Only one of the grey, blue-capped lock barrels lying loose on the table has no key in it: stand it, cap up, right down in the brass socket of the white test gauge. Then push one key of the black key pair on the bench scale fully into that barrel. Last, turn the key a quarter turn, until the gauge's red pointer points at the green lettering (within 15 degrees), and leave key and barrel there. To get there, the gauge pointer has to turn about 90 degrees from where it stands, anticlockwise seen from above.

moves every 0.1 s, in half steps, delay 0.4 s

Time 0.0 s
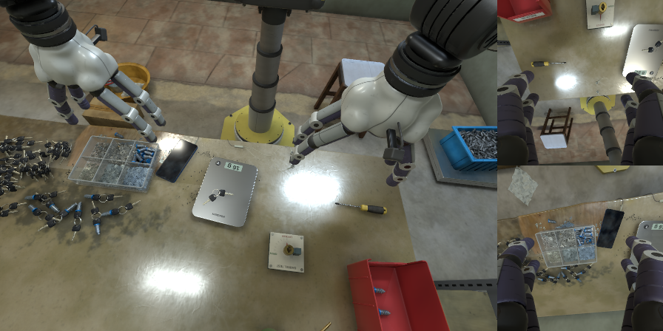C561 R414624352500600500597500477202t530383735i529616735m471616735r471384735e340552444 L565614319500600500403500523202t529617735i529383734m471383734r471617734e666537380

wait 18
R498502501t500501500i500499500m500499500r500501500 L502500499500502500500t500499500i500501500m500501500r500499500
R493510509500498500500t500512500i500488500m500488500r500512500 L515500501500510500500t500488500i500512500m500512500r500488500
R485520518500494500500 L529500503500520500500i500512500m500512500r500488500
R479526524500492500500t500510500i500489500m500489500r500511500 L541500503500528500500t500489500i500511500m500511500r500489500
R475530526500492500500t500506499i500490499m500490499r500510499 L545500501500532500500t500494500i500511500m500511500r500489500
R474534528500490500500t500505500i500489500m500489500r500511500 L549502502500536500500t500495500i500511500m500511500r500489500
R474534528500490500500t500506500i500489500m500489500r500511500 L550500504502534499500t500495500i500511500m500511500r500489500
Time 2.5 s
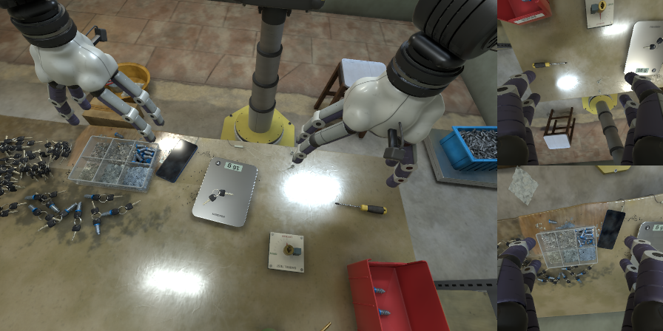C561 R412627355500600500598500480185t530395735i529605735m471605735r471395735e339553446 L569614319500600500406500533186t529606735i529395735m471395735r471605735e669538381

R474532528502492499500t500507500i500489500m500489500r500511500 L551500506502534499500t500493500i500511500m500511500r500489500
R471534527502492499500t500508500i500489500m500489500r500511500 L553502505502534499500t500492500i500511500m500511500r500489500
R474534528500492500500t500508500i500489500m500489500r500511500 L553502505502534499500t500492500i500511500m500511500r500489500
R474532528500492500500t500509500i500489500m500489500r500511500 L551500506501532497500t500492500i500511500m500511500r500489500
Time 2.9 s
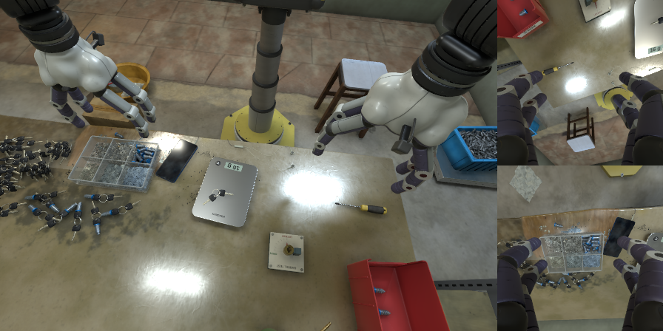C561 R407633360500600499599500487168t530401735i529594735m471594735r471406735e334556453 L579614320500600499417500555168t529599735i529406735m471406735r471594735e678540384

R472532529500490500500t500509500i500488500m500488500r500511500 L551500506499534498500t500492500i500512500m500512500r500488500e535496522
R473532526500490500500t500509500i500488500m500488500r500511500 L551500506500534500500t500491500i500512500m500512500r500488500e535498522
R474534528502492499500t500509500i500488500m500488500r500512500 L555500506502534499500t500491500i500512500m500512500r500488500
R476534528503492501500t500509500i500488500m500488500r500512500 L553502507501532497500t500490500i500512500m500512500r500488500
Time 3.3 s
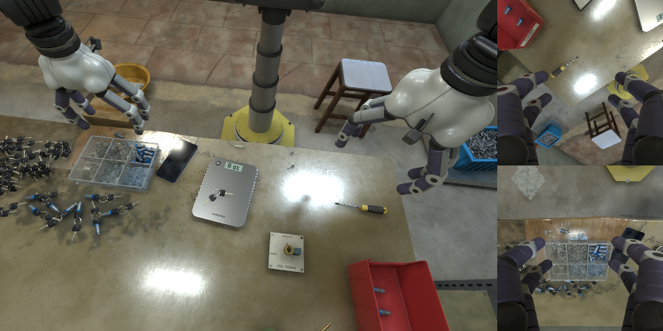C561 R401641367500600500600500493144t530411735i529581735m471581735r471419735e330560461 L591615321500600500435500576145t529589735i529419735m471419735r471581735e687542389

R474534528501492502500t500510500i500488500m500488500r500512500 L555502506501532497500t500490500i500512500m500512500r500488500
R472532529500490500500t500510500i500488500m500488500r500512500 L556500508501534497500t500490500i500512500m500512500r500488500
R474530528500490500500t500510500i500488500m500488500r500512500 L556500510502536499500t500491500i500512500m500512500r500488500
R478528522500494500500t500511500i500488496m500488496r500512497 L554500509500534500500t500489500i500512497m500512497r500488497
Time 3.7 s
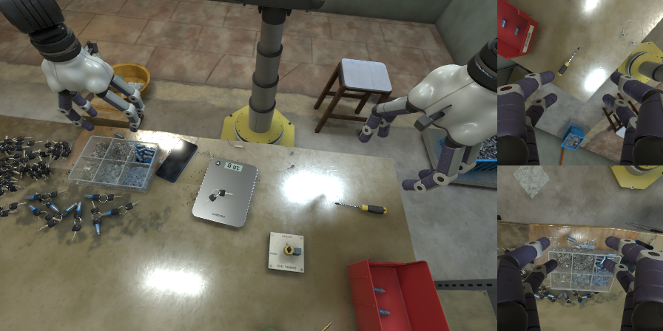C561 R395648373500600500600500501118t529423735i529566735m471566735r471433735e327562469 L602615322499600500458500591119t529578735i529433735m471433735r471567735e696543394

R486520515500496500500t500512500i500488489m500488489r500512490 L557500505500532500500t500488500i500512490m500512490r500488490
R491512510t500512500i500489484m500489484r500511484 L556500508501532497500t500488500i500511484m500511484r500489484
R495504504t500512498i500488480m500488480r500512479 L551502507501532497500t500488499i500512479m500512479r500488479
Rt500512490i500490486m500490486r500510485 L549502506501528497500t500487491i500511485m500511485r500489485e526498525
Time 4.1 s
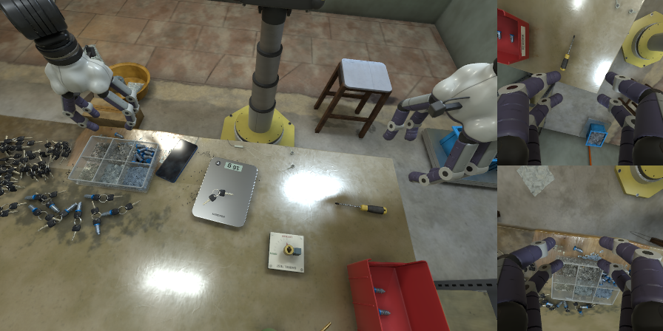C561 R390655379500600500600500508090t529436735i529552734m471552734r471448734e324564477 L614615324499600499485501599092t529565735i529448734m471448734r471552734e704545401

R500500500t500512485i500497492m500497492r500504492 L537500504502520499500t500488485i500511492m500511492r500489492
Rt500511482i500498498m500498498r500503498 L524500502502512499500t500489482i500502498m500502498r500497498
Rt500511486r500501500 L509500501501506497500t500488484i500504500m500505500r500495500
Rt500507500i500494498m500494498r500506498 Lt500490490
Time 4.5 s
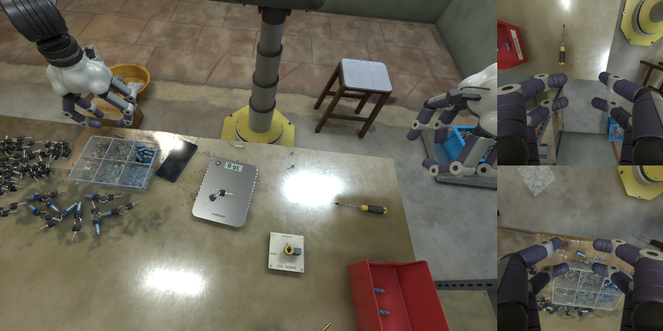C561 R388656380500600500600500509054t529454729i529534711m471534711r471465711e323564479 L627615326499600499512501599055t529546730i529466711m471466711r471534711e711546407

R500500500500498500500t500496507i500499500m500499500r500501500 Lt500492495i500503500m500503500
Rt500500499 Lt500503501i500503499m500503499r500497499
Rt500502492 Lt500497498i500509497m500508497r500492497
R500502500 Lt500499499i500502499m500502499r500498499
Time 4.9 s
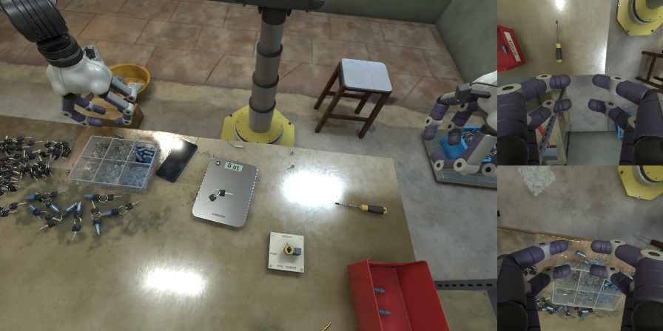C561 R388657380500600500600500509041t529466714i529533710m471533710r471467710e324564479 L629615326500600500517500599038t529533712i529470711m471471711r471529711e713546408

R500516500500496500500e501498497 Lt500494497i500504498m500503498r500497498
R498530501500492500500e502502495 Lt500498501i500495502m500495502r500505502
R497542499500492500500e501508497 Lt500499501
R496550501500492500500e501512497 Li500496502
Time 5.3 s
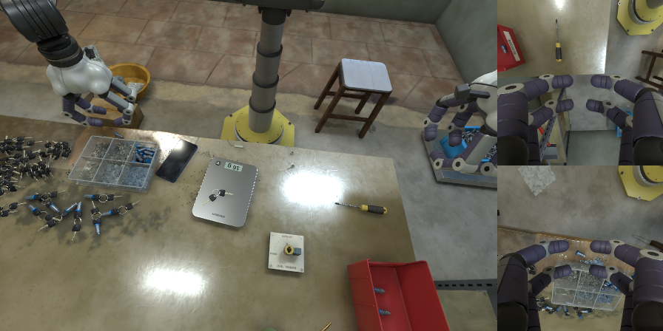C561 R388657380500600500600500510040t529467712i529532710m471532710r471468710e324564479 L629615326500600500517500599029t529530710i529476709m471476709r471523709e713546408

R497544499498494501500
R498542501
R500532500
R500524500
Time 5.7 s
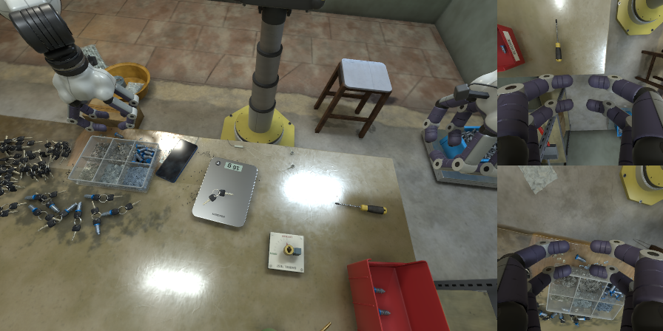C561 R388665380500600501599500516040t529467711i529532710m471533710r471468710e324566477 L629615326500600500517500599031t529528711i529472711m471472711r471528711e713546408

R500514500
R500510500r500499500
R500506500
hold
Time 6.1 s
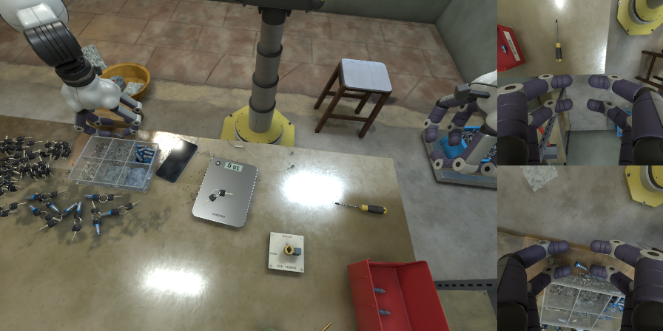C561 R388673380499600500599501517040t529467711i529532710m471533710r471468710e324568477 L629615326500600500517500599031t529528711i529472711m471472711r471528711e712546408

hold
hold
hold
hold
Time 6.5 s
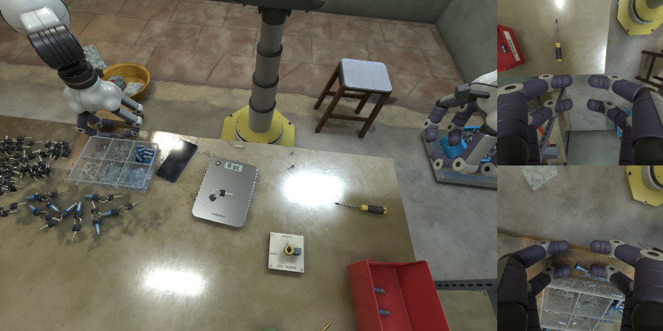C561 R388674380500600500599500517040t529467711i529532710m471532710r471467710e324568477 L629615326500600500516500599031t529528711i529472711m471472711r471528711e713546408

hold
hold
hold
hold
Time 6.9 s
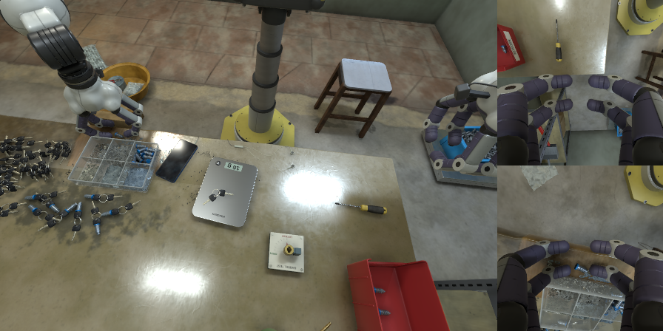C561 R388674380500600500599500517040t529467711i529532710m471533710r471467710e324568477 L629615326500600500516500599031t529528711i529472711m471472711r471528711e713546408

hold
hold
Rt500503500i500498500m500498500r500502500
Rt500506500i500495500m500495500r500505500
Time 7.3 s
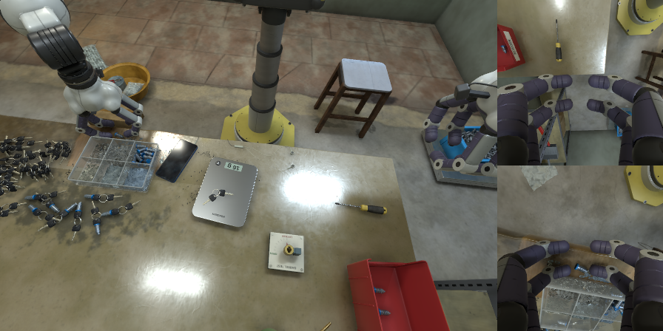C561 R388674380500600500599500517040t529467711i529532710m471533710r471467710e324568477 L629615326500600500516500599031t529528711i529472711m471472711r471528711e713546408

hold
Ri500495500m500495500r500505500
Rt500502500i500495500m500495500r500505500
Rt500502499
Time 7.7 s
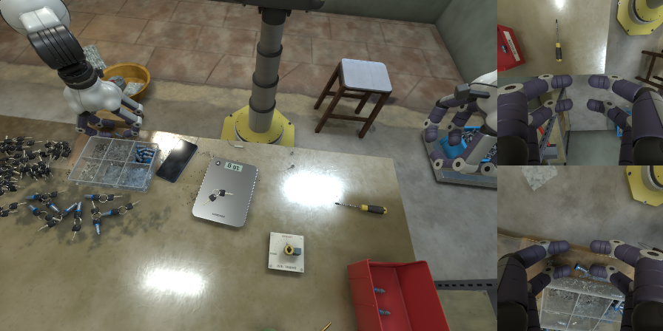C561 R388674380500600500599500517036t529470711i529531710m471531710r471468710e324568477 L629615326500600500516500599031t529528711i529472711m471472711r471528711e713546408

Rt500498499i500500501m500500501r500500501
Rt500499499i500499499m500499499r500501499
hold
Rt500502500i500498499m500497499r500503499
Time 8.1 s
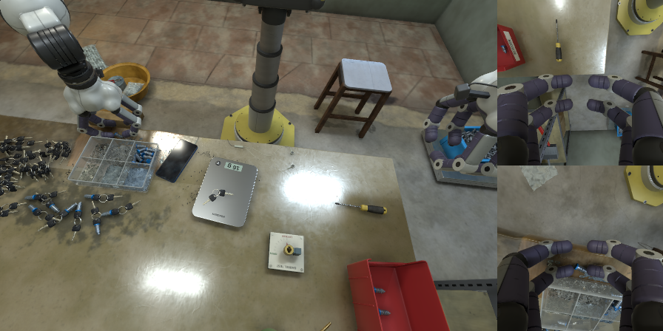C561 R388674380500600500599500517025t529474710i529524710m471525711r471474711e324568477 L629615326500600500516500599031t529528711i529472711m471472711r471528711e713546408

hold
hold
Ri500499500
hold
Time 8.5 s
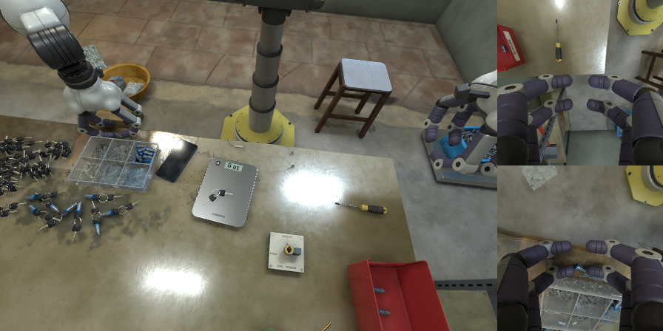C561 R388674380500600500599500517026t529473710i529524710m471525710r471474710e324568477 L629615326500600500516500599031t529528711i529472711m471472711r471528711e713546408

hold
hold
hold
hold
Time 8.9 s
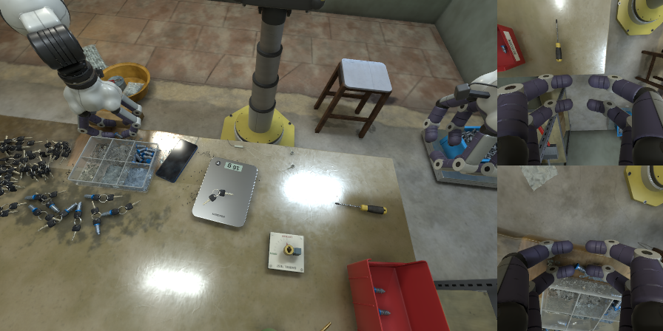C561 R388674380500600500599500517023t529474710i529523709m471524710r471475710e324568477 L629615326500600500516500599031t529528711i529472711m471472711r471528711e713546408

hold
hold
hold
hold
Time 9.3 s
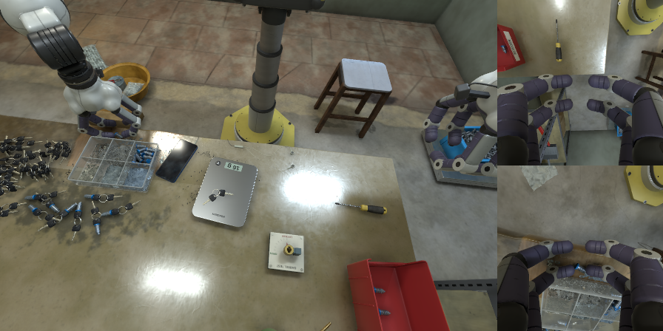C561 R388674380500600500599500517023t529474710i529523709m471524710r471475710e324568477 L629615326500600500516500599031t529528711i529472711m471472711r471528711e713546408

Rm500498499
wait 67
R503500501500510500500
R506500504500522500500
R508500506500530500500
R510500505500534500500
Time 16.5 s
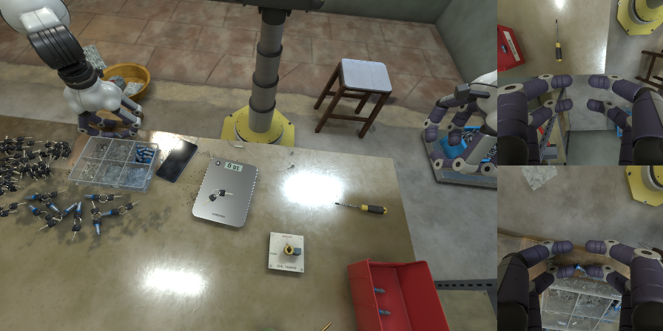C561 R388674380500600500599500517023t529474710i529523709m471524710r471475710e324568477 L629615326500600500516500599031t529528711i529472711m471472711r471528711e713546408

R510500503500536500500
R510500503500536500500
R510500503502532499500
R507500502501530497500
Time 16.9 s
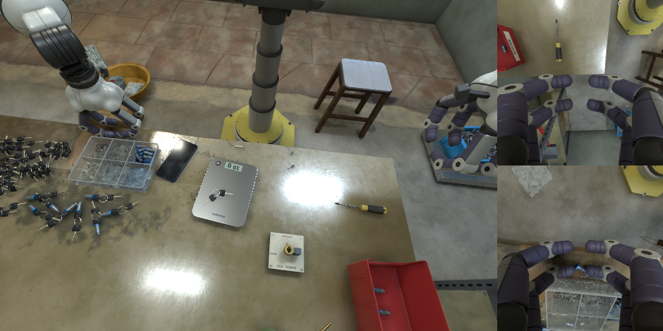C561 R389674381500600500600500499023t529474710i529523709m471524710r471475710e324569477 L629615326500600500516500599031t529528711i529472711m471472711r471528711e713546408

R504500501499522498500e500494500
R503500501500514500500
R503500501
R502500499
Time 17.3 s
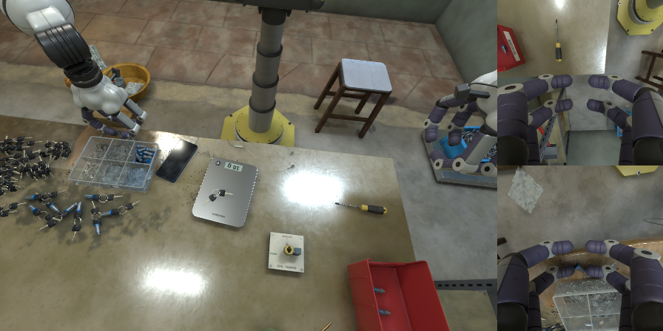C561 R391674381500600500595500469023t529474710i529523709m471524710r471475710e324569476 L629615326500600500516500599031t529528711i529472711m471472711r471528711e713546408

hold
hold
hold
hold
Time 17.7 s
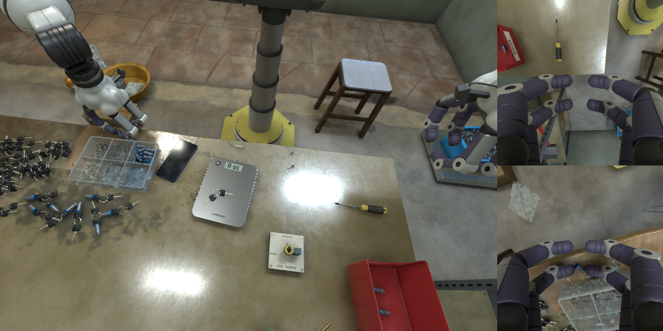C561 R392674382500600500593500463023t529474710i529523709m471524710r471475710e325569476 L629615326500600500516500599031t529528711i529472711m471472711r471528711e713546408

Rr500502499
hold
hold
hold
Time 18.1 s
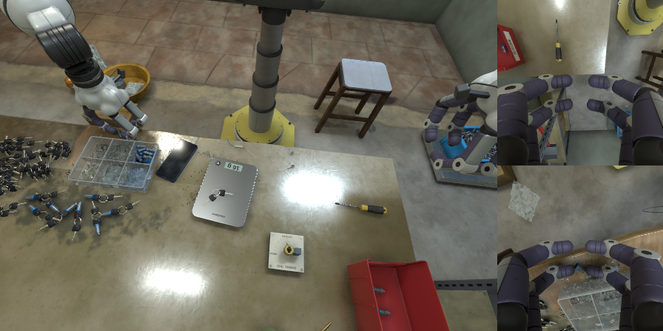C561 R392674381500600500593500463023t529474710i529523709m471524710r471475710e325569476 L629615326500600500516500599031t529528711i529472711m471472711r471528711e713546408

hold
hold
hold
hold
hold
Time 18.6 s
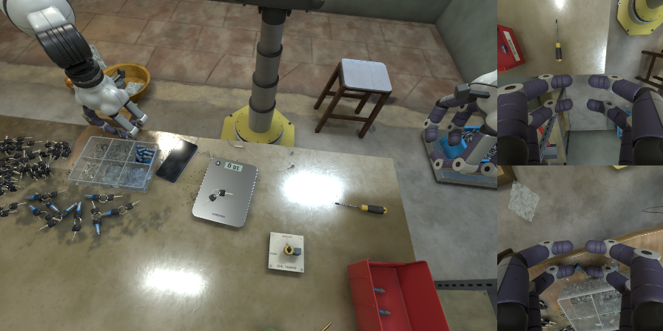C561 R392674381500600500593500463023t529474710i529523709m471524710r471475710e325569476 L629615326500600500516500599031t529528711i529472711m471472711r471528711e713546408

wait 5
Rr500502499
hold
hold
Ri500502500m500500499r500500499
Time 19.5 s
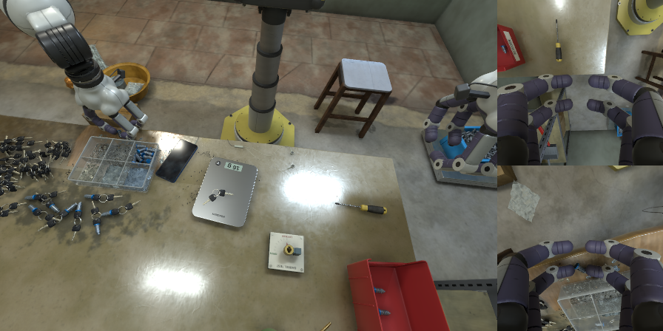C561 R392674381500600500593500463023t529474710i529523709m471524710r471475710e325569476 L629615326500600500516500599031t529528711i529472711m471472711r471528711e713546408

Rt500498500i500504501m500503500r500498500
Rt500498501i500505501m500504501r500496501
hold
hold
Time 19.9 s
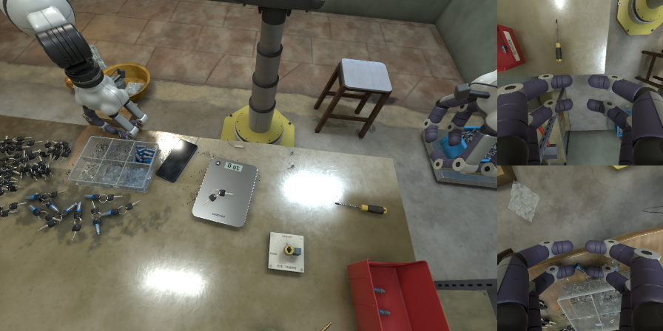C561 R392674381500600500593500463023t529474710i529523709m471523710r471476710e325569476 L629615326500600500516500599031t529528711i529472711m471472711r471528711e713546408

hold
hold
hold
hold
hold
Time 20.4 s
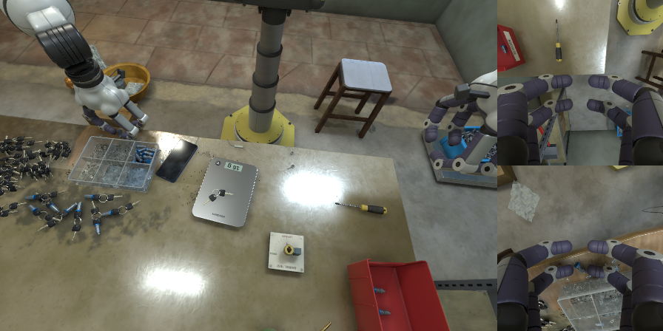C561 R392674381500600500593500463030t529472711i529527710m471527710r471472710e325569476 L629615326500600500516500599031t529528711i529472711m471472711r471528711e713546408

R498500501500490500500
R494500502500480500500
R492500503500472500500
R492500501500468500500
R490500501500466500500
R490500501500466500500
R490500501500466500500
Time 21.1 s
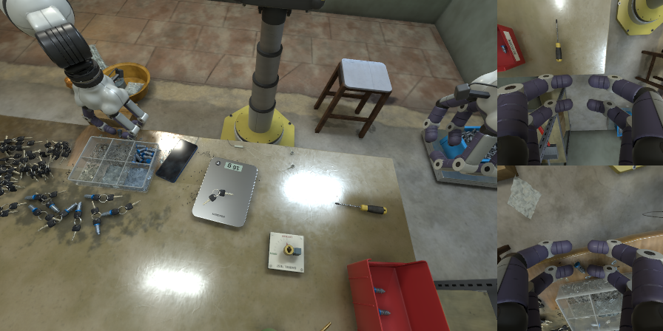C561 R391674382500600500596500474030t529472711i529528710m471527710r471472710e324569477 L629615326500600500517500599031t529528711i529472711m471472711r471528711e713546408

R491500499500466500500
R491500499500468500500
R491500499500472500500
R494500500500478500500
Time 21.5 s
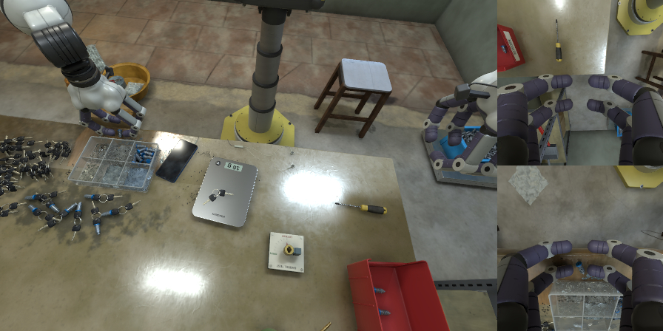C561 R389674382500600500600500500030t529472711i529528710m471527710r471472710e324569478 L629615326500600500516500599031t529528711i529472711m471472711r471528711e713546408

R497500499501488502500
R500500500499494503500
R500500500e500494500
Re501494497
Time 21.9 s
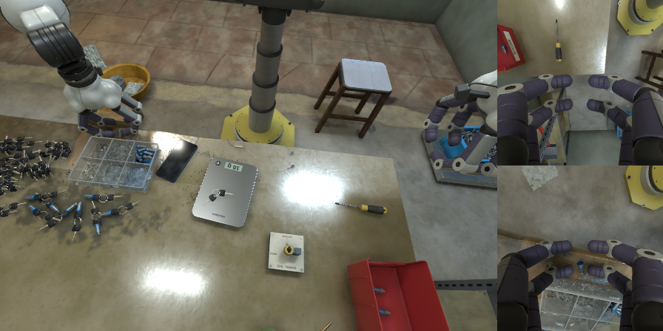C561 R387674382501600500597499526030t529472711i529528710m471527710r471472710e324569479 L629615326500600500516500599031t529528711i529472711m471472711r471528711e713546408

hold
hold
hold
hold
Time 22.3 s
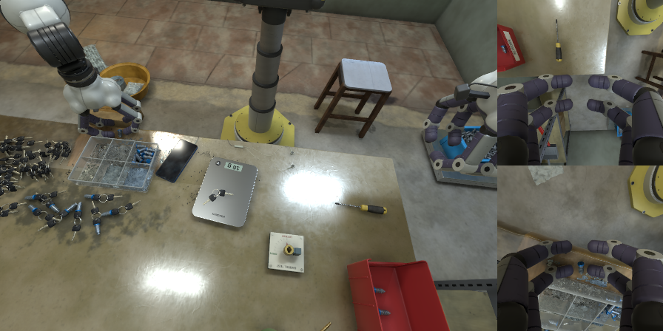C561 R387674382500600500596500529030t529472711i529528710m471527710r471472710e324568479 L629615326500600500516500599031t529528711i529472711m471472711r471528711e713546408

hold
hold
hold
hold
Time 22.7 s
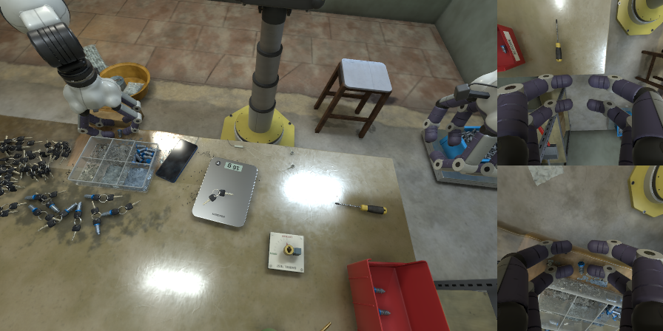C561 R387674382500600500596500528030t529472711i529528710m471527710r471472710e324568479 L629615326500600500516500599031t529528711i529472711m471472711r471528711e713546408

hold
hold
hold
hold
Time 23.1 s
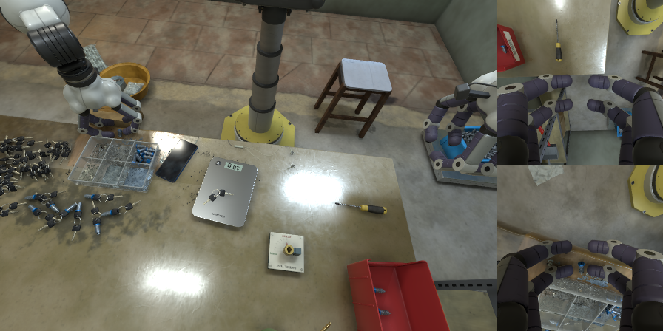C561 R387674382500600500596501528030t529472711i529528710m471527710r471472710e324568479 L629615326500600500517500599031t529528711i529472711m471472711r471528711e713546408

hold
hold
hold
hold
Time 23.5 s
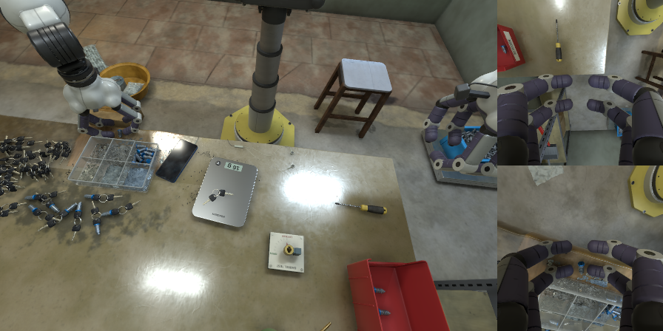C561 R387674382500600500596501528030t529472711i529528710m471527710r471472710e324568479 L629615326500600500517500599031t529528711i529472711m471472711r471528711e713546408

hold
hold
hold
R501504502500496500500
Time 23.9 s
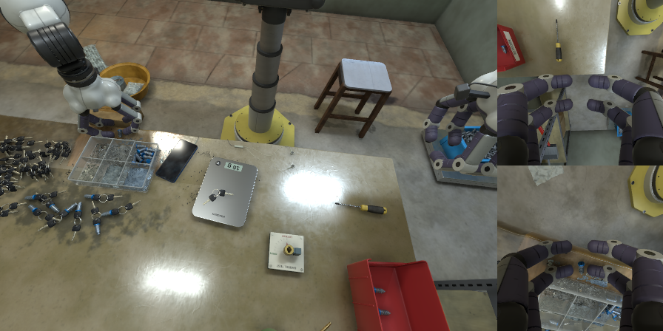C561 R387674382500600500596501528030t529472711i529528710m471527710r471472710e324568479 L629615326500600500517500599031t529528711i529472711m471472711r471528711e713546408

R501506504500494500500
R501506502500496500500
R501504502
Rm500501501
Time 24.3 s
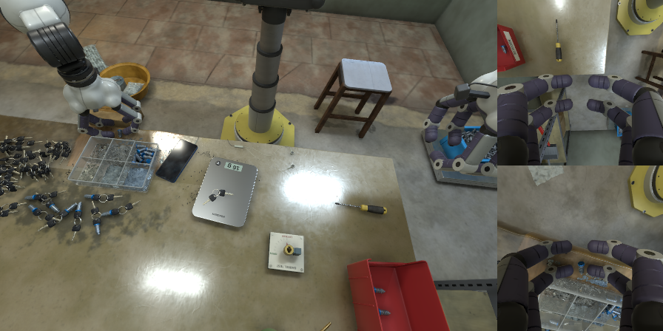C561 R387674382500600500596500530030t529472711i529528710m471527710r471472710e324568479 L629615326500600500517500599031t529528711i529472711m471472711r471528711e713546408

Rm500502501
hold
Rr500500501
hold
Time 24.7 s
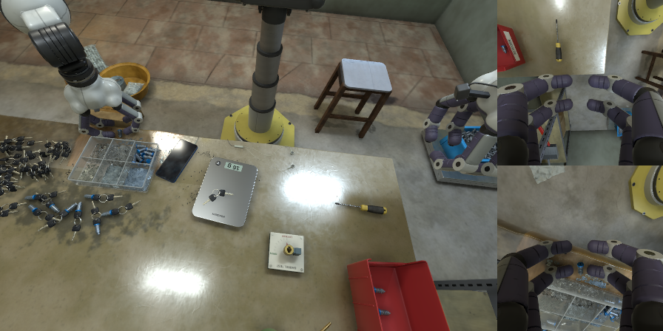C561 R387674382500600499595501531030t529472711i529528710m471527710r471472710e323568479 L629615326500600500517500599031t529528711i529472711m471472711r471528711e713546408

hold
Rt500505500i500495500m500496501r500505501
R500502500
Rt500505499r500505500
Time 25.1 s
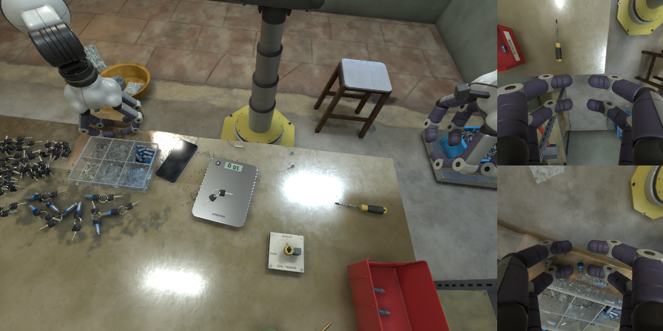C561 R387674382500600499595500531030t529472711i529528710m471527710r471472710e324568479 L629615326500600500516500599031t529528711i529472711m471472711r471528711e713546408

Rt500503500i500495500m500495500r500505500
Rt500503500i500495500m500495500r500505500
Rt500503500i500495500m500495500r500505500
Rt500504500i500495500m500495500r500505500
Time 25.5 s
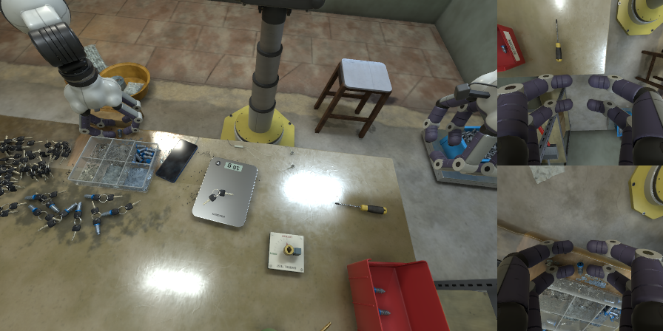C561 R387674382500600499595501531021t529477711i529524710m471524711r471476711e324568479 L629615326500600500516500599031t529528711i529472711m471472711r471528711e713546408

Rt500504500i500495500m500495500r500505500
Rt500504500i500495500m500496500r500505500
Rt500504500i500495500m500501500r500499500
Rt500504500i500495500
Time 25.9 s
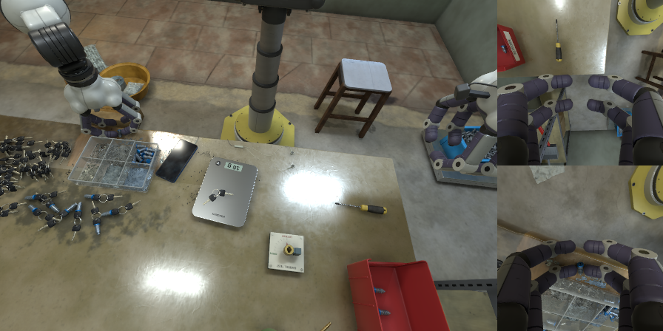C561 R387674382500600500595500531013t529480711i529518710m471519710r471482710e324568479 L629615326500600500516500599031t529528711i529472711m471472711r471528711e713546408

Rt500504500i500496500
Rt500504500i500497500
Rt500500499i500500499
Rt500500498i500497498m500498499r500502499
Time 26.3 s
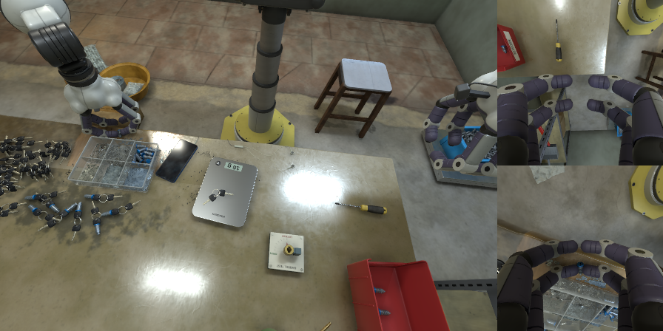C561 R387674382500600500595500531000t529486711i529512710m471518710r471483710e324568479 L629615326500600500516500599031t529528711i529472711m471472711r471528711e713546408

hold
Rt500502499i500496499m500496499r500504499
Rt500502500i500498500m500498500r500503500
hold
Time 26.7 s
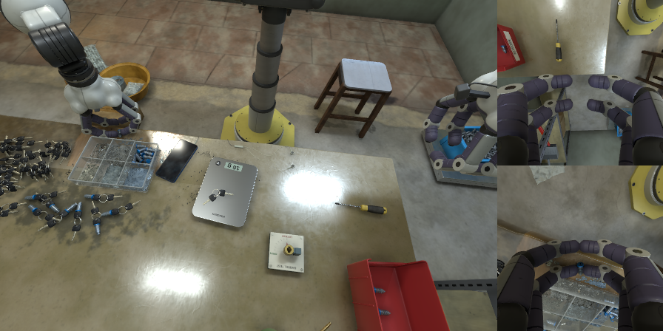C561 R387674382500600500595500531000t529487710i529511710m471518710r471483710e324568479 L629615326500600500516500599031t529528711i529472711m471472711r471528711e713546408

Ri500498499r500502499
Rt500501499
hold
hold
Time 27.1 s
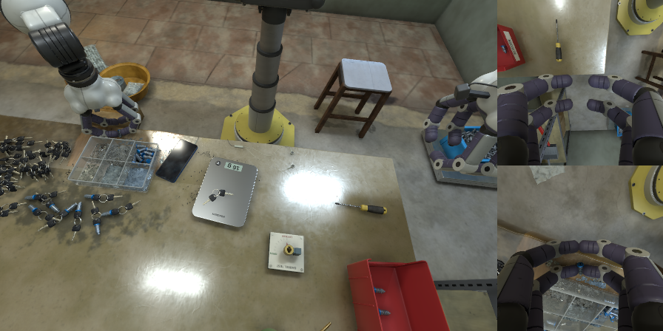C561 R387674382500600500595501531000t529487710i529510710m471517710r471484710e324568479 L629615326500600500516500599031t529528711i529472711m471472711r471528711e713546408

hold
hold
hold
hold
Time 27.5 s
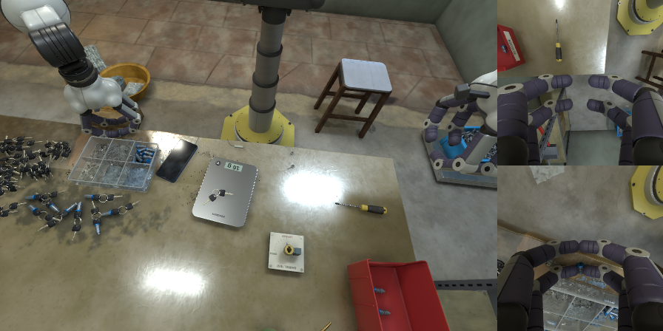C561 R387674382500600500595500531000t529487710i529510710m471517710r471484710e324568479 L629615326500600500516500599031t529528711i529472711m471472711r471528711e713546408

hold
hold
hold
hold
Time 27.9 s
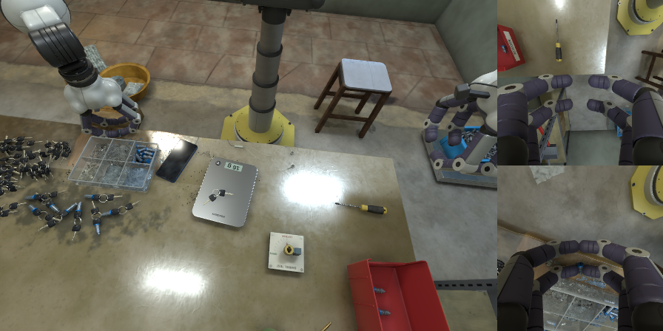C561 R387674382500600500595500531000t529487710i529509710m471517710r471484710e324568479 L629615326500600500516500599031t529528711i529472711m471472711r471528711e713546408

hold
hold
hold
hold
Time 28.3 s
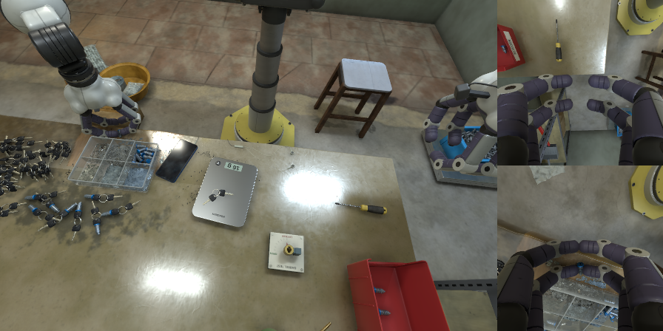C561 R387674382500600500595500531000t529487710i529509710m471517710r471484710e324568479 L629615326500600500516500599031t529528711i529472711m471472711r471528711e713546408

hold
hold
hold
Ri500499499
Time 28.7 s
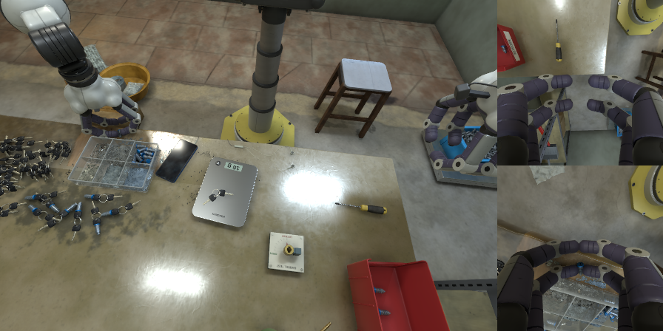C561 R387674382500600500595500531000t529487710i529509710m471517710r471484710e324568479 L629615326500600500516500599031t529528711i529472711m471472711r471528711e713546408

hold
hold
hold
Ri500498499
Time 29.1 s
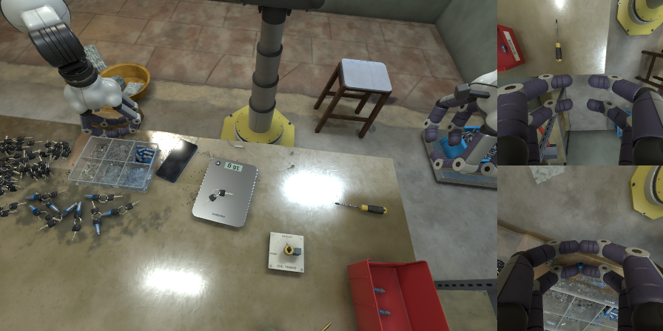C561 R387674382500600500595500531000t529487710i529510710m471517710r471484710e324568479 L629615326500600500516500599031t529528711i529472711m471472711r471528711e713546408

hold
hold
hold
R500500500
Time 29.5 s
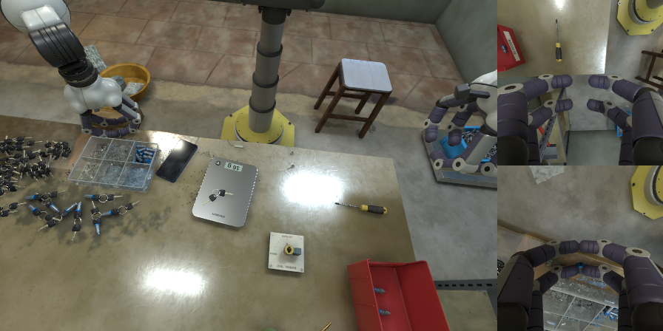C561 R387674382500600500595500531000t529487710i529510710m471517710r471484710e324568479 L629615326500600500516500599031t529528711i529472711m471472711r471528711e713546408

R500496500
R500488500
R500480500m500498499
R500472500
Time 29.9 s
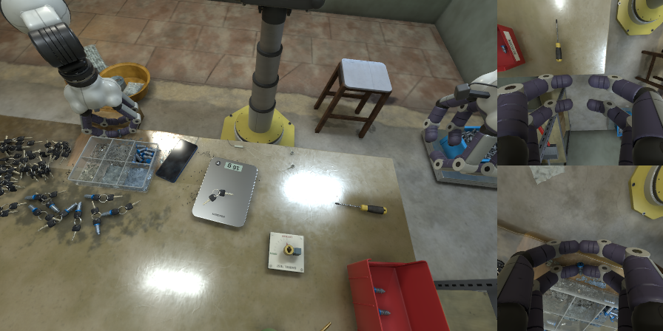C561 R387674382500600500595500531000t529487710i529510710m471517710r471484710e324568479 L629615326500600500516500599031t529528711i529472711m471472711r471528711e713546408

R501462497500498500500
R502452493497494499500
R500450483494488500500
R501450472488482502500
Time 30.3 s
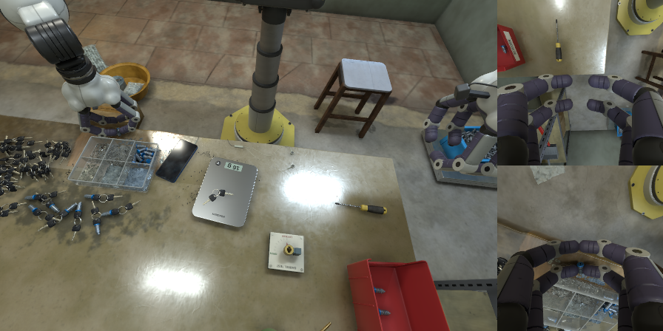C561 R387670382500600499595501531000t529487710i529510710m471517710r471484710e323567480 L629615326500600500516500599031t529528711i529472711m471472711r471528711e713546408

R502462463484476502500
R502472457481472500500
R501480455479470501500
R502482453477470502500e496492514
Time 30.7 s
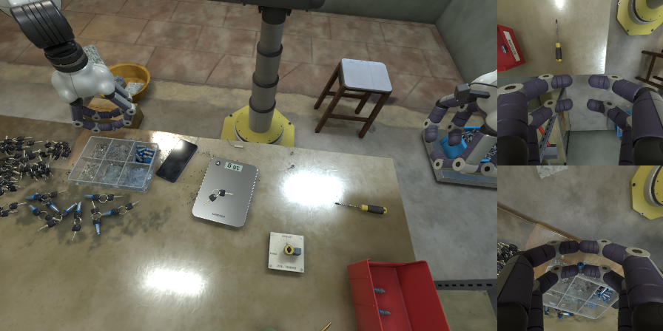C561 R387659378500600494592503540000t529487710i529510710m471517710r471484710e323565481 L629615326500600500516500599031t529528711i529472711m471472711r471528711e713546408

R505482454477472502500
R503480454475470502500
R504482456477470502500
R503482459477472502500
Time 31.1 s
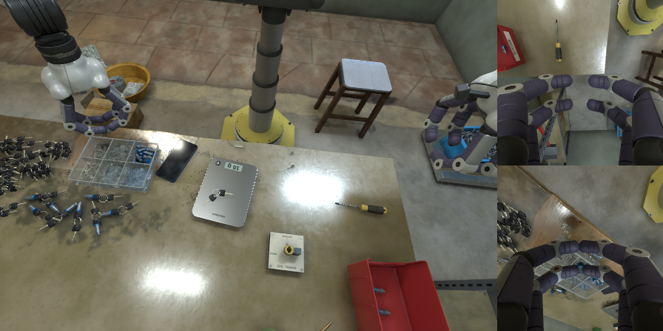C561 R388654367501598480581511558000t529487710i529510710m471517710r471484710e322564483 L629615326500600500516500599031t529528711i529472711m471472711r471528711e713546408

R501488474485484501500
hold
R502500499497500499500
hold
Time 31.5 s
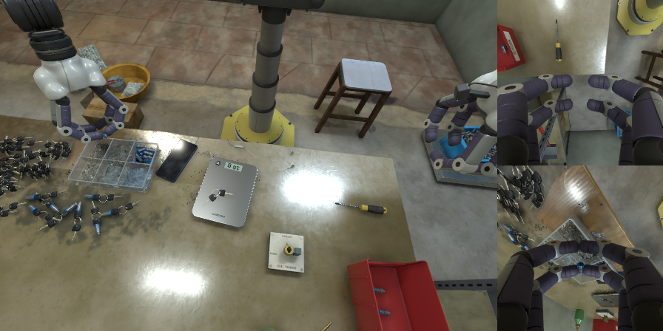C561 R389650357506594466565523572000t529487710i529510710m471517710r471484710e322563486 L629615326500600500516500599031t529528711i529472711m471472711r471528711e713546408

R500500500
hold
hold
hold
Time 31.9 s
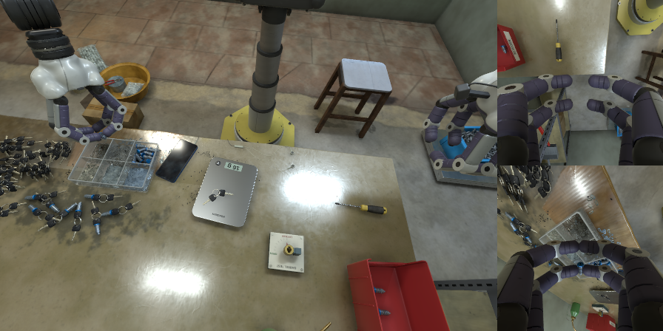C561 R389649356507593463564524573000t529487710i529510710m471517710r471484710e321564487 L629615326500600500516500599031t529528711i529472711m471472711r471528711e713546408

R502492480490486501500
R504482463482474502500
R506478458478470504500
R506476456476470504500
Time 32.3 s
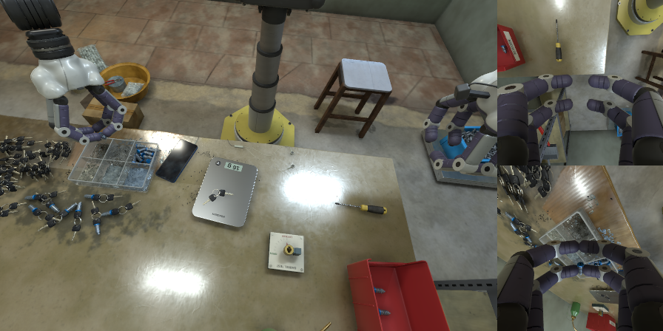C561 R389649356507593463564524573000t529487710i529510710m471517710r471484710e321564487 L629615326500600500516500599031t529528711i529472711m471472711r471528711e713546408

R506478458476472504500
R506478458475472502500
R506478458475472502500
R507478459473472503500
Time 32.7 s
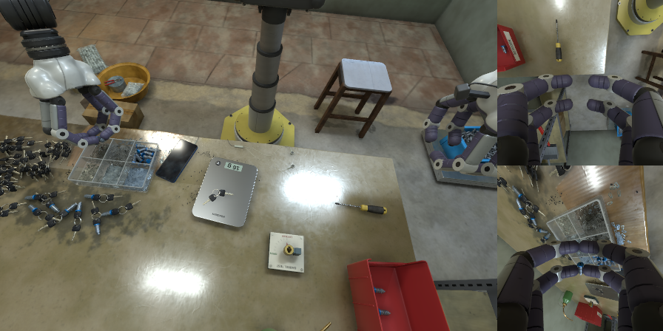C561 R391645346513587452546537581000t529487710i529510710m471517710r471484710e321564489 L629615326500600500516500599031t529528711i529472711m471472711r471528711e713546408

R511478460473472503500
R513478457473472503500
R513478457472474506500
R515480459472474506500e499498498
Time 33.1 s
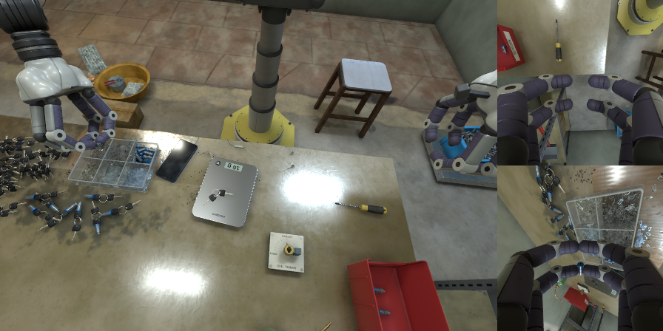C561 R393640337523578442527552581000t529487710i529510710m471517710r471484710e321565490 L629615326500600500517500599031t529528711i529472711m471472711r471528711e713546408

R518478460472476504500
R519478457470476506500
R523480458470476506500
R525480457472478506500
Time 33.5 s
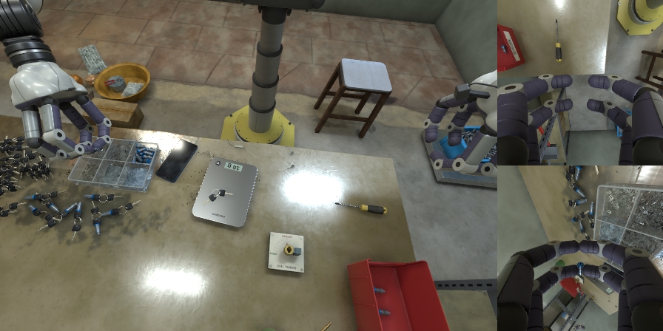C561 R397635327533568434507568573000t529487710i529510710m471517710r471484710e321565489 L629615326500600500516500599031t529528711i529472711m471472711r471528711e713546408

R528480454470480506500
R533482455469480509500
R537482453469480509500
R542482449469482509500
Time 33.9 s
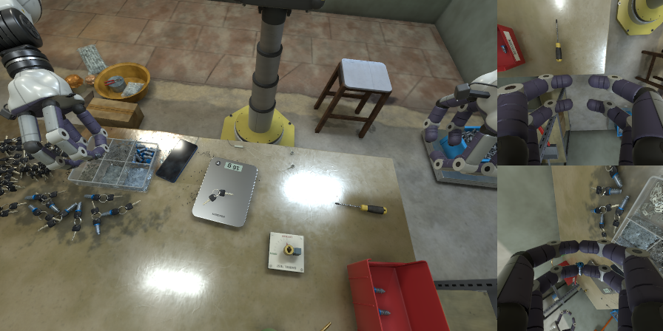C561 R402629317543555428491582557000t529487710i529510710m471517710r471484710e322567486 L629615326500600500517500599031t529528711i529472711m471472711r471528711e712546408

R549486447467482507500
R555490447467484507500
R561498445466488506500
R571504443463492504500e534578452
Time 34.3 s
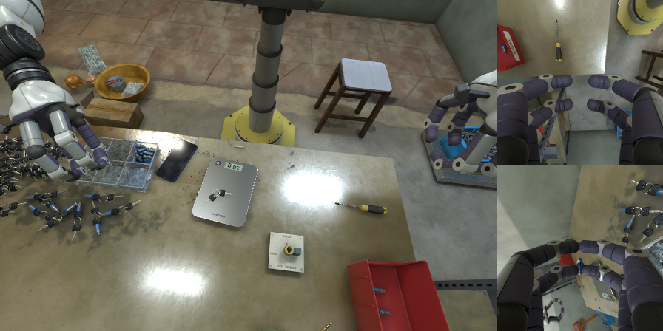C561 R411624307551542425477591535000t529487710i529510710m471517710r471484710e324573478 L629615326500600500516500599031t529528711i529472711m471472711r471528711e712546408

R581516446463498504500
R585522451465504504500
R590528462466510506500
R597528468466514506500e545548448
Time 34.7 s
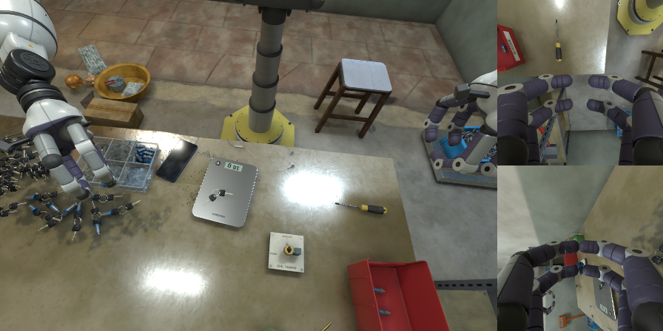C561 R427623293558524422468595505000t529487710i529510710m471517710r471484710e330587467 L629615326500600500517500599031t529528711i529472711m471472711r471528711e712546408

R605526474469516509500e544514432
R604526476474518516500e545486418
R608522477480516522500e552472407
R606516476484516527500
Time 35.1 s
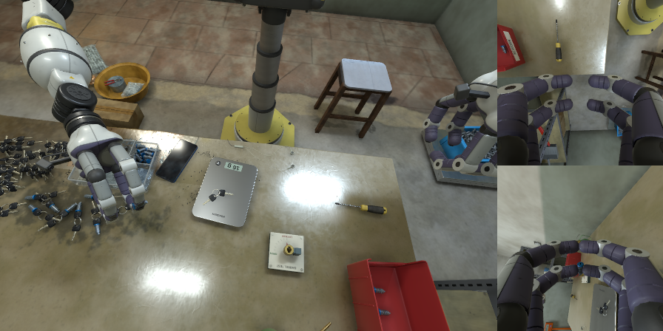C561 R445627285554509416464592486000t529487710i529510710m471517710r471484710e341603456 L629615326500600500517500599031t529528711i529472711m471472711r471528711e712546408

R608514475489516529500
R610514476492516530500
R609512479494518532500
R610510482494518532500
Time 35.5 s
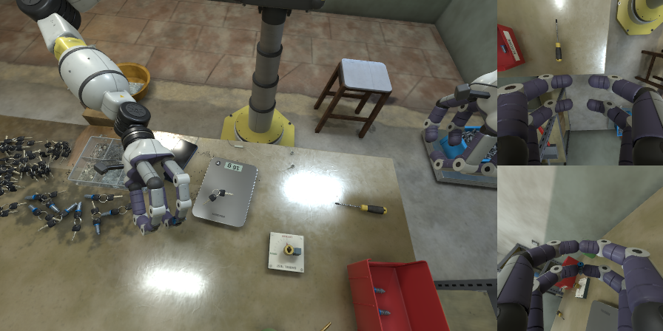C561 R470631278542500409446580475000t529487710i529510710m471517710r471484710e352601438 L629615326500600501516499599031t529528711i529472711m471472711r471528711e712546408

R611510484497520533500
R604512487498522530500e615482417
R607512492498520530500
R604512493497522533500
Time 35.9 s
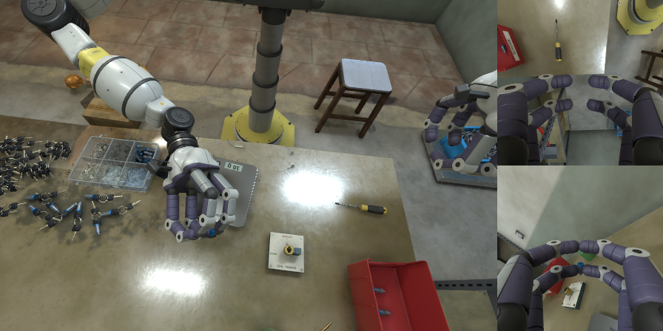C561 R490633274531502405428566477000t529487710i529510710m471517710r471484710e371597418 L629615326501600501516499599031t529528711i529472711m471472711r471528711e712546408

R602514496497522533500
R599514497498522530500
R589514500497520529500e639494460
R580514504498518524500e629490469
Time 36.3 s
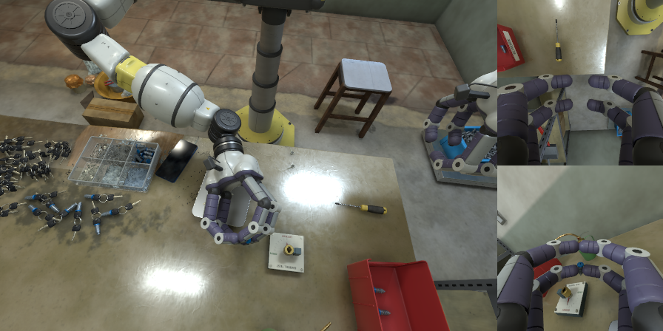C561 R511636271516504401412546488000t529487710i529510710m471517710r471484710e397595402 L629615326500600501516499599031t529528711i529472711m471472711r471528711e712546408

R556516504498514518500
R535522503500508511500
R517518500
R506512500
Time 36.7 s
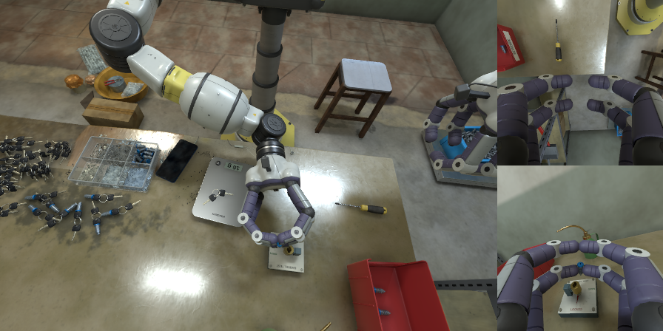C561 R529640271501502400403525500000t529487710i529510710m471517710r471484710e426595394 L629615326500600501516499599031t529528711i529472711m471472711r471528711e712546408

hold
hold
R500500500
hold
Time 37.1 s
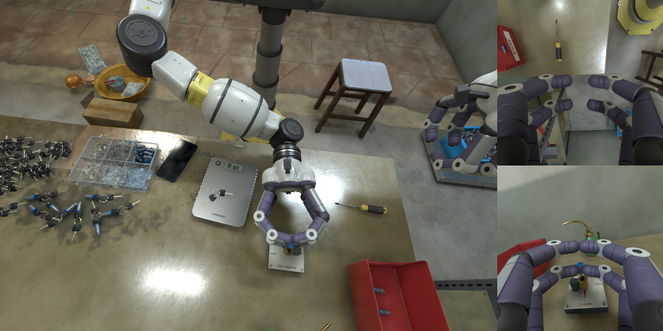C561 R534643271496502400402520504000t529487710i529510710m471517710r471484710e435598394 L629615326500600500517500599031t529528711i529472711m471472711r471528711e712546408

hold
R499504498501504502500
R499508498500510500500
R502512499500512500500
R500512500500512500500
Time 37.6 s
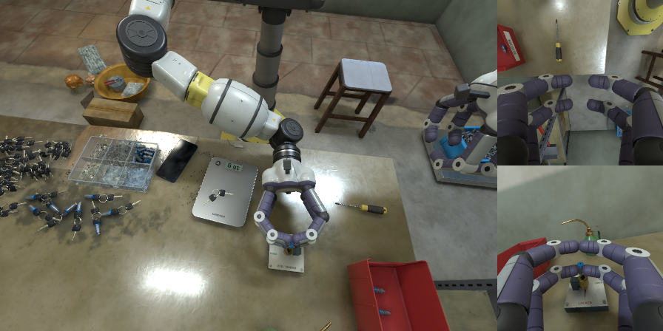C561 R534644271497502400402520503000t529487710i529510710m471517710r471484710e434598394 L629615326500600500516500599031t529528711i529472711m471472711r471528711e713546408

R497508499498510501500
R500506500500506500500
R500506500500504500500
R502508499
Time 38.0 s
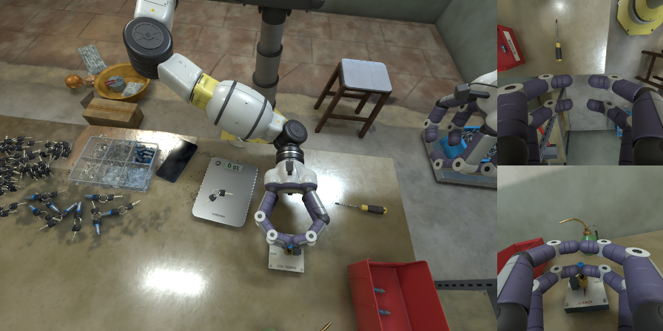C561 R534646271490502401402520510000t529487710i529510710m471517710r471484710e440601394 L629615326500600500516500599031t529528711i529472711m471472711r471528711e713546408

R504508501
R502506499
R502506499
R500506500
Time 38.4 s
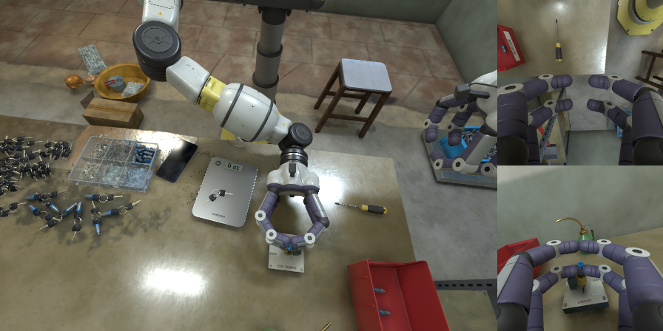C561 R533647271486502401403520514000t529487710i529510710m471517710r471484710e443602394 L629615326500600500516500599031t529528711i529472711m471472711r471528711e713546408

hold
R500502500
hold
hold
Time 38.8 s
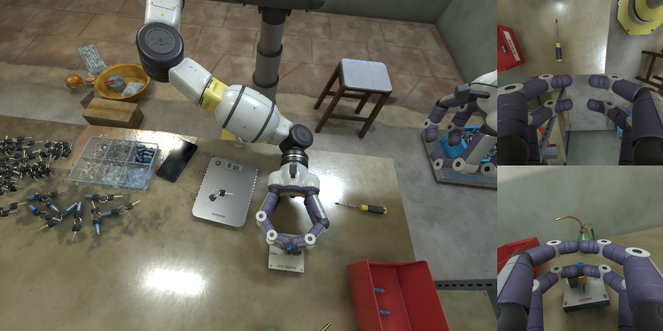C561 R534649271486501401403520514000t529487710i529510710m471517710r471484710e444603395 L629615326500600500516500599031t529528711i529472711m471472711r471528711e713546408

hold
Rt500499500i500501500m500500499r500500499
Rt500493500i500508500m500504500r500496500
Rt500489501i500514500m500506500r500492500
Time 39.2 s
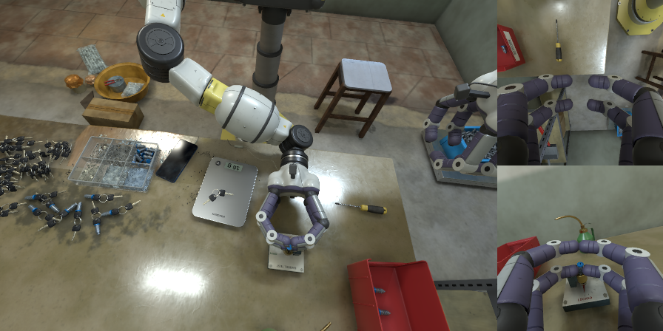C561 R534649271486502401403520514000t529487710i529510710m471517710r471484710e444603395 L629615326500600500516500599031t529528711i529472711m471472711r471528711e713546408

Rt500491500m500506500r500493501
Rt500495500m500505501
Rm500502501
Rm500501500
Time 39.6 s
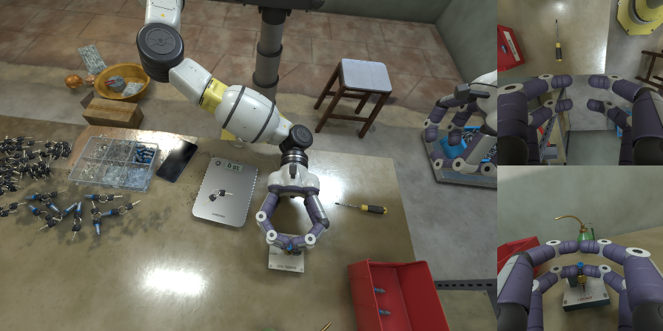C561 R534649271486502401403520514010t529481711i529516710m471520710r471481710e444603395 L629615326500600500516500599031t529528711i529472711m471472711r471528711e713546408

hold
hold
hold
R499498496506492498500
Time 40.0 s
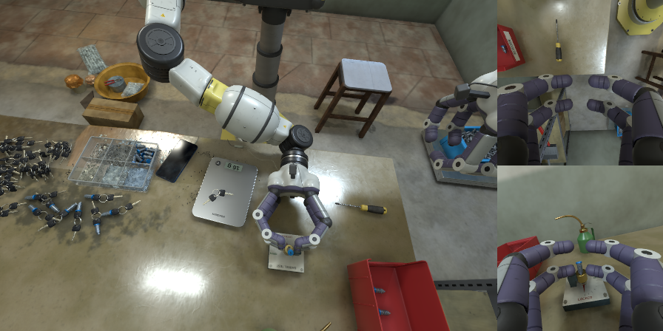C561 R534649271486502401403520514022t529476711i529524710m471524710r471476710e444603395 L629615326500600500516500599031t529528711i529472711m471472711r471528711e713546408

R499498492512484498500
R495496487516478498500
R498498488519474500500
R497496486521472499500
R499498485522470496500
R499496485522470496500
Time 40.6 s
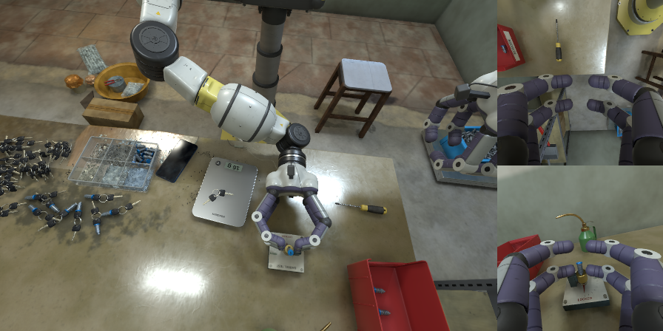C561 R534649270493507400402520508022t529476711i529524710m471524710r471476710e436599394 L629615326500600500517500599031t529528711i529472711m471472711r471528711e713546408

R500496487522470496500 L500500500
R500496487523470498500e446426498
R497496486523470498500e465402491
R500498487523470498500e475394494
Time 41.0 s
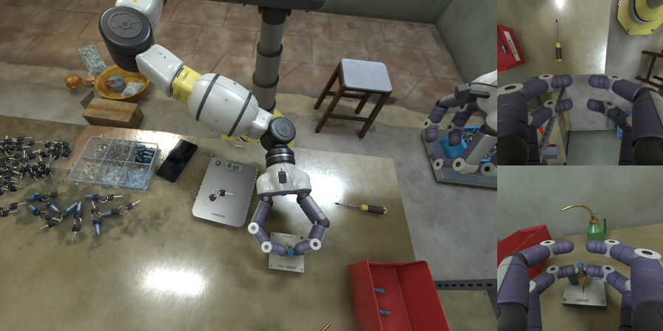C561 R535649267513521403403521492022t529476711i529524710m471525710r471476710e421590393 L629615326500600500516500599031t529528711i529472711m471472711r471528711e713546408

R500498487523470498500e491398493
R498496488523474498500e498408494 Le500502500
R497500491521476499500e511414496 Le500502500
R499496492515482499500e521424495
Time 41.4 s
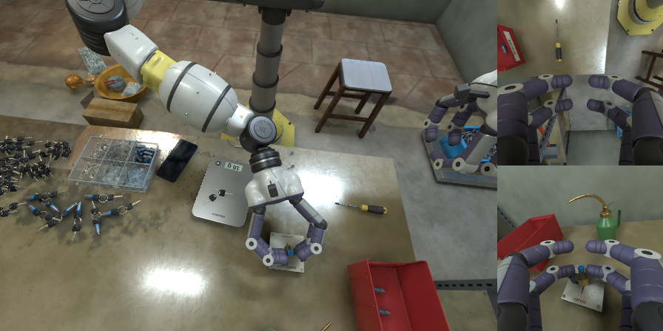C561 R536649264533535412406525475022t529476711i529524710m471525710r471476710e414573392 L629615326500600500516500599031t529528711i529472711m471472711r471528711e713546408

R498498494511490500500
R499500498507496502500
hold
hold
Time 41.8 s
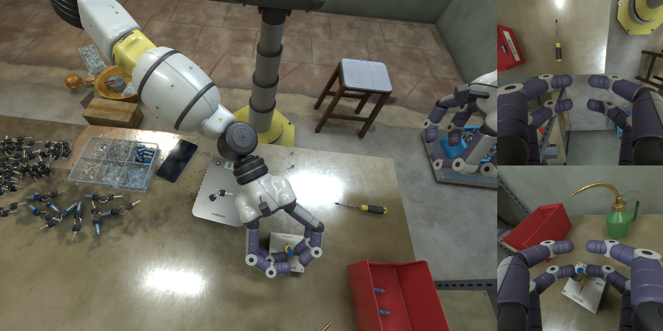C561 R537650262549544425413530462022t529476711i529524710m471525710r471476710e414558392 L629615326500600500516500599031t529528711i529472711m471472711r471528711e713546408

hold
R501500502496500501500
R501498504492500501500
R500498506489500500500
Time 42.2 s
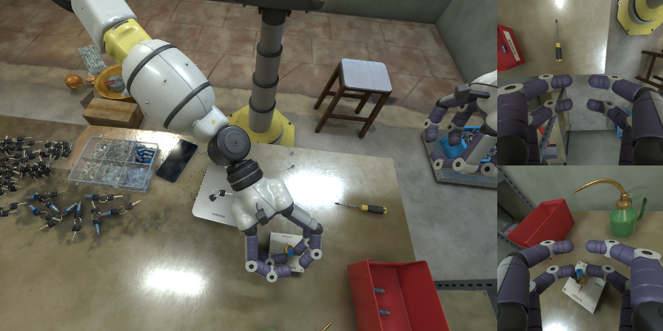C561 R537650262551547428414532460022t529476711i529524710m471525710r471476710e416554391 L629615326500600500516500599031t529528711i529472711m471472711r471528711e713546408

R499496504489500500500
R501500504492500501500
R501498502494500500500
hold
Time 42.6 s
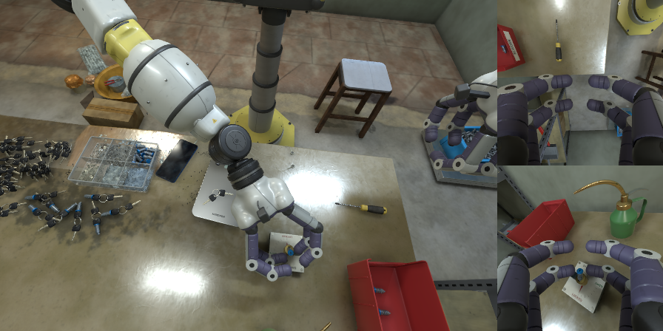C561 R537649263550545426414530459022t529476711i529524710m471525710r471476710e413558392 L629615326500600500516500599031t529528711i529472711m471472711r471528711e713546408

hold
hold
hold
Rt500505500i500495500m500495500r500505500
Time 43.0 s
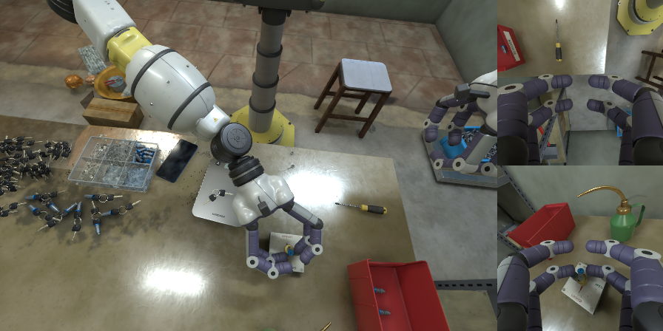C561 R537649263550541424413527458022t529476711i529524710m471525710r471476710e411562392 L630615326500600500516500599031t529528711i529472711m471472711r471528711e713546408

hold
Rt500505500
Rt500500499i500499499m500499499r500501499
Rt500501499i500496498m500496498r500504498
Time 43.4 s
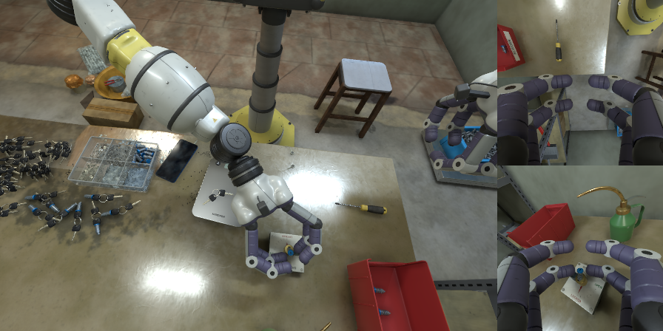C561 R537649263550541424414527458022t529476711i529524710m471525710r471476711e411562392 L629615326500600500516500599031t529528711i529472711m471472711r471528711e713546408

Rt500503497i500493496m500493496r500507496
Rt500504498m500493497r500508496
Rt500504499i500495498m500493497r500507497
Rt500501500i500499500m500494498r500506498
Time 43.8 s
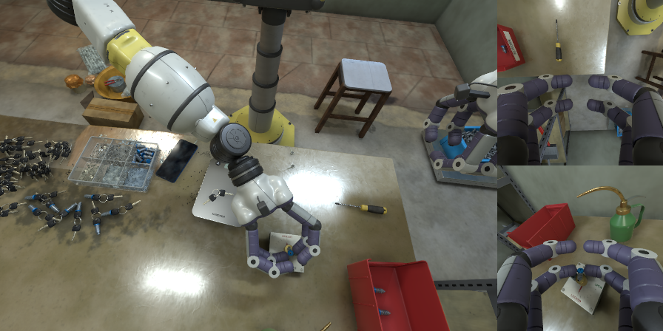C561 R537649263550541424414527458013t529481710i529519709m471520710r471481710e411562392 L629615326500600500516500599031t529528711i529472711m471472711r471528711e713546408

Rt500497503i500506504m500500502r500499502
hold
hold
hold
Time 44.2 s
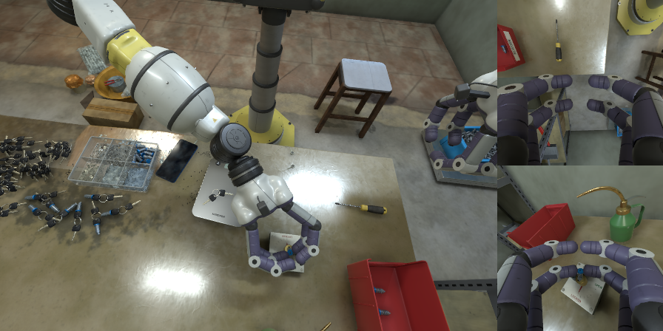C561 R537649263550541424414527458002t529485708i529512706m471519709r471482709e411562392 L629615326500600500516500599031t529528711i529472711m471472711r471528711e713546408

hold
R501500504492502501500m500498500
R502498506484504502500m500498499
R500498506480506503500r500501499
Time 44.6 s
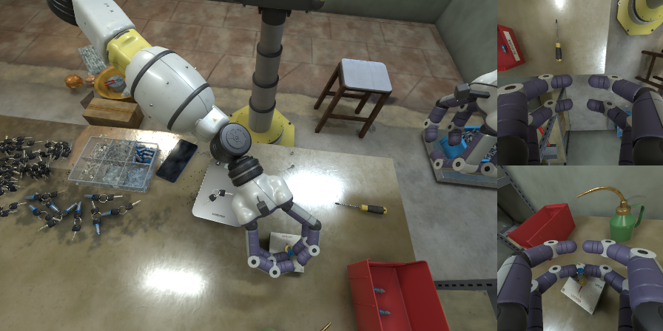C561 R537649263550541424414527458011t529482711i529518710m471520711r471481711e411562392 L629615326500600500516500599031t529528711i529472711m471472711r471528711e713546408

R500498506480506503500m500498499
R500498506479506501500m500498499
R500498506479506501500r500502499
R501500508480506503500
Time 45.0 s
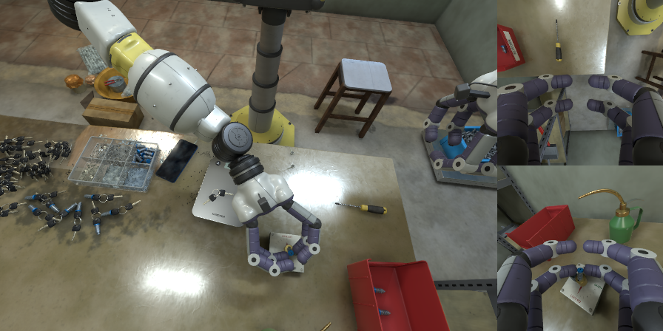C561 R537648264548536420412523457012t529481711i529518710m471519711r471481711e409569393 L629615326500600500516500599031t529528711i529472711m471472711r471528711e713546408

R501498508480506503500
R501500510480506503500m500498499
R503502509480506503500e507552508
R503502509480506503500r500503499
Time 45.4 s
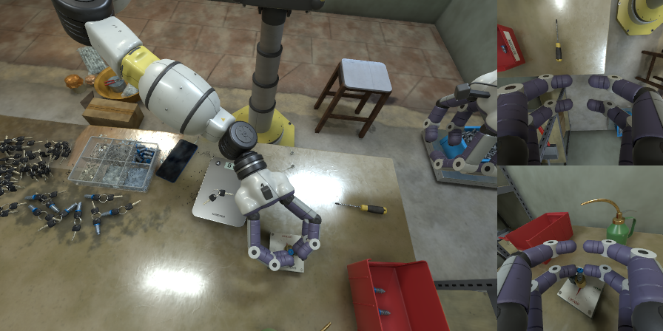C561 R537647265544525414410514459012t529481711i529518710m471519711r471481711e409578394 L629615326500600500517500599031t529528711i529472711m471472711r471528711e713546408

R503500508480506503500m500498498
R503502509480506503500
R503502509480504503500
R502502506486502503500
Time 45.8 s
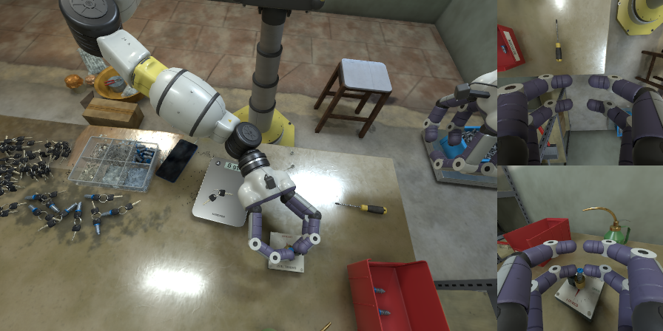C561 R537646267539515409408506461012t529481711i529518710m471519711r471481711e410587395 L629615326500600500517500599031t529528711i529472711m471472711r471528711e713546408

Rr500503498
Rm500497499
R500500500
hold
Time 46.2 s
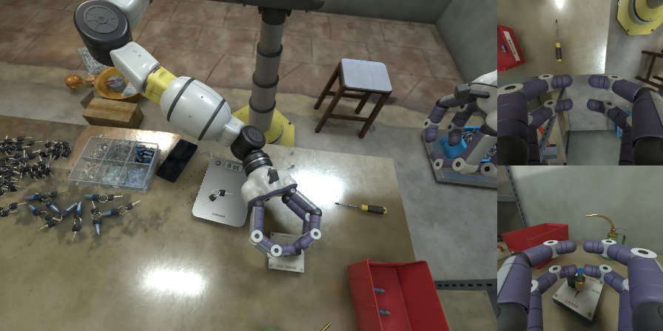C561 R537646269536503407407498464012t529481711i529518710m471519710r471481711e412593396 L629615326500600500516500599031t529528711i529472711m471472711r471528711e713546408

hold
R501500502496502501500
R501502504491502503500
R502504506491502503500r500503499
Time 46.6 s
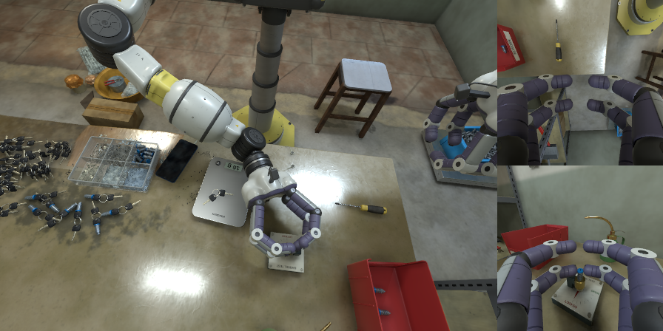C561 R537646268536502407407498464012t529481711i529518710m471519710r471481710e413594396 L629615326500600500516500599031t529528711i529472711m471472711r471528711e713546408

R499504504492502501500
R501502504492502501500
R501504502494504502500m500497500
R502504499498504501500
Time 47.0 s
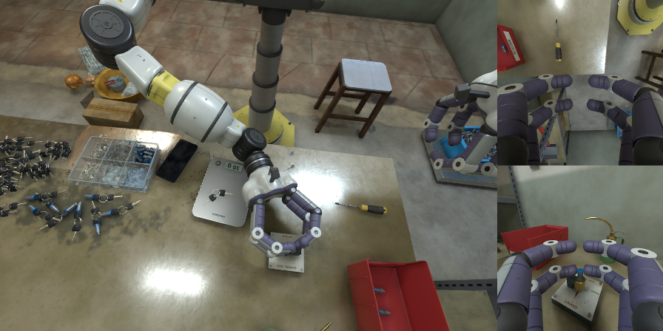C561 R538646269535499406406495465012t529481711i529518710m471519710r471481710e414596396 L629615326500600500516500599031t529528711i529472711m471472711r471528711e713546408

R502504499500504500500
hold
hold
Rm500496498
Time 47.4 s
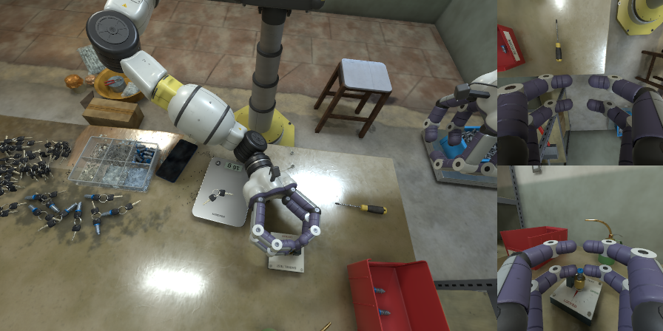C561 R538646270533495406406492467012t529481711i529518710m471519711r471481710e416598397 L629615326500600500516500599031t529528711i529472711m471472711r471528711e713546408

hold
hold
hold
hold
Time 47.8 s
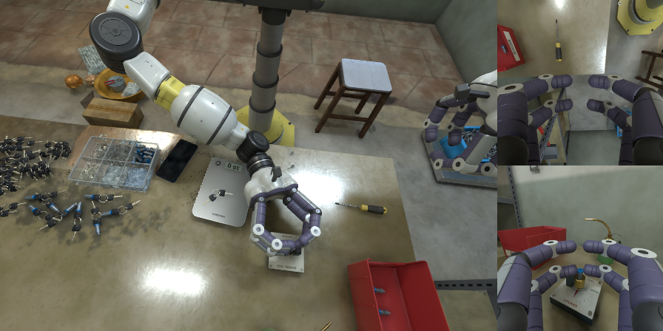C561 R538647270532495405405492469012t529481711i529518710m471519711r471481710e417598397 L629615326500600500517500599031t529528711i529472711m471472711r471528711e713546408

hold
R499502498503502497500
R499504498505504496500
R499504498507504495500m500496498
R499506498506504494500
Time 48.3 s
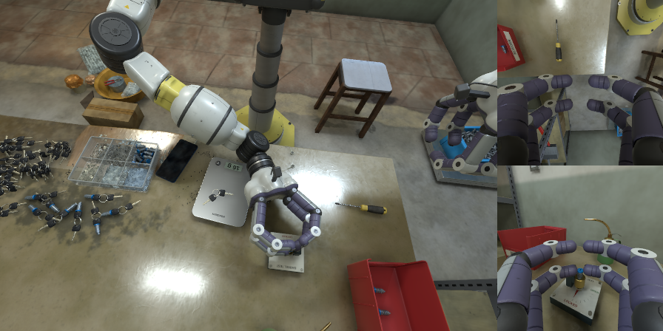C561 R538647270532495405405492469012t529481711i529518710m471519711r471481710e416598397 L629615326500600500516500599031t529528711i529472711m471472711r471528711e713546408

R499504498504504494500
R499504498505502496500
R500502500503502497500
R500500500r500503500
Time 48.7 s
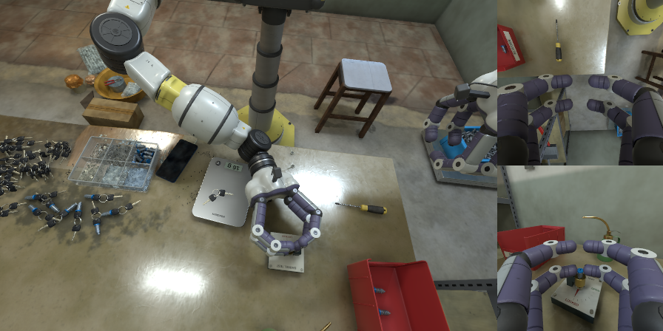C561 R537648269529498404404497471012t529481711i529518710m471519711r471481710e417599397 L629615326500600500516500599031t529528711i529472711m471472711r471528711e713546408

Rm500497498
hold
Rt500494500i500506500m500503498r500496499
Rt500490500i500510500m500508498r500490499
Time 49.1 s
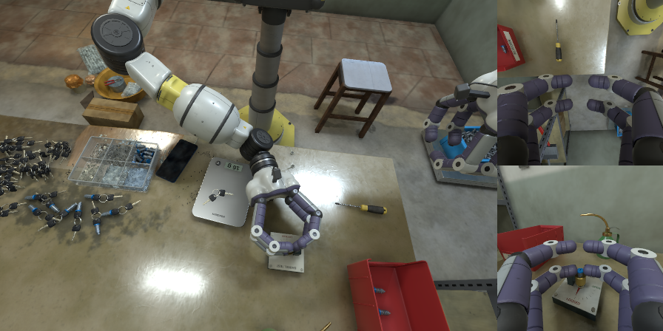C561 R537648269527500404404500473012t529481711i529518710m471519711r471481711e417600397 L629615326500600500516500599031t529528711i529472711m471472711r471528711e713546408

Rm500509498r500489498
Rm500508500r500492500
Rm500504502r500497501
Rm500501502r500500501
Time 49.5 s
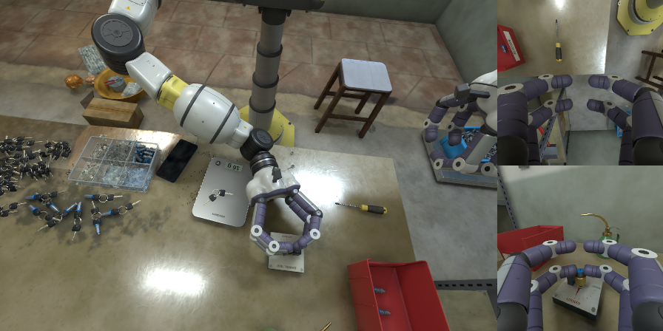C561 R537648269527500404404500473025t529474711i529525710m471523709r471476710e417599397 L630615326500600500516500599031t529528711i529472711m471472711r471528711e713546408

hold
hold
hold
Rt500506500i500495500m500495500r500505500
R497500499
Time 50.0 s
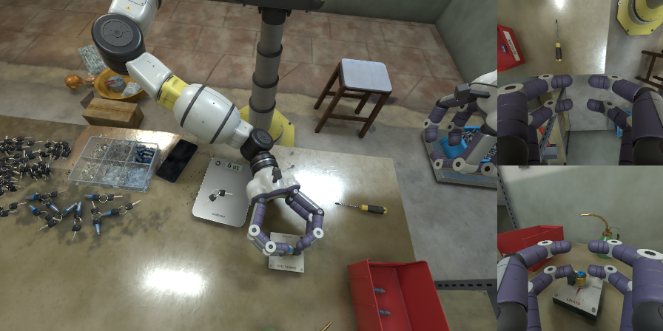C561 R537648269527500404404500473032t529471711i529528710m471528710r471471711e418600397 L629615326500600500516500599031t529528711i529472711m471472711r471528711e713546408

Ri500495500m500495500r500505500
Rt500499499i500499499m500499499r500501499
Rt500502498i500495498m500495498r500505498
Rt500499499i500498499m500498499r500502499
Rt500503501i500496501m500497501r500504501
Rt500503501i500497501m500497501r500503501
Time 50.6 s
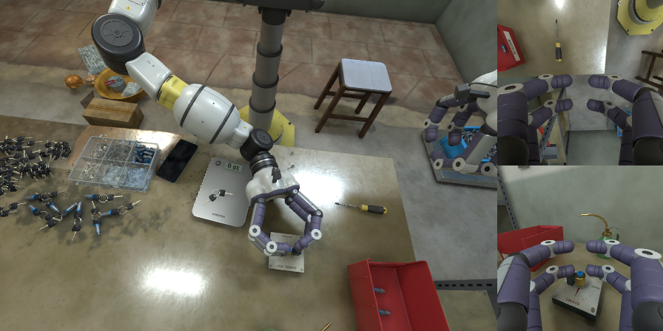C561 R537648269527500404404500473022t529476710i529523710m471523710r471476710e417599397 L629615326500600500516500599031t529528711i529472711m471472711r471528711e713546408

Rt500504501i500496501r500504501
Rt500504500m500496500r500504500
Rt500499500i500499500m500499500r500501500
Rt500500499i500498498m500498499r500503498
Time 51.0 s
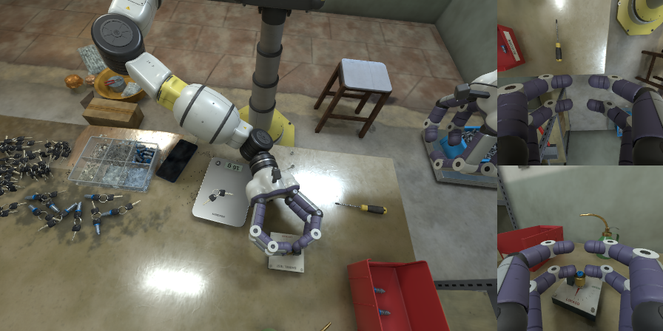C561 R537648269527500404404500473016t529479710i529520710m471520710r471480710e417599397 L629615326500600500516500599031t529528711i529472711m471472711r471528711e713546408

Rt500502498i500496497m500496497r500505497
Rt500504498i500495497m500495497r500506497
Rt500504498i500495498m500494497r500506497
Rt500503499i500496499r500506497
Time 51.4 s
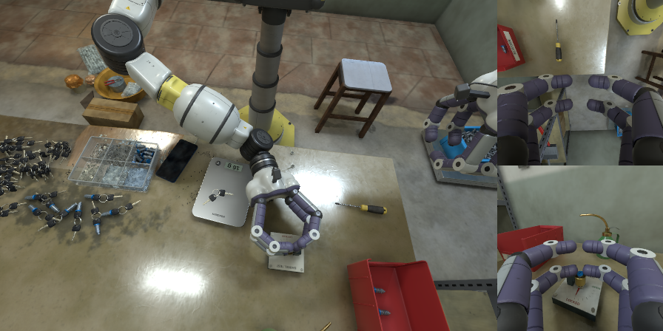C561 R537648269527500404404500473011t529480710i529517709m471517710r471483710e417599397 L629615326500600500516500599031t529528711i529472711m471472711r471528711e713546408

Rt500502500
hold
Rt500500501i500500501m500496499r500505498
Rt500498502i500506503m500501502r500500501
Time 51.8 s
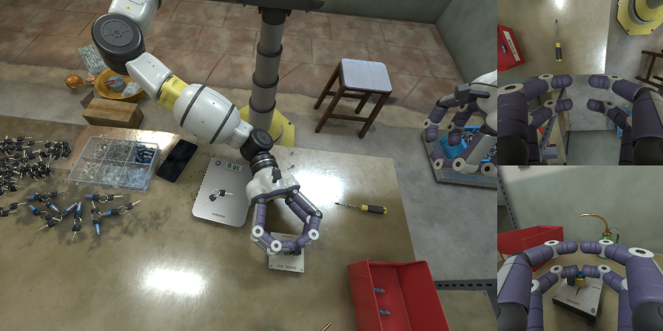C561 R537648269527500404404500473001t529485708i529512707m471515709r471484709e417599397 L629615326500600500516500599031t529528711i529472711m471472711r471528711e713546408

Rt500498502i500506503
Rm500501502r500500501
hold
R499500498500494500500
R499500498500488500500
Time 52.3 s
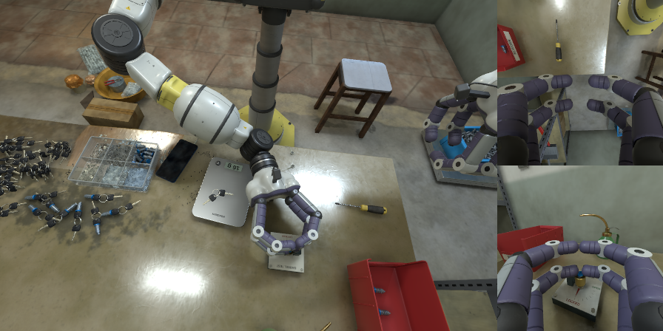C561 R537648269527500404404500473003t529485709i529513709m471516710r471483710e417599397 L629615326500600500517500599031t529528711i529472711m471472711r471528711e713546408

R499500498500486500500
R500500500500486500500
R500500500500486500500
R500500500500486500500m500499500r500502500
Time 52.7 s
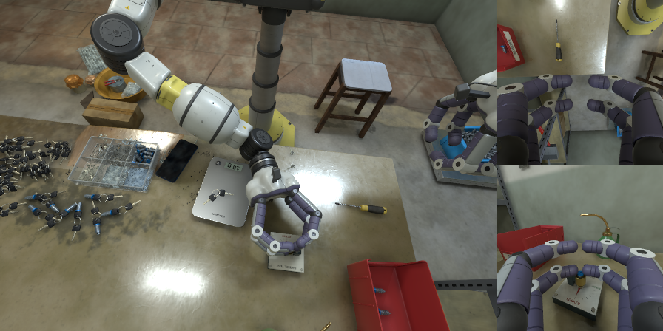C561 R537648269530500405405500470007t529484710i529516710m471517711r471483711e415599397 L630615326500600500516500599031t529528711i529472711m471472711r471528711e713546408

R500500500
Rr500502499
Rm500499499
hold
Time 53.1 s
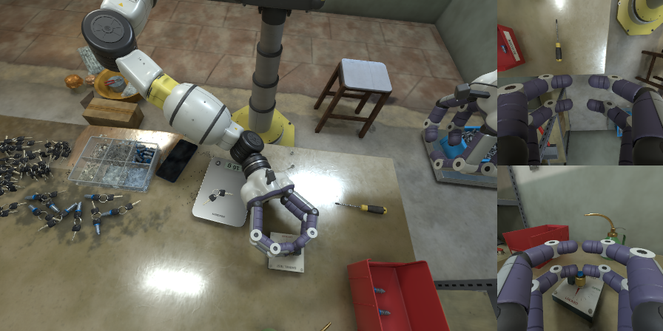C561 R537648269540500408408501460007t529484710i529516710m471517711r471483711e411597398 L629615326500600500517500599031t529528711i529472711m471472711r471528711e713546408

Rr500502499
hold
R500502500m500498499
hold
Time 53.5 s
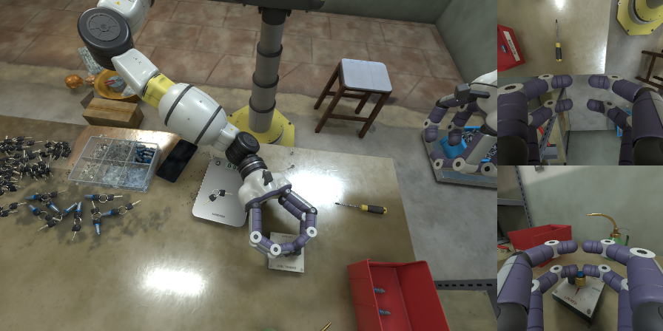C561 R537648269541500409409500459007t529483710i529516710m471517711r471483711e410597398 L629615326500600500516500599031t529528711i529472711m471472711r471528711e713546408

R500504500r500502498
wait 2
R500502500m500498498
hold
Rt500494500i500506500m500505498r500496499
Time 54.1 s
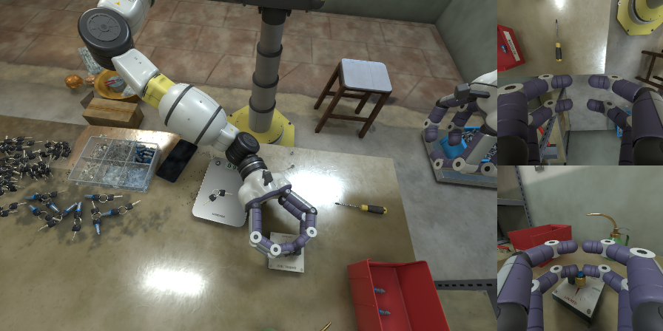C561 R537648269541500409409500459007t529483710i529516710m471517711r471483710e410597398 L629615326500600500516500599031t529528711i529472711m471472711r471528711e713546408

Rt500488500i500512501m500512499r500488499
Rm500514499r500486499
Rm500509501r500490500
Rm500503501r500497501
Rm500499501
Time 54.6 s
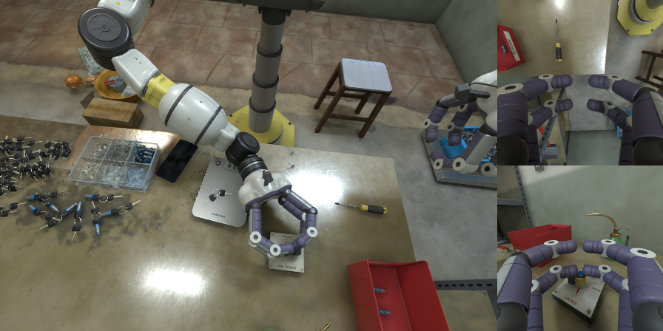C561 R537649269541500409409500459018t529478710i529521710m471521709r471480709e410597398 L629615326500600500516500599031t529528711i529472711m471472711r471528711e713546408

hold
hold
hold
Rt500505500i500494499m500495500r500504500
R499498498
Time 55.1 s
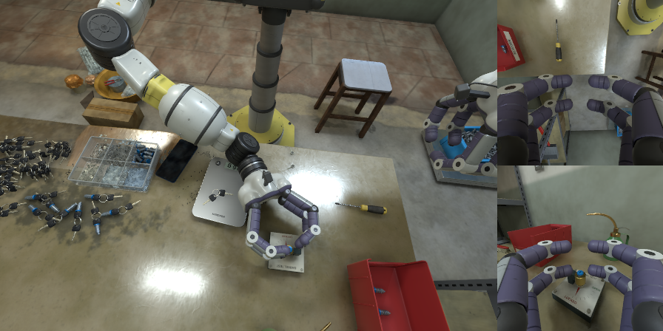C561 R537649269541500409409500459031t529471710i529528711m471528710r471471710e410597398 L629615326500600500516500599031t529528711i529472711m471472711r471528711e713546408

Rr500505500
Rt500503500m500497500r500505500
Rt500499499i500498499m500498499r500502499
Rt500502500i500499500m500498500r500502500
Rt500499500i500498500m500498500r500502500
Rt500504501i500496501m500496501r500504501
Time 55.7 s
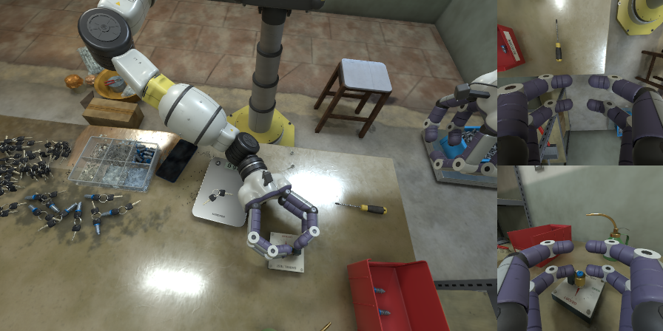C561 R537648269541500409409500459021t529476710i529523710m471524710r471475710e410597398 L629615326500600500516500599031t529528711i529472711m471472711r471528711e713546408

Rt500504501m500496501r500504501
Rt500505500i500496500m500495500r500504500
Rt500504500m500497500r500503500
Rt500500499i500497499m500498499r500503499
Rt500501498i500496497m500496497r500505497
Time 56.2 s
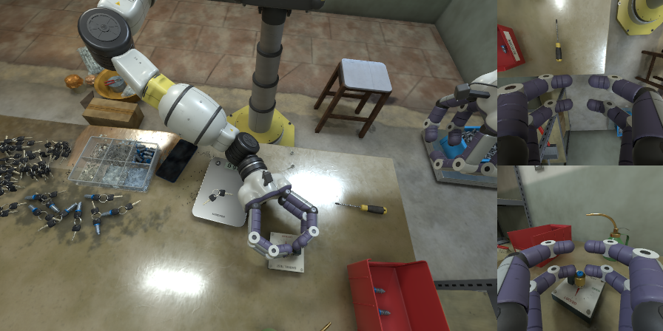C561 R537648269541500409409500459014t529480711i529519711m471520711r471480711e410597398 L629615326500600500516500599031t529528711i529472711m471472711r471528711e713546408

Rt500502498i500494497m500494496r500506496
Ri500496498m500495497
Rt500503499i500496499m500494497r500506497
Rt500501500i500498500m500495498r500506498
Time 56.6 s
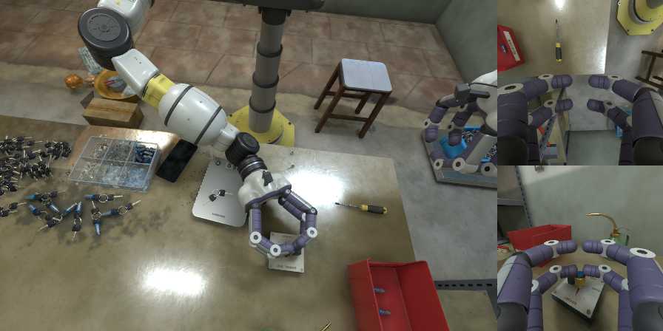C561 R537648269541500409409500459008t529482710i529515709m471517710r471483710e410597398 L629615326500600500516500599031t529528711i529472711m471472711r471528711e713546408

Ri500499500r500505498
Rt500498502i500506503m500501501r500500501
Rm500501502r500500501
R499500503500498500500t500499502
R498498501500496500500m500501501r500501501
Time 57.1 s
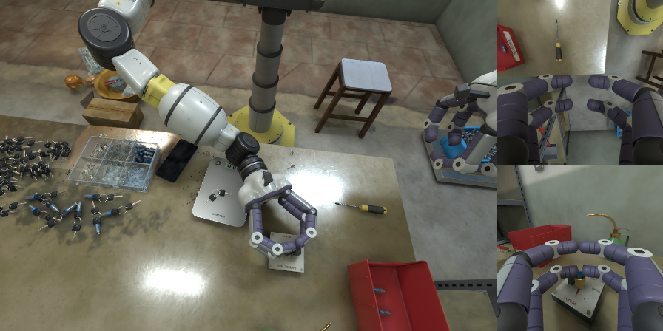C561 R537648269541500409409500459000t529485709i529510707m471515709r471484710e410597398 L629615326500600500516500599031t529528711i529472711m471472711r471528711e713546408

R499496498500490500500
R499496498498482501500r500501500
R497496499498478501500m500499500
R498498501500480500500m500499499r500500499
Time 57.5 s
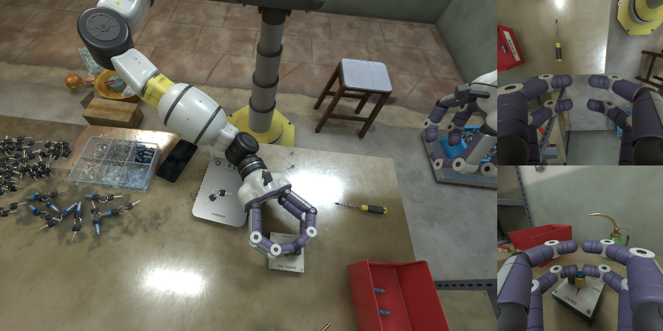C561 R537648269542500409409501458007t529484711i529516710m471517711r471483711e409597398 L629615326500600500517500599031t529528711i529472711m471472711r471528711e713546408

R500500500
hold
hold
hold
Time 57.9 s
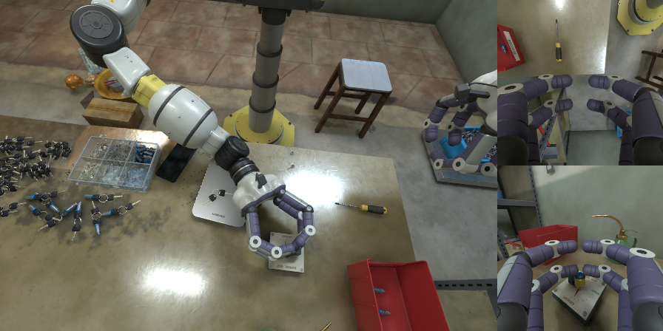C561 R538648269554500416416500446007t529484711i529516710m471517711r471484711e405596399 L629615326500600500517500599031t529528711i529472711m471472711r471528711e713546408

R498482505t500488500i500512501m500512500r500488500 L470506498
R493464511t500483501i500517500m500517500r500483500 L441512495
R483452512i500515500 L420516494
R476450517t500493500 L411518495
R459454521e449456512 L404520493e444496454
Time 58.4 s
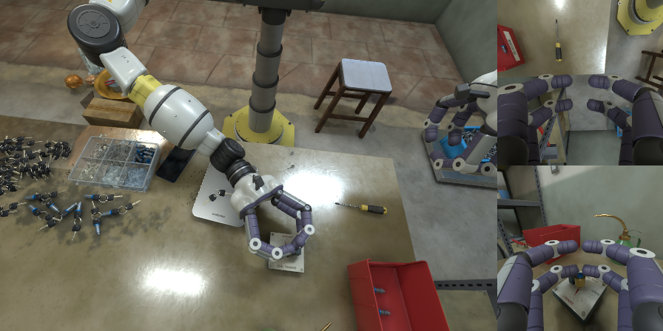C561 R538647269555500417417500445007t529484711i529516710m471516710r471484710e403595400 L629615326500600500516500599031t529528711i529472711m471472711r471528711e711546407

R441464525t500500499 L400520493e437496452
R419470529 L394520493e435498455
R406480533 L392522493
R401480533 L393520491
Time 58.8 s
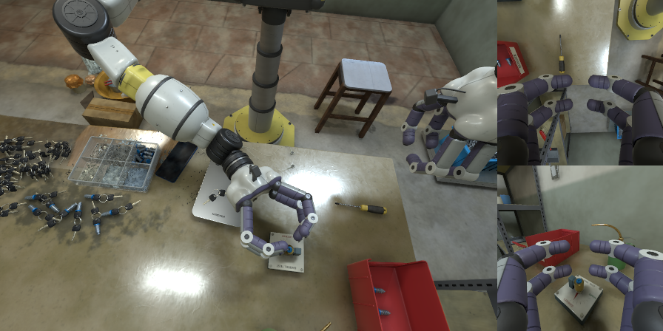C561 R532636274555500416416500445040t529467711i529533710m471533711r471467711e395587401 L608619325501600501516499599031t529528711i529472711m471472711r471528711e700546397

R401480533 L394520493
R406482533 L398520493
R404482534e416482563 L396522492
R401482533 L394522493497500503500
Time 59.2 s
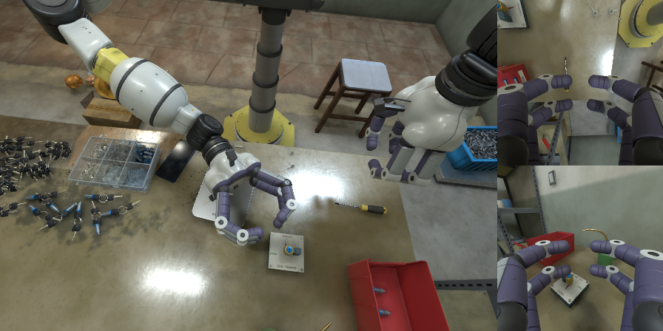C561 R516631280555500416416500445040t529467711i529533710m471533711r471467711e377581410 L588623323501600501516499599031t529528711i529472711m471472711r471528711e683547386

R401480533 L394520493
R402482534 L394522493e412502474
R402482534 L394522493e409502477
R400482535 L394522493
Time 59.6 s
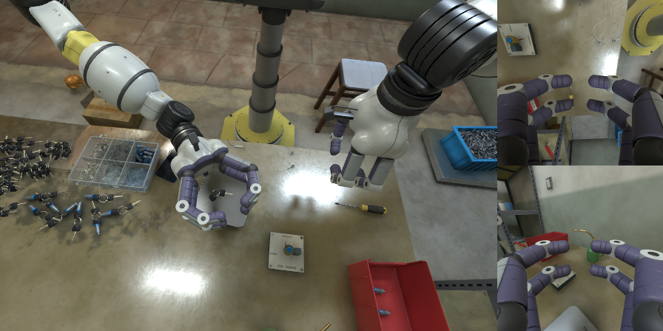C561 R492626288555500416416500445040t529467711i529533710m471533711r471467711e360577422 L562629322501600501516499599031t529528711i529472711m471472711r471528711e664549378

R404482534e439492581 L396520492
R401480533e444488581 L396520492
R401480533e448488582 L393520491
R402484534e453490582 L396522492
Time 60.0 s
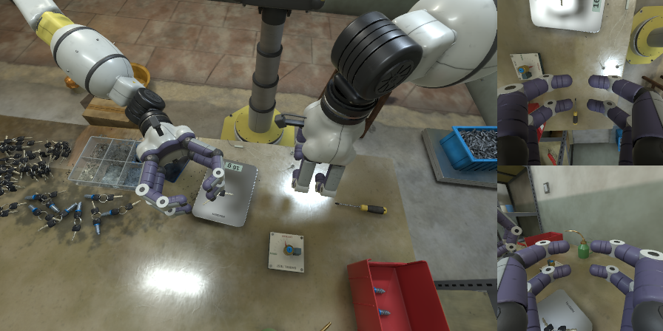C561 R473623295555500416416500445040t529467711i529533710m471533711r471467711e344575439 L541633320501600501516499599031t529528711i529472711m471472711r471528711e643550372

R400484535 L396522492
R402484534500498500500 L402526494
R403482532 L411530493
R401482533e471476574 L420538496
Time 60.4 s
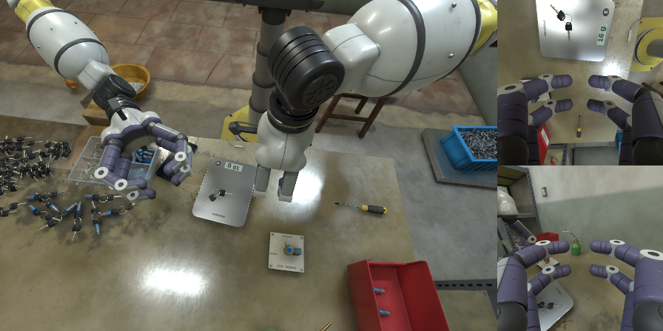C561 R452618302555500416416500445040t529467711i529533710m471533711r471467711e333572457 L518637318500600502516498599031t529528711i529472711m471472711r471528711e620553370

R402482534e475474573 L431544497
R401480533e478472569 L442550499
R405484531 L456550501
R409484530 L466550501
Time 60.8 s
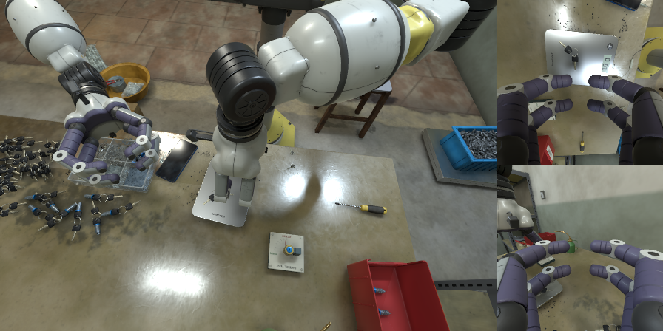C561 R431614310555500417417500445040t529467711i529533710m471533711r471467711e325569474 L497644317501600502516498599031t529528711i529472711m471472711r471528711e598557372

R419486528 L472538499
R441490519 L483524500
R462494511 L492518501
R480498505 L496510499
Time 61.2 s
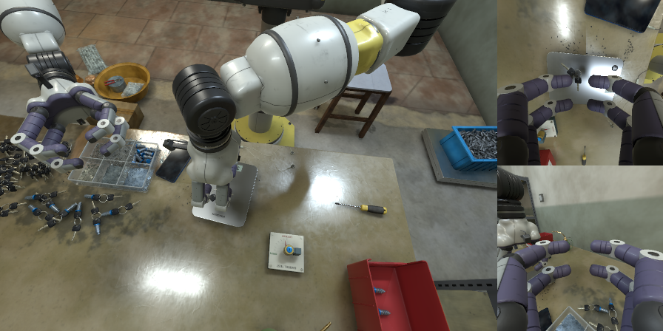C561 R409610317556500417417500444040t529467711i529533710m471533711r471467711e321564490 L485655318501600501516498599031t529528711i529472711m471472711r471528711e585564375

hold
hold
hold
L502500499
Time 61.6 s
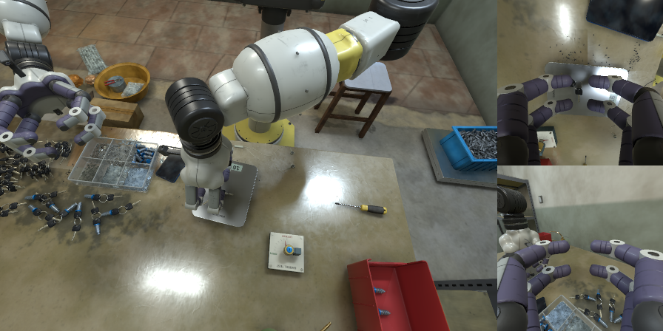C561 R398608321556500417417500444040t529467711i529533710m471533711r471467711e320563496 L481660318500600500516500599031t529528711i529472711m471472711r471528711e583566376

hold
hold
hold
hold
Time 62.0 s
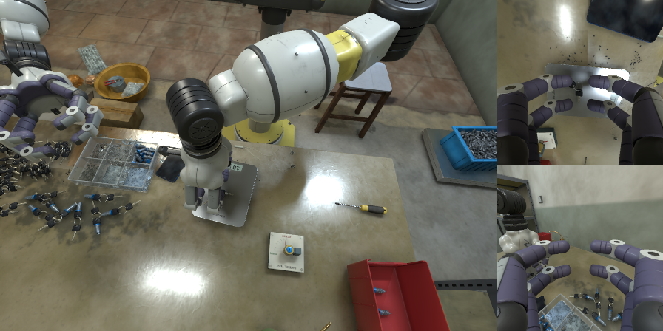C561 R398608321556500417417500444040t529467711i529533710m471533711r471467711e320563496 L481660318500600500516500599031t529528711i529472711m471472711r471528711e583566376

hold
hold
hold
L497516499
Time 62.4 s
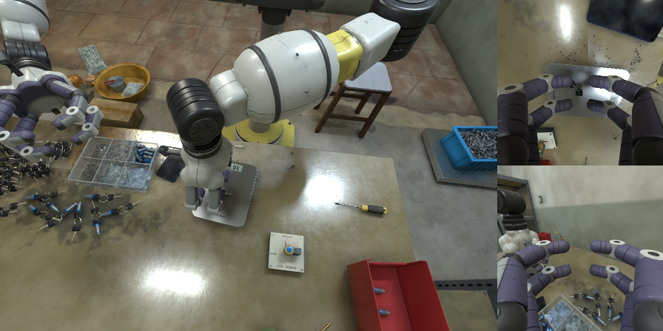C561 R398608321556500417417500444040t529467711i529533710m471533711r471467711e320563496 L481660318500600500516500599031t529528711i529472711m471472711r471528711e583566376

L495530498
L495538498500498500500
L495534498
L496526499
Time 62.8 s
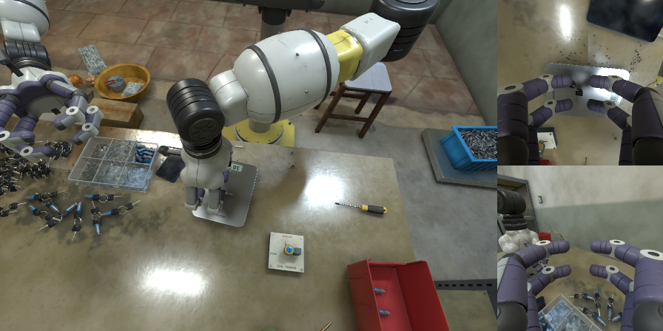C561 R398608321556500417417500444040t529467711i529533710m471533711r471467711e320563496 L481660318500600500516500599031t529528711i529472711m471472711r471528711e583566376

L497520499
L501512497
L502506499
L500504500
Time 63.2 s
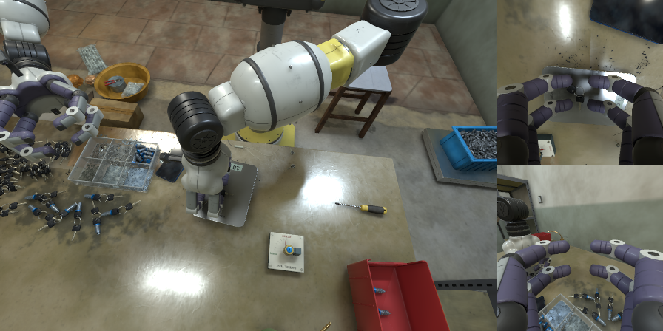C561 R398608321556500417417500444040t529467711i529533710m471533711r471467711e320563496 L480668318500600501515499599031t529528711i529472711m471472711r471528711e580571378

L500504500
hold
hold
hold
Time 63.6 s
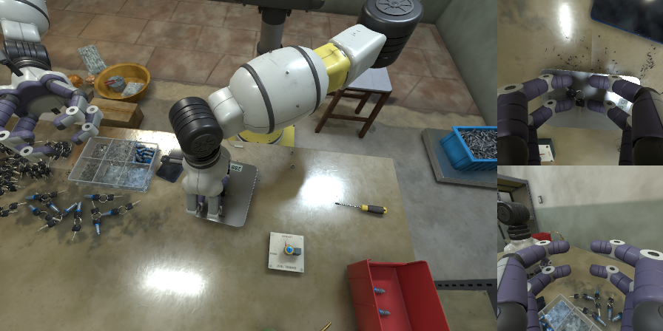C561 R398608321556500417417500444040t529467711i529533710m471533711r471467711e320563496 L480670317500600500515500599031t529528711i529472711m471472711r471528710e580571378

hold
hold
Lt500496500i500502500m500502500r500498500
L500502500t500494500i500505500m500505500r500495500
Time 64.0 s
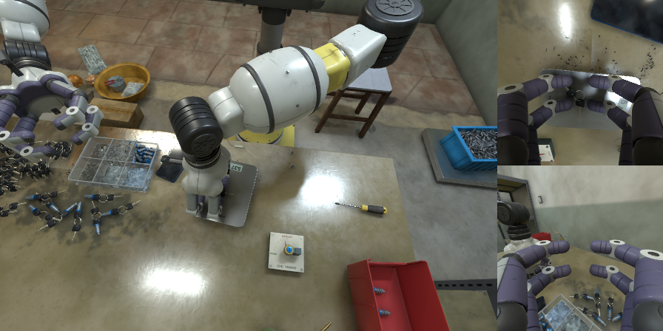C561 R398608321556500417417500444040t529467711i529533710m471533711r471467711e320563496 L480670317500600500515500599031t529528711i529472711m471472711r471528710e580571378

Lt500494500
Li500505500m500505500r500495500
Lt500498500i500505500m500505500r500495500
Lt500498500i500505500m500505500r500495500
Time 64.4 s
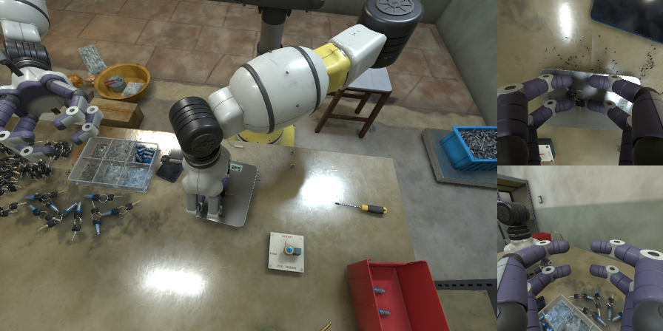C561 R398608321556500417417500444040t529467711i529533710m471533711r471467711e320563496 L480670317500600500515500599028t529526710i529473711m471472710r471527710e580571378

Lt500497500i500505500m500505500r500495500
Lt500497500i500505500m500499500r500501500
Lt500496500i500505500m500499500r500501500
Lt500496500i500505500
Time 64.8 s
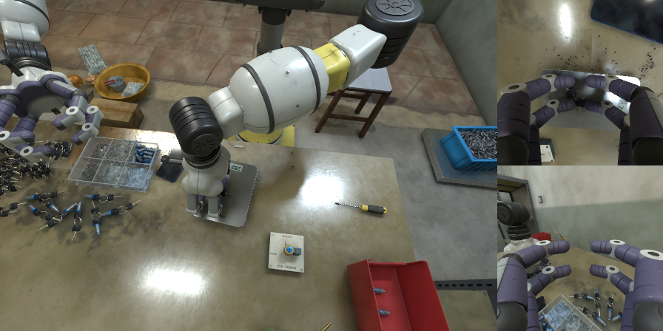C561 R398608321556500417417500444040t529467711i529533710m471533711r471467711e320563496 L480670317500600500515500599017t529521710i529479710m471479710r471521710e580571378

Lt500496500i500505500
Lt500496500i500505500
Lt500496500i500504500
hold
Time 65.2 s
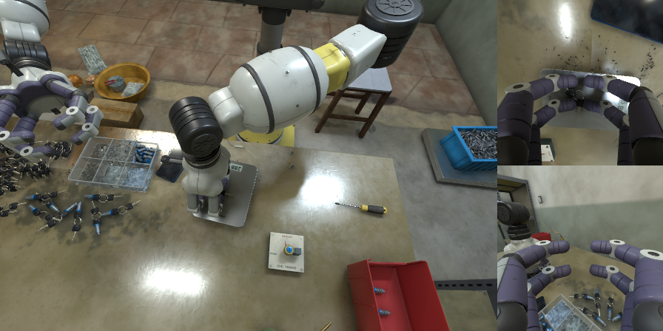C561 R398608321556500417417500444040t529467711i529533710m471533711r471467711e320563496 L480670317500600500515500599007t529517710i529485710m471479710r471521710e580571378

Lt500496500
Lt500501500m500501500r500499500
Lt500500499i500504498m500503499r500497499
L500498500t500499498i500505497m500505498r500496498
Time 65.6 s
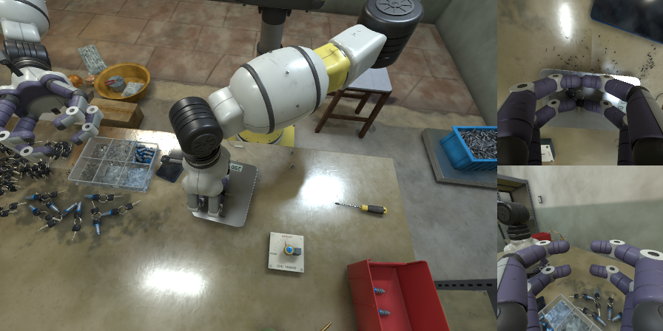C561 R398608321556500417417500444040t529467711i529533710m471533711r471467711e320563496 L480670317500600500515500599000t529512711i529489711m471479710r471521710e580571378

L500492500r500496498
L501486502i500504498
L501480502i500504498m500504498r500496499
L500472500t500497499i500505498m500505498
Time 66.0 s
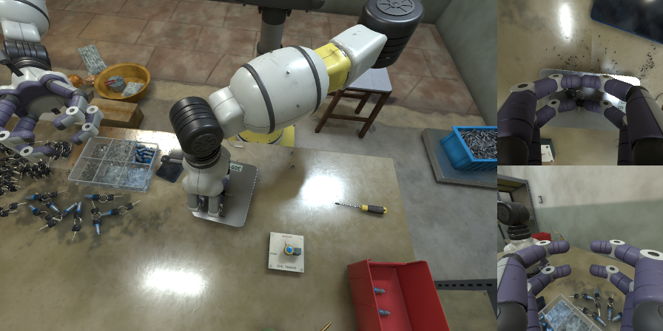C561 R398608321556500417417500444040t529467711i529533710m471533711r471467711e320563496 L480670317500600500515500599000t529513710i529490710m471480710r471520710e580571378

L498462501t500497498i500506497m500506497r500495498
L499456498t500496498r500495498
L502452493499498503500
L507460485495494510500t500499500i500502499m500502499r500499500
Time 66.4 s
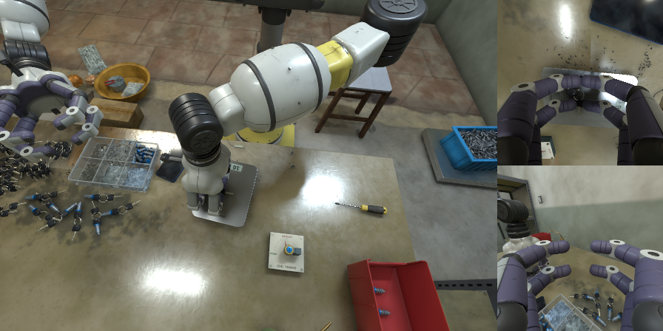C561 R398608321556500417417500444040t529467711i529533710m471533711r471467711e320563496 L480665317500600500515501599000t529513710i529491710m471480710r471519709e581569377

L512470479491490518500t500500499i500501499r500500501
R502500499 L517482471489486523500t500500499
L520490466487484528500i500501499
L522494465485484531500r500499499
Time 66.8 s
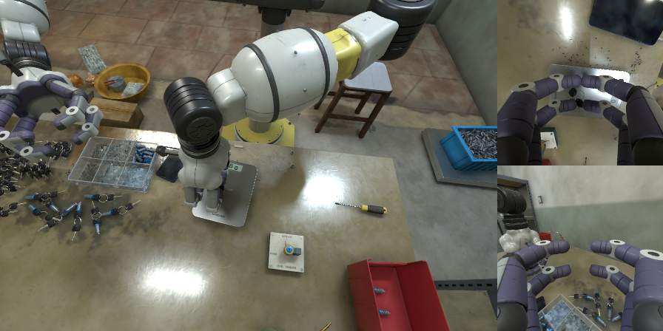C561 R397608321556500417417500444040t529467711i529533710m471533711r471467711e320563496 L480655316496600497513503599000t529512710i529491710m471480711r471518709e586563375

L525494468486486532500t500499500
L528494471486486532500
L531496472487486534500
L531496474489488534500
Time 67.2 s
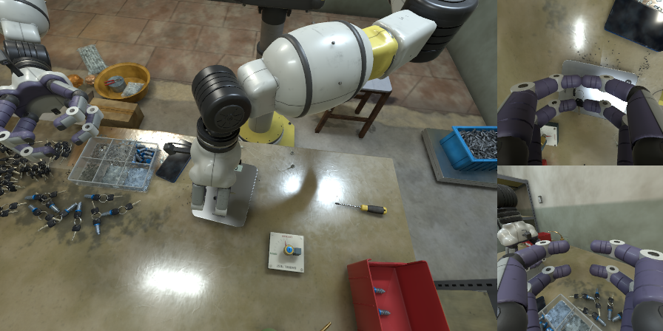C561 R398608321556500417417500444040t529467711i529533710m471533711r471467711e320563496 L483653309482597486502514599000t529513710i529491710m471480711r471519710e607564371

L533494474489490534500
L536494475487490534500
L536496477487490534500
L541498477487490536500
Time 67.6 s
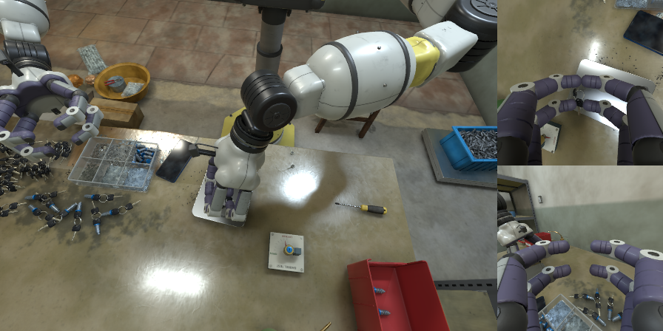C561 R398608321556500417417500444040t529467711i529533710m471533711r471467711e320563496 L488651302463589472486524596000t529513710i529490710m471480711r471519710e630569370

L543498477487492536500
L545496476489494536500i500502499
L545498476489496536500
L550498472488498538500
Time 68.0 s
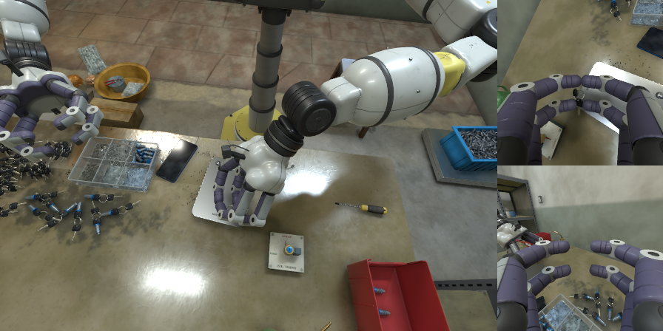C561 R398608321556500417417500444040t529467711i529533710m471533711r471467711e320563496 L494648296446574460471528592000t529513710i529490710m471480711r471519710e652579375

L552498473489498540500
L556496472491498539500
L558492471492500537500
L565488469494500538500
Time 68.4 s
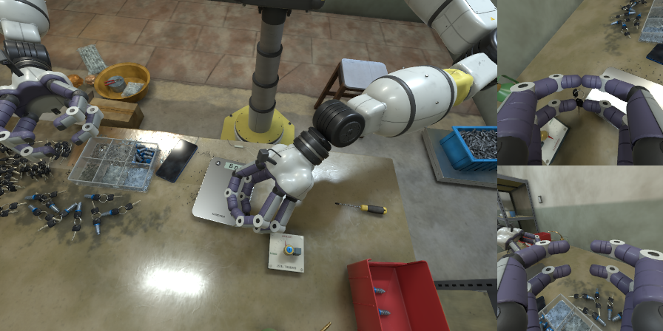C561 R398608321556500417417500444040t529467711i529533710m471533711r471467711e320563496 L503646291431555452460527588000t529513710i529490710m471480711r471519710e669592383

L569480467494500538500
L574474463498500537500e535448503
L578468462502502535500e526434495
L570472465502502531500e515452495
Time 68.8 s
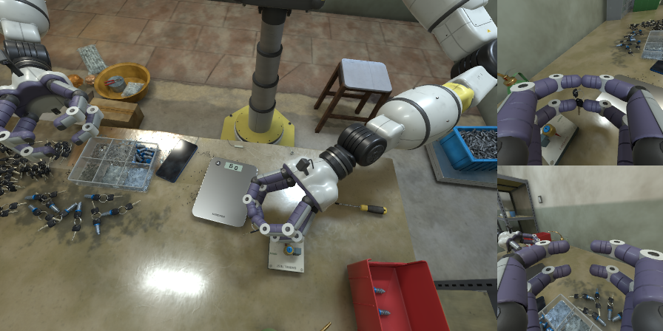C561 R398608321556500417417500444040t529467711i529533710m471533711r471467711e320563496 L514643284420531449453519586000t529513710i529490710m471480711r471519710e681600391

L553484471502502525500
L528500477501502515500
L510512486500500506500
L499516492
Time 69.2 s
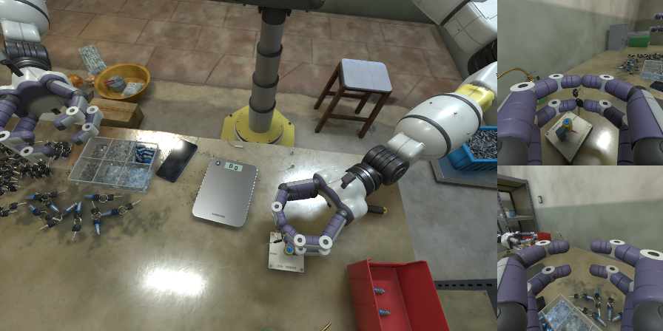C561 R398608321556500417417500444040t529467711i529533710m471533711r471467711e320563496 L532635276414506450450504587000t529513710i529490710m471480711r471519709e688589391

L496514495
L499508496
hold
hold
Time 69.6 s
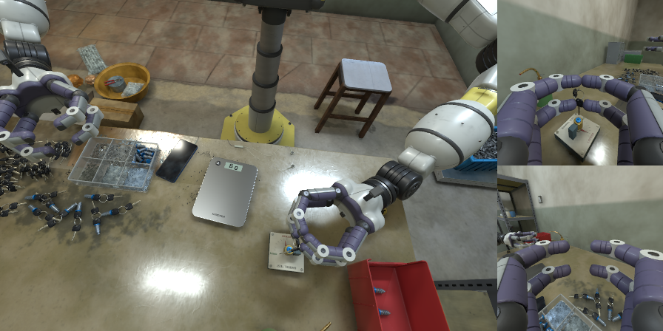C561 R398608321556500417417500444040t529467711i529533710m471533711r471467711e320563496 L536635273413500451451500587000t529513710i529490710m471480711r471519709e686589390

L500500500
hold
L500504500502500499500
L499510498504500501500
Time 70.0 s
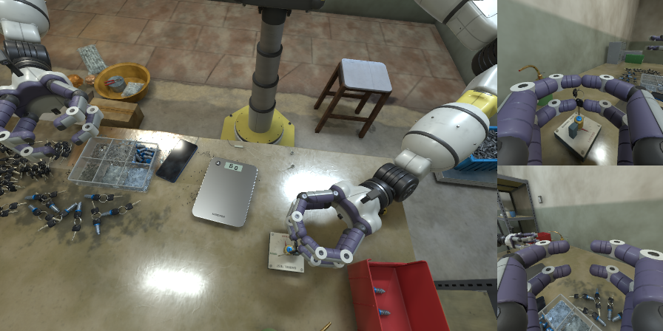C561 R398608321556500417417500444040t529467711i529533710m471533711r471467711e320563496 L536637273413500451451500587000t529513710i529490710m471480711r471519709e686590390

L499512498504498501500
L500510500
L498506501
L497506497
hold
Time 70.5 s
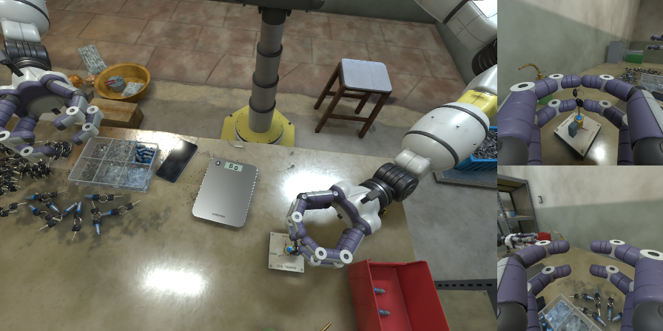C561 R398608321556500417417500444040t529467711i529533710m471533711r471467711e320563496 L535638272413501450450498587000t529513710i529490710m471480711r471519709e685590390

hold
hold
L496502499
L495504498
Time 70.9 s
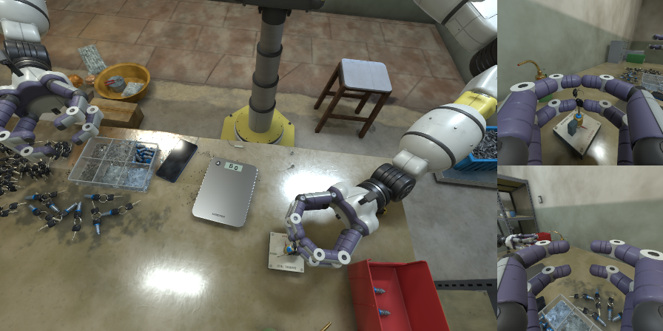C561 R398608321556500417417500444040t529467711i529533710m471533711r471467711e320563496 L535640272414501450450498586000t529513710i529490710m471480711r471519709e684591390

L495506498
hold
L496506499
L495506498
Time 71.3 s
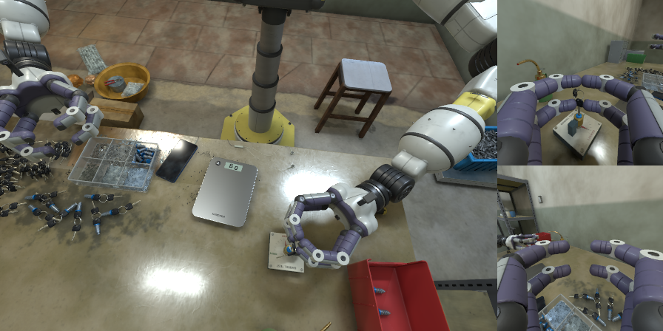C561 R398608321556500417417500444040t529467711i529533710m471533711r471467711e320563496 L534640272414501450450498586000t529513710i529490710m471480711r471519709e684591390

hold
hold
hold
hold
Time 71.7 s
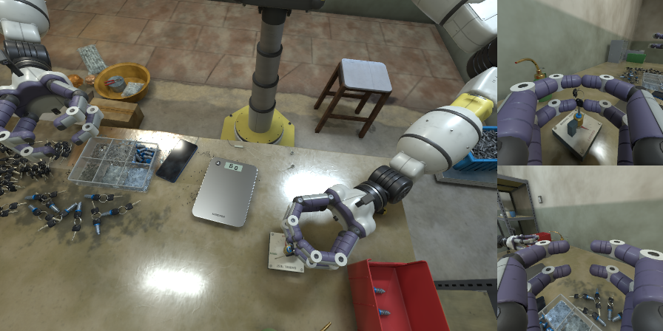C561 R398608321556500417417500444040t529467711i529533710m471533711r471467711e320563496 L533641272413501450450498587000t529513710i529490710m471480711r471519709e683592389

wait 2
L502502499
L502504499
L503506501
L501508502
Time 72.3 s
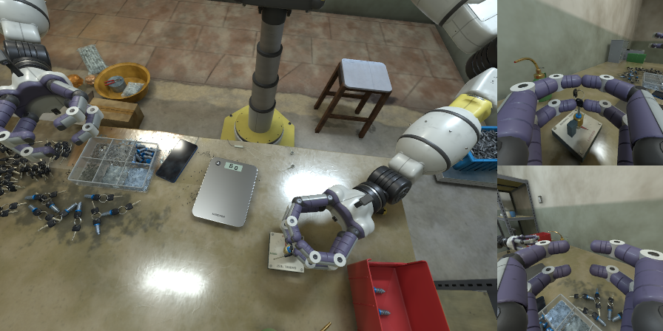C561 R398608321556500417417500444040t529467711i529533710m471533711r471467711e320563496 L533641271414501450450498586000t529513710i529490710m471480711r471519709e683592389

L500510500
L500514500
L500516500
L500518500
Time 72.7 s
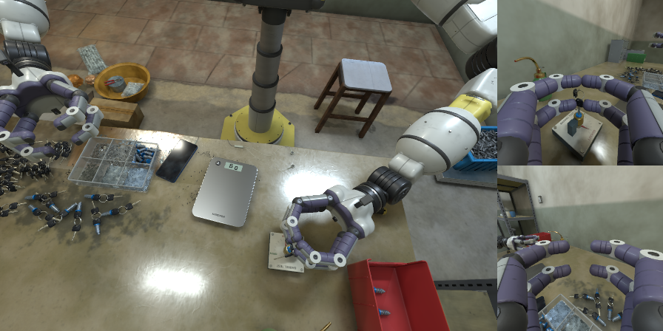C561 R398608321556500417417500444040t529467711i529533710m471533711r471467711e320563496 L534643272414501450450498586000t529513710i529490710m471480711r471519709e683593390

L500516500
L500514500
L500514500
L500512500
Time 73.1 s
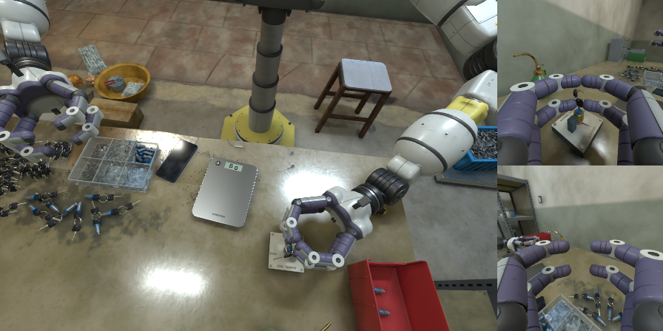C561 R398608321556500417417500444040t529467711i529533710m471533711r471467711e320563496 L534646271413501450450498586000t529513710i529490710m471480711r471519710e681594389

L500510500
hold
Lm500501499
hold
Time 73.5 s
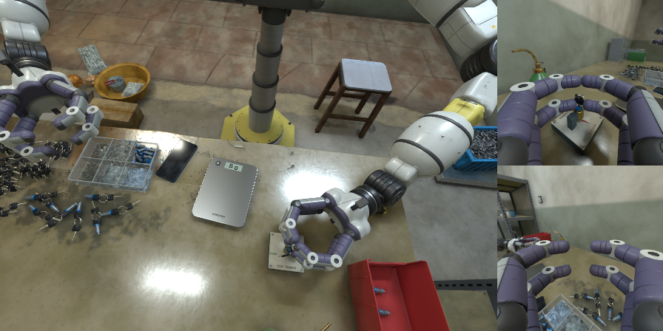C561 R398608321556500417417500444040t529467711i529533710m471533711r471467711e320563496 L534648271413501450450498586000t529513710i529490710m471480711r471519709e681596389

hold
hold
Lt500500499i500500499m500500499r500501500
Lt500506500i500493500m500497499r500504500
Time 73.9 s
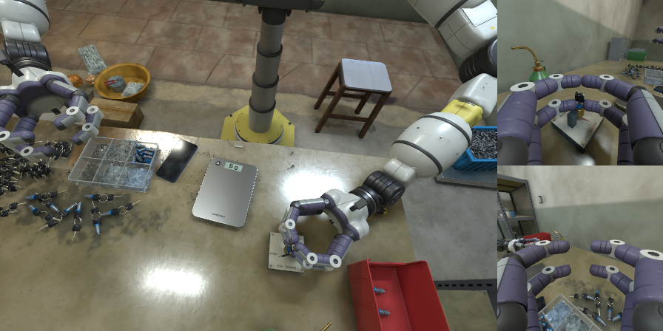C561 R398608321556500417417500444040t529467711i529533710m471533711r471467711e320563496 L534649271414501450450498586000t529513710i529490710m471481710r471519709e681596389

Lt500512501i500485501m500493501r500507501
Lt500513501i500483501m500492501r500508501
hold
hold
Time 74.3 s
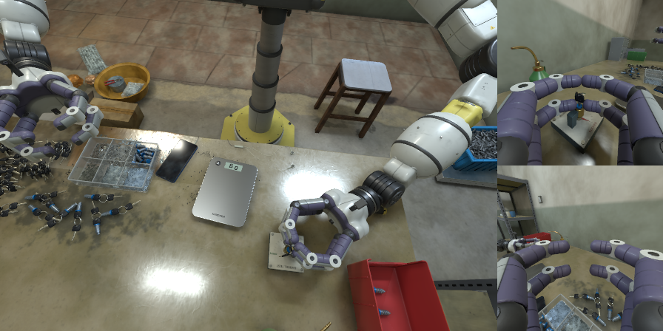C561 R398608321556500417417500444040t529467711i529533710m471533711r471467711e320563496 L534649271414501450450498586000t529515710i529489710m471480710r471520709e681596389

hold
hold
hold
hold
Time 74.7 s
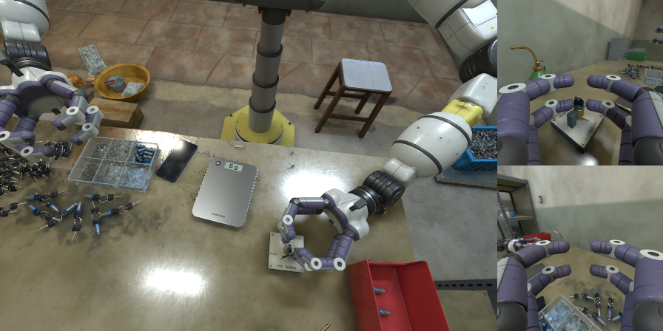C561 R398608321556500417417500444040t529467711i529533710m471533711r471467711e320563496 L534649271414501450450498586028t529527711i529473711m471473711r471527710e681596389

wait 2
L507498502505500490500t500507500i500493500m500493500r500507500
L513496502510498481500
L518492498511496477500
L517496494508498480500i500498500m500498500r500502500
L514494486506500487500
L511496483504502492500
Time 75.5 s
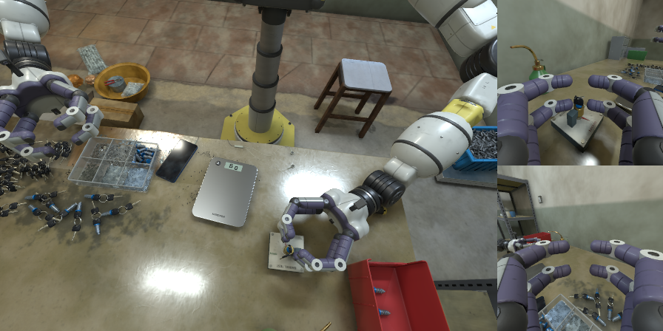C561 R398608321556500417417500444040t529467711i529533710m471533711r471467711e320563496 L535649271414506449449498586036t529531711i529469711m471469711r471531711e683591389

L505496485
L500498489
L496498495
L496500499
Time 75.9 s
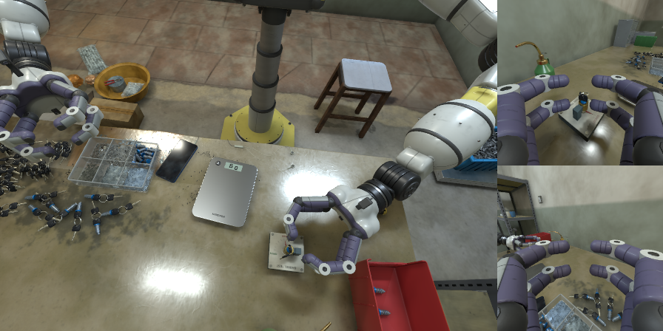C561 R398608321556500417417500444040t529467711i529533710m471533711r471467711e320563496 L539648269416519449448500585044t529535711i529466711m471466711r471534711e684582388

L496500501500498500500
L496502501500496500500
L494502502500496500500
L492500503500494500500
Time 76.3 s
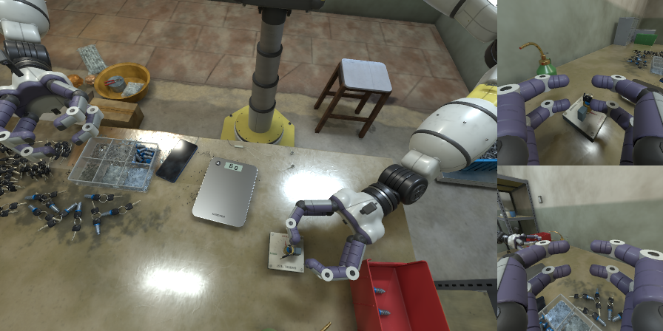C561 R398608321556500417417500444040t529467711i529533710m471533711r471467711e320563496 L538648268416519449448500586044t529535711i529466711m471466711r471534711e682579386

L492500501500492500500
L494502500498490501500
L493502498499490503500
L497502499499490503500
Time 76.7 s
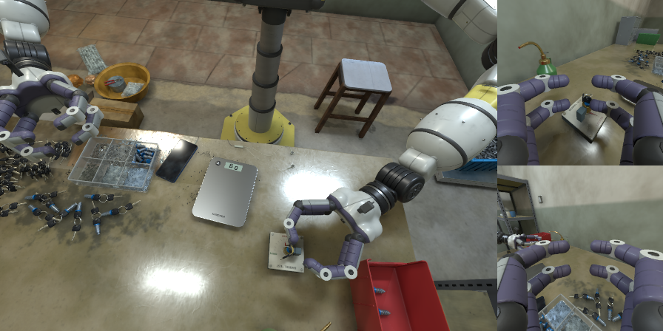C561 R398608321556500417417500444040t529467711i529533710m471533711r471467711e320563496 L537648268417520447446500584044t529535711i529466711m471466711r471534710e684584388

L496500499499490503500
L501500497499490503500
L504502494499490503500
L504504494499490503500
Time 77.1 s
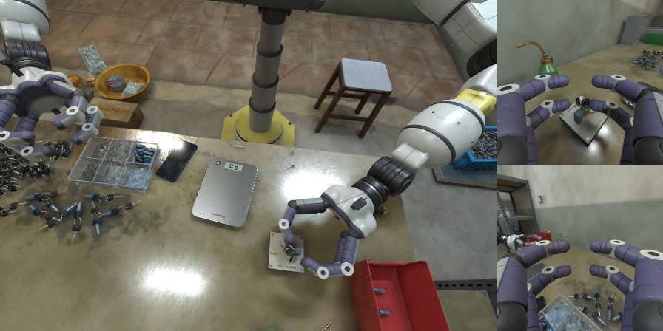C561 R398608321556500417417500444040t529467711i529533710m471533711r471467711e320563496 L535649268422520441440500580044t529535711i529466711m471466711r471534710e685600394

L502502495496490501500
L502502495
L502502495499496503500
Lr500496499
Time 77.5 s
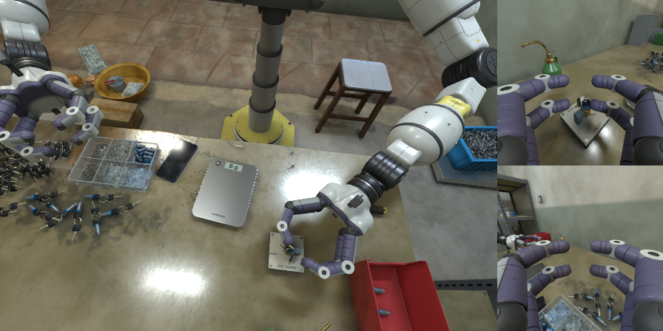C561 R398608321556500417417500444040t529467711i529533710m471533711r471467711e320563496 L536649267425521437435500576044t529535711i529466711m471466711r471535711e683619401

Lr500495499
Lr500494499
Lr500493499
L496502499
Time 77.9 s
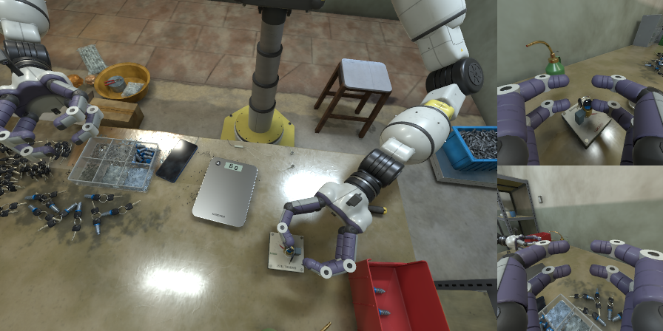C561 R398608321556500417417500444040t529467711i529533710m471533711r471467711e320563496 L537649267428521434433499574044t529535711i529466711m471466711r471538711e681626405

L492502503r500492498
L492500507
L494500508
L499500509
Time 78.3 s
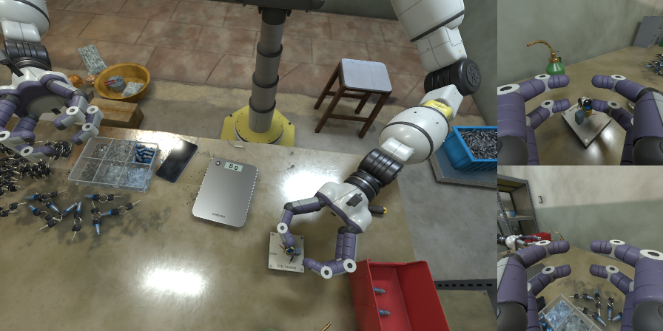C561 R398608321556500417417500444040t529467711i529533710m471533711r471467711e320563496 L536649267428520434432499574044t529535711i529466711m471466711r471537711e681626405

L503500509r500499500
L506500506r500503501
L506500500r500504501
L505500496
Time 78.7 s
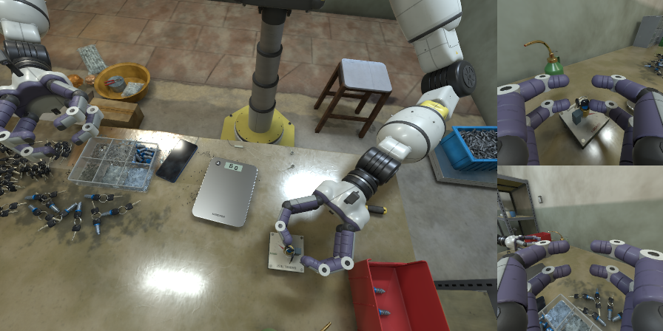C561 R398608321556500417417500444040t529467711i529533710m471533711r471467711e320563496 L535649268428520434432500574044t529535711i529466711m471466711r471530709e681629407

L505498496
L501500497
L499502496
L497502497
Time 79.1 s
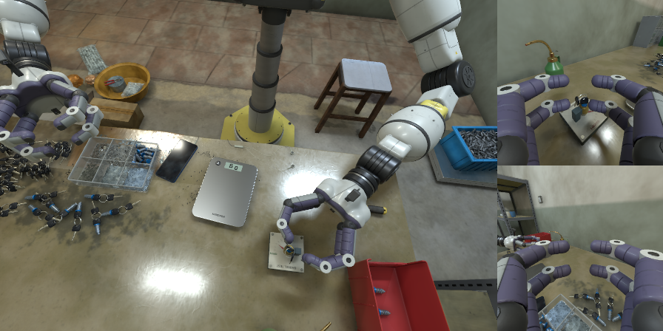C561 R398608321556500417417500444040t529467711i529533710m471533711r471467711e320563496 L537649269428520434432500574043t529535711i529466711m471466711r471533710e682629407

L497500497500498500500
L499498496
L499500496500496500500
L499502496500494500500
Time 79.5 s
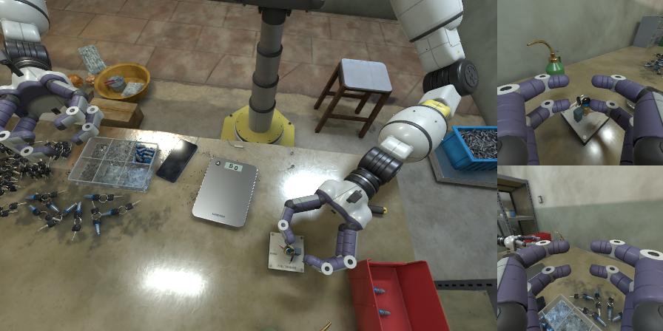C561 R398608321556500417417500444040t529467711i529533710m471533711r471467711e320563496 L537649268428520434432500574043t529535711i529466711m471466711r471534710e682628406

L499502496
L501500496498496501500
L501500496498494501500
hold
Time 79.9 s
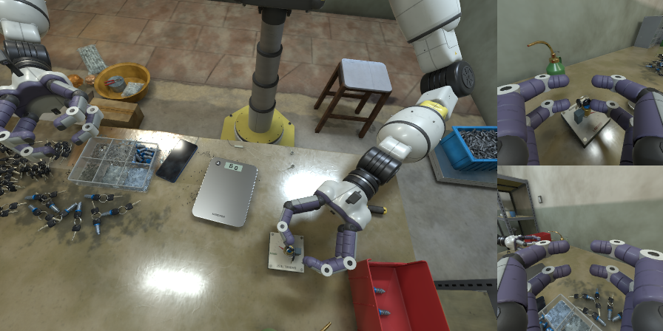C561 R398608321556500417417500444040t529467711i529533710m471533711r471467711e320563496 L537649267429520432431500572043t529535711i529466711m471466711r471534711e679632408

L501500497
L499500498500498500500
Lr500498499
L500500500
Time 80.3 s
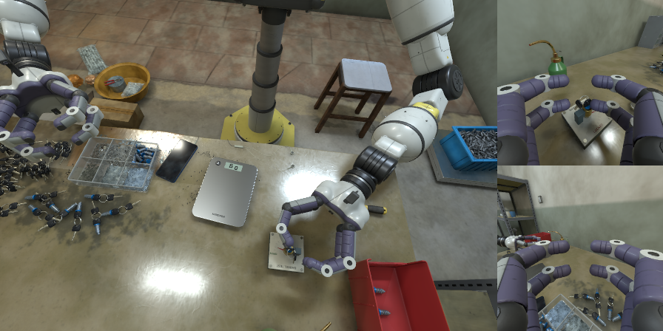C561 R398608321556500417417500444040t529467711i529533710m471533711r471467711e320563496 L537649267431520430429500570043t529535711i529466711m471466711r471535711e676637410

Lr500498499
hold
Lt500502501i500496502m500496502r500501502
Lt500503502i500495504m500496504r500503504
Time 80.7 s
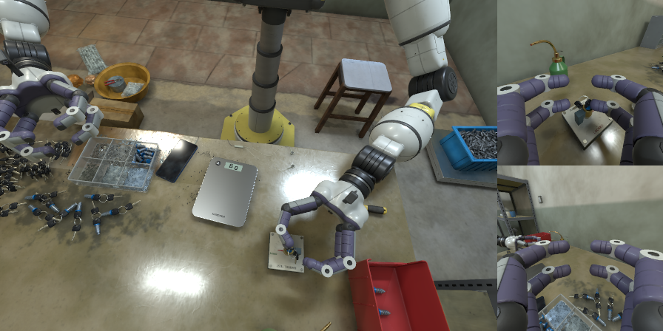C561 R398608321556500417417500444040t529467711i529533710m471533711r471467711e320563496 L537649266432520429428500569044t529535711i529466711m471466711r471535711e675638411

Lt500503502r500503504
Li500498502m500498502r500503504
Lr500502502
L500500500
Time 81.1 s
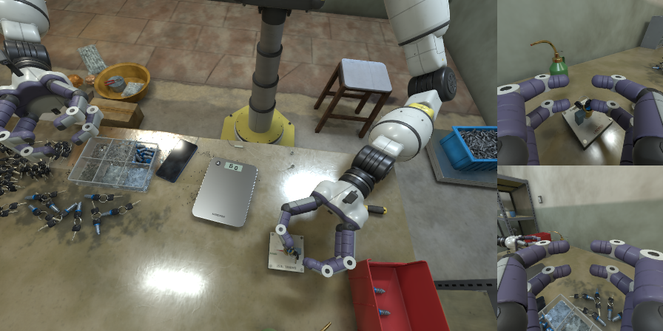C561 R398608321556500417417500444040t529467711i529533710m471533711r471467711e320563496 L537649266432520429428500569046t529536711i529464712m471464712r471536712e676638411

hold
Lr500500499
hold
Lt500502504i500497506m500497506r500502505
L503496503t500508517i500497515m500496515r500503514
L507490508t500509519
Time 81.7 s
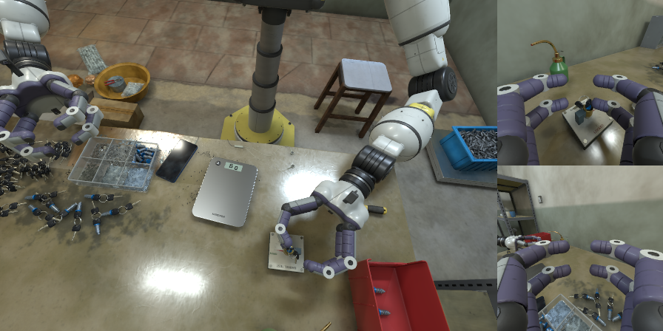C561 R398608321556500417417500444040t529467711i529533710m471533711r471467711e320563496 L537649266432520429428500569051t529538713i529461714m471461715r471539716e676638411

L511480513i500498510m500498510r500503510
L514474516t500504505i500496505m500496505r500505505
L519466519
L522456520t500499500i500497502
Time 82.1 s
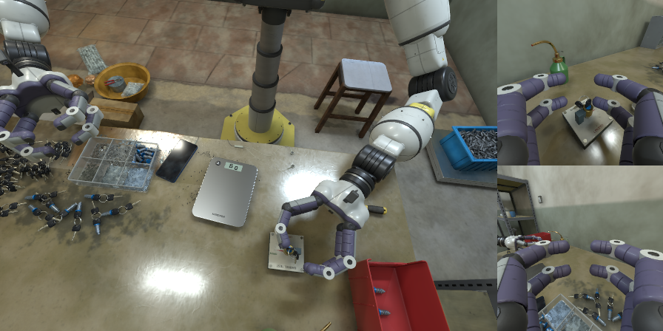C561 R398608321556500417417500444040t529467711i529533710m471533711r471467711e320563496 L538648267432520429428500569063t529545728i529457727m471456727r471543727e677638411

L521452522t500499499r500501501
L519452523t500499500
L516462516
L510476509
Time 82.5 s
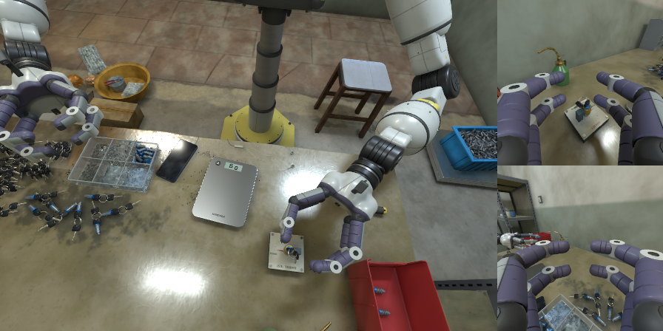C561 R398608321556500417417500444040t529467711i529533710m471533711r471467711e320563496 L542640271432520429428500569070t529548733i529453732m471453732r471548732e682637414

L506488504
hold
hold
hold
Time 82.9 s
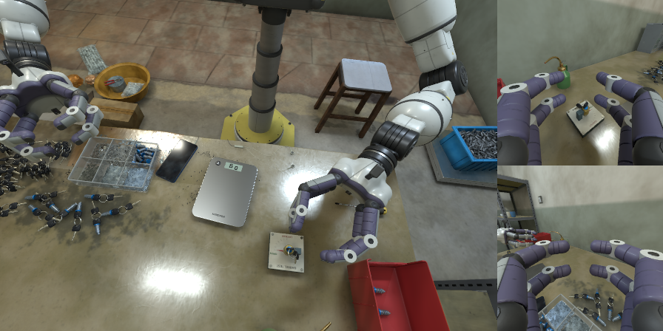C561 R398608321556500417417500444040t529467711i529533710m471533711r471467711e320563496 L545632275432520429428500569070t529548733i529452733m471453732r471548733e686635415

hold
hold
hold
hold
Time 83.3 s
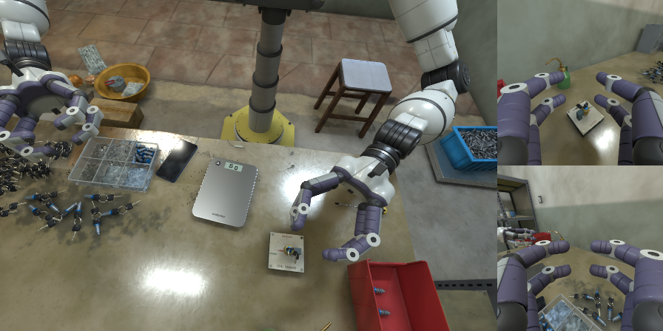C561 R398608321556500417417500444040t529467711i529533710m471533711r471467711e320563496 L546631275432520429428500569070t529548733i529452733m471453732r471548733e687634415

hold
hold
hold
hold
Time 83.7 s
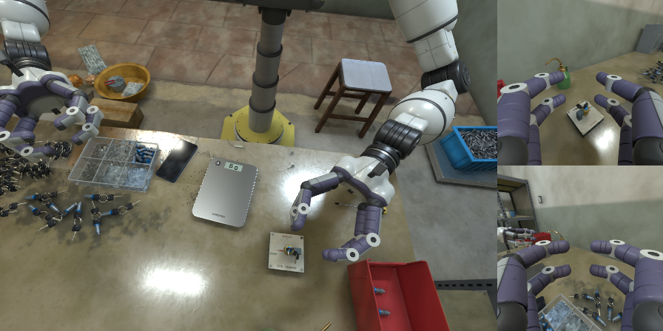C561 R398608321556500417417500444040t529467711i529533710m471533711r471467711e320563496 L546631275432520429428500569070t529548733i529452733m471453732r471548733e687634415

hold
hold
hold
hold
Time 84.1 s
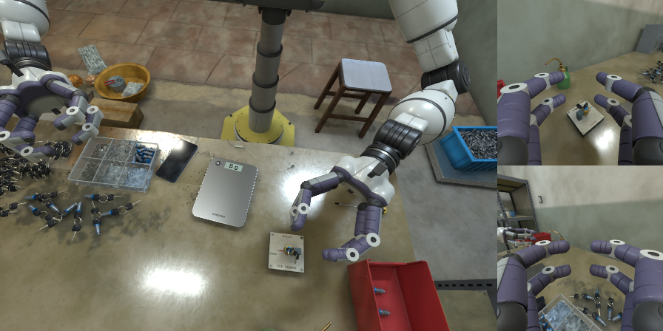C561 R398608321556500417417500444040t529467711i529533710m471533711r471467711e320563496 L546631275432520429428500569070t529548733i529452733m471453732r471548733e687634415

done
